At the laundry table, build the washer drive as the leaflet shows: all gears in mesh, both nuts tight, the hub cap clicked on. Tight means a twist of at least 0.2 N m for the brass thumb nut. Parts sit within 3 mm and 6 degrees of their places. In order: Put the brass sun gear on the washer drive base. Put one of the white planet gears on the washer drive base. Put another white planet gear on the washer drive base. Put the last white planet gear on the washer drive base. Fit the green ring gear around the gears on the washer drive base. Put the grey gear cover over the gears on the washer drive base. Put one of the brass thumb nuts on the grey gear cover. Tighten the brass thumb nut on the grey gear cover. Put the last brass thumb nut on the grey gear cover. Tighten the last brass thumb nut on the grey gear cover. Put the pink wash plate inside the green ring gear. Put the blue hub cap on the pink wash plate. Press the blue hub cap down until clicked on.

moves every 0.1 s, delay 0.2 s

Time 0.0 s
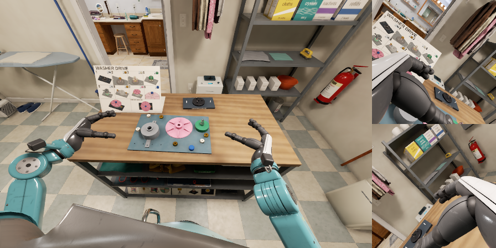C548 R547590326448514584585504552096t515488623i521606624m504606625e581612214 L431590330592514537537500407096t515512623i521394624m504394625e414608223 E511548

hold
B502498496
B508494487
B516489475
B523484462
B529478451
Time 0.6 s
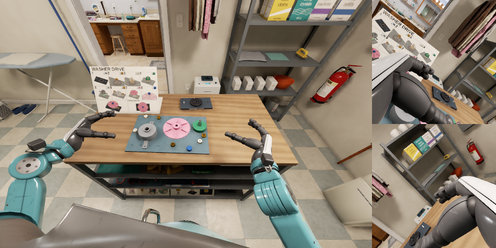C548 R547590326448514584585504552096t515488623i521606624m504606625e582613215 L431590330592514537537500407096t515512623i521394624m504394625e414608224 E511548

B535473442
B539470435
B541468430
B542467427
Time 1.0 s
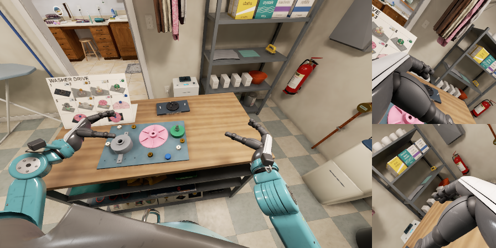C548 R547590326448514584585504552096t515488623i521606624m504606625e582612214 L431590330592514537537500407096t515512623i521394624m504394625e414608224 E511548

B543466426
B542467428
B539469433
B535472439
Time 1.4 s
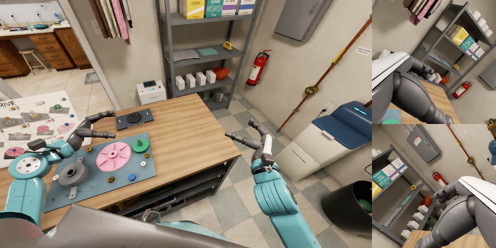C548 R547590326448514584585504552096t515488623i521606624m504606625e581612214 L431590330592514537537500407096t515512623i521394624m504394625e413608223 E511548

B531477447
B525482457
B519486469
B512492481
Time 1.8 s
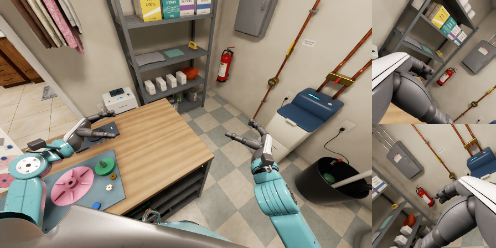C548 R546590326448514584585504552096t515488623i521606624m504606625e581612214 L431590330592514537537500407096t515512623i521394624m504394625e413608223 E511548

hold
hold
hold
hold
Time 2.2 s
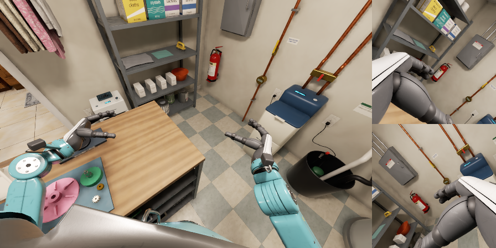C548 R547590326448514584585504552096t515488623i521606624m504606625e581612214 L431590330592514537537500407096t515512623i521394624m504394625e414608223 E511548

hold
hold
hold
E503500
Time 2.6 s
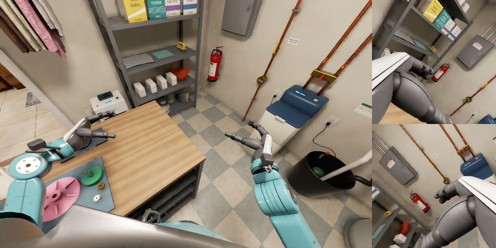C548 R547590326448514584585504552096t515488623i521606624m504606625e581612214 L431590330592514537537500407096t515512623i521394624m504394625e413608223 E511548

E518500
E544501
E577502
E608503
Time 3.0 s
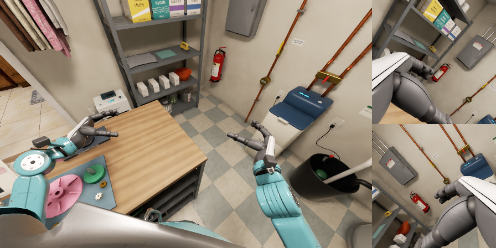C548 R553590322454514588589504546096t515488623i521606624m504606625e580612208 L438590335594514530531500405096t515512623i521394624m504394625e413608230 E515548

E631504
E644504
E645504
E635503
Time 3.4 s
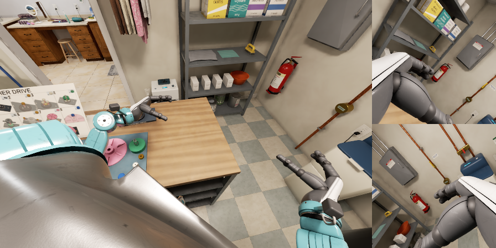C549 R592590283505514599600504495096t515488623i521606624m504606625e557612171 L498590352597514479479500402096t515512623i521394624m504394625e424608273 E546549

E615503
E585502
E550501
hold
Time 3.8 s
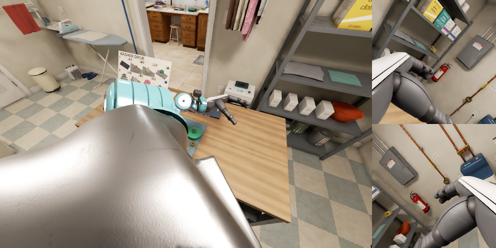C550 R605590229554514583583504445096t515488623i521606624m504606625e518612150 L560590336572514432432500427096t515512623i521394624m504394625e456608306 E576550

hold
hold
hold
hold
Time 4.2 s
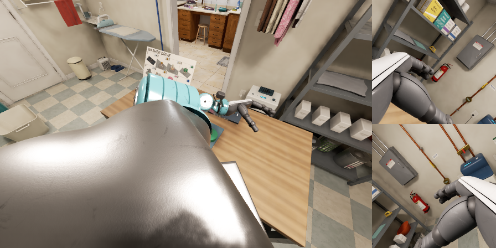C550 R604590220561514578578504438096t515488623i521606624m504606625e512612149 L568590330567514427426500433096t515512623i521394624m504394625e462608310 E581550

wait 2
Li499500500m500507500
Li497500500m500533494
Li495500500m501555473
Li495500500m502550457
Lm502526461
Lm501508479
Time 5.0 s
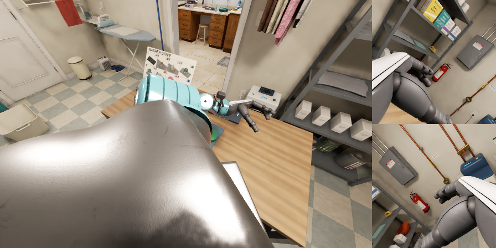C550 R604590220561514578578504438096t515488623i521606624m504606625e512612149 L568590330567514427426500433079t515512623i517395624m504441608e462608310 E581550

Lm500502493
Lm500501495
Lm500500496
hold
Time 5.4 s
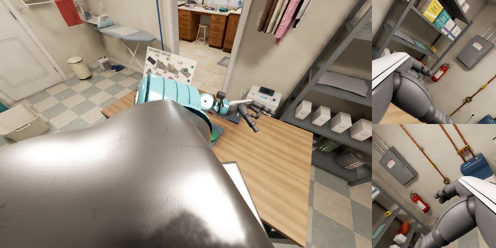C550 R604590220561514578578504438096t515488623i521606624m504606625e512612149 L568590330567514427426500433072t515512623i515395624m506457578e462608310 E581550

hold
hold
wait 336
L489501508502498503500t500499500i500504501
L478503516504496506500t500494502i500512502
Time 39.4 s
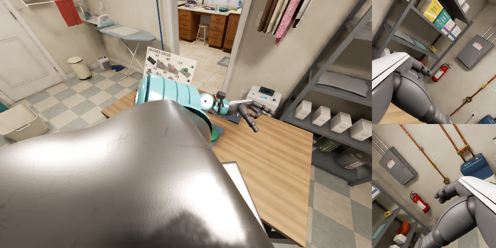C550 R604590220561514578578504438096t515488623i521606624m504606625e512612149 L568590330567514427426500433072t515512623i515395624m506457575e462608310 E581550

L467510523506495509500t500489501i500516501
L460517526506494510500t500485501i500514501
L456521525507493511500i500511500
L455523523507493511500t500490500i500512500
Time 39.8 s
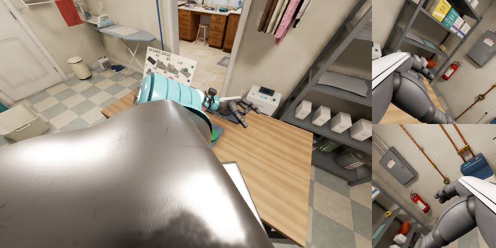C550 R604590220561514578578504438096t515488623i521606624m504606625e512612149 L555594339569528433431497427052t515501625i515411625m506457575e452603309 E581550

L455525520508493511500t500489500i500511500e467476489
L455526518508493511500t500489500i500511500e468475487
L454526515507493512500t500490500i500505500
L453527512507493512500t500491500i500504500
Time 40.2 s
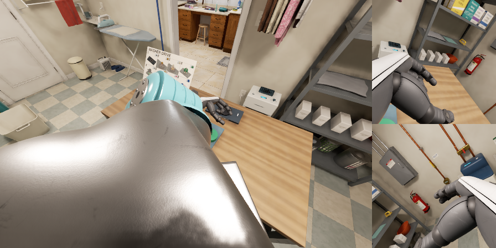C550 R604590220561514578578504438096t515488623i521606624m504606625e512612149 L536605349570546445440495420032t515488625i515425626m506457574e438594303 E581550

L453528509507493511500t500500499i500505499
L453528506507493511500t501489498i502517497m500500498
L453528503508493512500t500497500i500501500m500499500
L453529501508493512500t500492499i500505499m500500499e488483473
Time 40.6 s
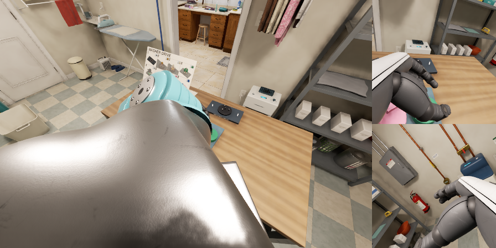C550 R604590220561514578578504438096t515488623i521606624m504606625e512612149 L515618353566562458450494413020t515480624i516434625m506457574e432588292 E581550

L454530498507493511500t499501501i498492501m500500501e483473479
L455530496507493511500i499495501e481467484
L455531494507493511500e483467486
L458530493507493511500i500498500e490476486
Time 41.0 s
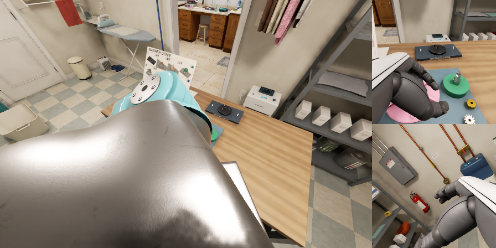C550 R604590220561514578578504438096t515488623i521606624m504606625e512612149 L495631353558577472461497408018t515476624i515431625m506457574e425577282 E581550

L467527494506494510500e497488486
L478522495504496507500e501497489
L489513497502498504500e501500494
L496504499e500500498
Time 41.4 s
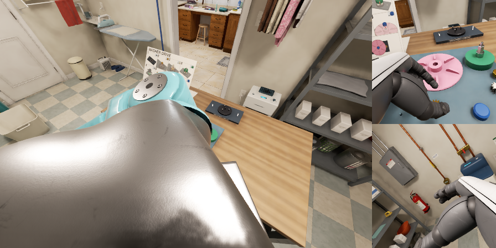C550 R604590220561514578578504438096t515488623i521606624m504606625e512612149 L480643351549586484469500405020t515477625i515430625m506457574e423571277 E581550

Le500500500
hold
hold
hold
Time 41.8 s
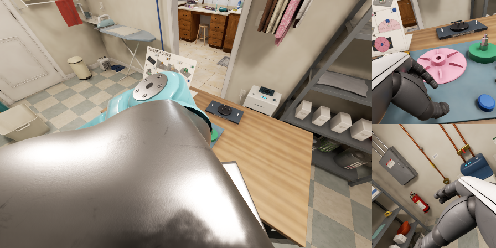C550 R604589220561514578578504438096t515488623i521606624m504606625e512612149 L479644350547587484469500405020t515477625i515429625m506457574e423571276 E581550

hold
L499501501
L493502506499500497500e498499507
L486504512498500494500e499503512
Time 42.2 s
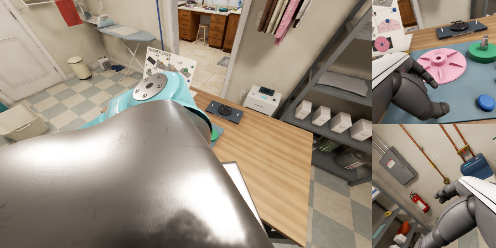C550 R604590220561514578578504438096t515488623i521606624m504606625e512612149 L479644350547587484469500405020t515477625i515429625m506457574e423571276 E581550

L479509518497500491500e502510516
L476512521497500490500e508520517
L480511518497500491500e510522515
L486510512498500493500
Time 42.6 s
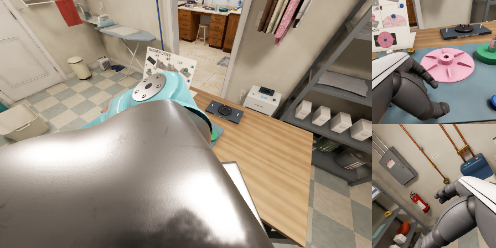C550 R604590220561514578578504438096t515488623i521606624m504606625e512612149 L471647357557580481469500405020t515477625i515429625m506457574e424576282 E581550

L493506506
hold
hold
L501506501
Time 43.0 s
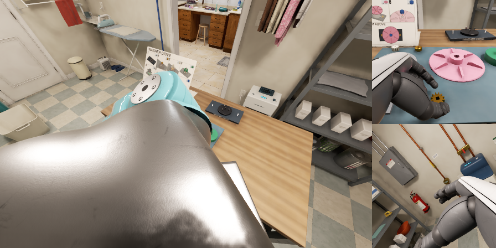C550 R604590220561514578578504438096t515488623i521606624m504606625e512612149 L468649360562576480469500405020t515477625i515429625m506457574e427580285 E581550

L502511502
L503512502
L503511501500501500500
hold
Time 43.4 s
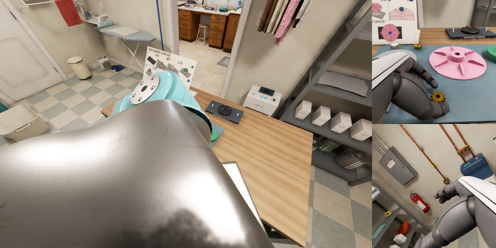C550 R604590220561514578578504438096t515488623i521606624m504606625e512612149 L468653361562576480469500405020t515477625i515429625m506457574e428583287 E581550

L500502500
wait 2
Lt499494500i500504500
hold
Lt499493499i500505500
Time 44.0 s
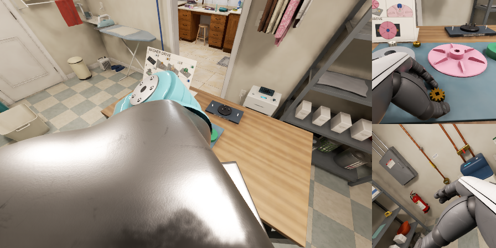C550 R604590220561514578578504438096t515488623i521606624m504606625e512612149 L469654361562576479468500405018t516477625i515430625m506457574e429584287 E581550

Lt499494499i500505500
Lt499495500i500505500
Lt499498499i500502499
Lt500494498i501506498m500500498
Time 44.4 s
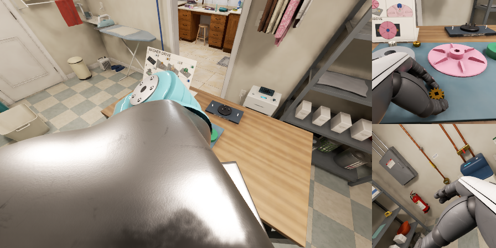C550 R604590220561514578578504438096t515488623i521606624m504606625e512612149 L469654361562576479468500405011t516471625i515434626m506457574e429584287 E581550

Lt500492497i501508497m500500497
L502496502t500495499i501504499m500500497
L506486506t500497499i500503499m500500497
L514481516500501500500m500500497
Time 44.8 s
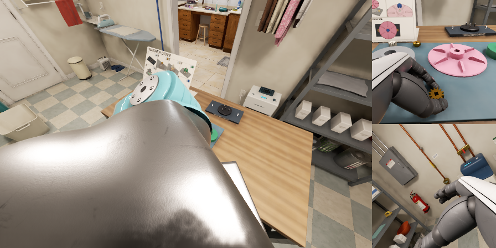C550 R604590220561514578578504438096t515488623i521606624m504606625e512612149 L469654361562576479468500405010t516470624i516435625m506456572e429584287 E581550

L524482528500502500500m500500497
L533485535500503500500m500500497
L538487537500503500500
L540489536500503500500e510505539
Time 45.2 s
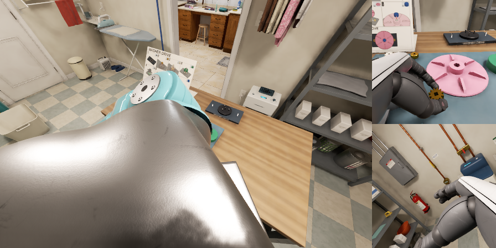C550 R604589220561514578578504438096t515488623i521606624m504606625e512612149 L478647372561576478466500406010t516471624i515435625m506456568e427581297 E581550

L541490534500503500500t500496499
L542490533500503500500t500495499i500504499
L543491531501503500500t501494499i501506499m500499498
L545493529501503500500t501493499i501507499
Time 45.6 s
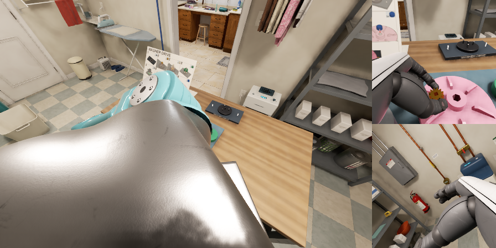C550 R604589220561514578578504438096t515488623i521606624m504606625e512612149 L496642386560575474461499408010t515471624i515435625m506456567e432582315 E581550

L547493527500503500500t501492498i501508498m500499498
L548494525500502500500t501491498i501509498m500500498
L548495522501502500500m500500498
L549496520501503500500e531497533
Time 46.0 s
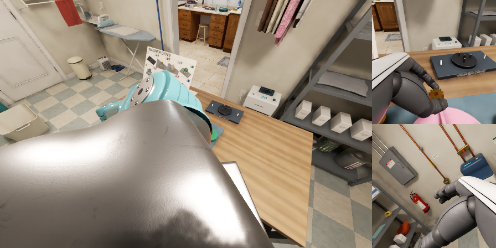C550 R604589220561514578578504438096t515488623i521606624m504606625e512612149 L515639398559575471457500410010t516470624i515435625m506455564e442583331 E581550

L551496518500503500500
L552498516500503500500
L552500513500503500500
L552502511501502501500
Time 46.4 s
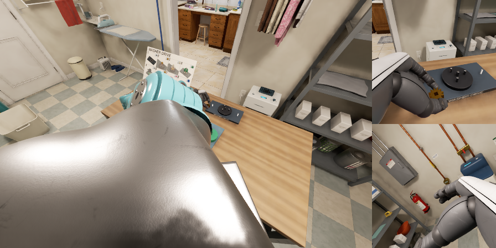C550 R604590220561514578578504438096t515488623i521606624m504606625e512612149 L537638406558575468453500412010t516470624i515435625m506455563e457583344 E581550

L551505509501502501500
L543509507501502500500
L530513504500502500500
L516512501500501500500
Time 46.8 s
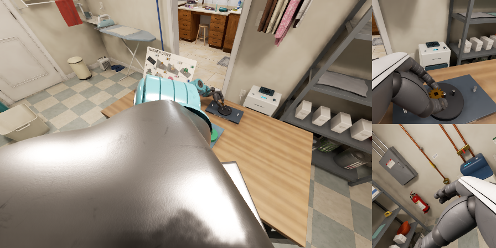C550 R604590220561514578578504438096t515488623i521606624m504606625e512612149 L558640410557575467449500414010t516470624i515435625m506455563e477585351 E581550

L506506500
Lt500493498i501507498
Lt500497499i501504499
Lt500498499i500503499m500500502
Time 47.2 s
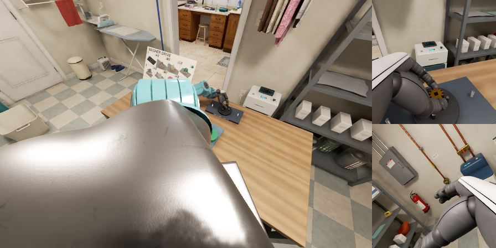C550 R604590220561514578578504438096t515488623i521606624m504606625e512612149 L562644411556575466448500414010t516470624i515435625m506455563e483586351 E581550

L500501500501500501500m500500503
L501502500503499503500
L501503500504499504500t501496499
L501505499503500503500
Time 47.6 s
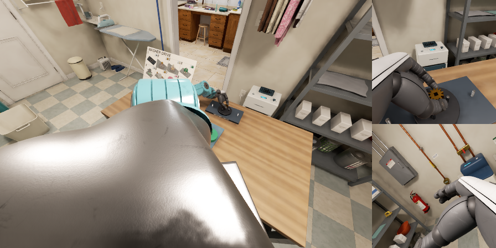C550 R604590220561514578578504438096t515488623i521606624m504606625e512612149 L562644411555577468449500414011t516471624i515435625m506456565e483586351 E581550

L500506500502500502500
L500508500
L500509500
L500510500
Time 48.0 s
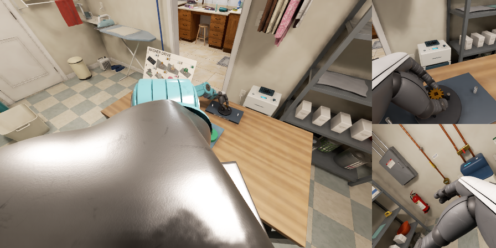C550 R604590220561514578578504438096t515488623i521606624m504606625e512612149 L562647411552580471449501414011t516471624i515435625m506455565e483586351 E581550

L500508500
hold
Lt499496499i501504499m500500501
L500502500t499496500
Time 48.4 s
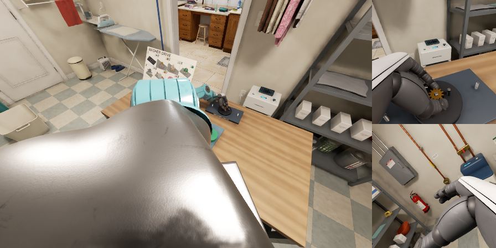C550 R604590220561514578578504438096t515488623i521606624m504606625e512612149 L563650411552580471449502414011t516471624i515435625m506455565e485588350 E581550

Lt499495499
Lt499498500i500502500
L500501500t500500499i499500500m500500499
Lt500501500i500499500
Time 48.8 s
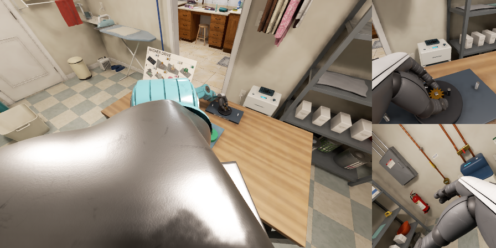C550 R604590220561514578578504438096t515488623i521606624m504606625e512612149 L563650411552580470449501414011t517471624i515435625m506456566e486588350 E581550

L500500500t500502500i500498500
L499494500500499500500t500502500i500497500
L497483499500498500500t500503500i500497500
L486480496500494501500m500500501
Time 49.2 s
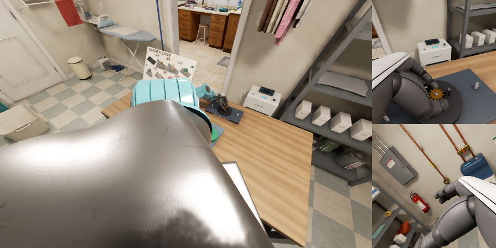C550 R604590220561514578578504438096t515488623i521606624m504606625e512612149 L562649411552580471450501414014t517473624i515433625m506456565e484587350 E581550

L471486490499489501500t499503500i500498500m500501505e450485499
L460491486499485501500m500500506e445490489
L453493486499483501500i500499500m500500503e448500477
L449495489499481501500i500499500m500500502
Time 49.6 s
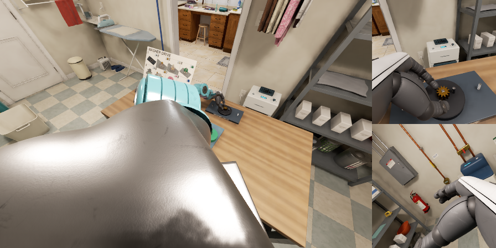C550 R604589220561514578578504438096t515488623i521606624m504606625e512612149 L552642408554581478463500407018t516476624i515430625m506456569e465581349 E581550

L446498493499480501500m500500502
L445500497499479502500
L445502500499480502500m500500502
L445503502499480502500m500500502
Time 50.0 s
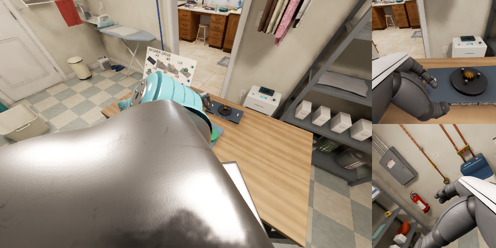C550 R604590220561514578578504438096t515488623i521606624m504606625e512612149 L529641405557582494490499400019t516476624i515429625m506456572e449588333 E581550

L446504505499480502500
L447505509499480502500
L449505513499480502500
L450506516500480503500e500506488
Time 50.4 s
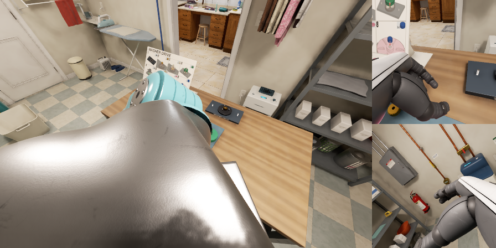C550 R604590220561514578578504438096t515488623i521606624m504606625e512612149 L506642407554584509519498402019t516477624i515429625m506456574e443592319 E581550

L452506519500480503500
L453507522500481502500
L455509524499481502500
L460510524499482502500
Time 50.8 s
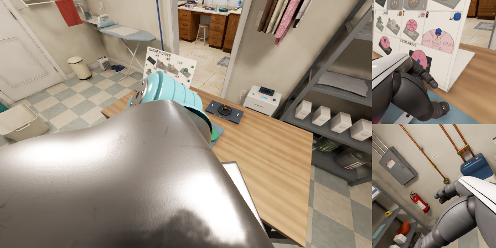C550 R604590220561514578578504438096t515488623i521606624m504606625e512612149 L485644416547585524547499412019t516477624i515429625m506456574e444595316 E581550

L471512520500485502500
L481511514500489502500
L491507507
hold
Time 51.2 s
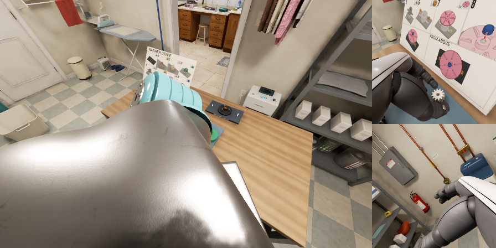C550 R604590220561514578578504438096t515488623i521606624m504606625e512612149 L471649424539586532565499424019t516477624i515429625m506456574e449597319 E581550

hold
L501504502
L501509504500501500500
L502511504
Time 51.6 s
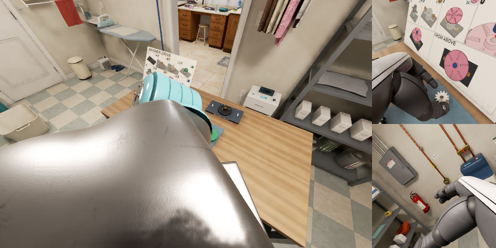C550 R604590220561514578578504438096t515488623i521606624m504606625e512612149 L470650425538587533566500425019t516477624i515429625m506456574e450598320 E581550

L501510502500501500500
L500507500
hold
hold
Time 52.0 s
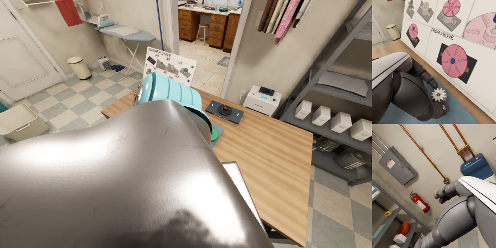C550 R604590220561514578578504438096t515488623i521606624m504606625e512612149 L470654426538587532565500424019t516477624i515429625m506456574e452598322 E581550

hold
Lt500497500i500504500
hold
Li500504500
Lt500497500i500504500
Li500504500
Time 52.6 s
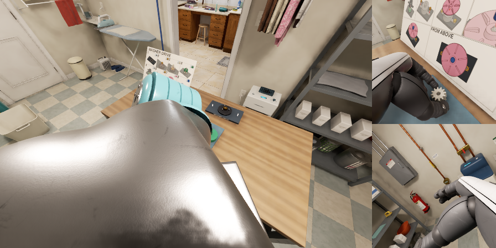C550 R604590220561514578578504438096t515488623i521606624m504606625e512612149 L470654426538587532565500424015t516474624i515432625m506456574e452598321 E581550

Lt499497500i500504500
Lt499499500i500502499
Lt500495499i501506498m500500498
Lt501491497i501509497m500500497
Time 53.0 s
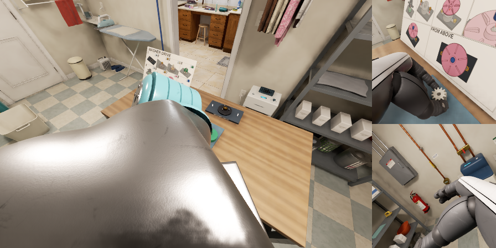C550 R604590220561514578578504438096t515488623i521606624m504606625e512612149 L470654426538587532565500424013t515473624i515435626m506456574e452598321 E581550

Lt501491498m500500497
L503495499t501491498i501509498m500500497
L507486496500499500500m500500497
L516482490500498500500m500500497
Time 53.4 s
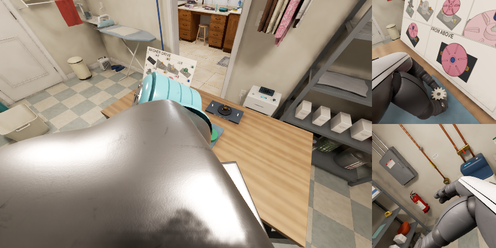C550 R604590220561514578578504438096t515488623i521606624m504606625e512612149 L470654426538587532565500424011t516472624i515436625m507456571e452598321 E581550

L530484481500496500500m500500497e507511486
L541487477500495500500
L545489477500495500500m500500497
L548491479500495500500
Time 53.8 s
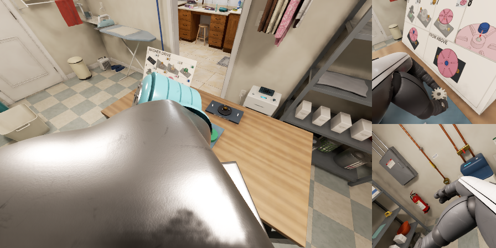C550 R604590220561514578578504438096t515488623i521606624m504606625e512612149 L480647420537587534568500427011t516472624i515436625m507456567e455602316 E581550

L549493481500495500500m500500497
L550494484500495500500e532512499
L551494487500496500500e534509504
L552495491500496500500e538507506
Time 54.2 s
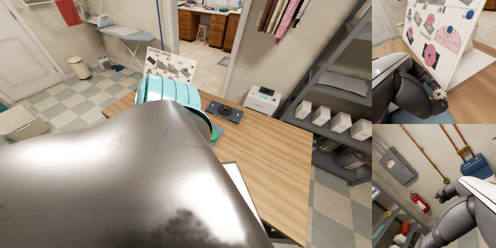C550 R604590220561514578578504438096t515488623i521606624m504606625e512612149 L500644412534586537573500432011t516472624i515436625m507456564e468609313 E581550

L552496494500495500500e542505509
L553496497500495500500e544502511
L553496501499495500500e546498513
L552497504499495500500e548494515
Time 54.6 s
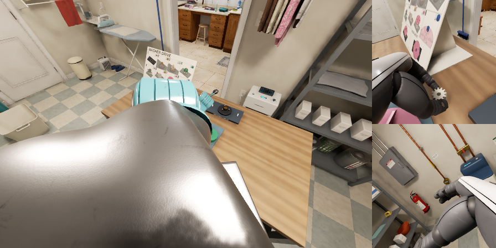C550 R604590220561514578578504438096t515488623i521606624m504606625e512612149 L522641408531586539578500438011t516472624i515436625m507456563e485611316 E581550

L552499507500495500500e548489515
L552500510500496500500
L550502512500496500500
L542504512500496500500
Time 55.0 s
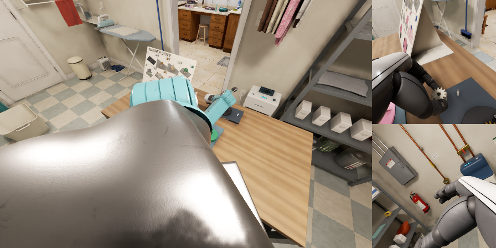C550 R604590220561514578578504438096t515488623i521606624m504606625e512612149 L545641411528587541583500444011t516472624i515436625m507456563e506607323 E581550

L531507510500497500500
L518507507500498499500
L508504503
hold
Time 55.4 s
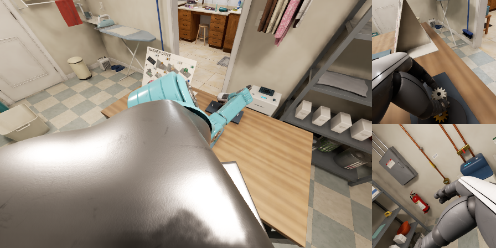C550 R604590220561514578578504438096t515488623i521606624m504606625e511612149 L561643416525587543586500448011t516472624i515436625m507456563e521598329 E581550

L500500500500500500500
hold
hold
L499505500
L498509500500499499500
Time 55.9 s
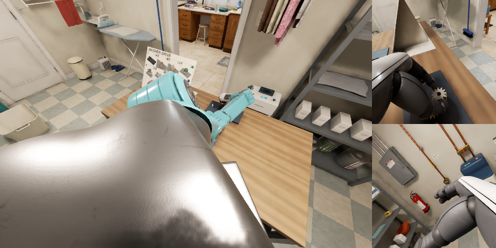C550 R604590220561514578578504438096t515488623i521606624m504606625e512612149 L562643416526587543586500449011t516472624i515436625m507456563e522598329 E581550

L499510500
L500510500
L500510500
L499509500
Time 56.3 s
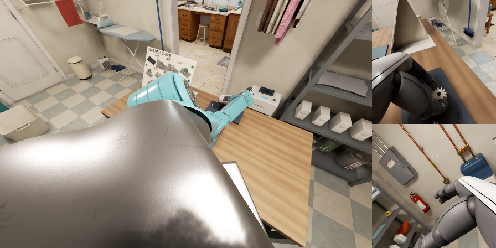C550 R604590220561514578578504438096t515488623i521606624m504606625e512612149 L562647416526586543586499450011t516472624i515436625m507456563e522598329 E581550

L500505500
L500502500
hold
hold
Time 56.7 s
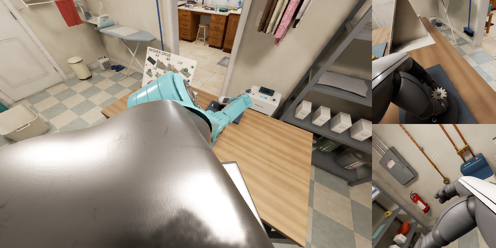C550 R604590220561514578578504438096t515488623i521606624m504606625e512612149 L562650417526586543586499450011t516472624i515436625m507456563e522597330 E581550

Lt500495499i500504499
L500501500t501500500i500501500
L500500500t500501500i500499500
L499498500t500502500i500498500
L498489499500501500500t500502500i500498500
L495481497500502500500t500502500i500497500
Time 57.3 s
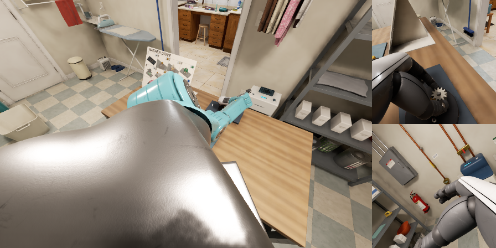C550 R604590220561514578578504438096t515488623i521606624m504606625e512612149 L561649416526586543586499450014t516474624i515435625m507456563e522597329 E581550

L484482489500507499500t500502500i500497500m500500501
L471489480501512498500i500497500m500501505
L462494473502516498500t499501500m500501507e438530474
L459496469502518497500i500498500m500501507e431524472
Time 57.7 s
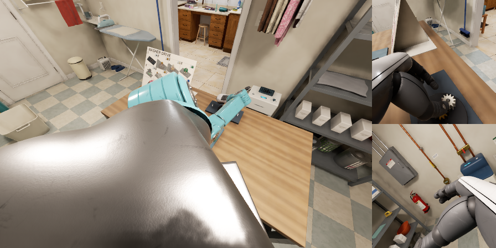C550 R604590220561514578578504438096t515488623i521606624m504606625e511612149 L555642412532586541581498441018t516476624i515431625m507456565e510606323 E581550

L459498465501518497500m499499506e430516469
L460500463501518497500e428506471
L463500462502519497500m500500502e419492480
L465501459502519497500m500500501e416480486
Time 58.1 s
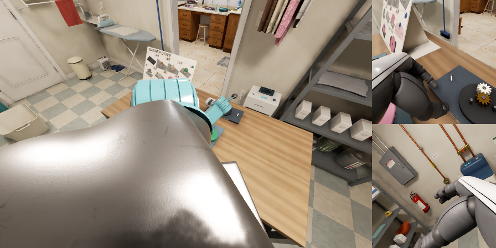C550 R604590220561514578578504438096t515488623i521606624m504606625e512612149 L538641397544583533563497422019t515477624i515429625m506457573e481613311 E581550

L468503457501518497500m500500501e420469489
L472504455501518497500e428462488
L475505453501519497500e437457487
L477506451500519497500e449459481
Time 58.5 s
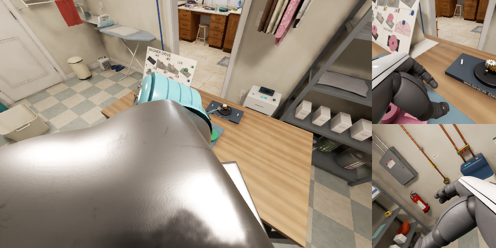C550 R604589220561514578578504438096t515488623i521606624m504606625e512612149 L526642378555581522540498408019t515477624i515429625m506457574e448601305 E581550

L480506451500519497500e461464474
L483507451501519497500e470468471
L486508451501518497500e477472472
L489510451501518497500e483476474
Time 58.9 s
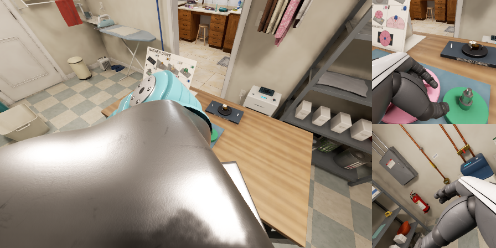C550 R604590220561514578578504438096t515488623i521606624m504606625e512612149 L517644357562578507513499401019t515477624i515429625m506457574e430586294 E581550

L492512459501516497500
L495513471500512497500
L498510484499507498500
L499504494
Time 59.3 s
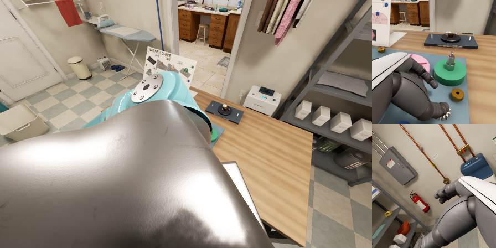C550 R604590220561514578578504438096t515488623i521606624m504606625e512612149 L514649339565576494491500400019t515477624i515429625m506457574e426579284 E581550

hold
hold
hold
hold
hold
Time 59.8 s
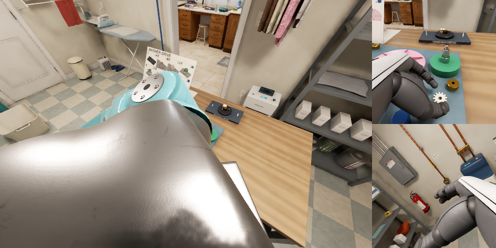C550 R604590220561514578578504438096t515488623i521606624m504606625e512612149 L514649338565575492488499401019t515477624i515429625m506457574e426579284 E581550

L500500501
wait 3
Le502502495
Le504505489
Le506506485
L500500500e506506485
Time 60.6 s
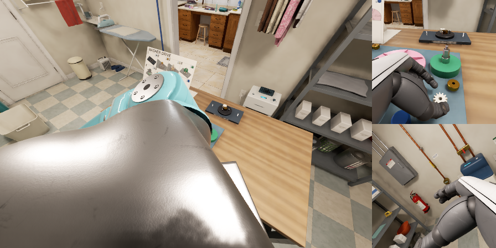C550 R604590220561514578578504438096t515488623i521606624m504606625e512612149 L514650338565575492488499401019t515477624i515429625m506457574e426580282 E581550

Le507506486
Le507506486
Le508506486
Le508507485
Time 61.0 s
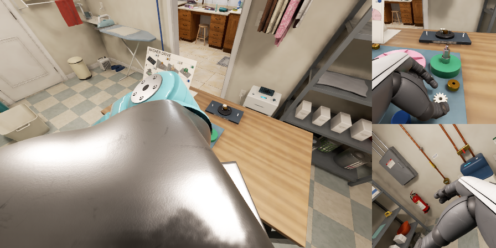C550 R604590220561514578578504438096t515488623i521606624m504606625e512612149 L514650338566575492488499401019t515477624i515429625m506457574e429582276 E581550

Le509507485
Le509506486
hold
hold
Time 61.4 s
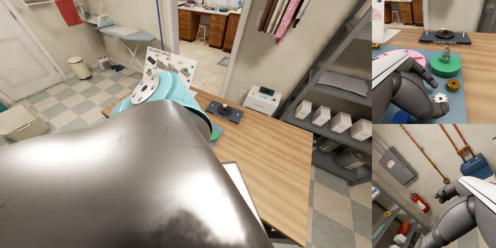C550 R604589220561514578578504438096t515488623i521606624m504606625e512612149 L514649338565575492489499401019t515477624i515429625m506457574e433584270 E581550

hold
L501506501
L503511501
L503513501e503506506
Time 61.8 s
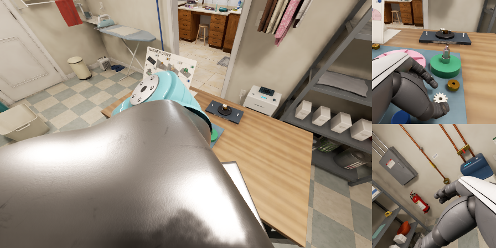C550 R604590220561514578578504438096t515488623i521606624m504606625e512612149 L514650338565575492489500401019t515477624i515429625m506457574e434585270 E581550

L502511500e502504506
L501507500e501502503
Le500501501
hold
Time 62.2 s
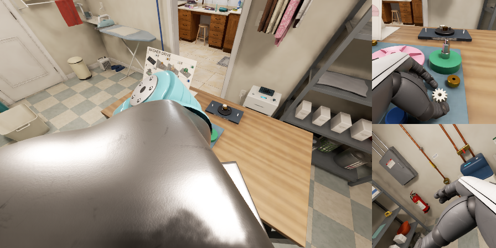C550 R604590220561514578578504438096t515488623i521606624m504606625e512612149 L515655338566575492488499401019t515477624i515429625m506457574e435587272 E581550

hold
Lt500498500i500502500
Lt500496500i500504500
hold
Lt500496500i500504500
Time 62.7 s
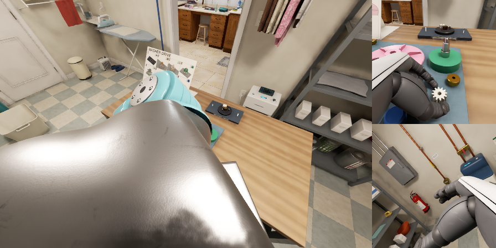C550 R604590220561514578578504438096t515488623i521606624m504606625e512612149 L515655338565575492488500401018t516476624i515430625m506457574e434587272 E581550

Lt499497500i499504500
Lt499497500i500504500
Lt499499500i500505500
L500501499500500501500t500498499i500504499
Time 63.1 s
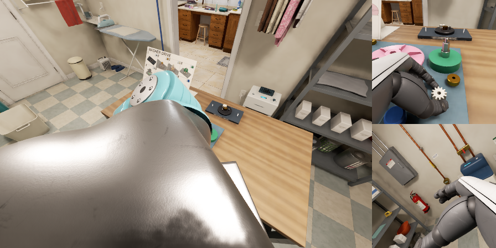C550 R604590220561514578578504438096t515488623i521606624m504606625e512612149 L515655338566575492488500401012t516472624i515433626m506457574e434587272 E581550

Lt500494498i501507498m500500498
L500501500500500500500t500490497i501510497m500500497
L500499500m500500497
L502488501500501500500t500491498i501508498m500500497e494495505
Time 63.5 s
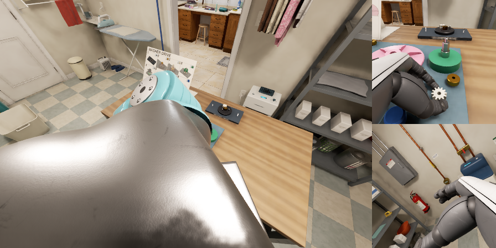C550 R604590220561514578578504438096t515488623i521606624m504606625e512612149 L515655338565576492488500401011t516472624i515435625m506457573e435587272 E581550

L506476503500502500500t501495499i501505499m500500497e489491511
L518469510500504500500t501497500i501503499m500500497e490496525
L532468517500506500500i500503499m500500497e497506538
L540472523500506500500t500495499i500504499e507515546
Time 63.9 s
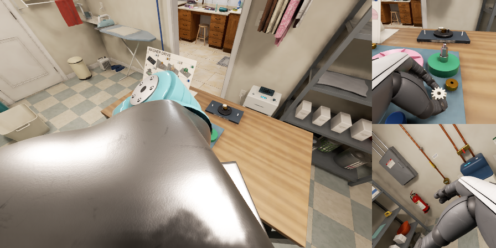C550 R604589220561514578578504438096t515488623i521606624m504606625e512612149 L517648339565576491486500401011t515471624i516435625m506457569e431585277 E581550

L543477527500506500500t500493499i500506499m500499498
L543482530500507500500t501492498m500499498
L542486533500507500500t501496499i501504499e525517555
L539489537500506500500e528512554
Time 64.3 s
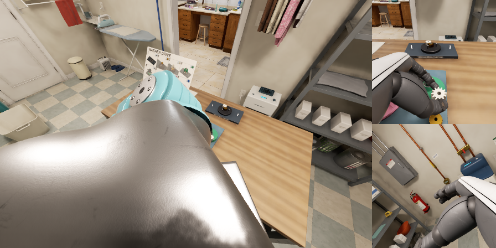C550 R604590220561514578578504438096t515488623i521606624m504606625e512612149 L534637349564576485477500403011t515471624i515434625m506456566e436593299 E581550

L537490541501506500500i501505499m500500501
L534493543501506500500t500495499i500506499
L531496545500506500500t500494498m500500499
L528499547500507500500t500492498i501508498
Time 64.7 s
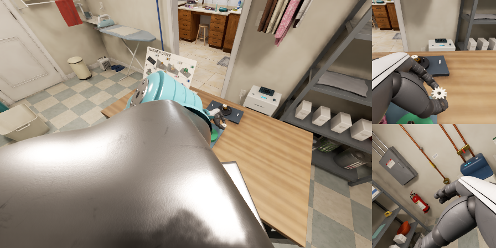C550 R604590220561514578578504438096t515488623i521606624m504606625e512612149 L550632366562576479468500405012t516471624i516434625m506456566e448594323 E581550

L524501550500507499500i501509498m500499498
L520505551500506499500t501491498i502510497
L516509552500506500500m500500499e536473540
L511515551501505501500e541493522
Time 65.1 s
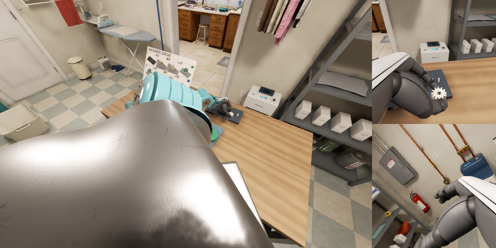C550 R604590220561514578578504438096t515488623i521606624m504606625e512612149 L562632386560575472458499409011t516471624i515435625m506455564e461583346 E581550

L508519547501504500500m500500499e547513506
L505522532501504500500e543518498
L503523515501504500500
L501517504
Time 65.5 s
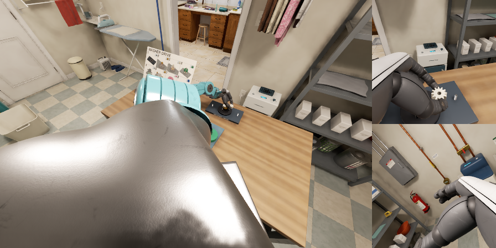C550 R604590220561514578578504438096t515488623i521606624m504606625e512612149 L566638406557575467451500413011t516471624i516436625m506455563e479584352 E581550

hold
L500502500t501492498i501507498
Lt500495499i500503499
Lt500496499m500501502
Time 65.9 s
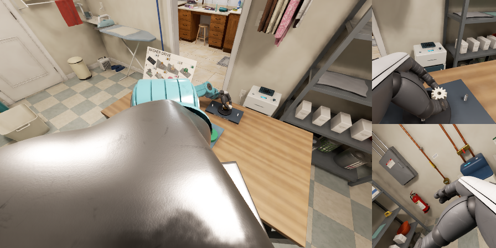C550 R604590220561514578578504438096t515488623i521606624m504606625e512612149 L566643409556576467449500414011t516471624i516435625m506455563e484587351 E581550

Lm500501503
hold
L500500499m500500502
hold
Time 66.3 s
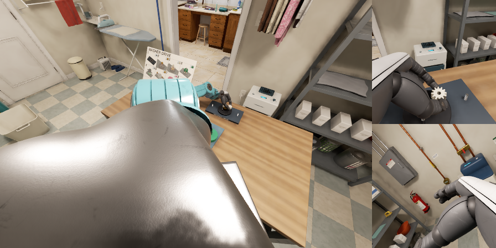C550 R604590220561514578578504438096t515488623i521606624m504606625e512612149 L566644409556576467449500414011t516471624i515434625m506456565e484587351 E581550

L500500499
hold
hold
L499504500
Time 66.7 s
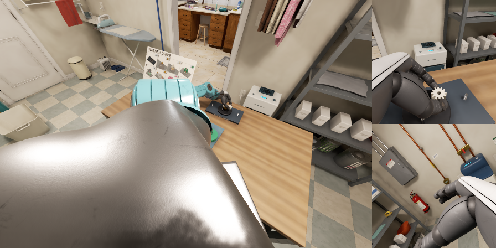C550 R604590220561514578578504438096t515488623i521606624m504606625e512612149 L567644408556576467449500414011t516471624i515434625m507456566e484587351 E581550

L499509500499499500500
L500510500
L501510500
L500510500
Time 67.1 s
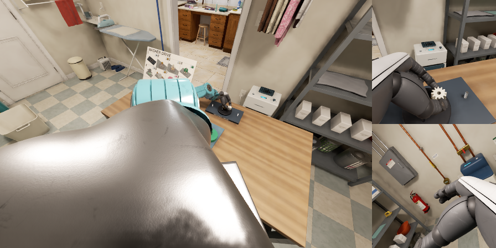C550 R604590220561514578578504438096t515488623i521606624m504606625e512612149 L566646408557575466450499414011t516471624i515434625m507456566e485588350 E581550

L500509500
L500506500
L500502500
L500502499500500501500t500495499
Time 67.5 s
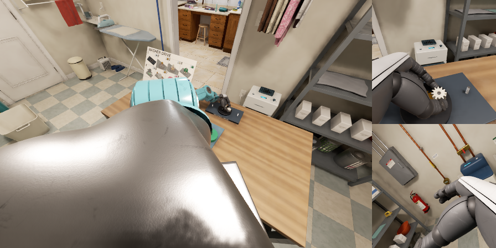C550 R604590220561514578578504438096t515488623i521606624m504606625e512612149 L566650408557575466450499414011t516471624i515434625m507456566e488589349 E581550

Lt500494499i500506499
Lt501493499i501507499m500500499
Lt501494499i501506499
L499501500t500498499i500502499
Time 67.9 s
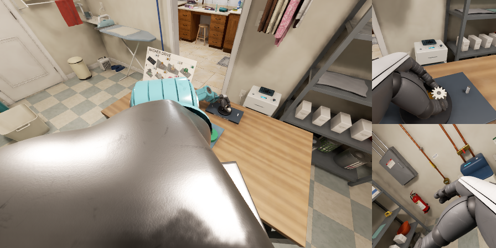C550 R604590220561514578578504438096t515488623i521606624m504606625e512612149 L567650409556576467450499414011t516471624i515435625m507456565e488589349 E581550

Lt500501500i500499500m500500501
L500500500t500502500i500498500
L500498500t500502500i500497500
L500489500t500503500i500497500
L500478500m500500501
L500470500t500502500m500501504
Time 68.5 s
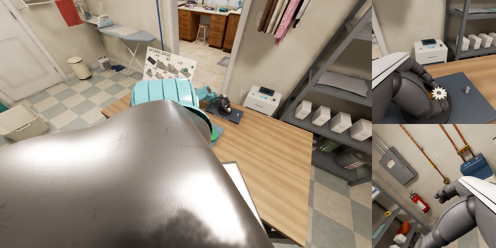C550 R604590220561514578578504438096t515488623i521606624m504606625e512612149 L566649408556576467450499414015t516473624i516432625m507456566e486588350 E581550

L498468500500499500500t500502500i500499500m500500506
L487473500500497499500t499502500m500500506
L473480499500494498500m500500502e461483502
L460487498499491497500m500500502
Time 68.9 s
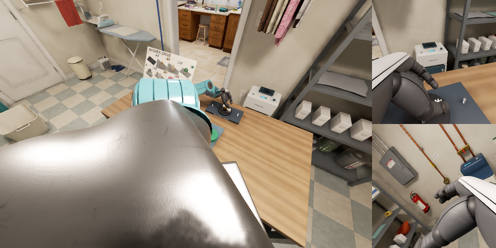C550 R604590220561514578578504438096t515488623i521606624m504606625e512612149 L565637408556576468451499413018t516476624i516430625m507457571e476582353 E581550

L451492497499490496500i500499500
L446497498500489496500
L445499499500488497500
L444500498500488497500
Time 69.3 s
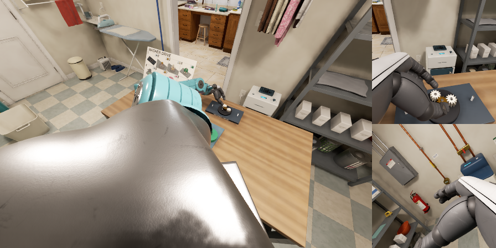C550 R604590220561514578578504438096t515488623i521606624m504606625e512612149 L548632408564573475463501407019t515477624i516429625m507457574e456578347 E581550

L445501498500489497500e465500470
L445501498499489497500
L446502498499488496500
L446503498500488496500
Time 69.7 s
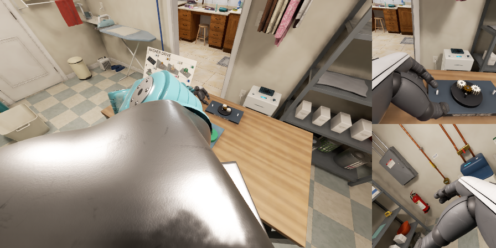C550 R604590220561514578578504438096t515488623i521606624m504606625e512612149 L525631407570570487479502402019t515477624i516429625m507456574e441577334 E581550

L447503498500489497500
L447503498500489497500
L446503498500488497500
L446504498500488497500
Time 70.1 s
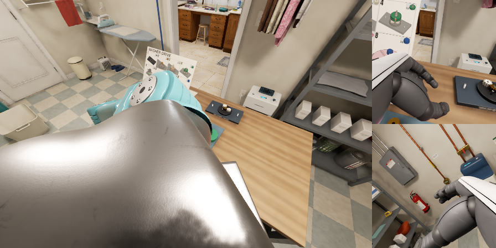C550 R604590220561514578578504438096t515488623i521606624m504606625e512612149 L502632407575567499497503400019t515477624i516429625m507456574e433581319 E581550

L447505498500489497500
L447505498500489497500
L448505498499488497500e499506480
L447506498499488497500e500505484
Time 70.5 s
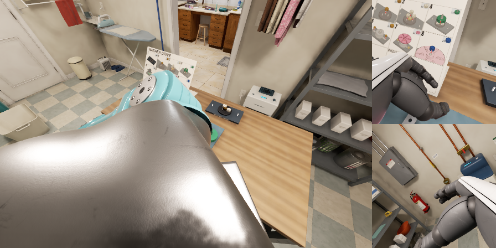C550 R604590220561514578578504438096t515488623i521606624m504606625e512612149 L478633406577563513514503401020t515477624i516429625m507456574e432586307 E581550

L447508498500488497500e503507488
L449510498500489497500e505508492
L453513498500489497500e507508497
L468520499500492498500e511511503
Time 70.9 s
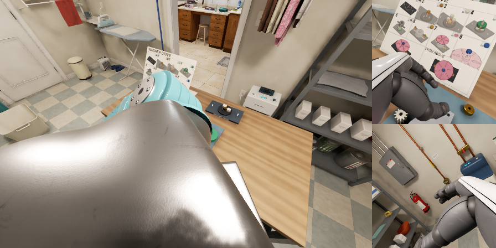C550 R604589220561514578578504438096t515488623i521606624m504606625e512612149 L456636405576559526531501405020t515477624i516429625m507456574e433588301 E581550

L485526499500496499500e515514508
L496527500e515514510
L499523501e512510511
L500514501e507505507
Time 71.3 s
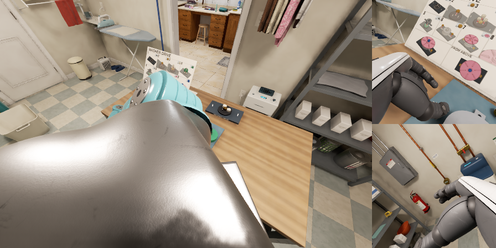C550 R604590220561514578578504438096t515488623i521606624m504606625e512612149 L444645405575557533540500408020t515477624i516429625m507456574e439594304 E581550

L500505500
hold
hold
hold
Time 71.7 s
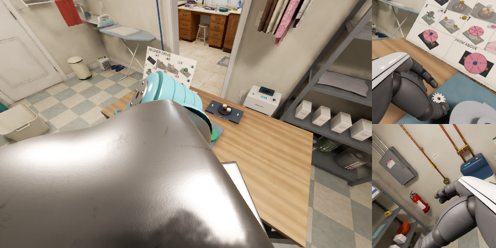C550 R604589220561514578578504438096t515488623i521606624m504606625e512612149 L444650405575557533540500408020t515477624i516429625m507456574e441595306 E581550

Le506505500
Le513511500
L500500500e517513501
Le518512503
Le518511504
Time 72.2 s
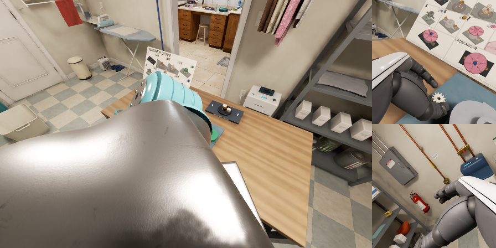C550 R604589220561514578578504438096t515488623i521606624m504606625e512612149 L444650405575557533540500408020t515477624i516429625m507456574e445599306 E581550

Le519511506
Le519510508
Le515507507
hold
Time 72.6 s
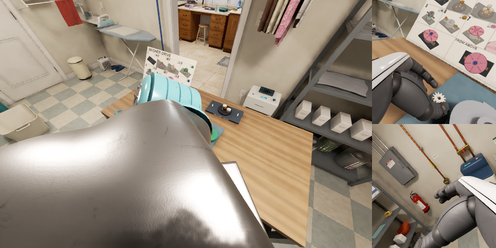C550 R604590220561514578578504438096t515488623i521606624m504606625e512612149 L444650405575557533540500408020t515477624i516429625m507456574e453603309 E581550

hold
L500505503
L501510505
L503511504500501500500
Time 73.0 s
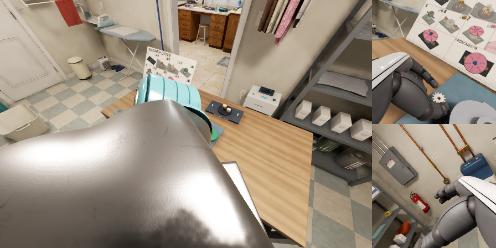C550 R604589220561514578578504438096t515488623i521606624m504606625e512612149 L444650405575557533540500408020t515477624i516429625m507456574e455604311 E581550

L503510502
L502506501
hold
hold
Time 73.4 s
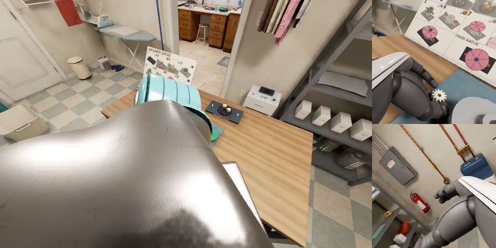C550 R604589220561514578578504438096t515488623i521606624m504606625e512612149 L445654406575557532539500408020t515477624i516429625m507456574e455603314 E581550

Lt500498500i499502500
Lt500496500i499504500
Lt500496500i500504500
Lt500496500i500504500
Lt500497500i500504500
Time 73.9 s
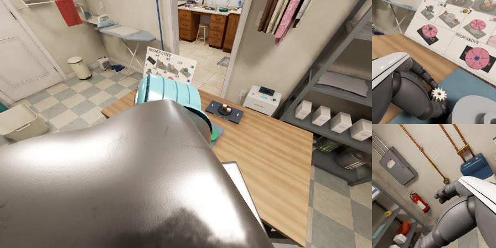C550 R604589220561514578578504438096t515488623i521606624m504606625e512612149 L445655407575557532539500408015t515474624i515432625m507457574e455603314 E581550

Lt500497500i500504500
Lt500499500i500502500
Lt500495499i501505499m500500499
Lt501491498i502509498m500500497
Lt501490497i502510497
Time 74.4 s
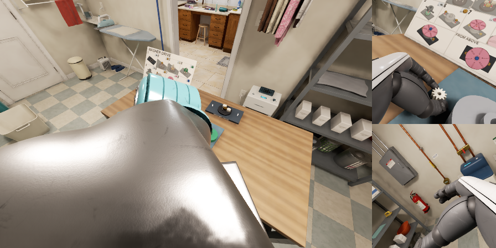C550 R604589220561514578578504438096t515488623i521606624m504606625e512612149 L445654407575557532539500408012t515472624i515434626m507456574e455603314 E581550

L500498500t501489497i501511497m500500497
L499488500m500500497
L499477500m500500497
L501470500m500500497
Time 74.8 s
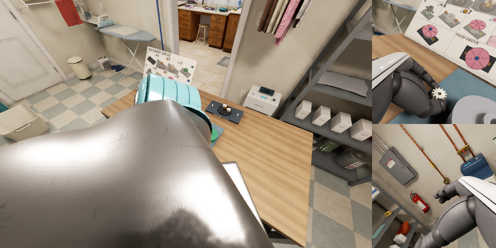C550 R604589220561514578578504438096t515488623i521606624m504606625e512612149 L445654407575557532539500408010t515471624i515435625m507456570e455603313 E581550

L506468500
L523473500500503500500m500500497
L541481501500505500500
L552487501501506499500m500500497
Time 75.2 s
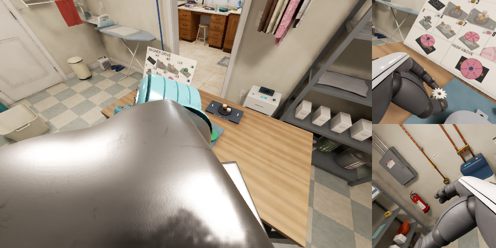C550 R604589220561514578578504438096t515488623i521606624m504606625e512612149 L447641407575558532539500408010t515471624i515435625m507456567e454605306 E581550

L555489501501506499500e520511494
L555491501500506499500e521510497
L556493501500507500500m500499499
L556494500500507500500
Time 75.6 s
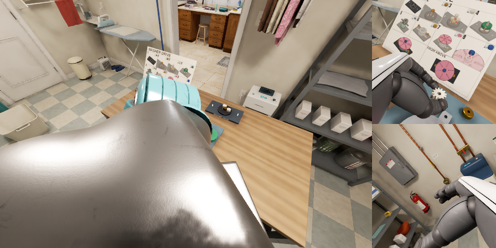C550 R604589220561514578578504438096t515488623i521606624m504606625e512612149 L469635407578558526531500405010t515471624i515435625m507456564e462609303 E581550

L556494500500506500500
L556495501500506499500
L556495501500506499500
L556496501500506500500e525504507
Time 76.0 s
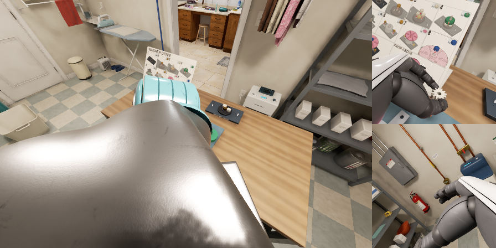C550 R604589220561514578578504438096t515488623i521606624m504606625e512612149 L493633407580558518522500402011t515471624i515435625m507455563e470612304 E581550

L556496501500506500500e527503508
L556497501500506500500e526502510
L556498501500507500500e525502510
L556499501500506500500
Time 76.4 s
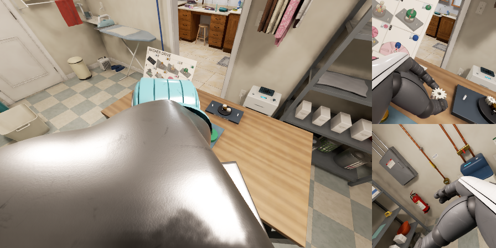C550 R604590220561514578578504438096t515488623i521606624m504606625e512612149 L517632408581557511513500401011t515471624i515435625m507455563e481614307 E581550

L556500501500506500500
L556502501500506500500
L553506500500506500500
L537515501501504500500
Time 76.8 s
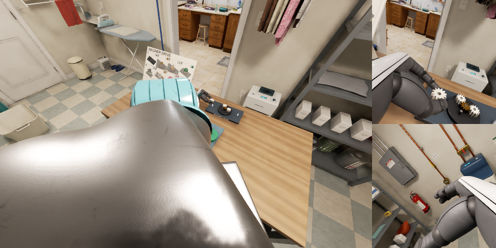C550 R604589220561514578578504438096t515488623i521606624m504606625e512612149 L542631408582557503504500400011t515471624i515435625m507455563e492613312 E581550

L520524500500502500500
L507527500500501500500
L502524500
L499515500
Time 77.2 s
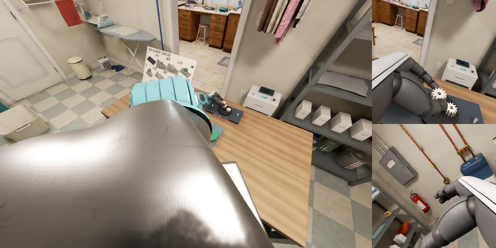C550 R604589220561514578578504438096t515488623i521606624m504606625e512612149 L555639408582557499499500400011t515471624i515435625m507455563e496612315 E581550

hold
hold
hold
L501504500500498500500
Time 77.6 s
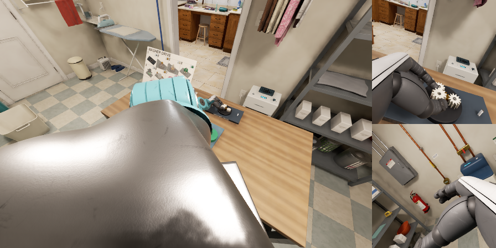C550 R604589220561514578578504438096t515488623i521606624m504606625e512612149 L555644408582557499498500400011t515471624i515435625m507455563e496612315 E581550

L502508500500497500500
L501510499
L500510500
L500512500
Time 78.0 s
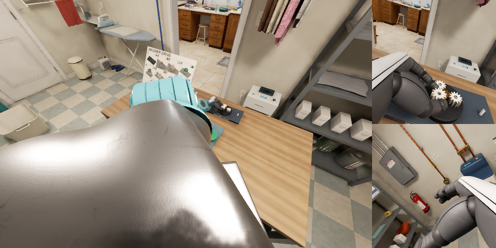C550 R604589220561514578578504438096t515488623i521606624m504606625e512612149 L556646408582557501501500400011t516471624i515435625m507455563e497612314 E581550

L500510501
hold
L500502500
hold
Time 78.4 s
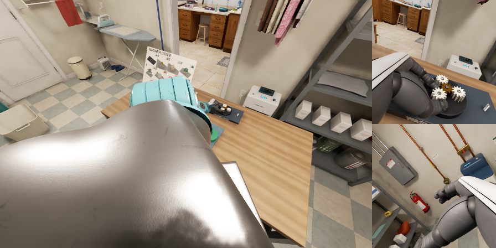C550 R604589220561514578578504438096t515488623i521606624m504606625e512612149 L556650408582557501501500400011t516471624i515436625m507455563e497612315 E581550

hold
Lt500495499i501505499
L501501500t499500500i500501500
L501500500t500501500i500499500
L500498500t500501500i500498500
L499489498t500502500i500498500
L496479494500502500500t500503500i500497500
L487476479500505500500t500505500i500495500m500501504e488505483
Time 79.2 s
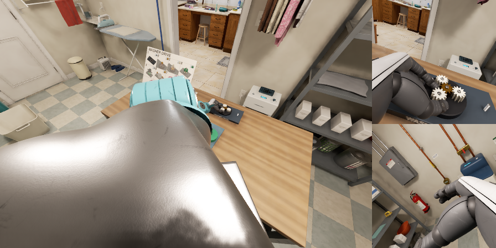C550 R604589220561514578578504438096t515488623i521606624m504606625e512612149 L556649408582558501501500400014t516473624i515434625m507455563e497612314 E581550

L478480465500508500500m500502507e477507473
L473484457500510499500i500497500m499501508e469506470
L471487454500511499500m499500506e466504470
L470489453499511500500m500499504e466501469
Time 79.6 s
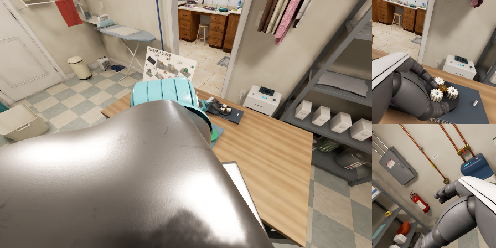C550 R604590220561514578578504438096t515488623i521606624m504606625e512612149 L549640397581558495493500400020t515478624i515429625m507457568e488615304 E581550

L470490453499511500500m500500502e458496472
L470492453500511499500m500500502e445489475
L471494455500511499500e440482479
L476499463499509499500e450481485
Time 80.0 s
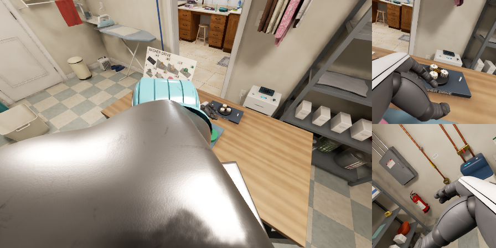C550 R604590220561514578578504438096t515488623i521606624m504606625e511612149 L537635377579558482478500402021t515478624i515428625m506457573e470613291 E581550

L483503473499507499500e465484490
L491503485e482491495
L497501495500502500500
hold
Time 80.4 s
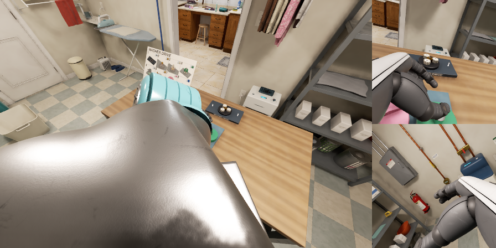C550 R604590220561514578578504438096t515488623i521606624m504606625e512612149 L528635362577558473468500405021t515478624i515428625m506457574e455607286 E581550

hold
L503509500e497499503
L505518499e495498506
L506523499e495497507
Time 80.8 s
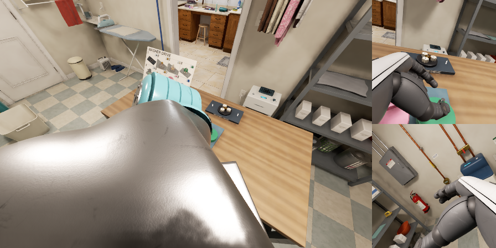C550 R604590220561514578578504438096t515488623i521606624m504606625e512612149 L528635362577558473467500406021t515478624i515428625m506457574e454606286 E581550

L506523498e496497507
L505522498e496498508
L504520498e496498507
L502512499e498499505
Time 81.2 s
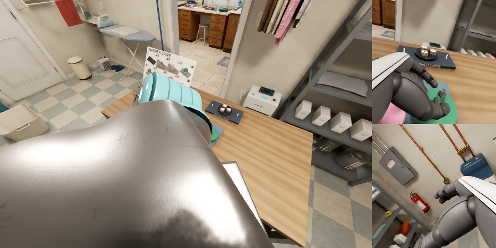C550 R604590220561514578578504438096t515488623i521606624m504606625e512612149 L530645361577557472466500406021t515478624i515428625m506457574e452605290 E581550

hold
hold
Lt500498500i500503500
Lt500495500i500505500
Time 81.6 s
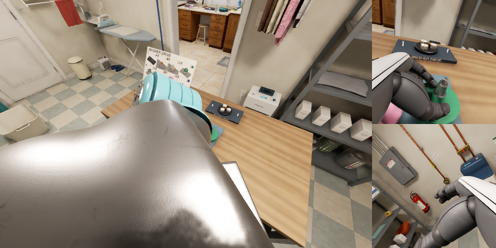C550 R604590220561514578578504438096t515488623i521606624m504606625e512612149 L531649361577558473466500406021t516478624i515428625m506457574e452605291 E581550

Li500505500
Lt500496500i500505500
Lt499496500i500505500
Li500505500
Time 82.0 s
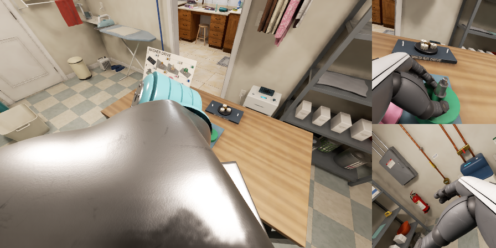C550 R604590220561514578578504438096t515488623i521606624m504606625e512612149 L531649361577558473466500406014t516474624i515433626m506457574e452605291 E581550

Lt499496500i500506500
Lt499500500i500502500
Lt500495499i501506498m500500499
Lt501489497i502511496m500500497
L500499501t501485496i502515495
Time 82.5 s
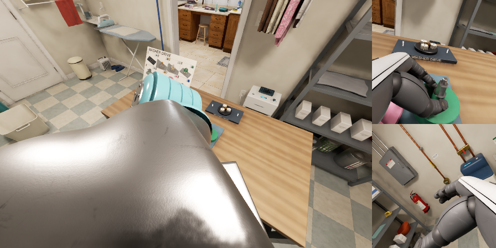C550 R604590220561514578578504438096t515488623i521606624m504606625e512612149 L531649361577558473467500406010t515472625i515437626m506457574e452605291 E581550

L502491504500498500500m500500497e493496505
L506483509500496500500t500490497i501509497m500500497e486491512
L512481520500492500500t501492498i501507498m500500497e488490524
L519482532500488500500t501491498m500500497e498496529
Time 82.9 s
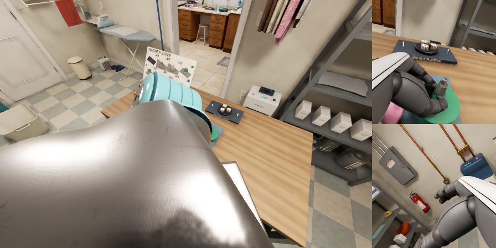C550 R604590220561514578578504438096t515488623i521606624m504606625e512612149 L532647362577558474468500405009t515471624i515438625m506457571e449603293 E581550

L524484538500486499500t501489497i501510497m500500497e514506525
L526486540500486499500t502488497i502511497m500500497e533518513
L526488540500485500500t502486496i502513496m500500497e548524505
L526490540500485500500t502484495i503515495m500500497e555523504
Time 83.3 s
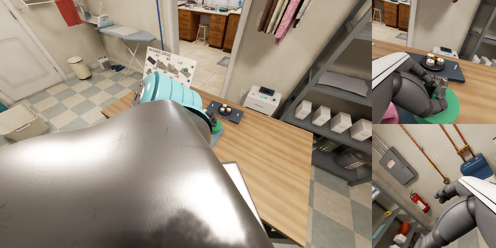C550 R604590220561514578578504438096t515488623i521606624m504606625e512612149 L540640376581557487485500401009t515471624i515438625m506456567e454605303 E581550

L525492541500485500500t502483495i503516495m500499498
L525494541500485501500
L526497540500485501500m500499499
L525500538500486500500i502517494
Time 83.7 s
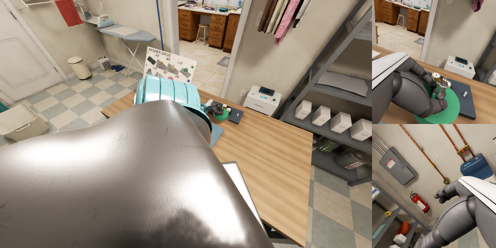C550 R604590220561514578578504438096t515488623i521606624m504606625e512612149 L551635395582557505506500400008t515470624i516438625m507456563e477613307 E581550

L519506528500489500500
L512510518500492501500
L506508508
L502503502500498500500
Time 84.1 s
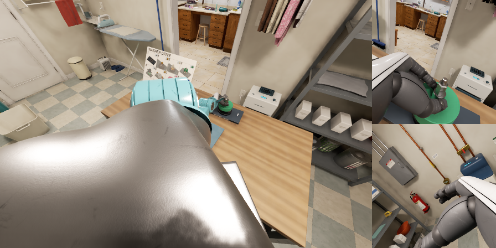C550 R604590220561514578578504438096t515488623i521606624m504606625e511612149 L560636409580557519523500403009t515470624i516438626m507455563e496613311 E581550

hold
hold
L500505500
L500509500499500501500
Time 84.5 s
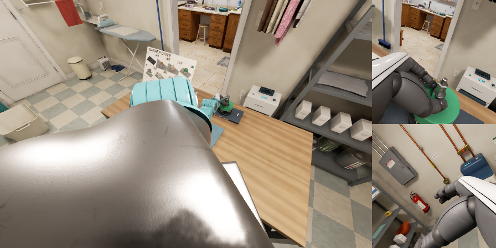C550 R604590220561514578578504438096t515488623i521606624m504606625e512612149 L561638411579557521526500403009t515470624i516438626m507455563e497613311 E581550

L500510500
L500509500
L500510500
L500510500
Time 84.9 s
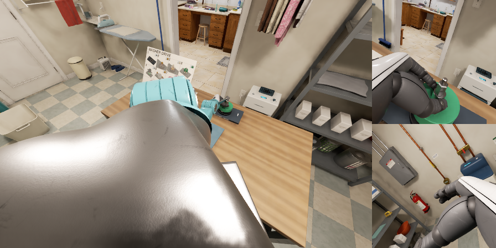C550 R604590220561514578578504438096t515488623i521606624m504606625e512612149 L561641411579558521526499403009t515470624i516438626m507455563e498613312 E581550

hold
L500501499
hold
hold
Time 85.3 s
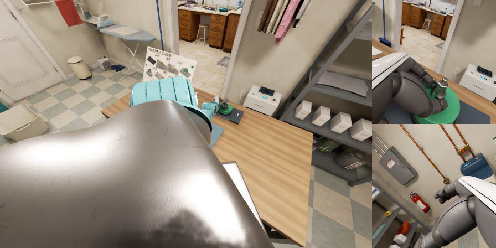C550 R604590220561514578578504438096t515488623i521606624m504606625e512612149 L561644411579558521526499403009t516470624i516438625m507455563e498613312 E581550

Lt502487497i501512496
L500500500t500496499i500504499
Lt500501500i500499500
L499498500t500501500
L494491501499498500500t500502500i500499500
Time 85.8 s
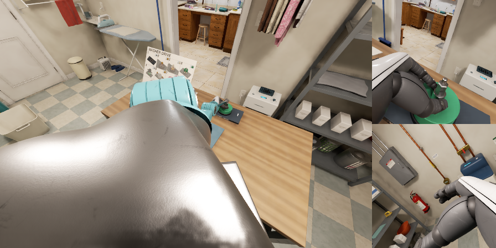C550 R604590220561514578578504438096t515488623i521606624m504606625e512612149 L561644411579558521526499403010t515471624i516437626m507455563e498613312 E581550

L486484502499495501500t500502500i500498500
L472484504499490502500t500505500i500493500m500500502
L459488504498486502500t500511500i500488500
L452491503497485502500t500515500i500485500m500500506
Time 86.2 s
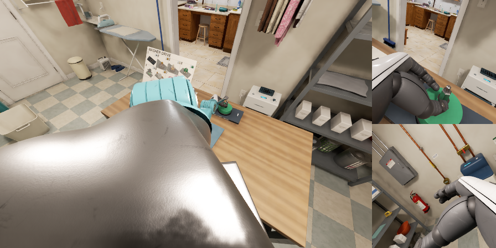C550 R604590220561514578578504438096t515488623i521606624m504606625e512612149 L554639412576560526533498406015t515474624i516433626m507455563e498613309 E581550

L450493502497484503500t500517500i500484500m500500506
L449494501498484503500t500518500i500483500m500500506
L450495498498484503500t500518500i500483500m500501505
L450496496497484503500t500517499i500485499m500501504
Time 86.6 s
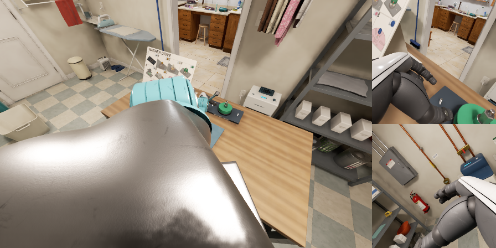C550 R604590220561514578578504438096t515488623i521606624m504606625e512612149 L533636413567563540554496416045t515494625i516413626m507455570e499615302 E581550

L450497494497483503500t500512498i500487497e494502489
L450498491497483503500i500493498e479503490
L450497489497484503500t500503499i500496499e470502490
L451498487498484502500e466501490
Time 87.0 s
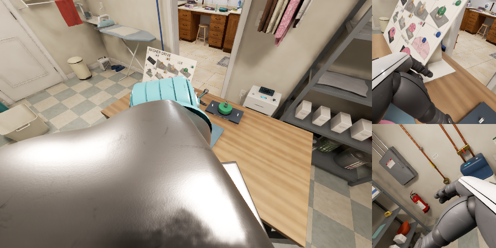C550 R604590220561514578578504438096t515488623i521606624m504606625e512612149 L511635410553568551573496431070t515511623i515396624m507456574e495615297 E581550

L453499485498484502500e464499490
L454499482497484503500e463497490
L454499481497484503500e463494490
L454501479497484503500e463492489
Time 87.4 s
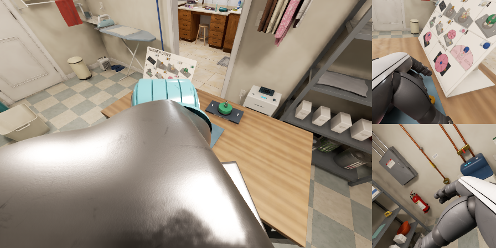C550 R604590220561514578578504438096t515488623i521606624m504606625e512612149 L490634404537571560587496451072t515512623i515394624m507456574e480615292 E581550

L455502477497484503500e462490488
L458504475497485503500e462488488
L461505475497485502500e465486489
L469508480498488502500e473488492
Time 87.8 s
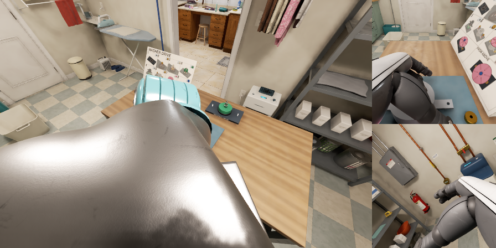C550 R604590220561514578578504438096t515488623i521606624m504606625e512612149 L470635394520575563596499472072t515512623i515394624m507456574e464611287 E581550

L479509486498491502500e482492495
L490506493499495501500e491496499
L497502498
hold
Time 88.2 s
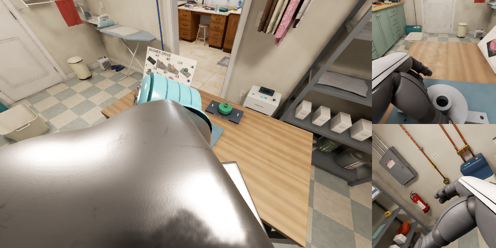C550 R604590220561514578578504438096t515488623i521606624m504606625e512612149 L460638387509576564599500486072t515512623i515394624m507456574e456607284 E581550

hold
Lt500501500i500499499m500500501
Lt500506497i501492496m499496513
Lt500514492i503487493m498476533
Lt502519487i505479487m497436537
Lt499516487i505480485m499422519
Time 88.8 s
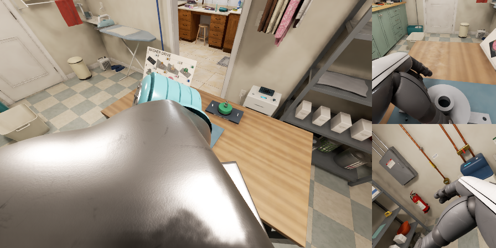C550 R604590220561514578578504438096t515488623i521606624m504606625e512612149 L460638387509576564599500486078t515517621i516393623m506455583e456607284 E581550

Lt500510491i503487489m500443501
Lt497505496i501494494
Lt500502498m500490495
hold
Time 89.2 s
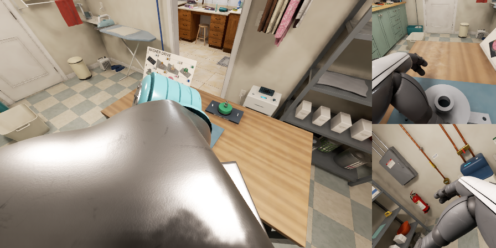C550 R604590220561514578578504438096t515488623i521606624m504606625e512612149 L460638387509576564599500486096t515535607i521371609m504377612e456607284 E581550

L501505501500499500500t501495505i500508506m500504505e500500503
L502514503500496500500t501489509i500513510m500511509e499500508
L502521504500496500500t500488509i500513510m500512510e497499512
L501522504t500490507i500505504m500505504e493497512
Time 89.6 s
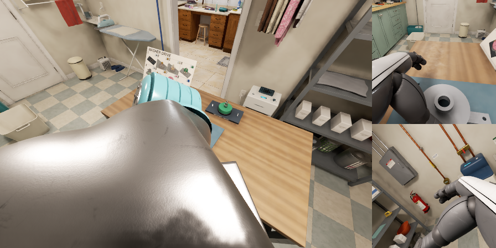C550 R604590220561514578578504438096t515488623i521606624m504606625e512612149 L460639388508576564599500487096t515534609i521375611m504374612e456607286 E581550

L500521504i500504503m500505504e494497509
L500520504t500496502e500500507
L500515502t500504498i500504502m500503501e503502504
L500507501t500506496i500501501
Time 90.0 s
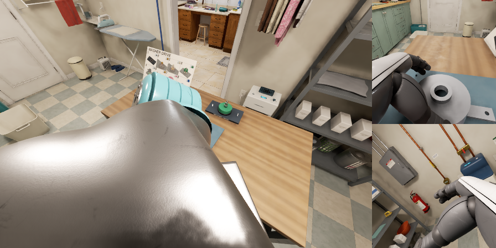C550 R604590220561514578578504438096t515488623i521606624m504606625e512612149 L460649390506576564599500490096t515521618i521384619m504384620e454606290 E581550

Lt500501499
Lt500495502i500502500m500501500
Lt500491504i500507502m500503501
Lt500498501i500506503m500503503
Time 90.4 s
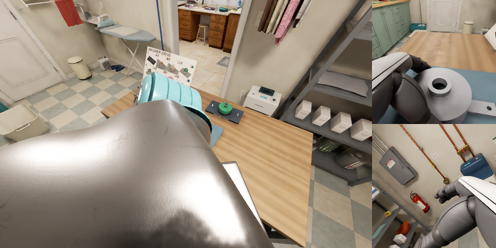C550 R604589220561514578578504438096t515488623i521606624m504606625e512612149 L460652390507576564599500490096t515524617i521386620m504386620e454607290 E581550

Lt500498502i500501502m500503503
Li500501502m500503503
Lt500497502i500502501m500505503
Lt500494503i500502500m500506502
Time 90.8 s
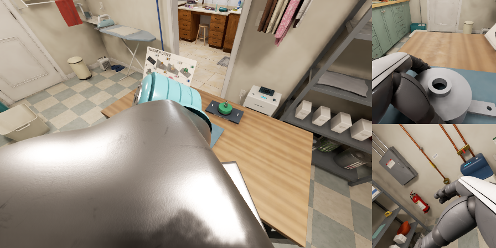C550 R604589220561514578578504438096t515488623i521606624m504606625e512612149 L460651390507576564599500490096t515519620i521390622m504389623e454607290 E581550

Lt500497502m500506501
Lt501498500m500505500
Lm500505500
Lm500505500
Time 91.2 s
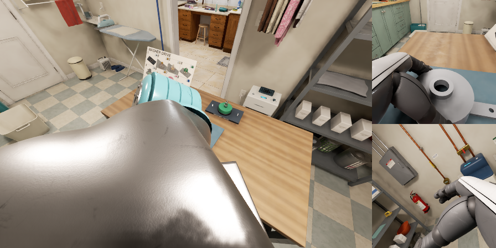C550 R604589220561514578578504438096t515488623i521606624m504606625e512612149 L460651390506576564599500490096t515519620i521392623m504396625e454607290 E581550

Lm500505500
Lt499500500m500505500
Lm500505500
Lm500505500
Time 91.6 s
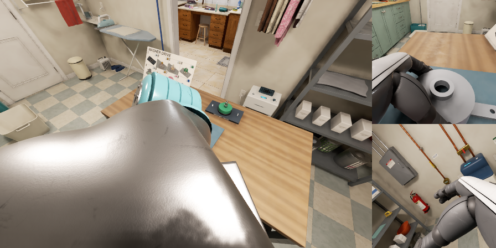C550 R604589220561514578578504438096t515488623i521606624m504606625e512612149 L460651390506576564599500490096t515518620i521394624m504403625e454607290 E581550

Lt500488503i500508502m500503500
Lt501475505i500516504m500507500
Lt501466505i499522504m500511500
L502496502500501500500i499523504m500512500
L505487504500503500500
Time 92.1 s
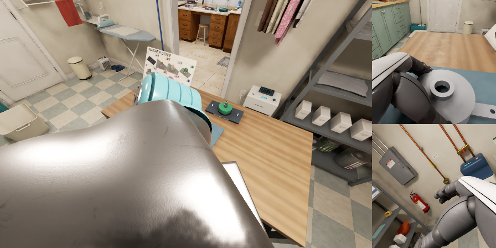C550 R604590220561514578578504438096t515488623i521606624m504606625e512612149 L460651390506576564599500490096t516514621i522397625m504405625e454607290 E581550

L514479510500508500500i499521504
L525477517500514500500e491494516
L534479522500517499500e491493522
L537482523500519499500
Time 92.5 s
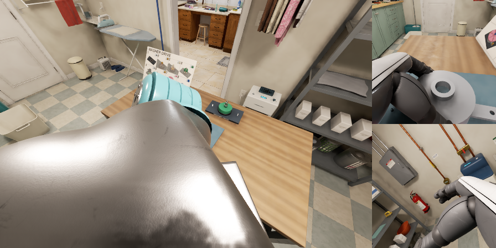C550 R604589220561514578578504438096t515488623i521606624m504606625e512612149 L466644394514577563598500478096t516514621i522398626m503405626e452605293 E581550

L539483522500519500500e494493526
L540483520500519500500e492490530
L541484519500519500500e494490530
L542485517500519500500t500470503i498522504m502513499e499491528
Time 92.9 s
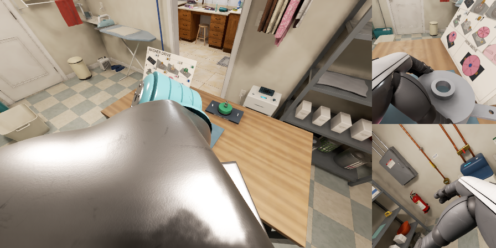C550 R604590220561514578578504438096t515488623i521606624m504606625e512612149 L484637403530577557588500453096t516513622i522397625m503404626e449602305 E581550

L543486515500519500500e502491527
L543487514500518499500t499471503i498523502m502522497e503491528
L544487512500518499500t499468504i497517500m502525497e504490528
L545487510500519500500t499468503i498503498m502529496e506490528
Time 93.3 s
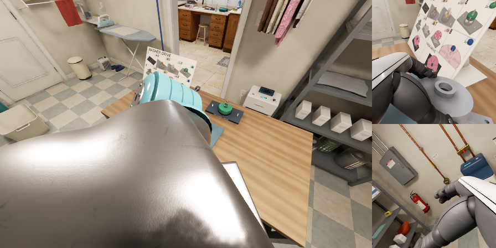C550 R604590220561514578578504438096t515488623i521606624m504606625e512612149 L503631410545577546572500430084t516507624i522416629m503400625e449598317 E581550

L546488508500519500500i498501498m503527497e507489528
L546489507500519499500e509488528
L546489505500519499500e511488527
L546490503500518500500e512487527
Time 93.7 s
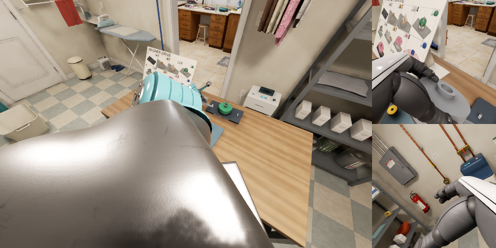C550 R604590220561514578578504438096t515488623i521606624m504606625e512612149 L523626414556577532550500413083t516507624i522417627m502401625e452594329 E581550

L547492500500518500500e514486527
L547493498500519500500
L546495497500519500500t499469503
L546498496500518500500
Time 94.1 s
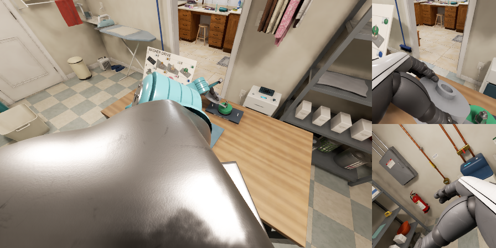C550 R604590220561514578578504438096t515488623i521606624m504606625e512612149 L543623413562577515524500403083t516507625i522417627m502401625e459588341 E581550

L539504495500516499500
L529513494499513500500t500470503m503526499e514492513
L519520494499508500500t501468502i499510500m501525500e510497507
hold
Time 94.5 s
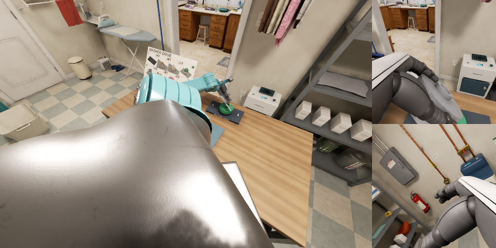C550 R605589221561514578578504438096t515488623i521606624m504606625e513612150 L559621413564576502501502400084t515505625i521416627m504394624e467582350 E581550

L505513495498501500500
hold
hold
L503504497
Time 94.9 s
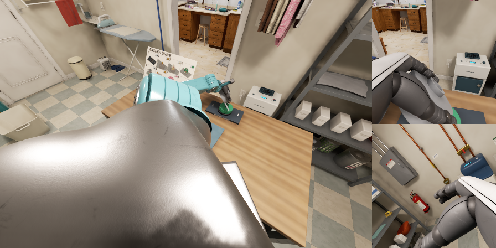C550 R604589220561514578578504438096t515488623i521606624m504606625e512612149 L561623412564577500498502400080t515499626i521420627m502389623e467581350 E581550

L501499498498500499500
L500496498498500495500
L499493498498500491500
L497492497499499487500
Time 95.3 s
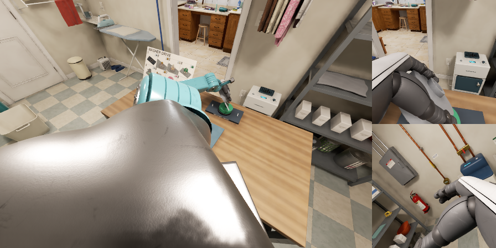C550 R604590220561514578578504438096t515488623i521606624m504606625e512612149 L560621412566575499498501400080t516499626i520420628m502390623e465581350 E581550

L496490498499499485500
L496492498499500486500
L498494499500500490500
L499497499500500494500
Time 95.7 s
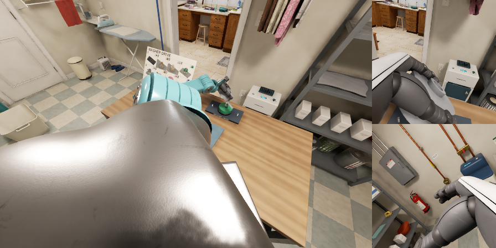C550 R604590220561514578578504438096t515488623i521606624m504606625e512612149 L560617411579561498498500400080t517500626i520420628m502391623e462585345 E581550

L500499500500500498500
hold
L500500500
L501500498t498473501i500505500
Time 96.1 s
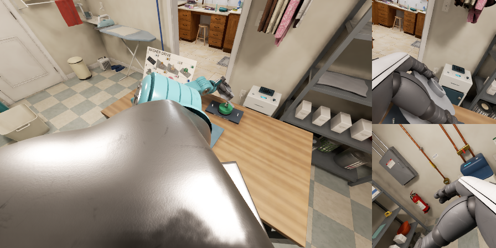C550 R604590220561514578578504438096t515488623i521606624m504606625e512612149 L559617411582557498498500400080t517500626i520420628m502391623e461586344 E581550

L506500489501500500500
L511500479501499499500
L516500472502498498500
L520499468502498498500e512526477
L521499466502499499500
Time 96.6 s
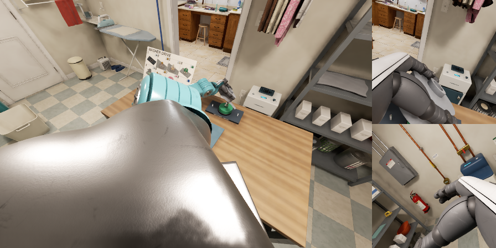C550 R604590220561514578578504438096t515488623i521606624m504606625e512612149 L563617405582557500499501400080t516500626i521420628m502391624e463593338 E581550

L520499466502499499500t497473501i500505499m502530500
L520500466502498498500
L520500466503498498500
L521499465503499498500
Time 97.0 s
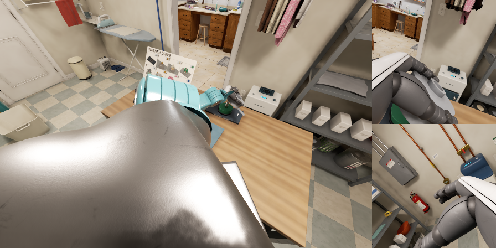C550 R604590220561514578578504438096t515488623i521606624m504606625e512612149 L572616391583555504502504400080t516500626i521421627m502391623e470604327 E581550

L521499466502499498500e518516472
L520501466502499498500e519514472
L520502466502498498500e518512470
L519505466502498498500e515509474
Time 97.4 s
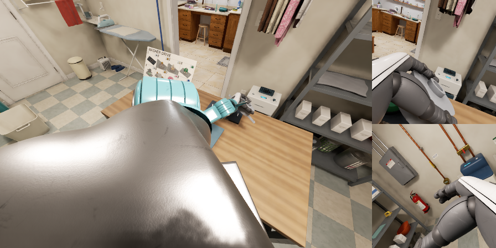C550 R604590220561514578578504438096t515488623i521606624m504606625e512612149 L581616377585552508505508400080t515500626i521421627m502391623e479611314 E581550

L519508467502498498500e510505482
L516515471502499499500e506503490
L514520476e502501497
L510526482e500500502
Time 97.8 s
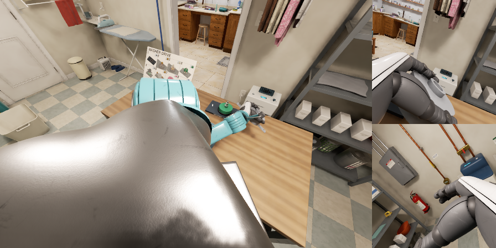C550 R604590220561514578578504438096t515488623i521606624m504606625e512612149 L589619363586550513508511401080t515500626i521421627m502391623e484614306 E581550

L506530487e498499505
L503530491e498499505
L503525493e500498506
L501520497e500498507
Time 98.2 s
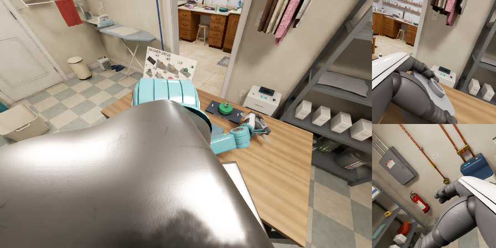C550 R604590220561514578578504438096t515488623i521606624m504606625e512612149 L593630355586550513508512401080t515500626i521421627m502391623e483614306 E581550

L500516499e500499504
L500510500
hold
hold
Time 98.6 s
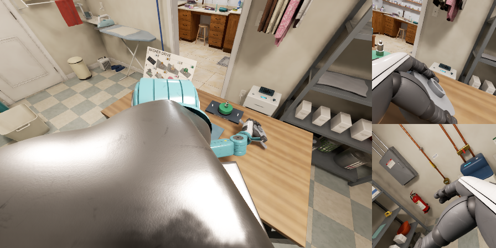C550 R604590220561514578578504438096t515488623i521606624m504606625e512612149 L594638354586549513508512401080t515500626i521421627m502391623e484614308 E581550

hold
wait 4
L500501501t498479501i501500500m502528500
L499503500t497484501i500497500m502526501
L496504500t497487501i500495500m502525501
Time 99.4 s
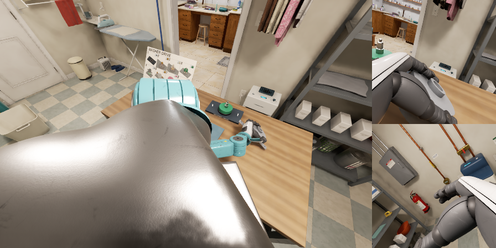C550 R604590220561514578578504438096t515488623i521606624m504606625e512612149 L594639354586550513508512401080t515500626i521421627m503391623e484614308 E581550

L493505499t498489502i500495500m502523501
L491505498t499489502i500496500m501522501
L491506498t499489502i500497500m501520501
L492507499m501519501
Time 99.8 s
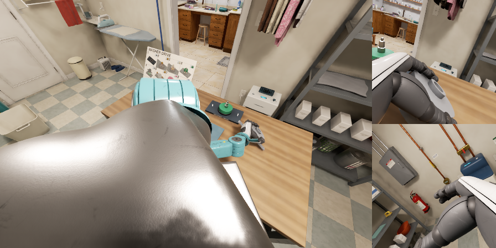C550 R604590220561514578578504438096t515488623i521606624m504606625e512612149 L592640354586550513508512401087t514505625i521415627m503392624e482614307 E581550

L492507499t499488502i500498500
L492507499t499489502
L493507499
L494508499i500499500e495499502
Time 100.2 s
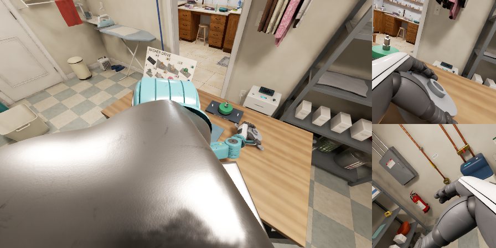C550 R604590220561514578578504438096t515488623i521606624m504606625e512612149 L588643353586550512508512401088t515505625i521413627m503392624e479614305 E581550

L494508499e495498505
L496505499
L499502500
hold
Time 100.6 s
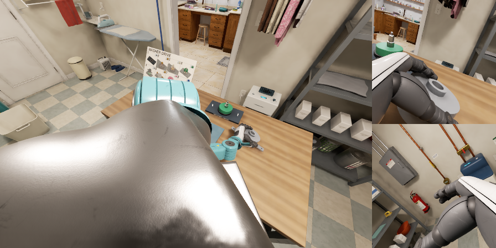C550 R604590220561514578578504438096t515488623i521606624m504606625e512612149 L585646353586549513508512401088t516505625i521412627m503392624e477613306 E581550

hold
L499502500
L498505499
L498506499
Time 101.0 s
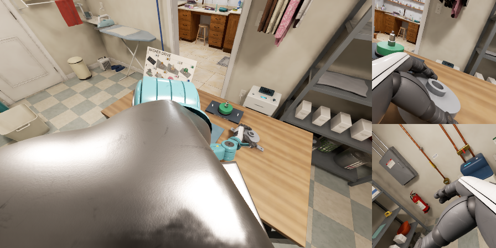C550 R604590220561514578578504438096t515488623i521606624m504606625e512612149 L585647353586549512508512401088t516505625i521412627m503392624e477613306 E581550

L498505500
L498503500i500499500m501517501
hold
L500501500
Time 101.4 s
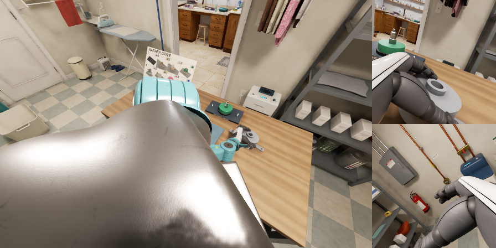C550 R604590220561514578578504438096t515488623i521606624m504606625e512612149 L584649353586549512508512401089t516505625i521411627m503392624e477613305 E581550

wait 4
L501501500
hold
hold
L500501500t499492502m500513501
Lt500497501m500504501
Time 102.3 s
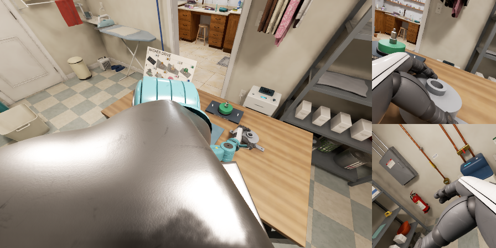C550 R604590220561514578578504438096t515488623i521606624m504606625e512612149 L585649353586549513508512401089t516505625i521411627m503392624e477613304 E581550

Lt500499500m500499500
Lt500499500i500499500m501499499
Lt500501500i500498501m501499499
Lt500502499m500499498
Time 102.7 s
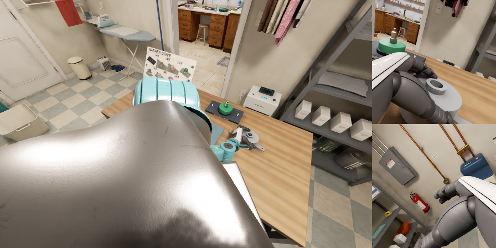C550 R604590220561514578578504438096t515488623i521606624m504606625e512612149 L584649353586550513508512401092t516507625i521410627m503390624e477613304 E581550

Lt500506498i500491499m500495497
Lt499513494i500484494m500489493
Lt499513494i499486494m501492495
Li500487494m501497498
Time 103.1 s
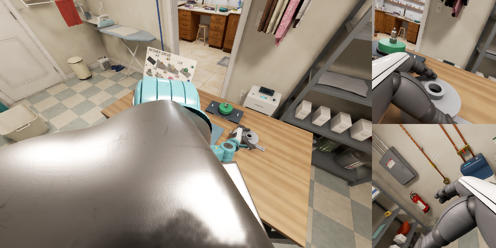C550 R604590220561514578578504438096t515488623i521606624m504606625e512612149 L584649353586550513508512401096t516511623i522404627m503387621e477613304 E581550

Lt500503498i500490494m501502501
Lm500503502
Lm500503503
Lm500502502
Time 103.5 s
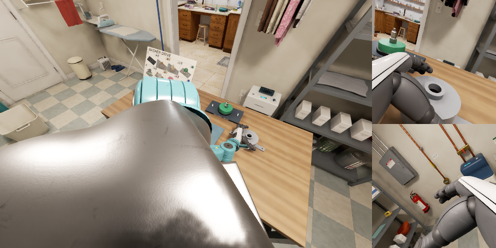C550 R604590220561514578578504438096t515488623i521606624m504606625e512612149 L584649353586550513508512401096t515521618i521388620m504382618e477613304 E581550

hold
hold
L499500502498503503500t500499500i500499499
L497501504496506507500t500495502i500502501m500502501
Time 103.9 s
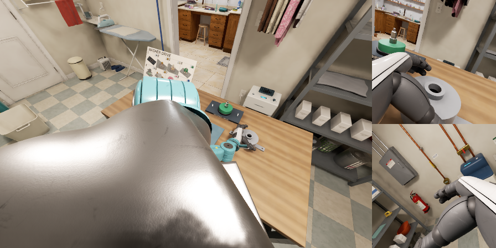C550 R604590220561514578578504438096t515488623i521606624m504606625e512612149 L584649353586550513508512401096t515521618i521386619m504384620e477613304 E581550

L496503506495509511500t500500501i500499499m500501500
L496505506494511512500t500496502i500502501m500502501
L497508504494510511500t500492503i500504502m500503501
L499509502496507508500t500501499i500500501m500500501
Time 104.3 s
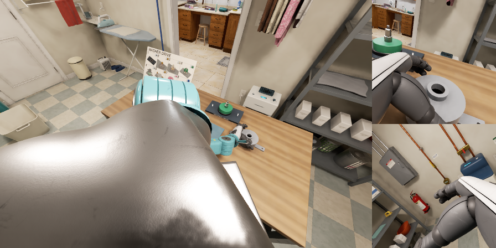C550 R604590220561514578578504438096t515488623i521606624m504606625e512612149 L583651354579561499495505400096t515519619i521386618m504386620e474609318 E581550

L500507501498504505500m500499500
hold
hold
hold
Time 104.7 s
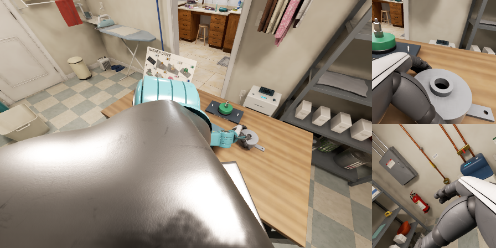C550 R604590220561514578578504438096t515488623i521606624m504606625e512612149 L582654355574567491488500401096t515519619i521386619m504386621e474606326 E581550

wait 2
Lt500497502i500505503m500505503
hold
Lt500496502i500506503m500505503
Lt500496503i500506503m500506502
Li500505502m500506501
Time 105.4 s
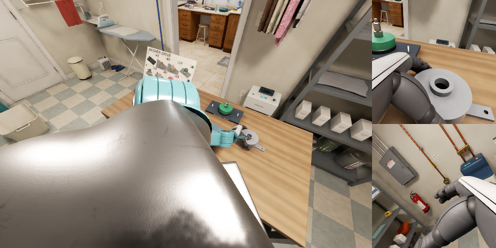C550 R604590220561514578578504438096t515488623i521606624m504606625e512612149 L582654355574567491488500401096t515518620i521390622m504390624e474605326 E581550

Lt500497502i500499500m500505501
Lt500499499m500506500
Lm500505500
Lt500495502i499505502m500499500
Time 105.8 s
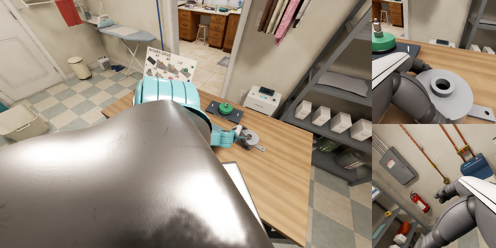C550 R604590220561514578578504438096t515488623i521606624m504606625e512612149 L582654355574567491488500401096t515518621i522390622m504397625e474605326 E581550

Lt500477508i499513505m500503501
Lt500465509i499521506m500508501
Lt501459507i499527507m500513501
L500496500t500463505i499527506m500514500
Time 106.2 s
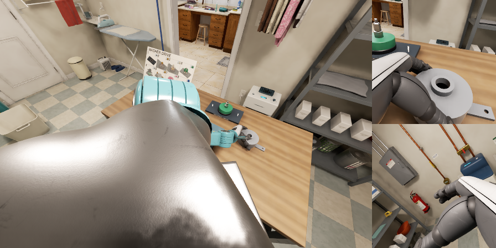C550 R604590220561514578578504438096t515488623i521606624m504606625e512612149 L582654355574567491488500401096t515516621i522390622m504397625e474605326 E581550

L500486500t500470503m500515500e497494510
L500476503e495490516
L498469507t501469503e494487519
L497469509e493486519
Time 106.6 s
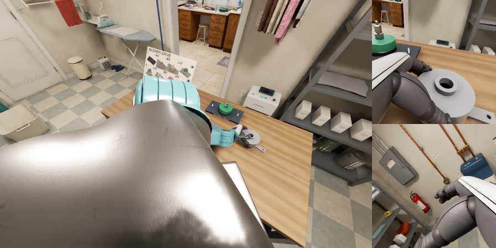C550 R604590220561514578578504438096t515488623i521606624m504606625e512612149 L582650355574567491488500401095t515508624i522397625m503400626e472603329 E581550

L497472509e494486517
L498480508e496489512
L499491504
hold
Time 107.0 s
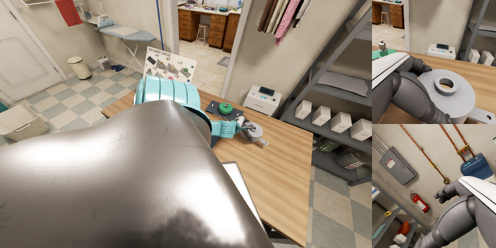C550 R604589220561514578578504438096t515488623i521606624m504606625e512612149 L581637358574567491488500401095t515508624i522397625m503400626e470598336 E581550

hold
L497490508
L493481517
L490477523
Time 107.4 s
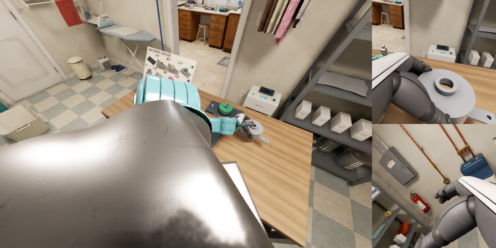C550 R604590220561514578578504438096t515488623i521606624m504606625e512612149 L581636359574567491488500401095t515508624i522397625m503400626e469597337 E581550

L489477526
L488479528500499500500t501469503i499519503e490476519
L487483531500497500500e491478515
L487489533500496499500e492484509
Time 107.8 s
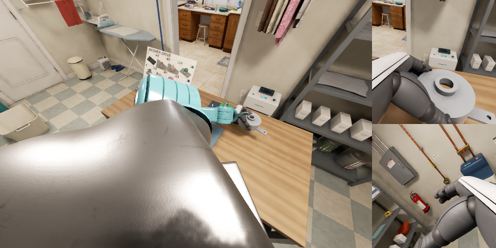C550 R604590220561514578578504438096t515488623i521606624m504606625e512612149 L576626369574567491488500401095t515508624i522397625m503400626e465587345 E581550

L486493535500495499500e493489505
L485498535500494499500e494493503
L485499535501493499500e496494502
L485500535501494499500
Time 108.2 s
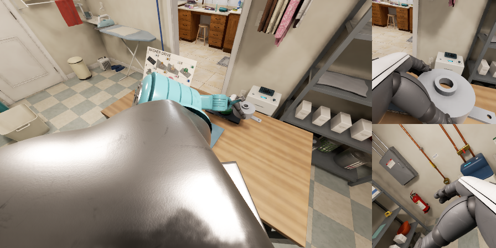C550 R604590220561514578578504438096t515488623i521606624m504606625e512612149 L570622384575566495494500400095t515508624i521397625m503400626e462581348 E581550

L486500535501494499500t500471503i499519504m501514501
L485500535500494499500
L486500534500494499500
L488500529500495500500e501494505
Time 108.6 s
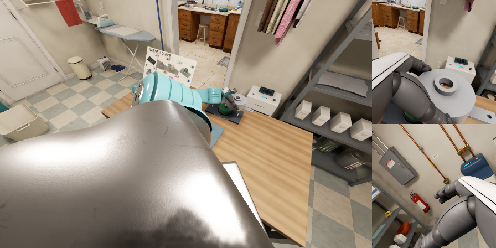C550 R604590220561514578578504438096t515488623i521606624m504606625e512612149 L564622399576565503503501400095t515508624i521397625m504399626e461579349 E581550

L490499522501496500500e501495504
L494499512
L498500504
L500500500500499500500
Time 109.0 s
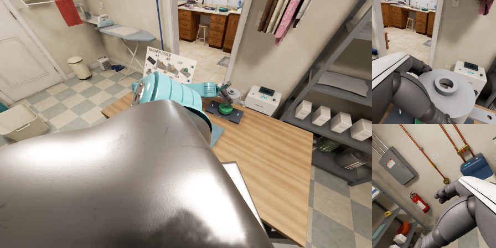C550 R604590220561514578578504438096t515488623i521606624m504606625e512612149 L559622410576565508509501400095t515508624i521397625m504400626e461577350 E581550

hold
hold
L500500500
hold
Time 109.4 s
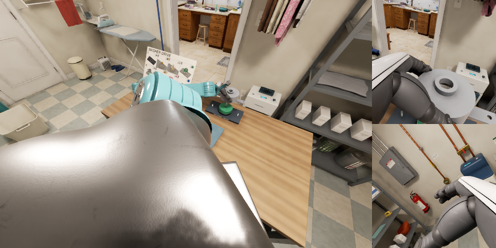C550 R604590220561514578578504438096t515488623i521606624m504606625e512612149 L559622411576565508510501401095t515508624i521397625m504400626e461578350 E581550

L500503500
L500508499
L500513499
L500515500
L500519500
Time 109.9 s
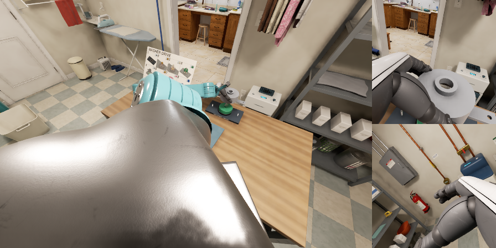C550 R604590220561514578578504438096t515488623i521606624m504606625e512612149 L559624411576565508510501400095t515508624i521397625m504400626e462580349 E581550

L500524500
L500527500
L500528500e509512494
L500525500e509511495
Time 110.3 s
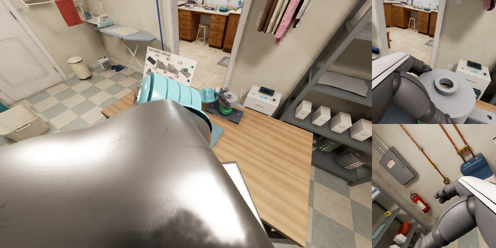C550 R604590220561514578578504438096t515488623i521606624m504606625e512612149 L559633411576565508510501400095t515508624i521397625m504400626e465586346 E581550

L500521500e508511494
L500517499e507510493
L499514499e506508494
L499512500e506507495
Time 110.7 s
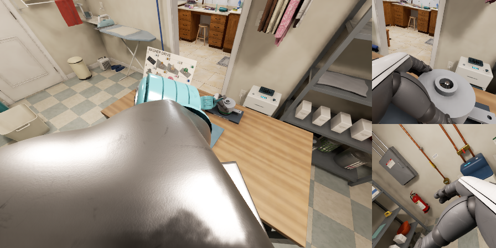C550 R604589220561514578578504438096t515488623i521606624m504606625e512612149 L559644411576565508510501400095t515508624i521397625m504400626e469590343 E581550

L500511501t500472503i498518503m501515500e506507496
L500508500e505505497
L500504500e502502499
Le501500500
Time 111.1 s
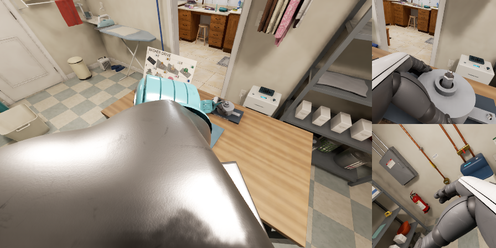C550 R604590220561514578578504438096t515488623i521606624m504606625e512612149 L559649411576565508510501400095t514509624i521398625m504400626e471593342 E581550

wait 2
Lt500486503i499508502m501507501
Lt500499500i500500501m500500501
L500500500t500501500i500499500m500499500
L499498500t500501500m500499500
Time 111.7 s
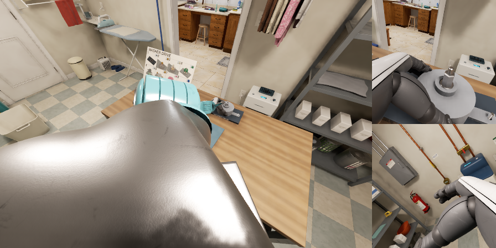C550 R604590220561514578578504438096t515488623i521606624m504606625e512612149 L559649411576565508510501401096t514510624i521396625m504399627e471593342 E581550

L497491499t500501500i499500500m500498500
L494483499t500501500i500499500m500497500
L484477499t501506497i500493497m500491496
L474475498t501510495i500491495m500489494
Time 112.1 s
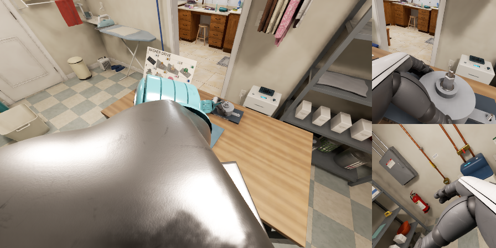C550 R604590220561514578578504438096t515488623i521606624m504606625e512612149 L558646410576565508510501401096t514512623i521394624m504397627e468591342 E581550

L468475497i500491495
L469476497
L474482498t500501499
L481489499
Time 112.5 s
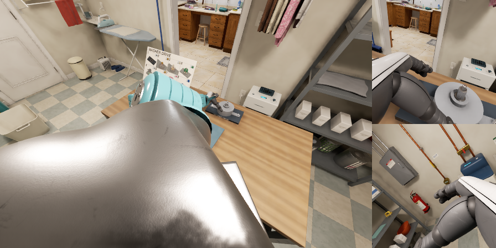C550 R604590220561514578578504438096t515488623i521606624m504606625e512612149 L545635409576565508510501401096t515521619i521388622m504386621e454582343 E581550

L490495500t500499499
L497498500500501500500t500499500
hold
hold
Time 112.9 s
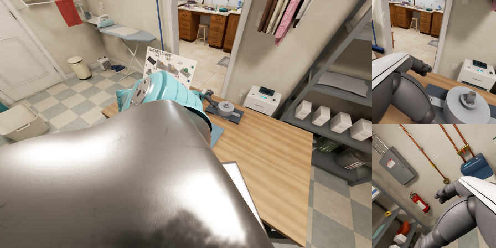C550 R604590220561514578578504438096t515488623i521606624m504606625e512612149 L540632409576565508509501400096t515520618i521388621m504386621e449579342 E581550

hold
Lt500499501i501497498m501500500
Lt500497503i501502501m501502502
Lt500494504i502505502m502505503
Lt500493503i502505502m502507504
hold
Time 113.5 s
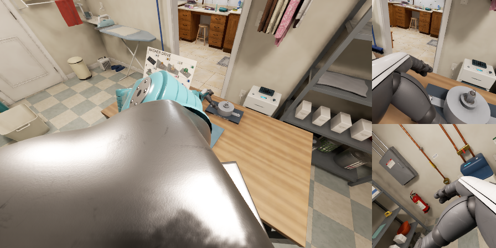C550 R604590220561514578578504438096t515488623i521606624m504606625e512612149 L540632409576565508509501400096t515518621i522392623m505388623e449579342 E581550

Lt500497501
hold
hold
hold
hold
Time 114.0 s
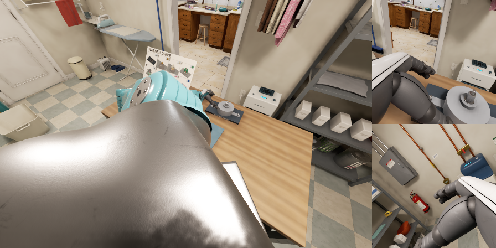C550 R604590220561514578578504438096t515488623i521606624m504606625e512612149 L540632409576565508509501400096t515512623i523397625m506393625e449579342 E581550

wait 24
L494498495498496503500t500490501i501504500m500505500
L488497489496492506500t500484501i501510500m500511500
L481499485494489508500t500485501i500509500m500512500
L477502484493487510500t500487500i500506498m500512500e489491497
L474503485492486511500t500487500i500507499m500512500e491491499
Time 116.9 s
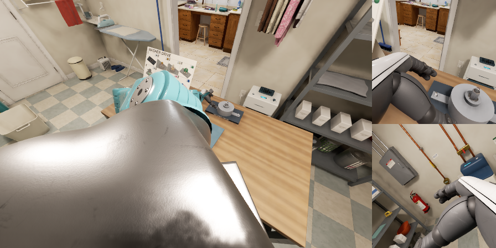C550 R604590220561514578578504438096t515488623i521606624m504606625e512612149 L535632405570571511519497402078t515498624i524407626m506403625e446577340 E581550

L474505486492486511500t500487500i500511500m500512500e493499495
L473507489492486511500t500488500i500513500m500512500e495506491
L472507492492486511500t500492500i500512500m500512500
L472508496492486512500t500498500i500507500m500510500
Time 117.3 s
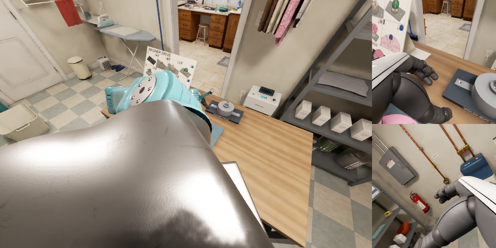C550 R604589220561514578578504438096t515488623i521606624m504606625e512612149 L523634399555582516540490409050t515483624i524418625m506418625e443576338 E581550

L471509499492486512500t500499500i500505500m500505500
L472509503493486511500t500499500i500502500m500501500
L472509506493486511500t501487498i499506499m500505499e507497509
L473510510492486511500t500499500i500501500m500501500e511496513
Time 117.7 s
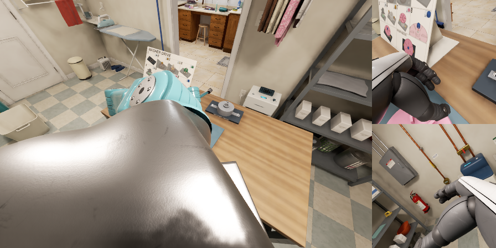C550 R604590220561514578578504438096t515488623i521606624m504606625e512612149 L510638398538591515560489421038t515480624i524426625m506427625e443576338 E581550

L474510513492486512500t501490498i500506499m500506499e514497514
L476510516492486512500t499505501i501499501m500498501e517498515
L477510518493486511500e520499516
L479511519493486511500e524499517
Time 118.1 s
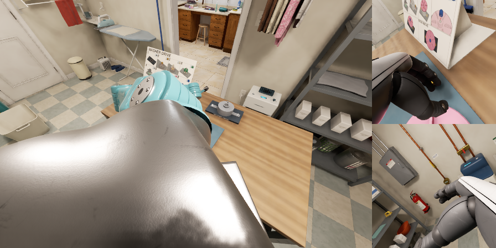C550 R604590220561514578578504438096t515488623i521606624m504606625e512612149 L498643403519598510577491436026t516472623i524431625m506431625e449575344 E581550

L481512519493486511500t500503500i500499500m500499500
L485511517494488509500
L490509512496492507500
L495505506498496504500
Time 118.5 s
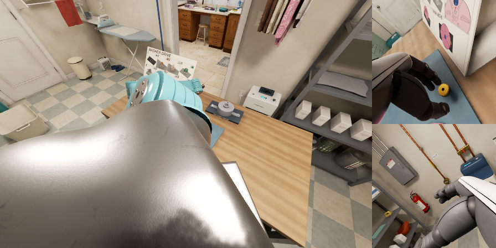C550 R604590220561514578578504438096t515488623i521606624m504606625e512612149 L490648411503600502589498454035t515478624i524428626m506428626e460575351 E581550

hold
hold
hold
hold
Le499506496
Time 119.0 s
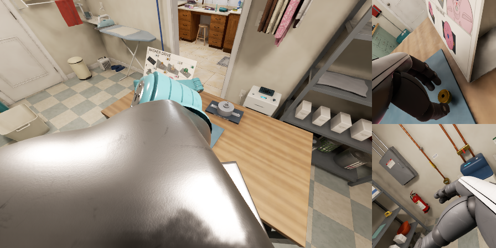C550 R604590220561514578578504438096t515488623i521606624m504606625e512612149 L488649412500600500590500457035t515478624i524428626m506428626e463576352 E581550

Le501517490
Le504526485
Le507528483
L500500500e510527482
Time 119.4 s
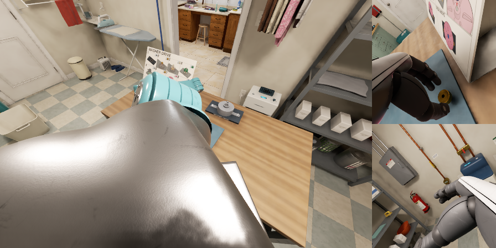C550 R604590220561514578578504438096t515488623i521606624m504606625e512612149 L488649412500600500590500457035t515478624i524428626m506428626e463582348 E581550

Le513525483
Le511518487
hold
hold
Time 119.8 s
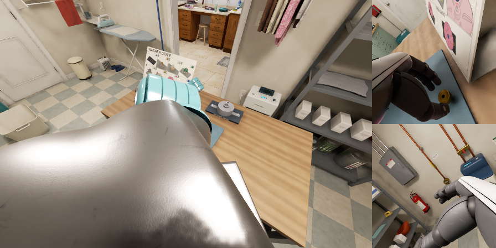C550 R604590220561514578578504438096t515488623i521606624m504606625e512612149 L488649412500600500590500457035t515478624i524428626m506428626e468592342 E581550

hold
L498506500
L497511501
L498513500
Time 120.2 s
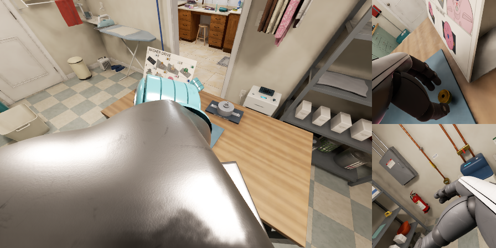C550 R604590220561514578578504438096t515488623i521606624m504606625e512612149 L488650412500600500590500457035t515478624i524428626m506428626e468592342 E581550

L500511500
L500507500
hold
hold
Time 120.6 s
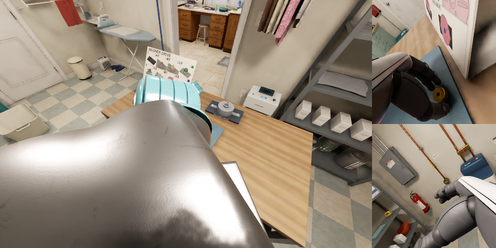C550 R604590220561514578578504438096t515488623i521606624m504606625e512612149 L487654412500600500590500457035t515478624i524428626m506428626e470593341 E581550

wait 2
Lt500497500i500504500m500503500
Lt500495500i500506500m500505500
Lt500495500i500506500m500505500
Lt500496500i500506500m500505500
Lt500496500i500506500m500505500
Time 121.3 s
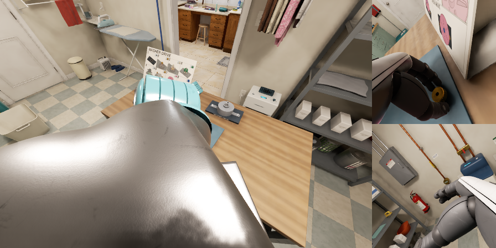C550 R604590220561514578578504438096t515488623i521606624m504606625e512612149 L487654412500600500590500457028t515475624i524433626m506432626e470593341 E581550

Lt500496500i500506500m500506500
Lt500501500i500501500m500506500
Lm500503500
Lt501493499i499505499m500502499
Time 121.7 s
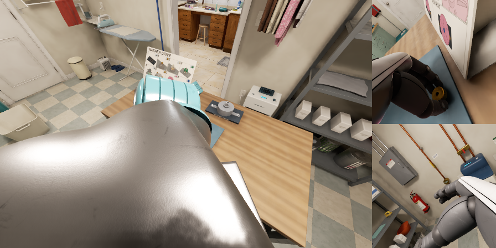C550 R604590220561514578578504438096t515488623i521606624m504606625e512612149 L487654412500600500590500457020t515473625i525437626m506438626e470593341 E581550

Lt501487497i499508498m500502498
L501499499t501489497i499506498
L505490497500502500500t501489497i499506498m500503498
L511481493500504500500t501490498
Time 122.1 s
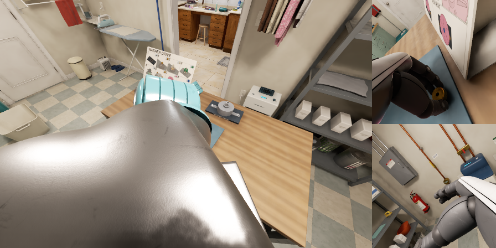C550 R604590220561514578578504438096t515488623i521606624m504606625e512612149 L487654412500600500590500457019t515472624i525439626m506439625e470593341 E581550

L525479484500508500500i498507498
L538481476500512500500t501489498m500504499
L546484474499513500500t501488497i498508498
L549486476499513500500t501486496i499509497m500505498e511502503
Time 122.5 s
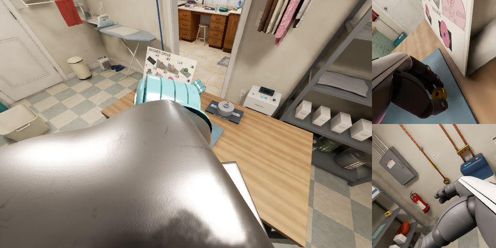C550 R604590220561514578578504438096t515488623i521606624m504606625e512612149 L495647407500600501586500449019t515472624i524438626m506438625e468594339 E581550

L551487479499513500500
L552488481500514500500
L553489485500514500500
L554490488499513499500
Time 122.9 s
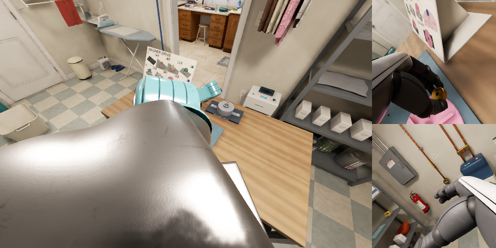C550 R604589220561514578578504438096t515488623i521606624m504606625e512612149 L516641398500600500574500433018t515471624i525439626m506439625e475595341 E581550

L555492492499513499500
L556494495500514500500e537495507
L556495499500514500500e539493506
L556497503500513499500e541493503
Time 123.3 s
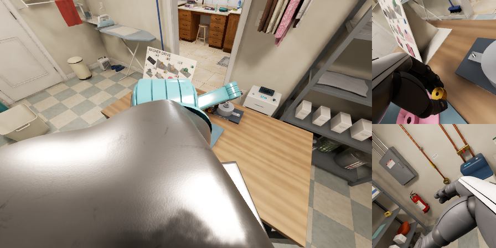C550 R604589220561514578578504438096t515488623i521606624m504606625e512612149 L539637393500600500559500420018t515471624i525439626m506439625e490594344 E581550

L555501506500513499500e542492500
L555504509500514499500
L552510511500513499500
L547516512500513499500
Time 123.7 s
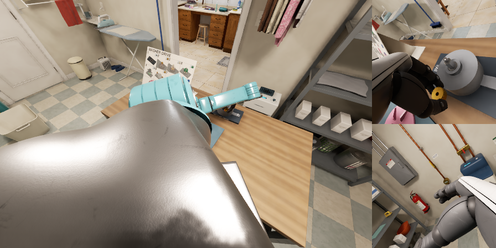C550 R604590220561514578578504438096t515488623i521606624m504606625e512612149 L563637395499600500543500409018t515471624i525439626m506439625e508591345 E581550

L533520509500511499500t503486496
L518520505500507499500
L506514502500504499500
hold
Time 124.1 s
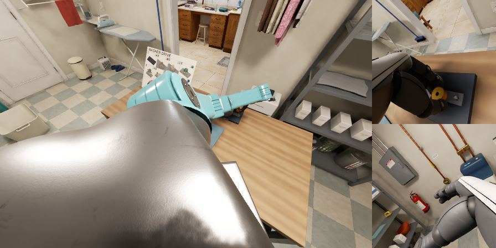C550 R604590220561514578578504438096t515488623i521606624m504606625e511612149 L580643400499600500527500404018t515471624i525439626m507439625e523587342 E581550

L500501500
hold
L500501499500500499500
L499502499500500497500
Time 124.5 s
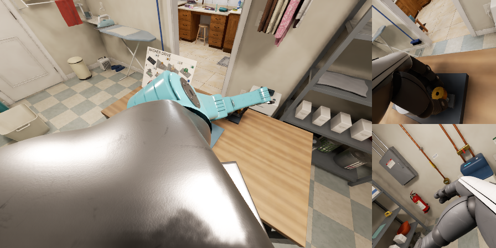C550 R604590220561514578578504438096t515488623i521606624m504606625e512612149 L581646400500600500525500403018t516471624i525439626m507439625e523587341 E581550

L499504500500500496500
L499506500500500496500
L499507499
L499508499
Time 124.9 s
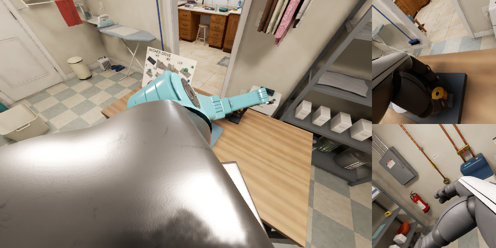C550 R604590220561514578578504438096t515488623i521606624m504606625e512612149 L581647400505600500524499403018t516471624i525439626m507439625e520589341 E581550

L500508500500503500500
L501506500500523500500
L500503501500544500500
L500501500500555500500e452495524
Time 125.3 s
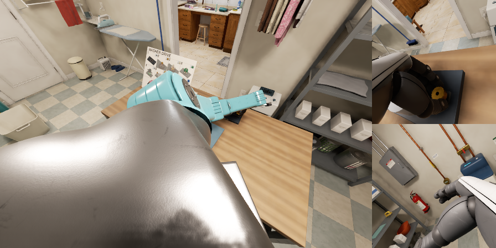C550 R604590220561514578578504438096t515488623i521606624m504606625e511612149 L581650400505600499511499401018t515471624i525439626m506438625e516590342 E581550

L500501500499556500500
L500502499499551500500
L500501499499545500500
L500501499499537499500
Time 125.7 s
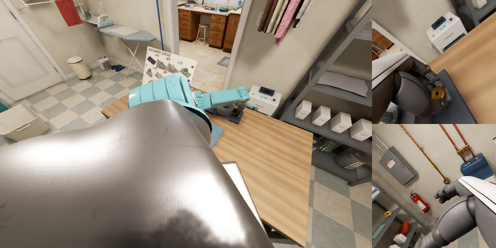C550 R604590220561514578578504438096t515488623i521606624m504606625e512612149 L581650400502600496438498421018t516471624i525438626m506439625e501585351 E581550

L500501500500521499500e501490506
hold
hold
hold
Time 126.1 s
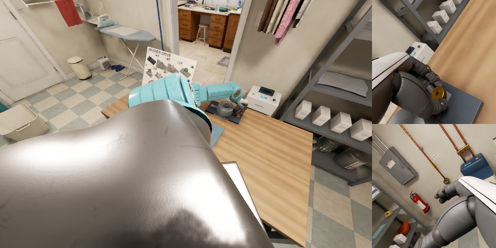C550 R604590220561514578578504438096t515488623i521606624m504606625e512612149 L581650400502600496415499447018t516471624i525438626m506438625e500581354 E581550

Lt500492498i498506498m500503499
Lt500498500i500501500m500501500
Lt500501500i500499500m500499500
Lt500501500i500499500m500498500
Lt500502500i500498500m500498500
Lt500502500i500498500m500498500
Lt500506500i500491499m500493500
Lt500504500i499493499m500493500
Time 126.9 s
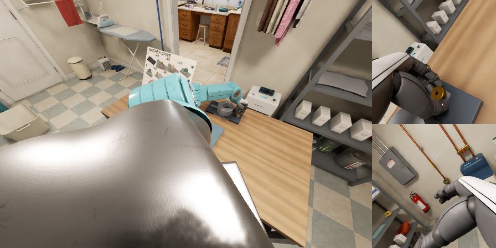C550 R604590220561514578578504438096t515488623i521606624m504606625e512612149 L581650400501600495416499446023t516473624i525435626m506436625e500581354 E581550

Lt499502500i499496500m500495500
Lm500499500
L500500500500496500500
L500499500503485502500
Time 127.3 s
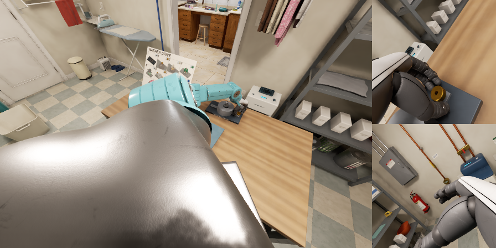C550 R604590220561514578578504438096t515488623i521606624m504606625e512612149 L581650400501600495416499446034t516477624i524429626m506429625e500581354 E581550

L499499501504474503500
L498499501503469501500
L495499500502471500500
L486499497501483500500
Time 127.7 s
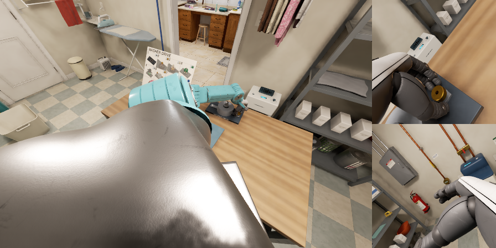C550 R604590220561514578578504438096t515488623i521606624m504606625e512612149 L580650400499600499432499426033t515477624i524429626m506429625e500584352 E581550

L487500490
L507500480
L526501481i499506499
L530501502i499511498
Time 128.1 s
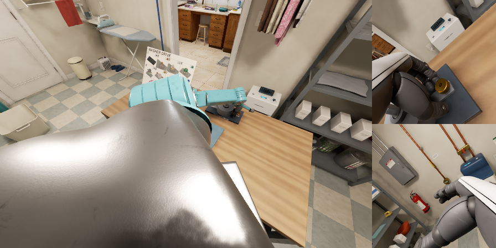C550 R604590220561514578578504438096t515488623i521606624m504606625e512612149 L577650398500600501449501414037t515477624i525422627m506429625e498586351 E581550

L519501523
L493500533i500501500
L475500522i500499501
L468500499
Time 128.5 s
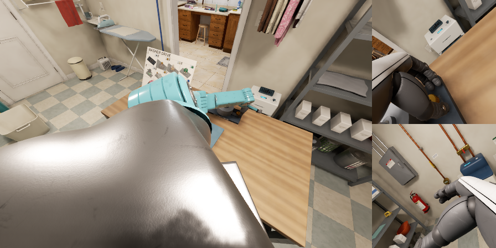C550 R604590221561514578578504438096t515488623i521606624m504606625e511612150 L585650402500600499449499414035t517479625i524431625m506429625e508585350 E581550

L480500477t492490499
L508501466t498496499
L528500476t500499500
L531501500i501509498
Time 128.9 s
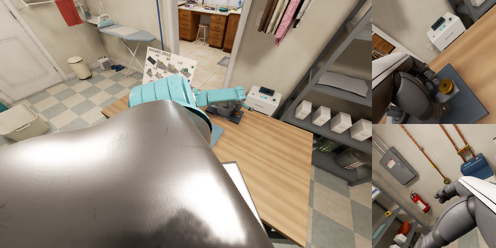C550 R604590220561514578578504438096t515488623i521606624m504606625e512612149 L576650399500600501449500414035t515477624i523425626m506429625e498586350 E581550

L518501523
L493499534i500501500
L476501522
L468501498t494495499i500499500
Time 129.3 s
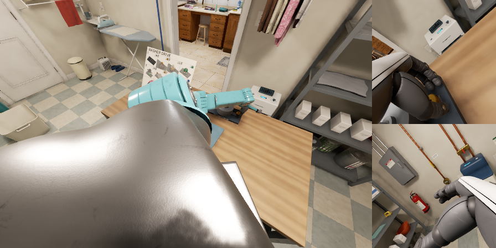C550 R604590220561514578578504438096t515488623i521606624m504606625e511612149 L585650402500600499449499414035t517480625i524430625m506429625e508585350 E581550

L479500477t492489499e464501507
L508501466t498496499
L528500476t500499500i500501500
L531501500i500509499
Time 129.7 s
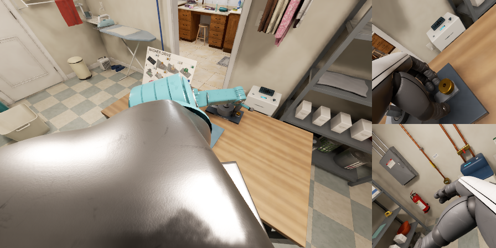C550 R604589220561514578578504438096t515488623i521606624m504606625e512612149 L576650399500600501449501414035t515477624i524425626m506429625e498586351 E581550

L518501523
L493499533t500501500i500501500
L476500522
L469500499t494495499
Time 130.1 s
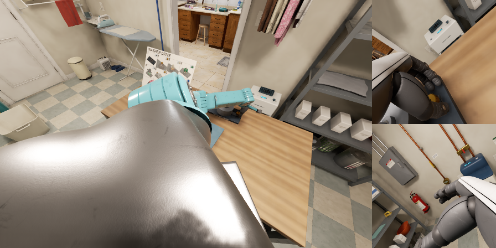C550 R604590220561514578578504438096t515488623i521606624m504606625e511612149 L585650402500600499449499414035t517480625i524430625m506429625e508585350 E581550

L480500477t492489499
L507501466t498496499
L528500476t500499500
L531501500t501501500i500509499
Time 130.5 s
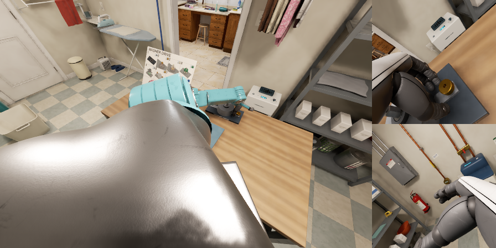C550 R604589220561514578578504438096t515488623i521606624m504606625e512612149 L576650399500600501449500414035t514477624i524425626m506429625e498586351 E581550

L518501523
L493499533i500501500
L476500522
L468500499t495494499i500499500
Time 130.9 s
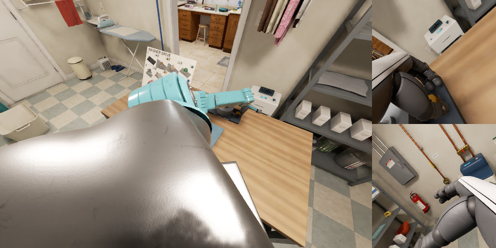C550 R604590220561514578578504438096t515488623i521606624m504606625e511612149 L585650402500600499449499414036t517480625i524430625m506429625e508585350 E581550

L480500477t492489499e465501506
L508501465t498496500e492506497
L528500475e520507491
L531502501t501501500i500509499
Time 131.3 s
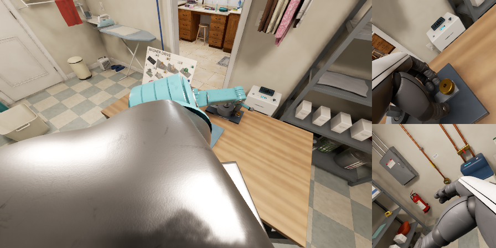C550 R604589220561514578578504438096t515488623i521606624m504606625e512612149 L577650399500600501449500414035t514477624i524425626m506429625e498586351 E581550

L518501524
L493499533i500501500
L475500522
L468501499
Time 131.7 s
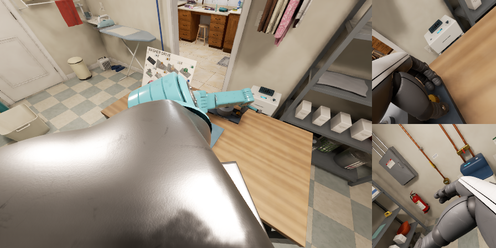C550 R604590220561514578578504438096t515488623i521606624m504606625e511612149 L585650402500600499449499414036t517480625i524430625m506429625e508585350 E581550

L474500481t492489499
L488501480t498496500
L497499492t500499500
hold
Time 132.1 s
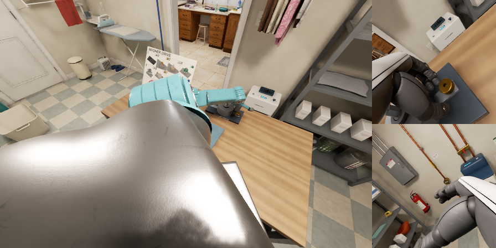C550 R604589220561514578578504438096t515488623i521606624m504606625e512612149 L575650399500600500449500414034t515477624i524428626m506429625e496585352 E581550

Li500505499
L506500494i500506499
L521501483
L534501480i501507499
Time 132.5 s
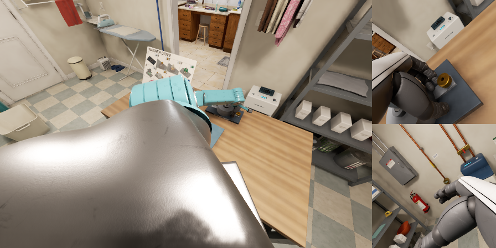C550 R604589220561514578578504438096t515488623i521606624m504606625e512612149 L574650399500600500449500414034t515477624i524426626m506429625e496585352 E581550

L534501500i501512499
L519501523
L493499534i500499500
L475500522
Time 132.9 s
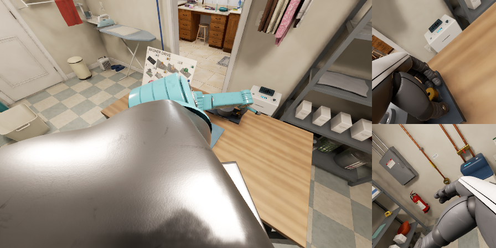C550 R604590221561514578578504438096t515488623i521606624m504606625e511612149 L585650399499600500449500414032t515477624i524432625m506428625e508586349 E581550

L468500498i500497500
L479500477t491490499
L507501466t497496499
L528500476t499499500i500501500
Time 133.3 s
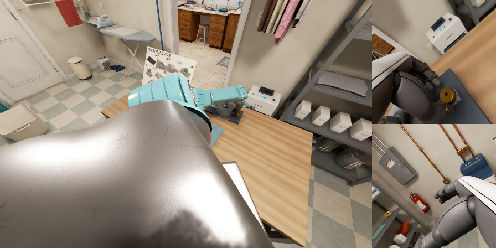C550 R604589220561514578578504438096t515488623i521606624m504606625e512612149 L577650402500600500449500414034t516479625i524430625m506429625e498586351 E581550

L531501501i500509499
L518501523i500506500
L493499533t501500500i500501500
L476501522
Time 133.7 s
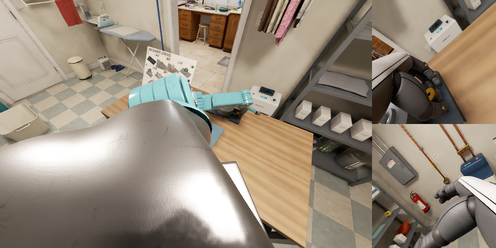C550 R604590220561514578578504438096t515488623i521606624m504606625e511612149 L585650399500600500449500414033t514477624i524429625m506428625e508586349 E581550

L469501499t495495499e464497511
L480500477t492489499e465500507
L507501465t498496499
L528500476t500499500
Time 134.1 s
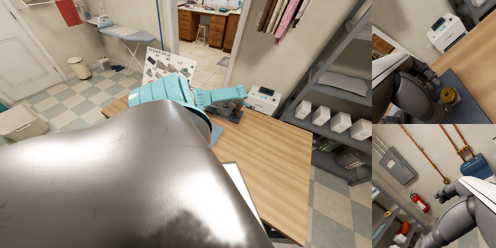C550 R604589220561514578578504438096t515488623i521606624m504606625e512612149 L577650402500600500449500414034t516479624i524429625m506429625e498585352 E581550

L531501501t501501500i500509499
L518501523
L493499533i500501500
L475501522
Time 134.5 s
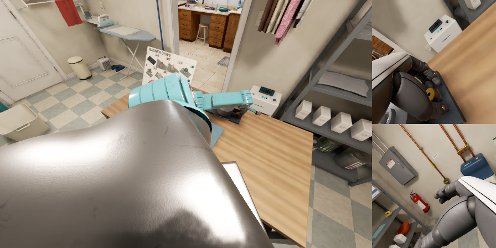C550 R604590220561514578578504438096t515488623i521606624m504606625e511612149 L585650399500600500449500414033t515477624i524429625m506428625e508586349 E581550

L468501499
L480500477t492489499
L508501465t497496500
L528500476t499499500
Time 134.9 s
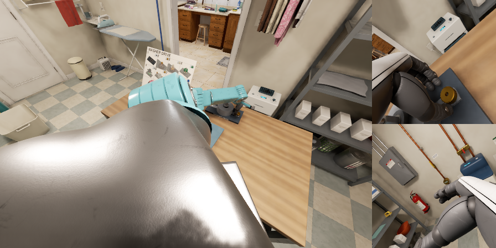C550 R604589220561514578578504438096t515488623i521606624m504606625e512612149 L577650402500600500449500414035t516479624i524429625m506429625e498585351 E581550

L531501501t501501500i500509499
L518501523t501501500i500505499
L493499533i500501500
L475500522
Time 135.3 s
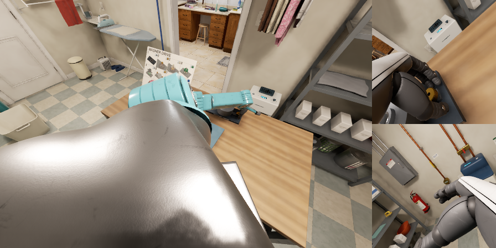C550 R604590220561514578578504438096t515488623i521606624m504606625e511612149 L585650399500600500449500414033t515477624i524429625m506428625e508586349 E581550

L468500499t494495499
L480500477t492489499e465500506
L508501466t498496500
L528500476t500499500
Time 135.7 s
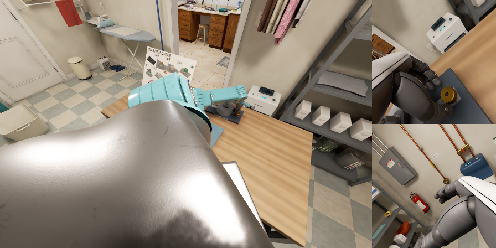C550 R604589220561514578578504438096t515488623i521606624m504606625e512612149 L577650402500600500449500414034t516479624i524430625m506429625e498585351 E581550

L531501500
L518501523i500505499
L493499533t500501500i500501500
L475501522
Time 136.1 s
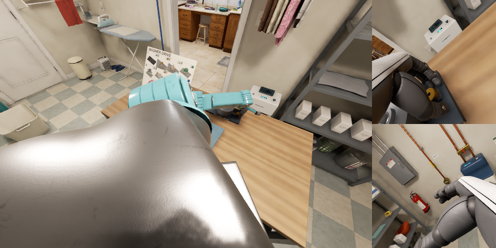C550 R604590220561514578578504438096t515488623i521606624m504606625e511612149 L585651398500600500449500414033t515477624i524429625m506428625e508586349 E581550

L468501499t494495499
L477501478t489491499
L507501466t496496499
L528500476t500499500
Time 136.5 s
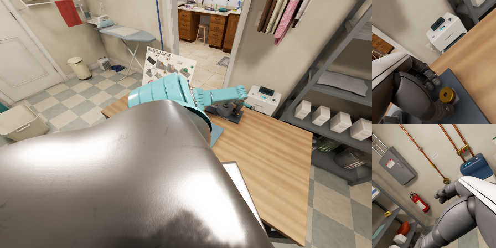C550 R604590220561514578578504438096t515488623i521606624m504606625e512612149 L577651402500600500449500414035t516479624i524430626m506429625e498585351 E581550

L532501500i500509499
L520500522i500507499
L493499533i500501499
L475500522i500499500
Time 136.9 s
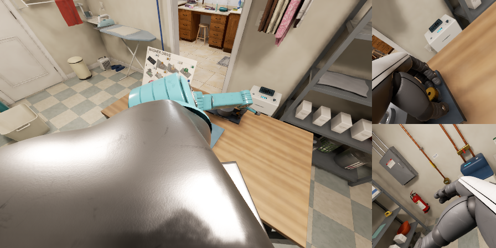C550 R604590220561514578578504438096t515488623i521606624m504606625e511612149 L585651398500600500449500414033t515477624i524429626m506428625e508586349 E581550

L468500499
L472500482t489491499
L487501481t496496499
L497500492t499499500
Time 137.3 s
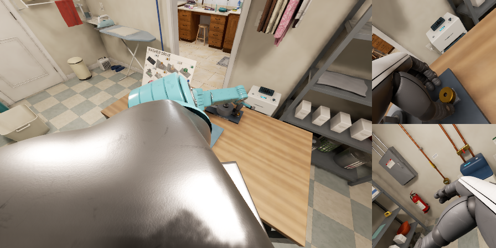C550 R604590220561514578578504438096t515488623i521606624m504606625e512612149 L576651402500600500449500414035t517479625i524429625m506429625e497586352 E581550

Lt500501500i500504499e499497502
hold
Li500506499
L506500494i500507499
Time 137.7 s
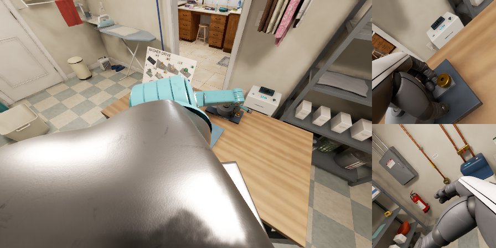C550 R604590220561514578578504438096t515488623i521606624m504606625e512612149 L574651399500600500449500414035t515477624i524425626m506429625e495585352 E581550

L521500483
L533501481i501508499
L536501498i501511499
L521500521i500511498
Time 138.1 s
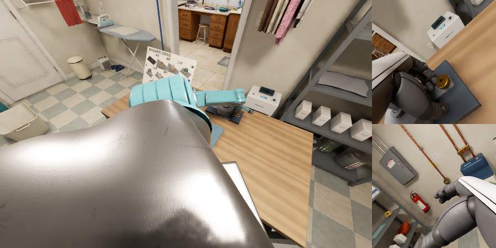C550 R604589220561514578578504438096t515488623i521606624m504606625e512612149 L579650396499600501450500413038t515477624i523421626m506429625e501587349 E581550

L494499533i500499500
L478501523500494500500i501496501
L482501503501474501500t495494500
L494500487501459501500t492490499
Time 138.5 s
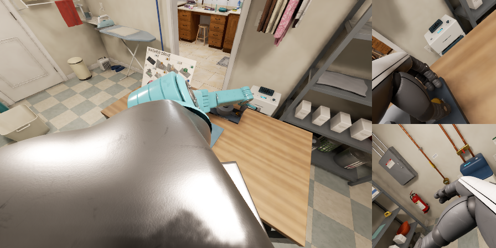C550 R604590221561514578578504438096t515488623i521606624m504606625e511612149 L583651404500600499450499413039t523485625i524433625m506429625e507585350 E581550

L504499484501469499500t494489499i500499500
hold
Lt499500500
hold
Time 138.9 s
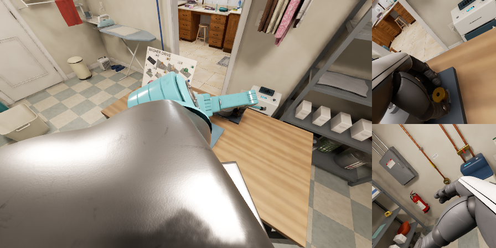C550 R604590220561514578578504438096t515488623i521606624m504606625e511612149 L581651400500600500490500401031t514475624i524430625m506429625e512589345 E581550

L500500500t502503500
L500500500
L499501501
hold
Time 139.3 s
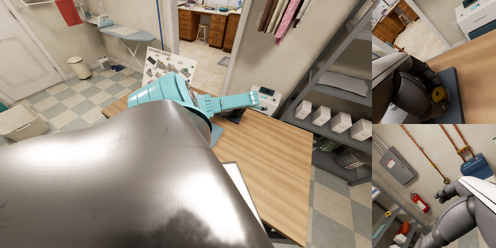C550 R604590220561514578578504438096t515488623i521606624m504606625e512612149 L581651400500600500490500401032t515477624i524429625m506429625e512589345 E581550

hold
hold
Lt500496500i500505500m500505500
hold
Lt500496500i500505500m500505500
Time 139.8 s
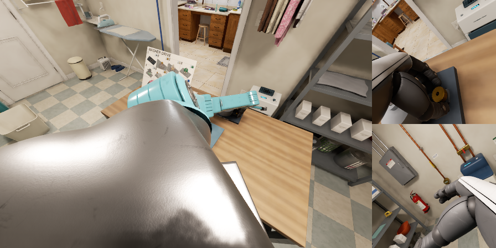C550 R604590220561514578578504438096t515488623i521606624m504606625e512612149 L581651400500600500490500401033t515477624i524429625m506429625e512589345 E581550

Lt500496500i500506500m500502500
Lt500501500i500505500m500500499
Li500506500m500500499
Lt500495499i499503499m500503499
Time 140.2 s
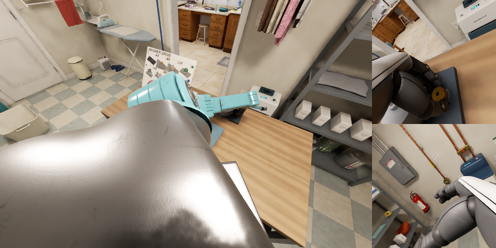C550 R604590220561514578578504438096t515488623i521606624m504606625e512612149 L581651400500600500490500401024t515474624i524437626m507433626e512589345 E581550

Lt501485496i498507497m500507498
Lt502476493i498511496m499511497
Lt503475492i498513495m499510496
L500500501500509500500t503479494m500507498
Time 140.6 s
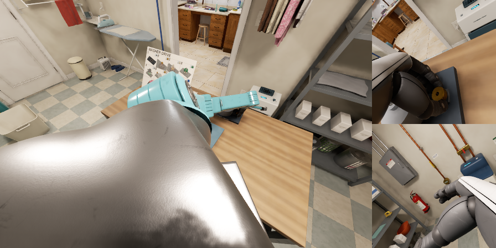C550 R604590220561514578578504438096t515488623i521606624m504606625e512612149 L581651400500600500490500401018t515472624i524438625m506439624e512589345 E581550

L501500501500526500500t502484495i498511496m500503499
L501500501500538500500t502482495m500503499
L500500500500542500500t501479493i498512496m500504498e474485518
L500500500500542500500t499477492i497513496m500505498
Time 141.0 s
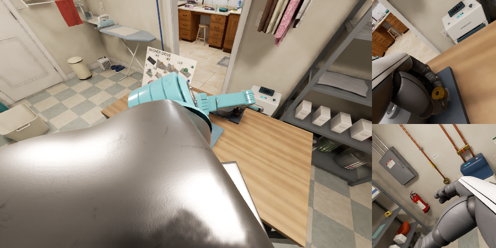C550 R604590220561514578578504438096t515488623i521606624m504606625e512612149 L581651400500600500459500409017t518471624i524438625m506440623e505587349 E581550

L501501500499539500500t497476491i497515495m500506497
L501500500500534499500t495477492
L501500500500520499500t493478492m500505498
hold
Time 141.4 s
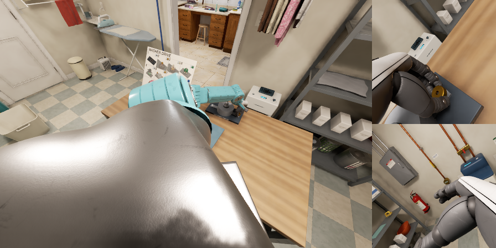C550 R604590220561514578578504438096t515488623i521606624m504606625e512612149 L581651400500600500417500444016t523470624i524437626m505441623e500581354 E581550

L500500500500502500500t489478491
hold
hold
L500500500500494500500t495485495i498511496m501503498
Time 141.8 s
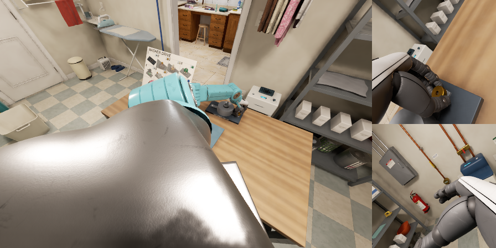C550 R604590220561514578578504438096t515488623i521606624m504606625e512612149 L581651400500600500414500449016t522470624i524437626m505441623e500581355 E581550

L500500500500486500500t497495499i500503499m500501500
L500500500500474501500t500501500i500499500m500499500
L500500500500464501500t500501500i500499500
L500500500500456500500t501501500i499498500m500498500
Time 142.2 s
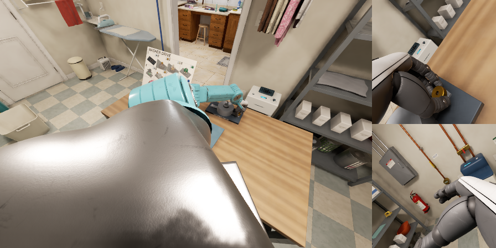C550 R604590220561514578578504438096t515488623i521606624m504606625e512612149 L581651400500600500427499432018t522471624i525436626m505440623e500582353 E581550

L500500500500448500500t501501500i500498500m500498500
L500500499501455500500t499504500i500493500m500494501
L501500499501477500500t496505500i500495500m501493501
L500500500t495504500m501494501
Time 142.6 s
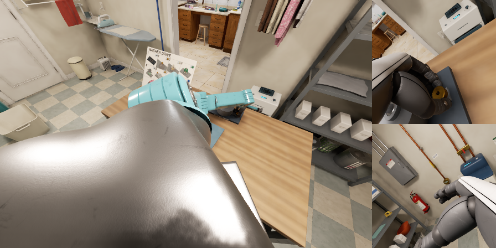C550 R604590220561514578578504438096t515488623i521606624m504606625e511612149 L581651400500600499485499401025t522474624i524433626m505437624e511588346 E581550

Lt495501500
Lm500498501
Lt498495501i500507500m500504501
Lt499495500
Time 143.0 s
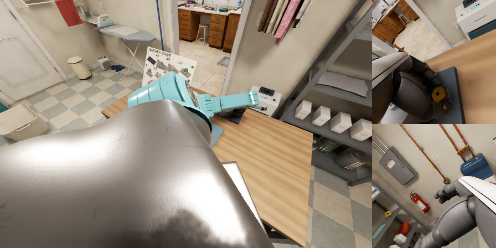C550 R604590220561514578578504438096t515488623i521606624m504606625e512612149 L581651400500600500490500401033t516478624i524430626m506431625e512588345 E581550

Lt500495500i500507500m500505500
Lt500499500i500507500m500501500
Li500507500
Lt500498499i499502499m500502499
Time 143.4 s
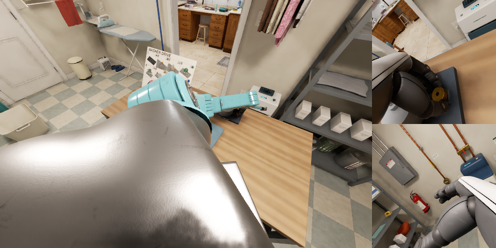C550 R604590220561514578578504438096t515488623i521606624m504606625e512612149 L581651400500600500490500401024t515474625i524438626m506433626e512588345 E581550

Lt501486496i498507497m500508497
Lt502474492i497512495m500513495
Lt503467487i497516493m499517492
hold
L499500500500509500500i498516494m499518493
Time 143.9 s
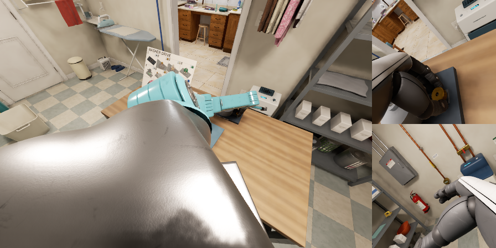C550 R604590220561514578578504438096t515488623i521606624m504606625e511612149 L581651400500600500490500401020t515472624i523440625m507434626e512588345 E581550

L499500500500525500500t504469488m499518492
L499500501500537500500
L498500502500542501500
L498500502500542501500i496516494m499513494
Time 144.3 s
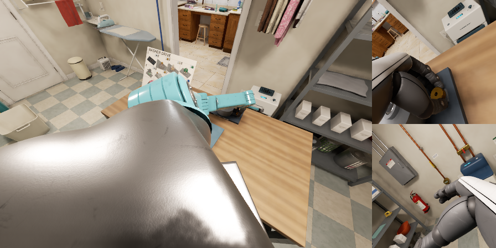C550 R604590220561514578578504438096t515488623i521606624m504606625e512612149 L581651400500600500459500409016t518470624i525440625m506438625e505587349 E581550

L499500501499539500500t497471488m500511495
L499500501499533499500i496518493m500509496
L499500501500520499500t493472488i496519492m500508496
hold
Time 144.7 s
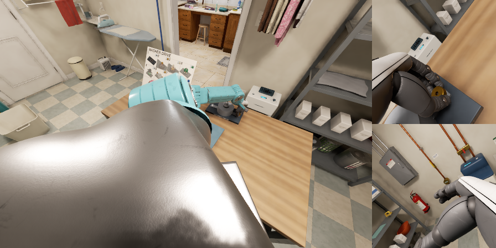C550 R604590220561514578578504438096t515488623i521606624m504606625e512612149 L581651400500600499417499444014t525468623i526439626m505441624e500581354 E581550

L500499501t489473489
hold
L500499501500499500500t493481493i496513495m501505498
L500499501500494500500t497494498i499504499m500502499
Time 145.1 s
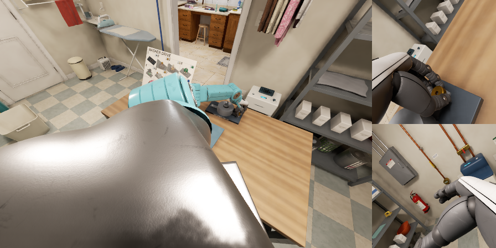C550 R604590220561514578578504438096t515488623i521606624m504606625e512612149 L581651400500600500414500449013t525468623i526439626m505441623e500581354 E581550

L500499501500487500500t501500500i500499500m500499500e498499501
L500498500500483500500t500501500i500499500m500499500
L500496500500483500500t500501500i500498500m500498500
L500492500500486500500t500501500i500498500m500498500
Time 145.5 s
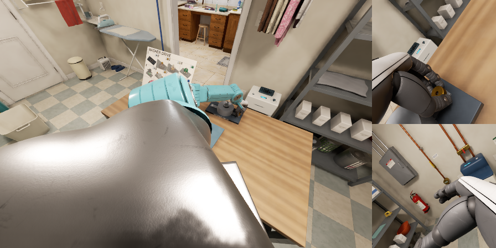C550 R604590220561514578578504438096t515488623i521606624m504606625e512612149 L581651400500600500424500435018t526471624i526437626m505440624e500581354 E581550

L500488500500489500500t497505500i500492499m500493500
L501485500500492500500t493508500i499491499m501491501
L501486499500495500500t492506500i498494499
L500491500t494502500i498498500m501496501
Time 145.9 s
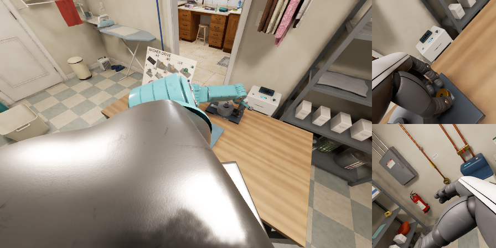C550 R604590220561514578578504438096t515488623i521606624m504606625e512612149 L581646400500600500436500423029t523476624i526430625m505433624e499581354 E581550

Lt496500501
Lm501499500
hold
L500499496t499500500m500499500
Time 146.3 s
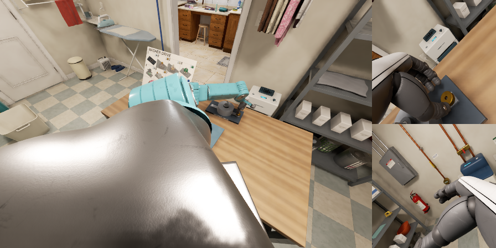C550 R604590220561514578578504438096t515488623i521606624m504606625e512612149 L581644400500600500438500422035t516478625i524428625m506429625e499580355 E581550

L497495486
L493491473500501501500
L487492460
L482495452500501500500
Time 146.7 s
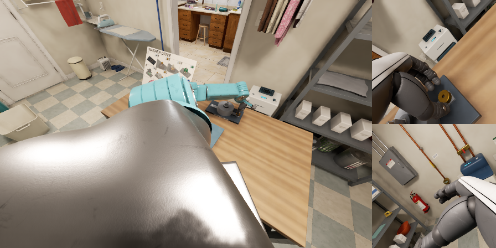C550 R604590220561514578578504438096t515488623i521606624m504606625e512612149 L580642394500600500437500422035t515478625i524428625m506428625e495580356 E581550

L477499449500502500500
L473500450
L468501452499502500500
L465503455
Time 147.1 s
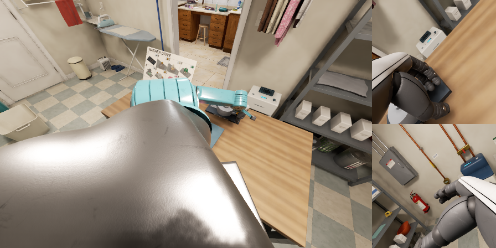C550 R604590220561514578578504438096t515488623i521606624m504606625e512612149 L571641373500600501435501424035t515478625i524428625m506428625e482578356 E581550

L461504459499502501500e472488500
L457505463e471487499
L453506468500502501500e467487496
L451508472e464489492
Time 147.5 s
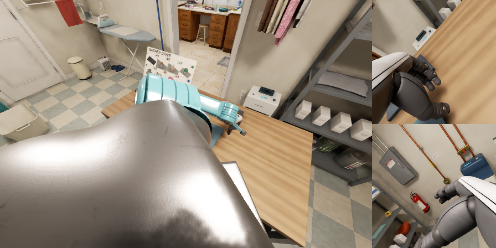C550 R604590220561514578578504438096t515488623i521606624m504606625e512612149 L554642355500600500433500425035t515478625i524428625m506428625e469573356 E581550

L450509476500501500500e461489487
L452510480500501500500
L461512486500502501500
L473512492
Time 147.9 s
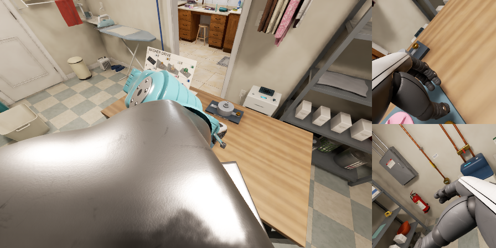C550 R604590220561514578578504438096t515488623i521606624m504606625e512612149 L534646344501600500432501427035t515478625i524428625m506428625e453569350 E581550

L487508497
L496503499
hold
hold
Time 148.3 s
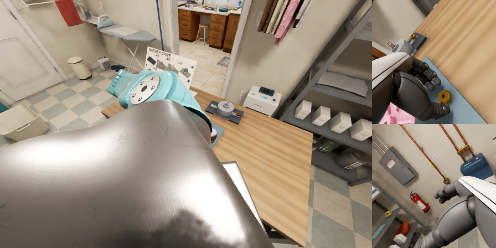C550 R604590220561514578578504438096t515488623i521606624m504606625e512612149 L526649342500600500431500428035t515478625i524428625m506428625e447568347 E581550

hold
Le492508490
Le485518477
Le482522470
Le484521469
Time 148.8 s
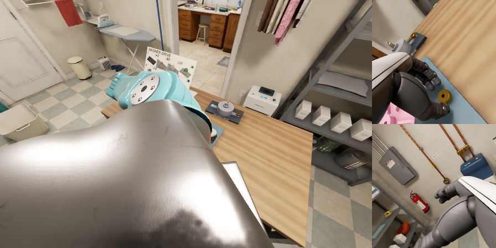C550 R604590220561514578578504438096t515488623i521606624m504606625e512612149 L527649342500600500431500428035t515478625i524428625m506428625e444572342 E581550

Le487521468
Le489521467
Le492520468
Le496513478
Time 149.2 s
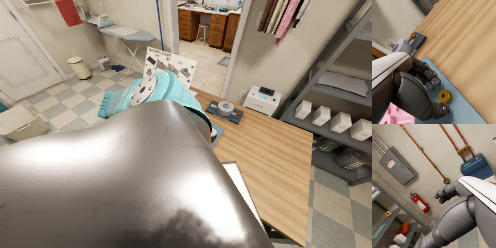C550 R604590220561514578578504438096t515488623i521606624m504606625e512612149 L527649342500600500431500428035t515478625i524428625m506428625e439581329 E581550

hold
hold
hold
hold
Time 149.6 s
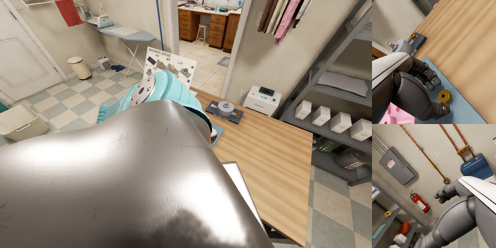C550 R604590220561514578578504438096t515488623i521606624m504606625e512612149 L527649342500600500431500428035t515478625i524428625m506428625e438584323 E581550

L501506501
L501511502
L501513502
L501511501
L500507500
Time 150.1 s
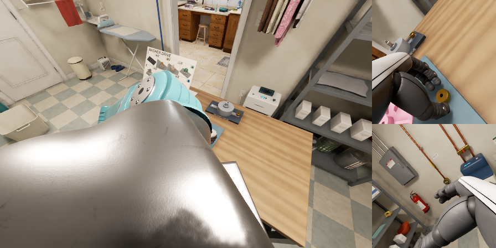C550 R604590220561514578578504438096t515488623i521606624m504606625e512612149 L527652343500600500431500428035t515478625i524428625m506428625e439586322 E581550

L500502500
hold
hold
hold
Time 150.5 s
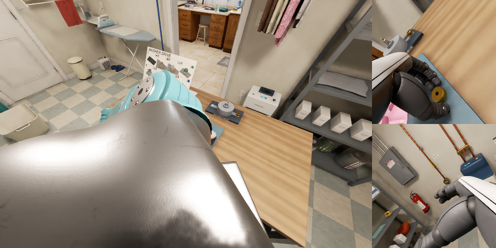C550 R604590220561514578578504438096t515488623i521606624m504606625e512612149 L527654343500600500431500428035t515478625i524428625m506428625e439587322 E581550

hold
Lt500494500i500505500m500504500
hold
Lt500494500i500505500m500505500
Lt500495500i500505500m500505500
Lt500495500i500505500m500504500
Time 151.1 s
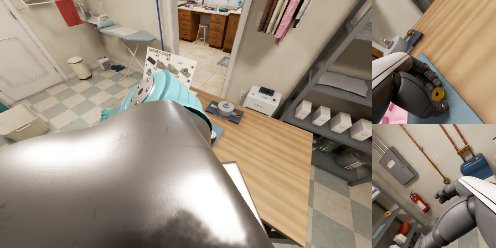C550 R604590220561514578578504438096t515488623i521606624m504606625e512612149 L527654343500600500431500428025t515473625i524433625m506432625e439587322 E581550

Lt500498500i500505500m500505500
Lt500498499i500501500m500501500
Lt500493498i499502499m500502499
Lt501487496i499504498m500503498
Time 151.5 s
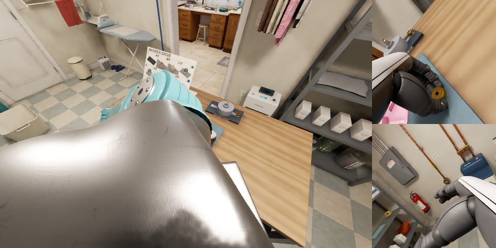C550 R604590220561514578578504438096t515488623i521606624m504606625e512612149 L527654343500600500431500428021t515472625i524436626m506436626e439587322 E581550

Lt501485496i499506498m500505498
L501495502500499500500t502487496
L501487506500497500500i499507498m500506498
L503483518500492500500
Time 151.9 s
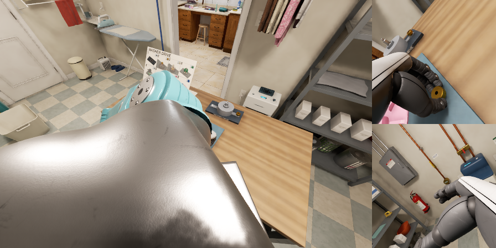C550 R604590220561514578578504438096t515488623i521606624m504606625e512612149 L527654343500600500431500427018t515469624i524436625m506436625e439587322 E581550

L507484533500487500500
L510487544500484500500e518507517
L511490548500483500500e522508519
L511492549500483500500e525509517
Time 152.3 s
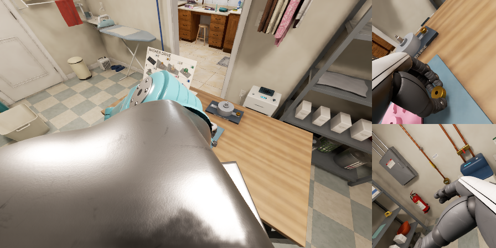C550 R604590220561514578578504438096t515488623i521606624m504606625e512612149 L530647356500600500445500417018t515469624i524436625m506436625e443588327 E581550

L511493549500482500500e527509516
L510494549500482500500e529508516
L510495549501482500500e531507517
L511496549501483500500
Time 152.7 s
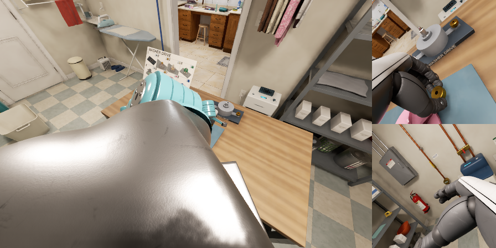C550 R604590220561514578578504438096t515488623i521606624m504606625e512612149 L534644377500600499468499405018t515469624i524436625m506436625e455591334 E581550

L511497549501483500500
L511498549501483500500
L511499549501482500500
L511500548501483500500
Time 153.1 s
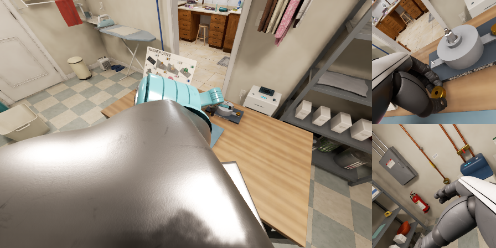C550 R604589220561514578578504438096t515488623i521606624m504606625e512612149 L538643398500600499494499400018t515469624i524436625m506436625e470593342 E581550

L510502548501483500500
L509504542501485500500
L507507530501489500500
L504507518501493500500
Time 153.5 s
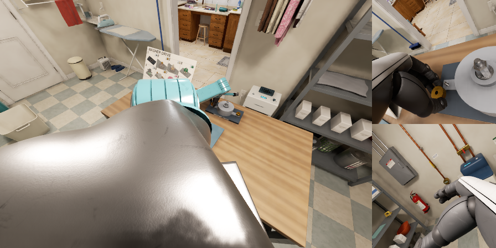C550 R604589220561514578578504438096t515488623i521606624m504606625e512612149 L542644418500600499519499402018t515469624i524436625m506436625e489590348 E581550

hold
hold
hold
L500501500
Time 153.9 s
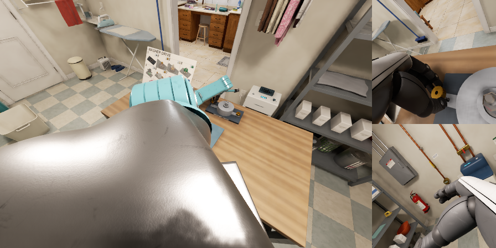C550 R604589220561514578578504438096t515488623i521606624m504606625e512612149 L543645422500600499525499403018t515469624i524436625m506436625e495589349 E581550

hold
hold
L501503498501500500500
L501508497
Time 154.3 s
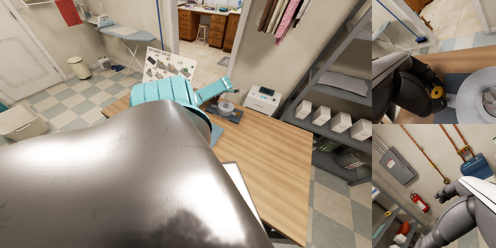C550 R604589220561514578578504438096t515488623i521606624m504606625e512612149 L543646422500600500525500403018t515469624i524436625m506436625e495589349 E581550

L500510497501500500500
L500510499501504500500
L500507500500523500500e477496504
L499503500500543500500
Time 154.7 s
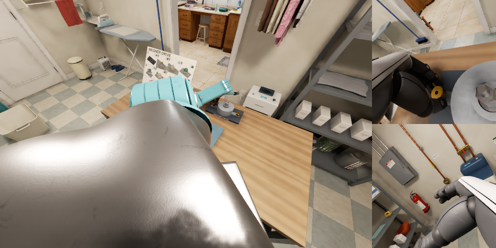C550 R604589220561514578578504438096t515488623i521606624m504606625e512612149 L543649422500600501522501403018t515469624i524436625m506436625e495591348 E581550

L498501500500552500500t502490498
L499501499499551500500t502488497
L499501499499544500500i498507498
L499501500499537499500m500506497
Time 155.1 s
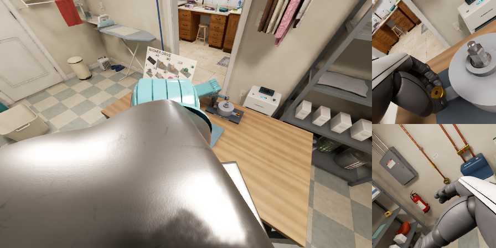C550 R604589220561514578578504438096t515488623i521606624m504606625e512612149 L543650422500600501456501410018t516469624i524436625m506436625e480584352 E581550

L499501500499532499500
L499501500500528500500
L499501500500518500500
hold
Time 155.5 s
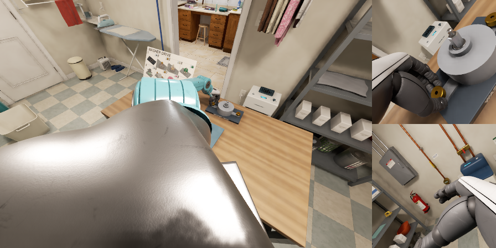C550 R604590220561514578578504438096t515488623i521606624m504606625e512612149 L543650422501600500419501441018t516469624i524436625m506436624e480579356 E581550

hold
L500501500500500500500
hold
hold
Lt500491498i499506499m500504499
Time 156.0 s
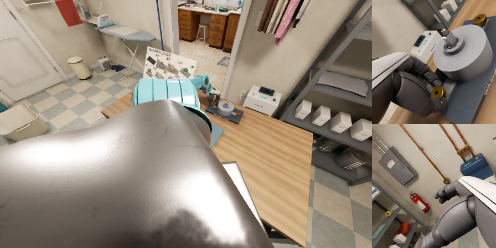C550 R604589220561514578578504438096t515488623i521606624m504606625e512612149 L543650422501600500416501446020t516470625i524435626m506436625e482579356 E581550

Lt500497500i500502500m500501500
Lt500501500i500499500m500499500
Lt500501500i500499500m500499500
Lt500502500i500498500m500498500
Lt500502500i500498500m500498500
Lt500505500i500495500m500495500
L500499500t499505500m500495500
Li500498500
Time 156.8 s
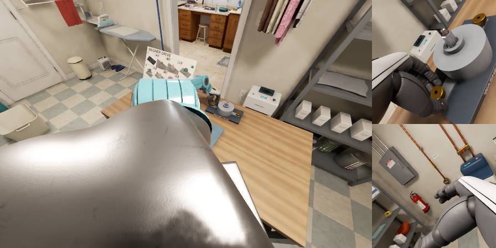C550 R604589220561514578578504438096t515488623i521606624m504606625e512612149 L543650422501600500416501446025t516472625i524432626m506433625e482579356 E581550

Lm500499501
L500500500500498500500
L500500502500488501500
L500499503500477502500
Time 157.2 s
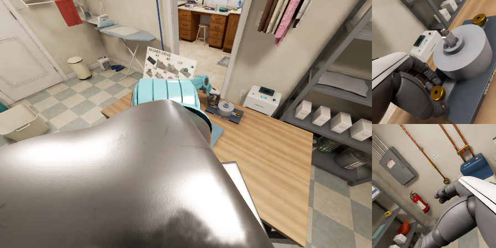C550 R604589220561514578578504438096t515488623i521606624m504606625e512612149 L543650422501600500416501446033t516476625i524429626m506429625e481579356 E581550

L499499502500470501500t500501500
L497500501500470500500
L489500498500480499500
L484499493500491499500
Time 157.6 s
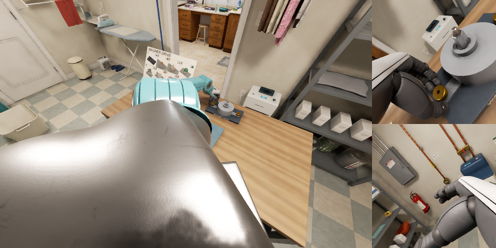C550 R604589220561514578578504438096t515488623i521606624m504606625e512612149 L542650423499600500439500421033t515477625i524429626m506429626e478578356 E581550

L500500483500498500500
L522501477
L530501496i499510499
L523502520i499509498m501508498
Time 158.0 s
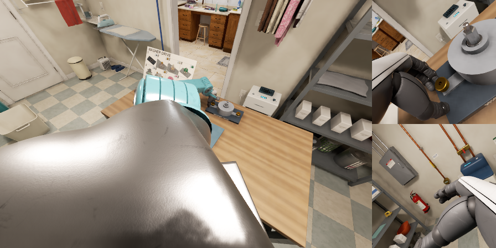C550 R604589220561514578578504438096t515488623i521606624m504606625e512612149 L541649419500600501449501414039t515477625i524421626m506426626e475579354 E581550

L500499534i500502499
L479500528i500499500m500501499
L470500504t495495499e477497499
L473500481t492489499e459500494
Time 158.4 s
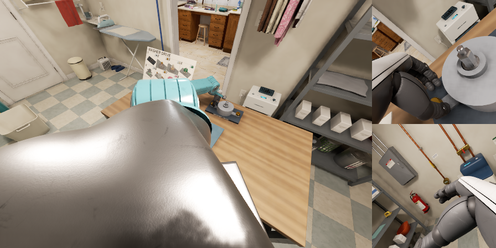C550 R604590220561514578578504438096t515488623i521606624m504606625e511612149 L546650426500600499449499414039t524484625i524431625m506430625e484579356 E581550

L499501467t496494499
L524500470t499499500
L532501494
L524501520i500509499m501507499
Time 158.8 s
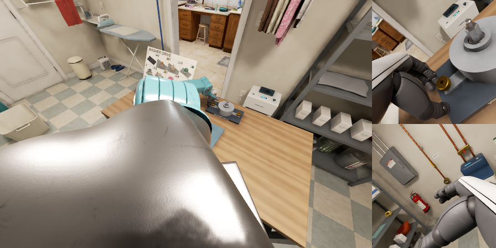C550 R604589220561514578578504438096t515488623i521606624m504606625e512612149 L541650419500600501449501414038t515477624i523420626m506428625e476581353 E581550

L500499533i500502500
L479500528
L469500505i500499500e476497499
L473500481t492489499e458501493
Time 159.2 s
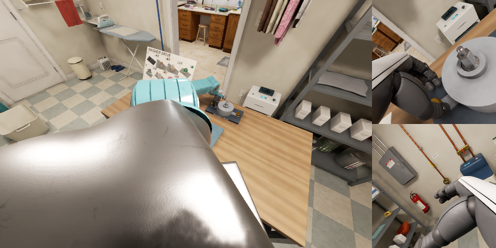C550 R604590220561514578578504438096t515488623i521606624m504606625e511612149 L546650426501600499449499414039t523484625i524430625m506429625e485580356 E581550

L499501467t496493499e471505491
L524499470t499498499
L532501494t499500500m500499500
L523502520i500509499m501507498
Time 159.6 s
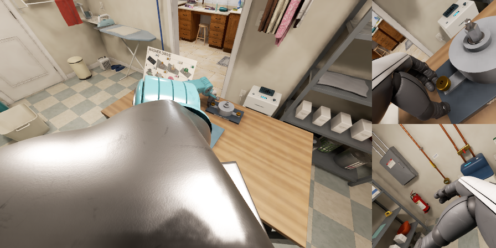C550 R604589220561514578578504438096t515488623i521606624m504606625e512612149 L541649419500600501449501414037t515477624i523420626m506428625e476581353 E581550

L499499534i500502500m501505499
L479500528m501501500
L470500505i500499500e477498499
L473500481t492489499i500499500e458502492
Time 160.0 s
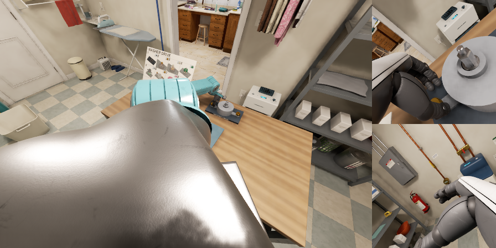C550 R604590221561514578578504438096t515488623i521606624m504606625e511612149 L546650426500600499449499414039t523484625i524430625m506430625e485580356 E581550

L498501467t496493499
L524499470t499498500
L532501493
L524502519t501501500i500509499
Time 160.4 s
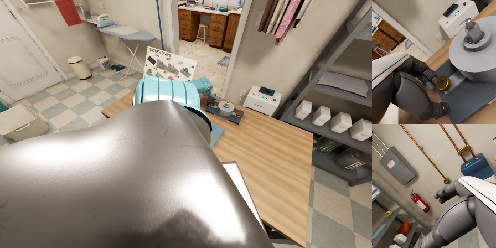C550 R604589220561514578578504438096t515488623i521606624m504606625e512612149 L541650419500600501449501414038t515476624i523420626m507428625e476583352 E581550

L500499534i500502500m500505499
L479499529t500501500m500501500
L470500506i500499500
L472500483t492489499
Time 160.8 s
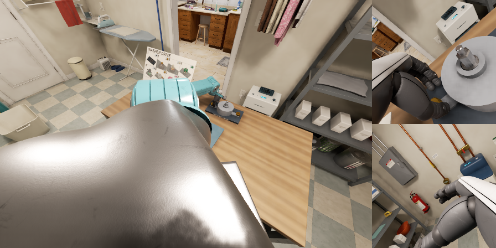C550 R604590220561514578578504438096t515488623i521606624m504606625e511612149 L546650426500600499449499414039t524484625i524430625m507429625e485581355 E581550

L497501468t495493499
L523500468t498498500
L532501490t499500500
L525502517i500509499
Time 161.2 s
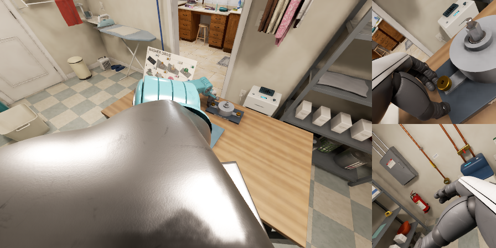C550 R604589220561514578578504438096t515488623i521606624m504606625e512612149 L541650419500600501449501414037t515477624i523421626m507428626e476582352 E581550

L502499534i500502500m500506499
L480499530m500501500
L470500507i500499500
L470500484t492489499e458501493
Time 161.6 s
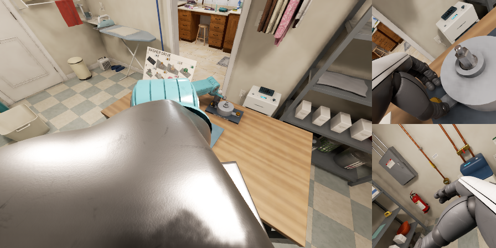C550 R604590220561514578578504438096t515488623i521606624m504606625e511612149 L546650426500600499449499414039t523484625i524430625m507430625e485581355 E581550

L483501478t496493499
L493500489t499498500
L500500497t499500500
Li500504500
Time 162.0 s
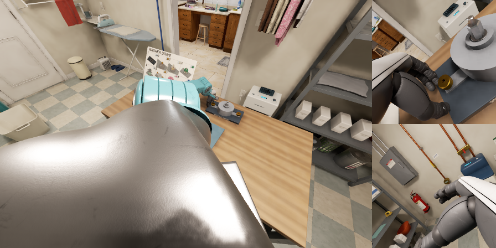C550 R604590220561514578578504438096t515488623i521606624m504606625e512612149 L537650421500600500449500414034t515477624i524426626m507429626e474581353 E581550

L502500498i500505500
L514500488i500506499
L530500478
L535501491i501510499
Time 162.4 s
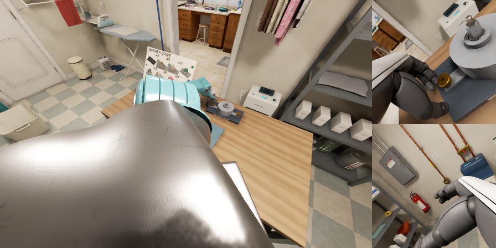C550 R604590220561514578578504438096t515488623i521606624m504606625e512612149 L537650421500600500449500414035t515477624i523426626m507429626e474582352 E581550

L526502516i500512498
L502499533i500501500m500506498
L480500531i500497500m500501499
L470500508
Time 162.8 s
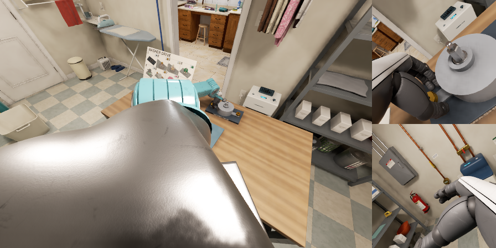C550 R604590221561514578578504438096t515488623i521606624m504606625e511612150 L548650423500600500449500414031t515477624i524433625m507429626e486582355 E581550

L470501484t489490499
L494501469t495492499
L521500468t499498500
L533500488
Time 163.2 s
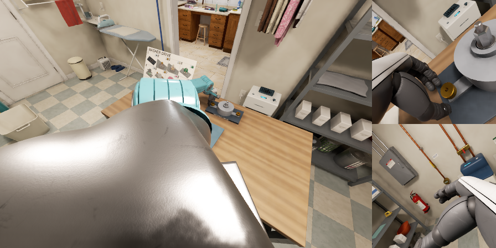C550 R604590220561514578578504438096t515488623i521606624m504606625e512612149 L538651422500600500449500414034t515478624i524429625m507429625e475581353 E581550

L528502515i500510499
L505500532i500503500m500506499
L482499531i500500501m500502500
L470500509i500499500e481499499
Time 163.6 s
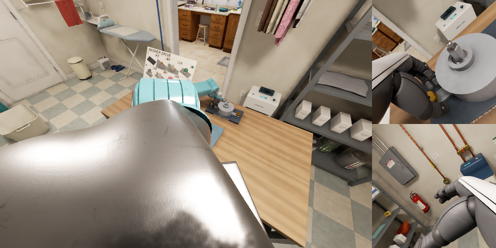C550 R604590220561514578578504438096t515488623i521606624m504606625e511612149 L548651423500600500449500414033t515477624i524430625m507428625e486582354 E581550

L469501485t492491499e459506491
L493501470t494491499e468510488
L520499468t498498499m500499500
L532500488t499500500
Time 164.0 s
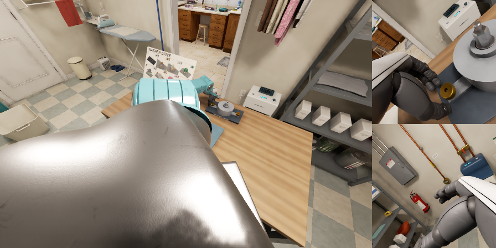C550 R604589220561514578578504438096t515488623i521606624m504606625e512612149 L538651422500600500449500414034t517478625i524428625m507430625e475583351 E581550

L527501515i500510499m501505499
L505499532i500503500m500506499
L482499531i500500501
L470500510i500499500
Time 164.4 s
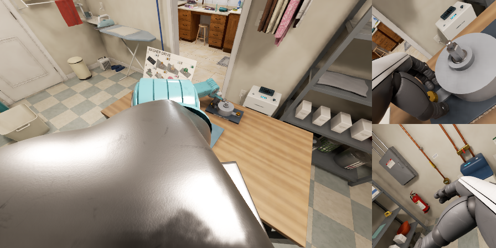C550 R604589220561514578578504438096t515488623i521606624m504606625e511612149 L548650423500600500449500414033t515477624i524430625m507429625e486583354 E581550

L469501485t492490499
L494501469t494491499m500499500
L521500467t498498500
L532501488t499500500
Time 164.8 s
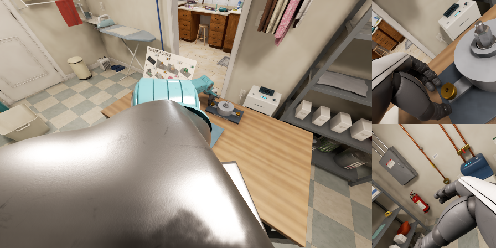C550 R604589220561514578578504438096t515488623i521606624m504606625e512612149 L538650422500600500449500414034t516478624i524429625m506430625e475583352 E581550

L527502515i500509499m501505499
L504499532i500502500m501506499
L482498531m500502500
L470500510
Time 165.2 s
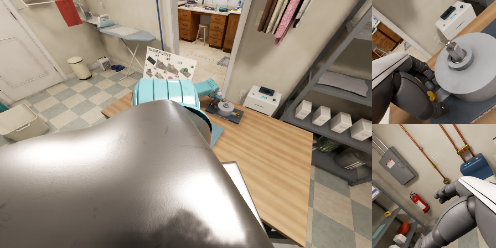C550 R604590220561514578578504438096t515488623i521606624m504606625e511612149 L548650423500600500449500414033t515477624i524430625m506428625e486583354 E581550

L469501486t492491499
L493501469t494491499
L520500467t498498500
L532500488t499500500
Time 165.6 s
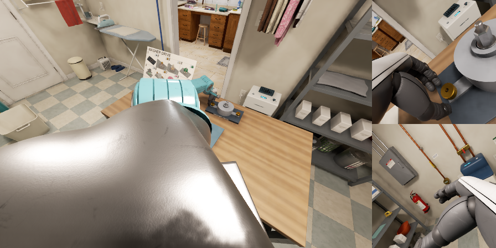C550 R604589220561514578578504438096t515488623i521606624m504606625e512612149 L538651422500600500449500414034t517478624i524429625m506430625e475582352 E581550

L528501515i500510499
L506499531i500503500m501507498
L482499531m500501500
L470500510i500499500
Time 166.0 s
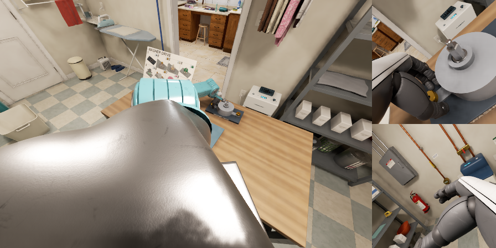C550 R604590220561514578578504438096t515488623i521606624m504606625e511612149 L548650423500600500449500414033t515477624i524430625m506429625e486583354 E581550

L468501485t488492499m500499500
L492500470t490490499
L520501467t497497500
L532501488t499500500i501505499
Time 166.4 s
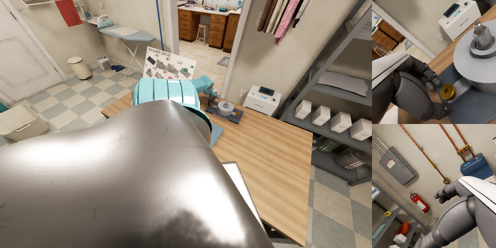C550 R604589220561514578578504438096t515488623i521606624m504606625e512612149 L538651422500600500449500414034t516478624i524428626m506429625e475582352 E581550

L528501514t501501500i501511499
L506499531t501501500i500504500m501506499
L482499531i500501500m500502500
L470500511i500499500
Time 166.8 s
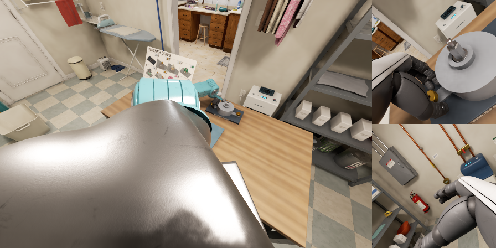C550 R604590220561514578578504438096t515488623i521606624m504606625e511612149 L548650423500600500449500414033t515477624i524430625m506428625e486582354 E581550

L469501487t489491499
L480500479t490490499m500499500
L491500486t498497500
Lt499500500
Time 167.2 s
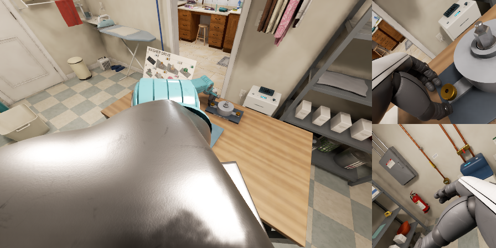C550 R604589220561514578578504438096t515488623i521606624m504606625e512612149 L538651423500600500449500414033t516478624i524429625m506430625e475581353 E581550

Lt501501500
Li499504499
L511500490i499505499
L528500479
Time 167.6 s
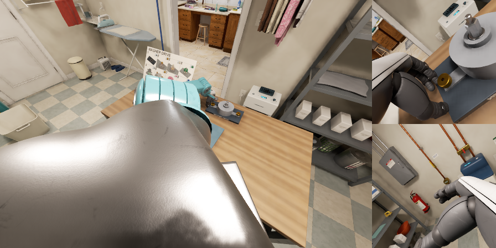C550 R604589220561514578578504438096t515488623i521606624m504606625e512612149 L536650421500600500449500414034t515477624i524426626m506429625e473581353 E581550

L535500488i501508499
L529501512i501514499m501502500
L508500530i501504500m501507499
L484499533i501498500m500502499
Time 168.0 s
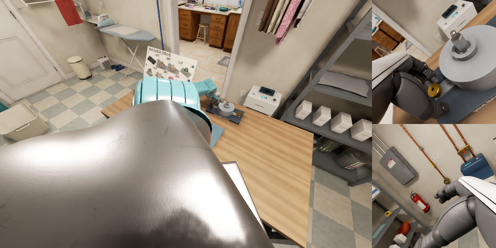C550 R604589220561514578578504438096t515488623i521606624m504606625e512612149 L546651419500600500449500414034t515477624i523430625m506426626e483583353 E581550

L478500517500491500500e499500499
L486501499501477501500t492492499m500499500e495513490
L495501488501468501500t487488499e500519486
L501500487501470500500t489488498
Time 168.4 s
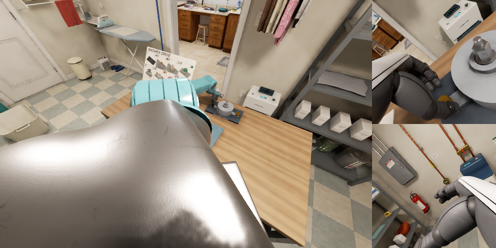C550 R604590221561514578578504438096t515488623i521606624m504606625e511612150 L543651427500600499458499409042t527487625i524430625m506430625e485584353 E581550

L502499492501483500500t490491498
Lt493494499
Lt499499500
L500500500500500501500t502501501
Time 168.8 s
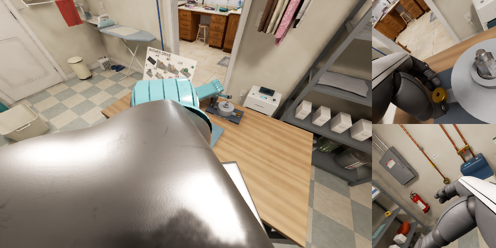C550 R604590220561514578578504438096t515488623i521606624m504606625e511612149 L543651423501600500490500401030t511474623i524430625m506429625e487589350 E581550

Lt503502501
Lt504502501
L499500500t503496500i500503500m500504500
Lt502495500m500505500
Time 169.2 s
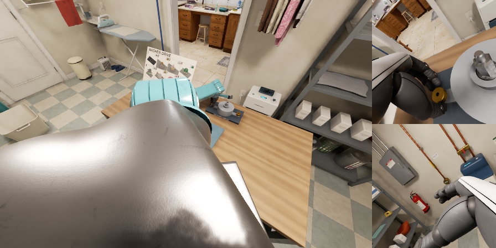C550 R604590220561514578578504438096t515488623i521606624m504606625e511612149 L543651422500600500490500401031t512475624i524430625m506429625e487588350 E581550

Lt501495500i500503500m500505500
Lt501501500i500503500m500505500
Li500503501m500505500
Li500503501m500505500
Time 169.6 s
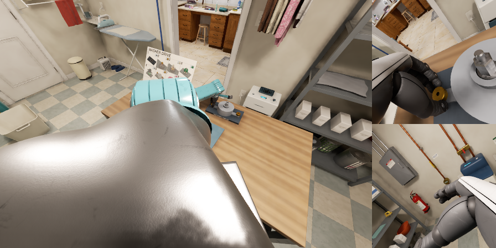C550 R604590220561514578578504438096t515488623i521606624m504606625e512612149 L543651422500600500490500401024t515473625i524433625m506434625e487588350 E581550

Li500505500m500505500
Li500506500m500505500
Li500506500m500500499
Lt501491498i499504498m500504498
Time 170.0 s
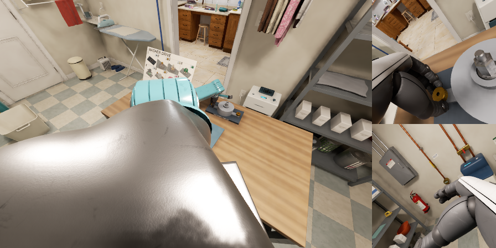C550 R604590220561514578578504438096t515488623i521606624m504606625e512612149 L543651423500600500490500401022t515475625i524437626m506439626e487588350 E581550

Lt502481495i498508497m499508496
Lt502476492i497510495m499511495
L500500499500506500500t502482495i498509497m499508497
L501500500500522500500
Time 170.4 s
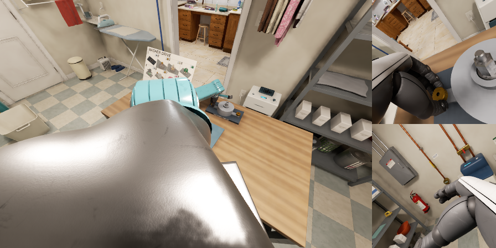C550 R604590220561514578578504438096t515488623i521606624m504606625e512612149 L543651422500600500490500401018t515472624i524438626m506441625e487588349 E581550

L501500500500536500500
L501500500500540499500
L501500500499539499500t497484495
L501500500499536500500t495481494i498512496m501507497
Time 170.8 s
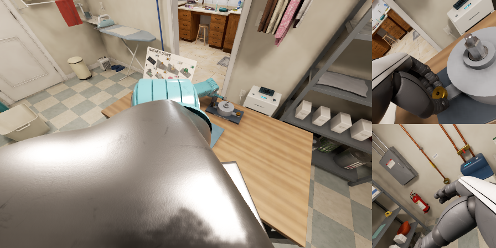C550 R604590220561514578578504438096t515488623i521606624m504606625e512612149 L543651423499600500449500414017t520471624i524438626m505442625e481584353 E581550

L501500500500533500500t494479493i498514495m501507496
L502500499500526499500t495477491i498516494
L503499497500514499500m500505498
L503499496t502477492i498519494m500504499
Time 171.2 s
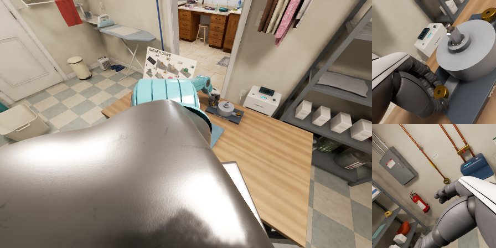C550 R604590220561514578578504438096t515488623i521606624m504606625e512612149 L543651423500600501416500446013t514469623i524437626m506447623e485580355 E581550

hold
L502499496499501500500
Lt505476492i495520493m499505499
hold
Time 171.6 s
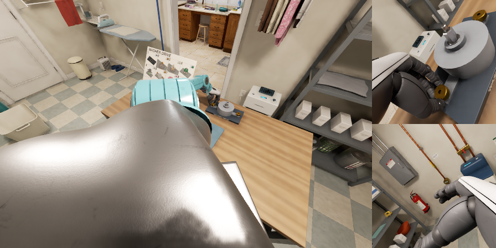C550 R604590220561514578578504438096t515488623i521606624m504606625e512612149 L543651423500600501414500449011t512469623i526437626m506447623e485580355 E581550

L502500496499497500500t503487497i497511497m500502499
L502500497499491500500t500498499i501501499m501500499
L502501496499483501500t500500499i501499499m501499499
L503501495499475501500t500501499i501499499m500498499e489507495
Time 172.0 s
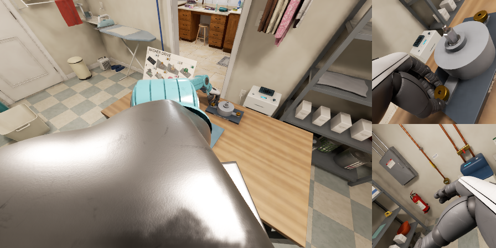C550 R604590220561514578578504438096t515488623i521606624m504606625e512612149 L543651423500600501417500444013t512470624i525437627m506447624e484580355 E581550

L503500495499469500500t501501500i501498500m500498500e494517489
L502500496500463499500t501502500i501497500m500498499e501521486
L502500497500456499500t503507500i500493500m501488500
L502500499501454500500t504509501i499494500m501486501
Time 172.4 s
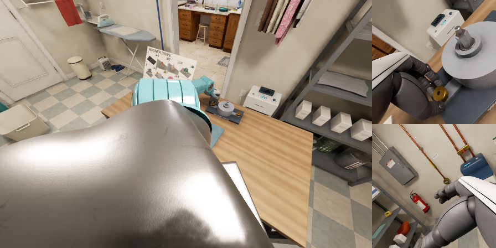C550 R604589220561514578578504438096t515488623i521606624m504606625e512612149 L543651423499600499448499415020t511472623i526434626m506442624e481584352 E581550

L502499500501468500500t504506501i498497500m500487501
Lt502500501m500495501
Lt501497500m500501500
hold
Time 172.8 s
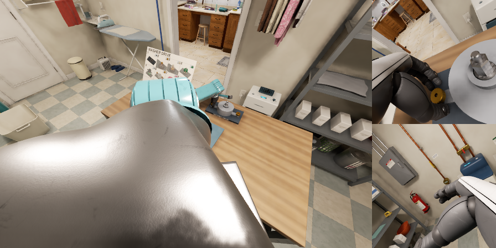C550 R604590220561514578578504438096t515488623i521606624m504606625e511612149 L543651422500600500490500401037t515480624i524429626m507427625e488590348 E581550

L500500500
hold
Lt500496500i500507499m500504500
hold
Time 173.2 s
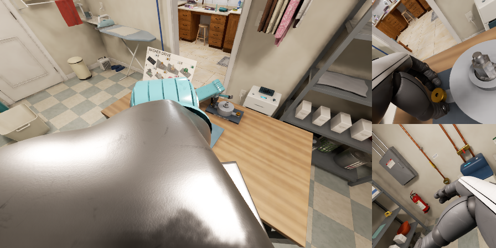C550 R604590220561514578578504438096t515488623i521606624m504606625e512612149 L543651422500600500490500401033t515477624i524429626m507430625e488590348 E581550

Li500506500m500504501
Lt500501500i500504500m500504500
Lt500502500i500504500m500505500
Li500505500m500505500
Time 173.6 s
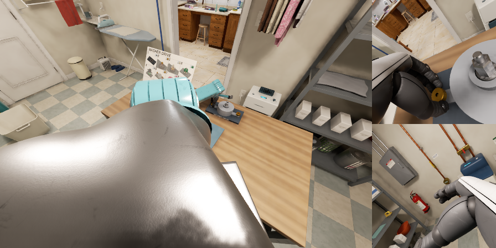C550 R604590220561514578578504438096t515488623i521606624m504606625e512612149 L543651422500600500490500401024t515475624i524437625m507434625e488590348 E581550

Li499500500m500505500
Lt500499500i499501500m500501500
Lt501490498i499505498m499504498
Lt501481495i499510497m499508496
Lt502477493i498512496m499511495
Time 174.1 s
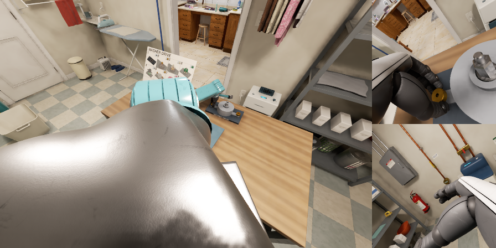C550 R604590220561514578578504438096t515488623i521606624m504606625e512612149 L543651423500600500490500401021t515475624i524439625m507438626e488590348 E581550

hold
L500500500500509500500i498511496
L500500500500526500500m500511495
L499500499500537500500t501479494i498511496
L500500499500540500500
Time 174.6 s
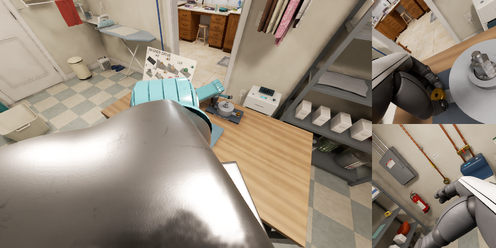C550 R604590220561514578578504438096t515488623i521606624m504606625e511612149 L543651422500600500480500402018t516472624i524440625m506439625e485588350 E581550

L501500499499538500500t498476492i497515495m499511495
L501500499499536500500t496473490i497518494m499512495
L500500499500534500500t494472489i497519493
L501500499500524499500t492473489i496519492
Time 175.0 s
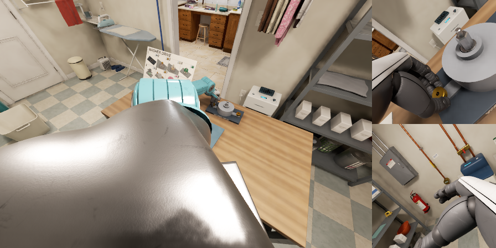C550 R604590220561514578578504438096t515488623i521606624m504606625e512612149 L543651422499600500431499428016t522471624i524438626m506442624e482581354 E581550

L501500498500511499500t490473489
Lt487474489
hold
Lt494476491i498515494m500511495
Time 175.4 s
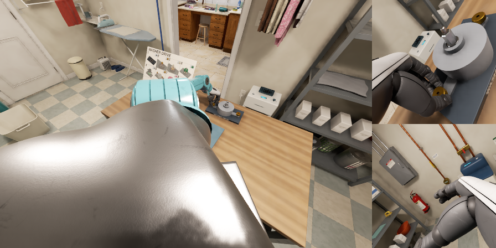C550 R604590220561514578578504438096t515488623i521606624m504606625e512612149 L544651422501600500414501449014t525470624i523440625m505442624e485581355 E581550

L499500501500496501500t495489497i500507498m500506498
L499499501500489501500t501500500i500499500m500501500
L499499500500484500500t500501500i500499500m500499500e487495502
L499498500500482500500t500501500i499498500
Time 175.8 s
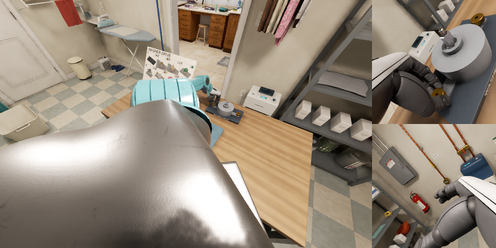C550 R604590220561514578578504438096t515488623i521606624m504606625e512612149 L544651422500600500416500445015t523470624i523440625m505441625e483581355 E581550

L499494500500484500500t500501500i499498500m500499499
L499489500500488500500t500503500i499497500m500498499
L500486500500492500500t496509500i500491499m501489499
L500484500500494500500t494507500i501491499m501489500
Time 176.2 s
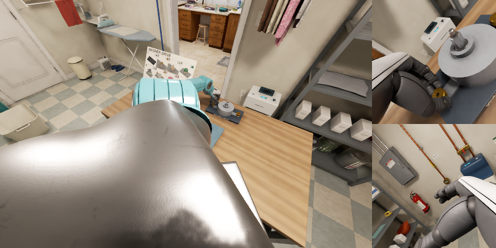C550 R604590220561514578578504438096t515488623i521606624m504606625e512612149 L543649422500600500432500427021t524473624i522436626m505438625e479578356 E581550

L500488500500496500500t494503501i501495500m501493501
Lt495500500
Lt497499500
hold
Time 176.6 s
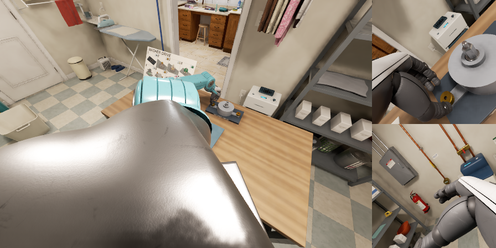C550 R604590220561514578578504438096t515488623i521606624m504606625e512612149 L543644422500600500438500422037t518479624i523428625m506428625e477577356 E581550

hold
Lt499502501i500497501m500502499
Lt499510502i498488502m499513491
Lt500522501i496476501m499525474
Lt500527499i493473498m500522462
Lt500523497i494480496m501514465
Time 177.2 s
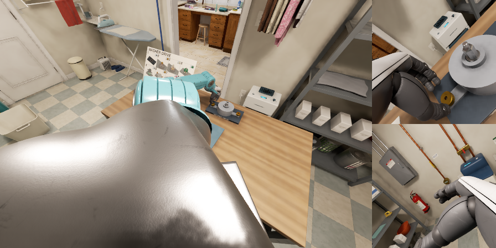C550 R604590220561514578578504438096t515488623i521606624m504606625e512612149 L543644422500600500438500422042t515485626i522420627m505437619e477577356 E581550

Li498490497m501505480
Li498496498m501503491
Li499498499m500500494
Lt501500500i499502501
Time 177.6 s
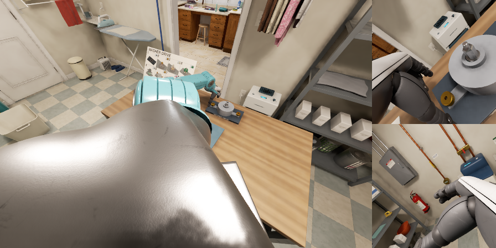C550 R604590220561514578578504438096t515488623i521606624m504606625e512612149 L543644422500600500438500422070t515511623i516396624m506457580e477577356 E581550

L493498499499498498500t500494501i499506501m500499497
L483495498498496495500t500489501i500512500
L471494494496493491500t500485501i500512500
L462496490495491489500t500488500i500510500
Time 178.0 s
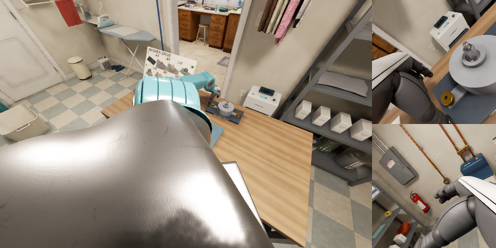C550 R604590220561514578578504438096t515488623i521606624m504606625e511612149 L541643422502600499439500421064t515508624i515402626m506457574e473576355 E581550

L457498487495489488500t500489500i500511500
L457499484495489487500t500490500i500505500
L459501479495489487500t500495500i500504500
L461502475495489488500t500496500i500502500
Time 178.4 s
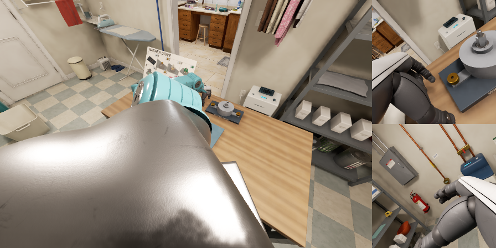C550 R604590220561514578578504438096t515488623i521606624m504606625e512612149 L526641417519598494451504413041t515492624i515417626m506456574e455579345 E581550

L464503470494489488500t500499500
L468504466494489487500t501490499i501511499m500500498
L473506463495489487500t500499500i500501500m500500501
L477507461495489487500m500500501
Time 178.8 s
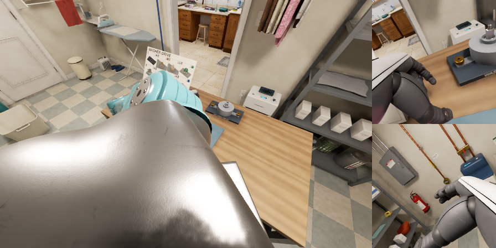C550 R604590220561514578578504438096t515488623i521606624m504606625e512612149 L511642405538592492467505406034t515487624i515420625m506456574e440584327 E581550

L482508460494490487500m500500501
L485508460494490488500
L489509466496492490500
L494510475497494492500
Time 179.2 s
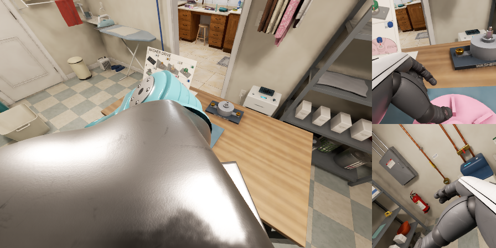C550 R604590220561514578578504438096t515488623i521606624m504606625e512612149 L502644389556583493483503401033t515486625i515421625m506456575e433587306 E581550

L497508486498496495500
L499504495
hold
hold
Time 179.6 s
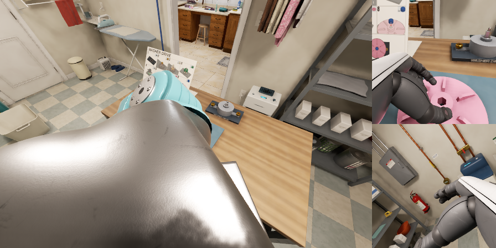C550 R604590220561514578578504438096t515488623i521606624m504606625e512612149 L500647380564577495492501400033t515486625i515421625m506456574e433589298 E581550

L502506499
L503512499
L503513499
L502511500
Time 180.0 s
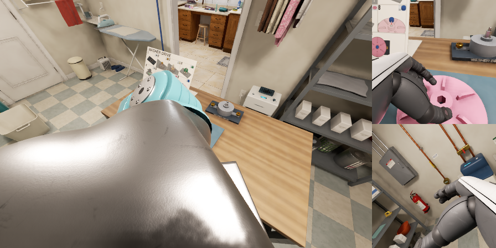C550 R604590220561514578578504438096t515488623i521606624m504606625e512612149 L500649379564577495492500400033t515486625i515421625m506456574e434590299 E581550

L501507500
hold
hold
hold
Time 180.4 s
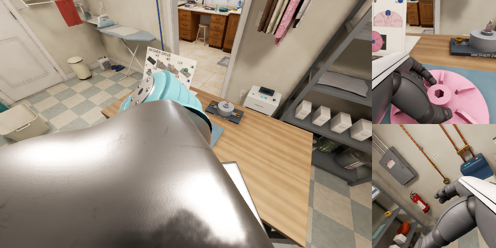C550 R604590220561514578578504438096t515488623i521606624m504606625e512612149 L501653379564577495492500400033t515486625i515421625m506456574e435591299 E581550

hold
Lt500496500i500503500
Lt500494500i500505500
Lt500494500i500505500
Lt500495500i500505500
Lt500496500i500505500
Lt500500499i500501500
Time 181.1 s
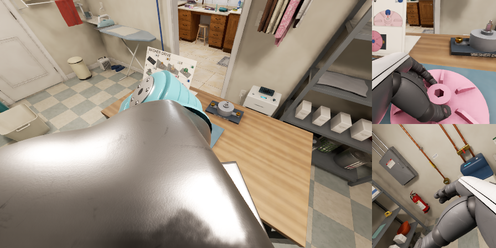C550 R604590220561514578578504438096t515488623i521606624m504606625e512612149 L501653379564577495492500400025t515481625i515426626m506457574e435591299 E581550

Lt501492498i501509498m500500499
Lt501483496i502517496m500500497
L500498500t502476494i503523493
L502488504m500500497
L506477509t501483497i501516497m500500497
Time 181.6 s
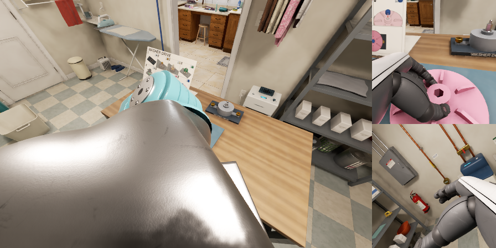C550 R604590220561514578578504438096t515488623i521606624m504606625e512612149 L501653379564577495492500400022t515479624i516428625m506456572e435591299 E581550

L514471521499499500500t501490499i500509499m500500497
L522469532t501488498i500510498m500500497
L529470538500499500500t502486498i502514497m500500497
L534473538501498500500t502484497i502517496m500500497
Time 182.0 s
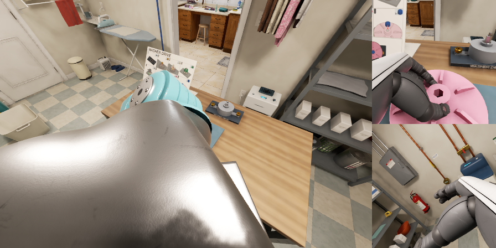C550 R604590220561514578578504438096t515488623i521606624m504606625e512612149 L507642388564577495493499400022t515479624i515428625m506456568e437592305 E581550

L538475534t502481495i502519495m500500497
L541476531500498500500t502479494i502521494m500500497
L544479527t502477494i503523494m500499498
L548481522501498500500
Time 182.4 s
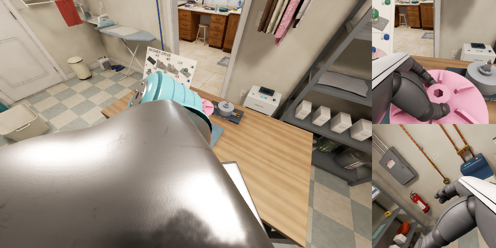C550 R604590220561514578578504438096t515488623i521606624m504606625e512612149 L522631403564577496495500400022t515479624i514428625m506456564e448595320 E581550

L551484516m500499499
L554487512500499500500
L555493507500499500500
L552500502500498500500
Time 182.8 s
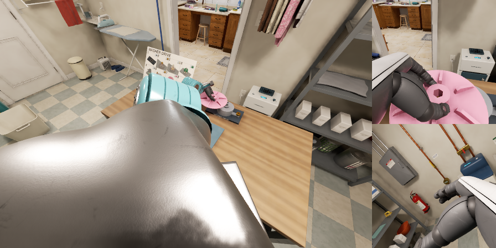C550 R604590220561514578578504438096t515488623i521606624m504606625e512612149 L544624411564577498497500400022t515479624i514428625m506455563e464598333 E581550

L538508499
L522514498
L509511498
L502504499
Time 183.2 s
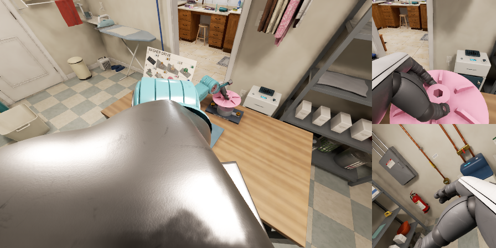C550 R604590220561514578578504438096t515488623i521606624m504606625e511612149 L560627411564577499498499400022t515479624i514428625m506455563e478600336 E581550

hold
hold
hold
hold
hold
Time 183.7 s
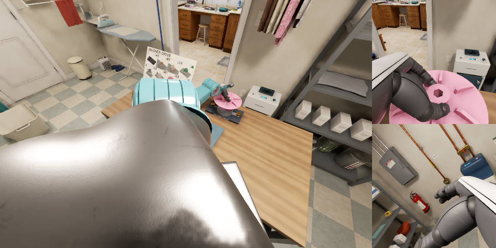C550 R604590220561514578578504438096t515488623i521606624m504606625e512612149 L561628411564577499498500400022t515479624i514428625m506455563e479601335 E581550

L499499500
Le497498502
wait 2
L501503499502501500500
L503507499503501500500
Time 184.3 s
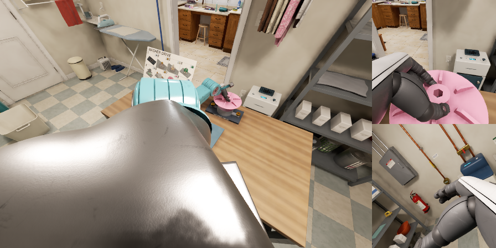C550 R604590220561514578578504438096t515488623i521606624m504606625e512612149 L561628411564577499498500400022t515479624i514428625m506455563e478600336 E581550

L502511499502501500500
L501511500t500477494i504523493
L500512499
L500512499
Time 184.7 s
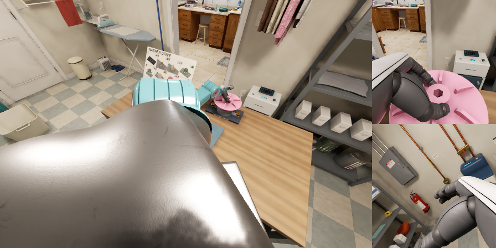C550 R604590220561514578578504438096t515488623i521606624m504606625e512612149 L562632411564577500497502400022t515479624i514428625m506455563e479601335 E581550

L499516499
L499519499
L500520499t501477494
hold
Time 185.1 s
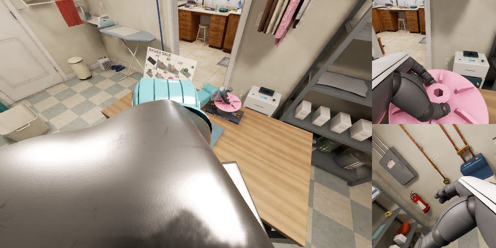C550 R604590221561514578578504438096t515488623i521606624m504606625e512612150 L562633412566575501497504400022t518479624i516429625m506455563e479601335 E581550

hold
hold
hold
Lt502477494
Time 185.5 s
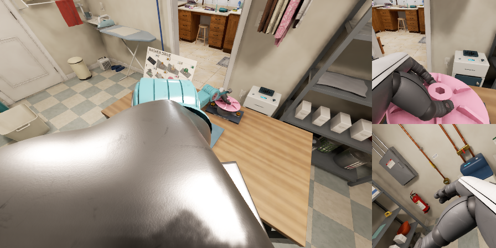C550 R604590220561514578578504438096t515488623i521606624m504606625e512612149 L562638411564577499497502400022t519479624i515429625m506455563e479602333 E581550

L500498500
L500492500
L500486500
L499483500
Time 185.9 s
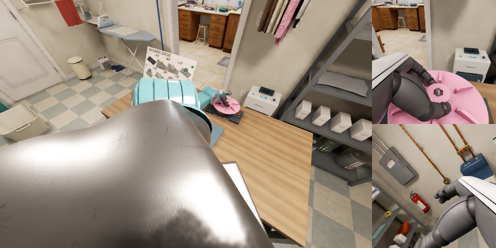C550 R604590220561514578578504438096t515488623i521606624m504606625e512612149 L562638411564577500497502400022t519479624i515429625m506455563e479602333 E581550

L499483500t503477494i503521494
L500484500
L500487500
L500491500
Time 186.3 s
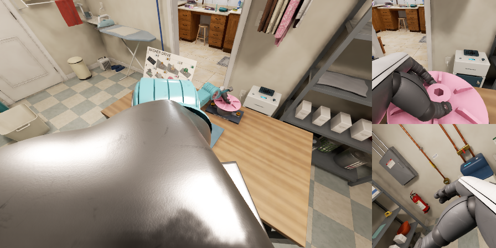C550 R604590220561514578578504438096t515488623i521606624m504606625e512612149 L562631411564577500497503400022t520479624i515429625m506455563e478601335 E581550

hold
hold
hold
L499502500502502497500
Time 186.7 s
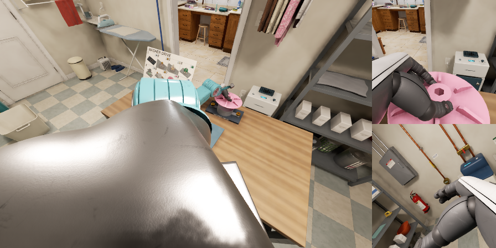C550 R604590220561514578578504438096t515488623i521606624m504606625e512612149 L562628411564577500497502400022t521479624i515429625m506455563e478601335 E581550

L498504499504503495500
L497507499504503496500
L498508499502502497500
L499510499501501498500t502477494
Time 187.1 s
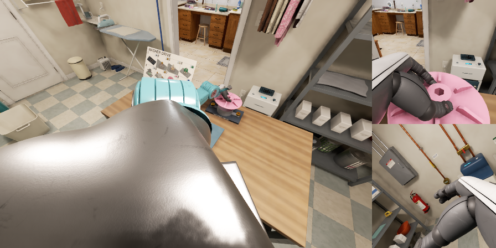C550 R604590220561514578578504438096t515488623i521606624m504606625e512612149 L561629411568573501494507400022t521479624i515429625m506455563e476601334 E581550

L500510500
L500511500
L500511500
L500512500
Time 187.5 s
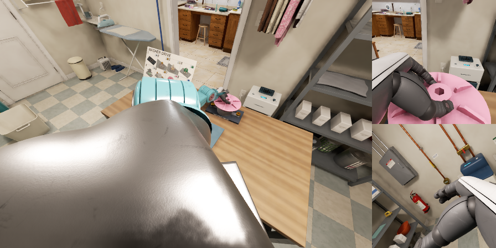C550 R604590220561514578578504438096t515488623i521606624m504606625e512612149 L561634411569572501493508401021t523478624i515429625m506455563e476602333 E581550

L500511499
hold
L500502500
hold
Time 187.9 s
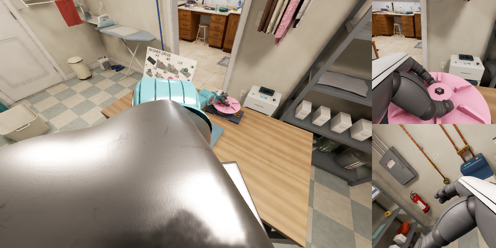C550 R604590220561514578578504438096t515488623i521606624m504606625e512612149 L561638411569572501493508401021t523478624i515429625m506455563e477602332 E581550

hold
L500500500501501500500
L500501500502503499500
L499502500502504499500
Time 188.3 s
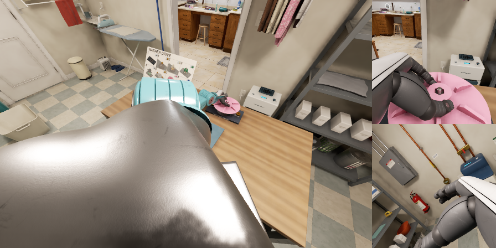C550 R604590220561514578578504438096t515488623i521606624m504606625e512612149 L561638411569572501493509401021t523478624i515429625m506455563e477602332 E581550

L499501500502504499500
L500500500501503499500
hold
hold
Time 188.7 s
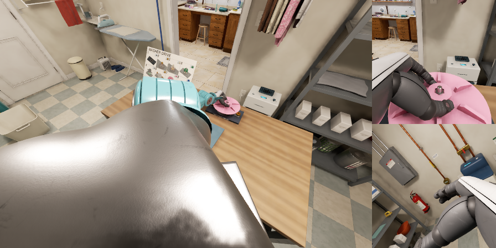C550 R604590220561514578578504438096t515488623i521606624m504606625e512612149 L561639411570571499487511401021t524478624i515429625m506455563e474600335 E581550

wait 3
L500500499
hold
hold
Lt500488498i501511498
L500499499t500501500i500501500
Li500499500
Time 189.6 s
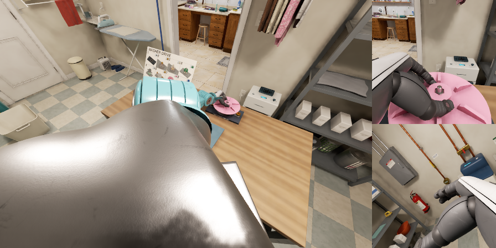C550 R604590220561514578578504438096t515488623i521606624m504606625e512612149 L561639411570571499487511401021t523478624i515429625m506455563e474600335 E581550

L500497500t500502500i500499500
L500488499t500502500i500499500
L498479495500499500500t500503500i500498500
L493480479499499499500t497505500i501495500m500501504
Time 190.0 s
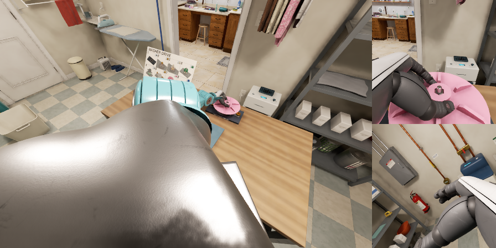C550 R604590220561514578578504438096t515488623i521606624m504606625e512612149 L561638410570571499487511401025t523480624i515426625m506455563e474600335 E581550

L488485463498499499500t495504500m500501506e479512471
L483492454498498499500t494502500m500500506e476513462
L480498452498498499500t495501500m500500506
L477502452498498499500m500500505
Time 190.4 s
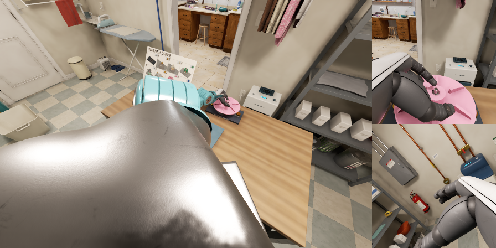C550 R604590220561514578578504438096t515488623i521606624m504606625e512612149 L558630400571570499489510401031t520485624i515421625m506456567e466604323 E581550

L475505453498498499500m500501504
L473506455499498499500t499500500m500500502e467494461
L471507457498498499500m500500501e459484469
L468509458e463482466
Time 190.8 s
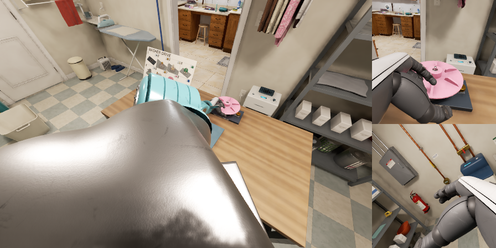C550 R604590220561514578578504438096t515488623i521606624m504606625e512612149 L548631379572570500493508401032t516485624i516421625m506457573e455606304 E581550

L466509460498499499500e470482458
L465510462498498499500e472478458
L463511465498498499500e470471466
L461512468498498499500e468465474
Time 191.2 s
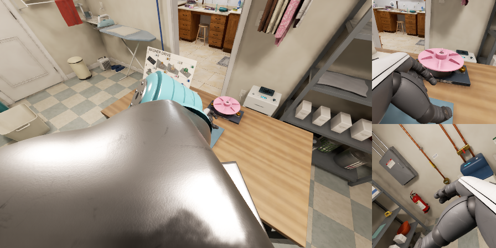C550 R604590220561514578578504438096t515488623i521606624m504606625e512612149 L534634362573569501496506400032t515485624i516421625m506456574e441598287 E581550

L459512470498498499500e470462478
L458513471498499499500e475462479
L457514473498499499500e481465479
L456515476498498499500e488471480
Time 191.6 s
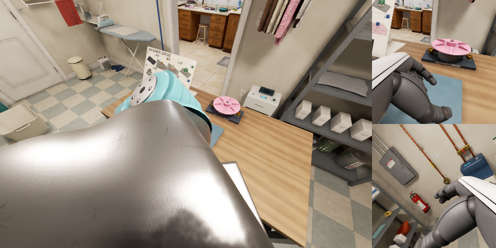C550 R604590220561514578578504438096t515488623i521606624m504606625e512612149 L517639348573568502499503400032t515485624i516421625m506456574e430582276 E581550

L458516479498498499500
L467516485
L477515491499499500500
L488510496
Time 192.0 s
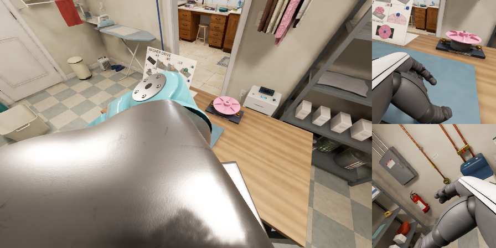C550 R604589220561514578578504438096t515488623i521606624m504606625e512612149 L499646338574567502502501400032t515485624i516421625m506456574e427573267 E581550

hold
hold
hold
hold
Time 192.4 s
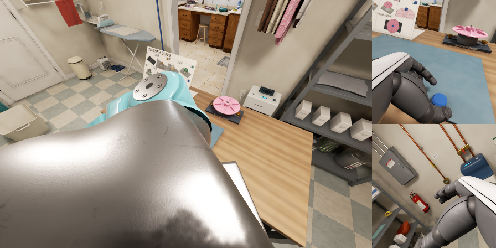C550 R604589220561514578578504438096t515488623i521606624m504606625e512612149 L495649336574567502503500400032t515485624i516421625m506456574e427572266 E581550

L502505501t500497500i500503500
L503511503i500502500
L503513503t500490499i500510499m500500498
L503512501t500499500i500501500m500500501
Lt500491499i500509499m500500499
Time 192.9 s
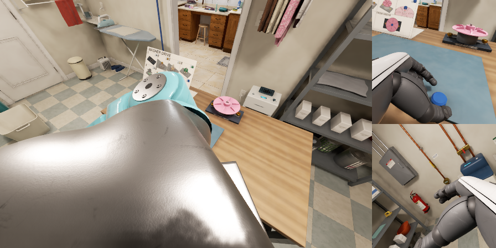C550 R604589220561514578578504438096t515488623i521606624m504606625e512612149 L496652337574567502503500400028t516483624i516423625m506456574e428576268 E581550

Lt500502500i500498500m500500501
hold
L500501500
Lt500498500i500502500
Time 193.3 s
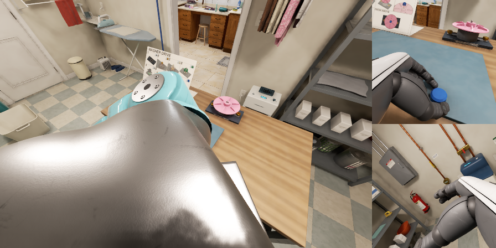C550 R604589220561514578578504438096t515488623i521606624m504606625e512612149 L496654337574567502503500400021t515478624i516428625m506456574e429577268 E581550

Lt500496500
Li500503500
Lt500497500i500503500
Lt499497500i499503500
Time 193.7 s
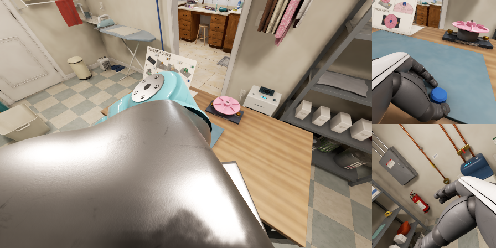C550 R604589220561514578578504438096t515488623i521606624m504606625e512612149 L496655337574567502503500400020t516477624i516428625m506456574e429577268 E581550

Li499503500
Lt500497500i500503500
Lt500497500i500504500
Lt500498500i500502500
Lt501491498i501509498m500500498
Lt501484495i502516495m500500497
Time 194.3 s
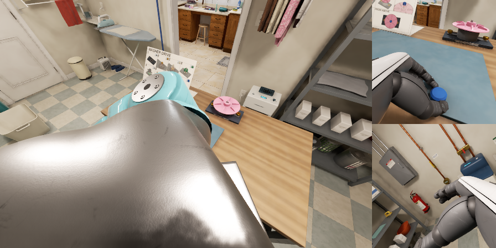C550 R604589220561514578578504438096t515488623i521606624m504606625e512612149 L496654337574567502503500400015t515474624i515432625m506456574e429577268 E581550

Lt502482495i503518495m500500497
L501498501t502482495i503518495m500500497
L505490502m500500497
L512481505m500500497
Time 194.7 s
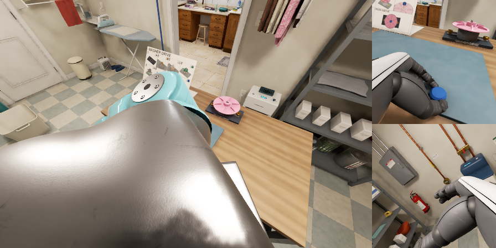C550 R604589220561514578578504438096t515488623i521606624m504606625e512612149 L496654337574567502503500400012t515472624i516434625m506456570e429577268 E581550

L527478512m500500497
L541480519
L547482524m500500497e503520534
L547483527
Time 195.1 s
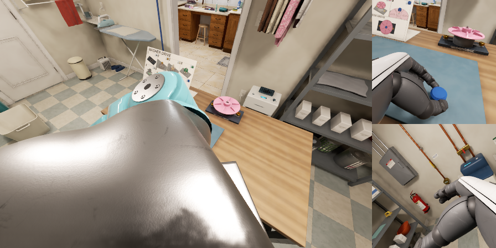C550 R604589220561514578578504438096t515488623i521606624m504606625e512612149 L507646342574567502503500400012t515472624i516434625m506456567e428579272 E581550

L545483531
L544485532m500499498
L542486534
L540486537
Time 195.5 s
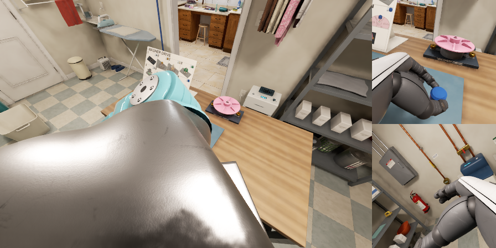C550 R604589220561514578578504438096t515488623i521606624m504606625e512612149 L526639355574567502503500400013t515472624i516434625m506456564e432588292 E581550

L537487540500500500500
L535488542
L533488544
L530489546
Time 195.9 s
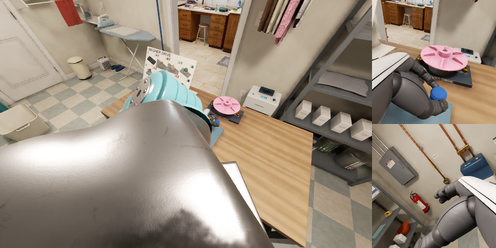C550 R604589220561514578578504438096t515488623i521606624m504606625e512612149 L543634372574567502502500400013t515472624i516434625m506455563e443595313 E581550

L527490548e528492546
L525491549e528488544
L522493551e528485541
L519496549
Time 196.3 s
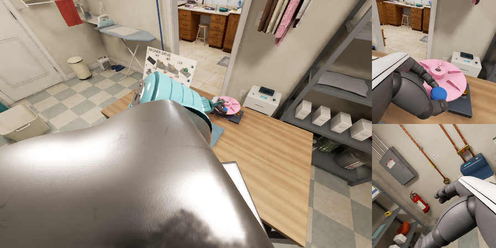C550 R604589220561514578578504438096t515488623i521606624m504606625e512612149 L555630392574567502502500400013t515472624i516434625m506455563e455592333 E581550

L514501540
L508504529
L503504515
hold
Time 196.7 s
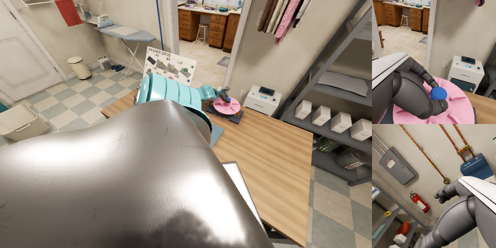C550 R604589220561514578578504438096t515488623i521606624m504606625e512612149 L561629410574567502502500400013t515472624i516434625m506455563e465586345 E581550

L500501500
hold
hold
L500504498
L501508497
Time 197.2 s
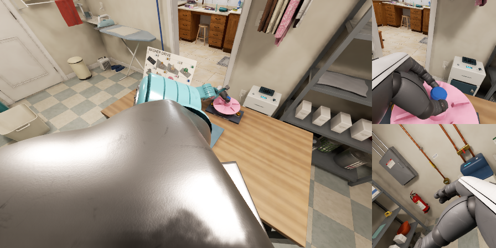C550 R604589220561514578578504438096t515488623i521606624m504606625e512612149 L561630411574567502503500400013t515472624i516434625m506455563e466586346 E581550

L501511498
L500510499
L500506500
L500502500
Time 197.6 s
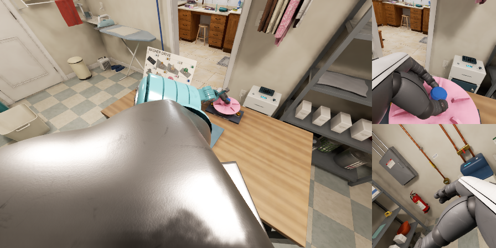C550 R604589220561514578578504438096t515488623i521606624m504606625e512612149 L561634410574567502503500400013t515472624i516434625m506455563e467589345 E581550

hold
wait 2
L500500500t502486496i501513496
L500499500t500495499i500505499
Lt500501500i500499500
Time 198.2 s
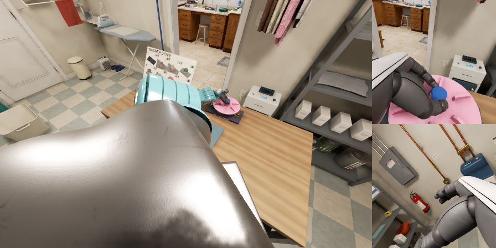C550 R604589220561514578578504438096t515488623i521606624m504606625e512612149 L561634410574567502503500400013t516472624i516434625m506455563e467589344 E581550

L500498500t500501500i501499500
L501497500500500503500t500502500i501498500
L501495500500500507500t500502500i500498500
L501492500500500511500t500504500i500496500
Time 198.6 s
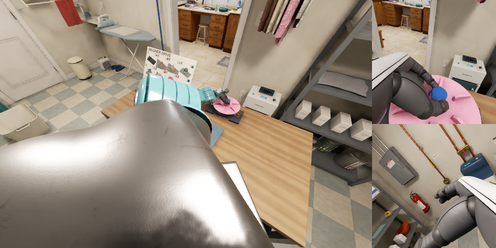C550 R604589220561514578578504438096t515488623i521606624m504606625e512612149 L561633410574567502503500400016t516474624i516431625m506455563e467588345 E581550

L501491500500500513500i500497500m500500501e505480518
L502491501499500514500t500503500i500498500m500501505e507478519
L502491501499500513500t499502500i499499500m500502507e510480517
L502493500500500511500m500501507
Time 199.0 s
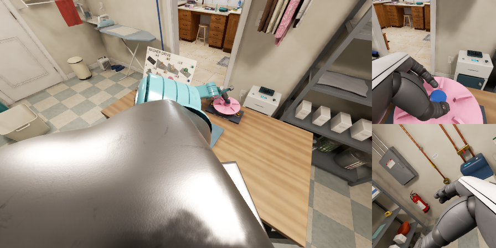C550 R604589220561514578578504438096t515488623i521606624m504606625e512612149 L561631411562578502503500400021t516478624i516428625m506455564e469581351 E581550

L501495500500500508500m500500506
hold
L500499501
hold
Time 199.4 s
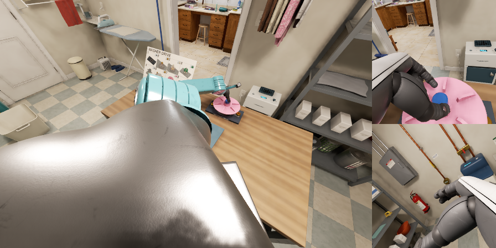C550 R604589220561514578578504438096t515488623i521606624m504606625e512612149 L561628411550586502503500400022t515479624i515427625m506457573e472577355 E581550

Lm500500501
Lt500498500i500502500
Lt500495500i500505500
hold
Lt500496500i500505500
Lt500497500i500505500
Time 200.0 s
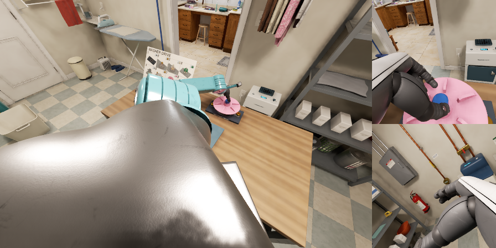C550 R604589220561514578578504438096t515488623i521606624m504606625e512612149 L561628411550586501503500400018t515476624i515430625m506457574e472577355 E581550

Lt500497500i500505500
Lt500496500i500505500
Lt500496500i500505500
Lt500496500i501505500
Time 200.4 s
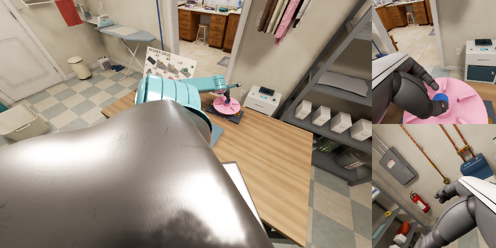C550 R604589220561514578578504438096t515488623i521606624m504606625e512612149 L561628411550586501503500400011t515472624i515436625m507457574e472577355 E581550

Lt500496500i501505500
Lt500496500i501505500
Lt499496500i500505500
Lt499496500i500505500
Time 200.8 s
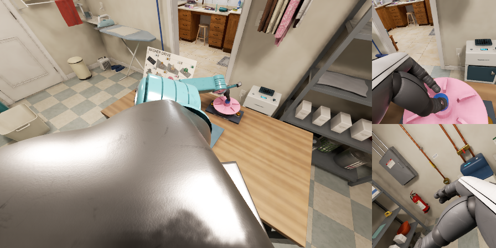C550 R604589220561514578578504438096t515488623i521606624m504606625e512612149 L561628411550586501503500400003t516467624i516442626m506457574e472577355 E581550

Lt500496500i501505500
Lt500496500
Lt500496500i500503499
Lt500496500
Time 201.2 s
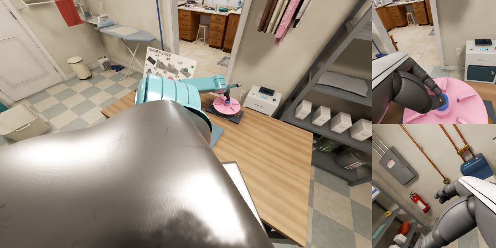C550 R604590220561514578578504438096t515488623i521606624m504606625e512612149 L561628411550586501503500400000t515463624i517447626m506457574e472577355 E581550

L500502500t500498500
L501505500t501496499i501505499m500500499
L501507500m500500497
L500507499
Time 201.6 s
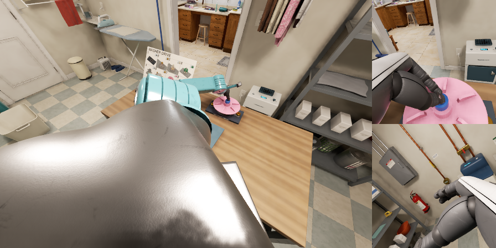C550 R604589220561514578578504438096t515488623i521606624m504606625e512612149 L561629411550586501503500400000t515460625i517448626m506457574e472577355 E581550

L499510500t501490496i502512496m500500497
L500512500t501483493i503518492m500500497
Lt501481492i503520491m500500497
L500511501m500500497
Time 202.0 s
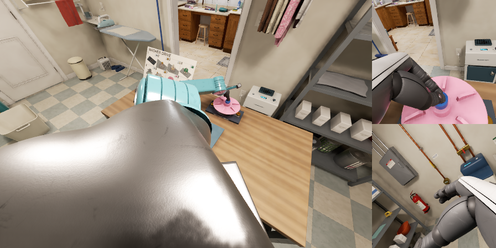C550 R604589221561514578578504438096t515488623i521606624m504606625e512612150 L562630411551586502503500400000t517460624i517450625m507457571e473578355 E581550

Lm500500497
L500511501m500500497
L500509501t500483493i502519491
L500500501t499498500i500502499m500500501
L499489501t498530504i497469504m500500505
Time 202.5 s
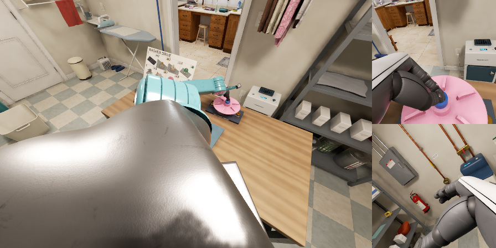C550 R604590221561514578578504438096t515488623i521606624m504606625e512612150 L562630411551586501503500400000t517459624i518450625m507457566e473578355 E581550

L493475501500500497500t498550500i497449499m500501507
L485465499500500492500t499548497i498456498m500500506
L476465498500500488500t500529495i500471494m500499503
L471468500501500485500i500485496m500499502e462503481
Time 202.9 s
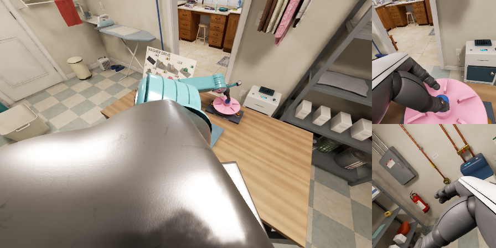C550 R604589220561514578578504438096t515488623i521606624m504606625e512612149 L559623411553585501503500400043t515494627i515414628m507457571e466576354 E581550

L470470501501500484500t501503499i500491497
L472472500500500485500
L478478500500500488500
L485486500500500492500
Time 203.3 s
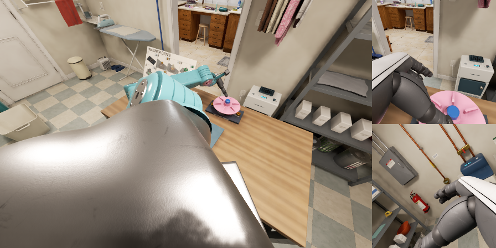C550 R604589220561514578578504438096t515488623i521606624m504606625e512612149 L548609410570572502503500400072t515512623i515395624m507456574e452577345 E581550

L493493500
hold
L500500500
hold
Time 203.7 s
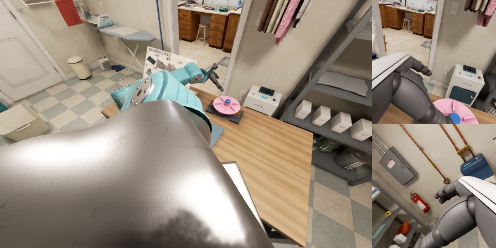C550 R604589220561514578578504438096t515488623i521606624m504606625e512612149 L543603410576564502503500400072t515512623i515394623m507456574e448577342 E581550

hold
hold
hold
hold
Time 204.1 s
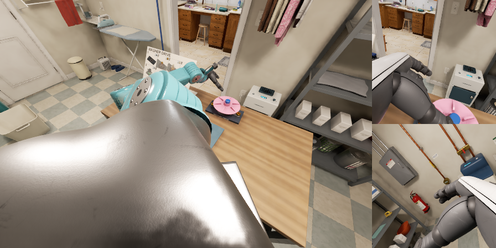C550 R604589220561514578578504438096t515488623i521606624m504606625e512612149 L543603410576565502503500400072t515512623i515394623m507456574e448577342 E581550

hold
hold
hold
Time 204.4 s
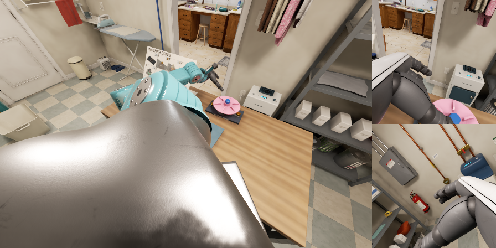C550 R604589220561514578578504438096t515488623i521606624m504606625e512612149 L543603410576565502503500400072t515512623i515394623m507456574e448577342 E581550

hold
hold
hold
hold
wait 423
done
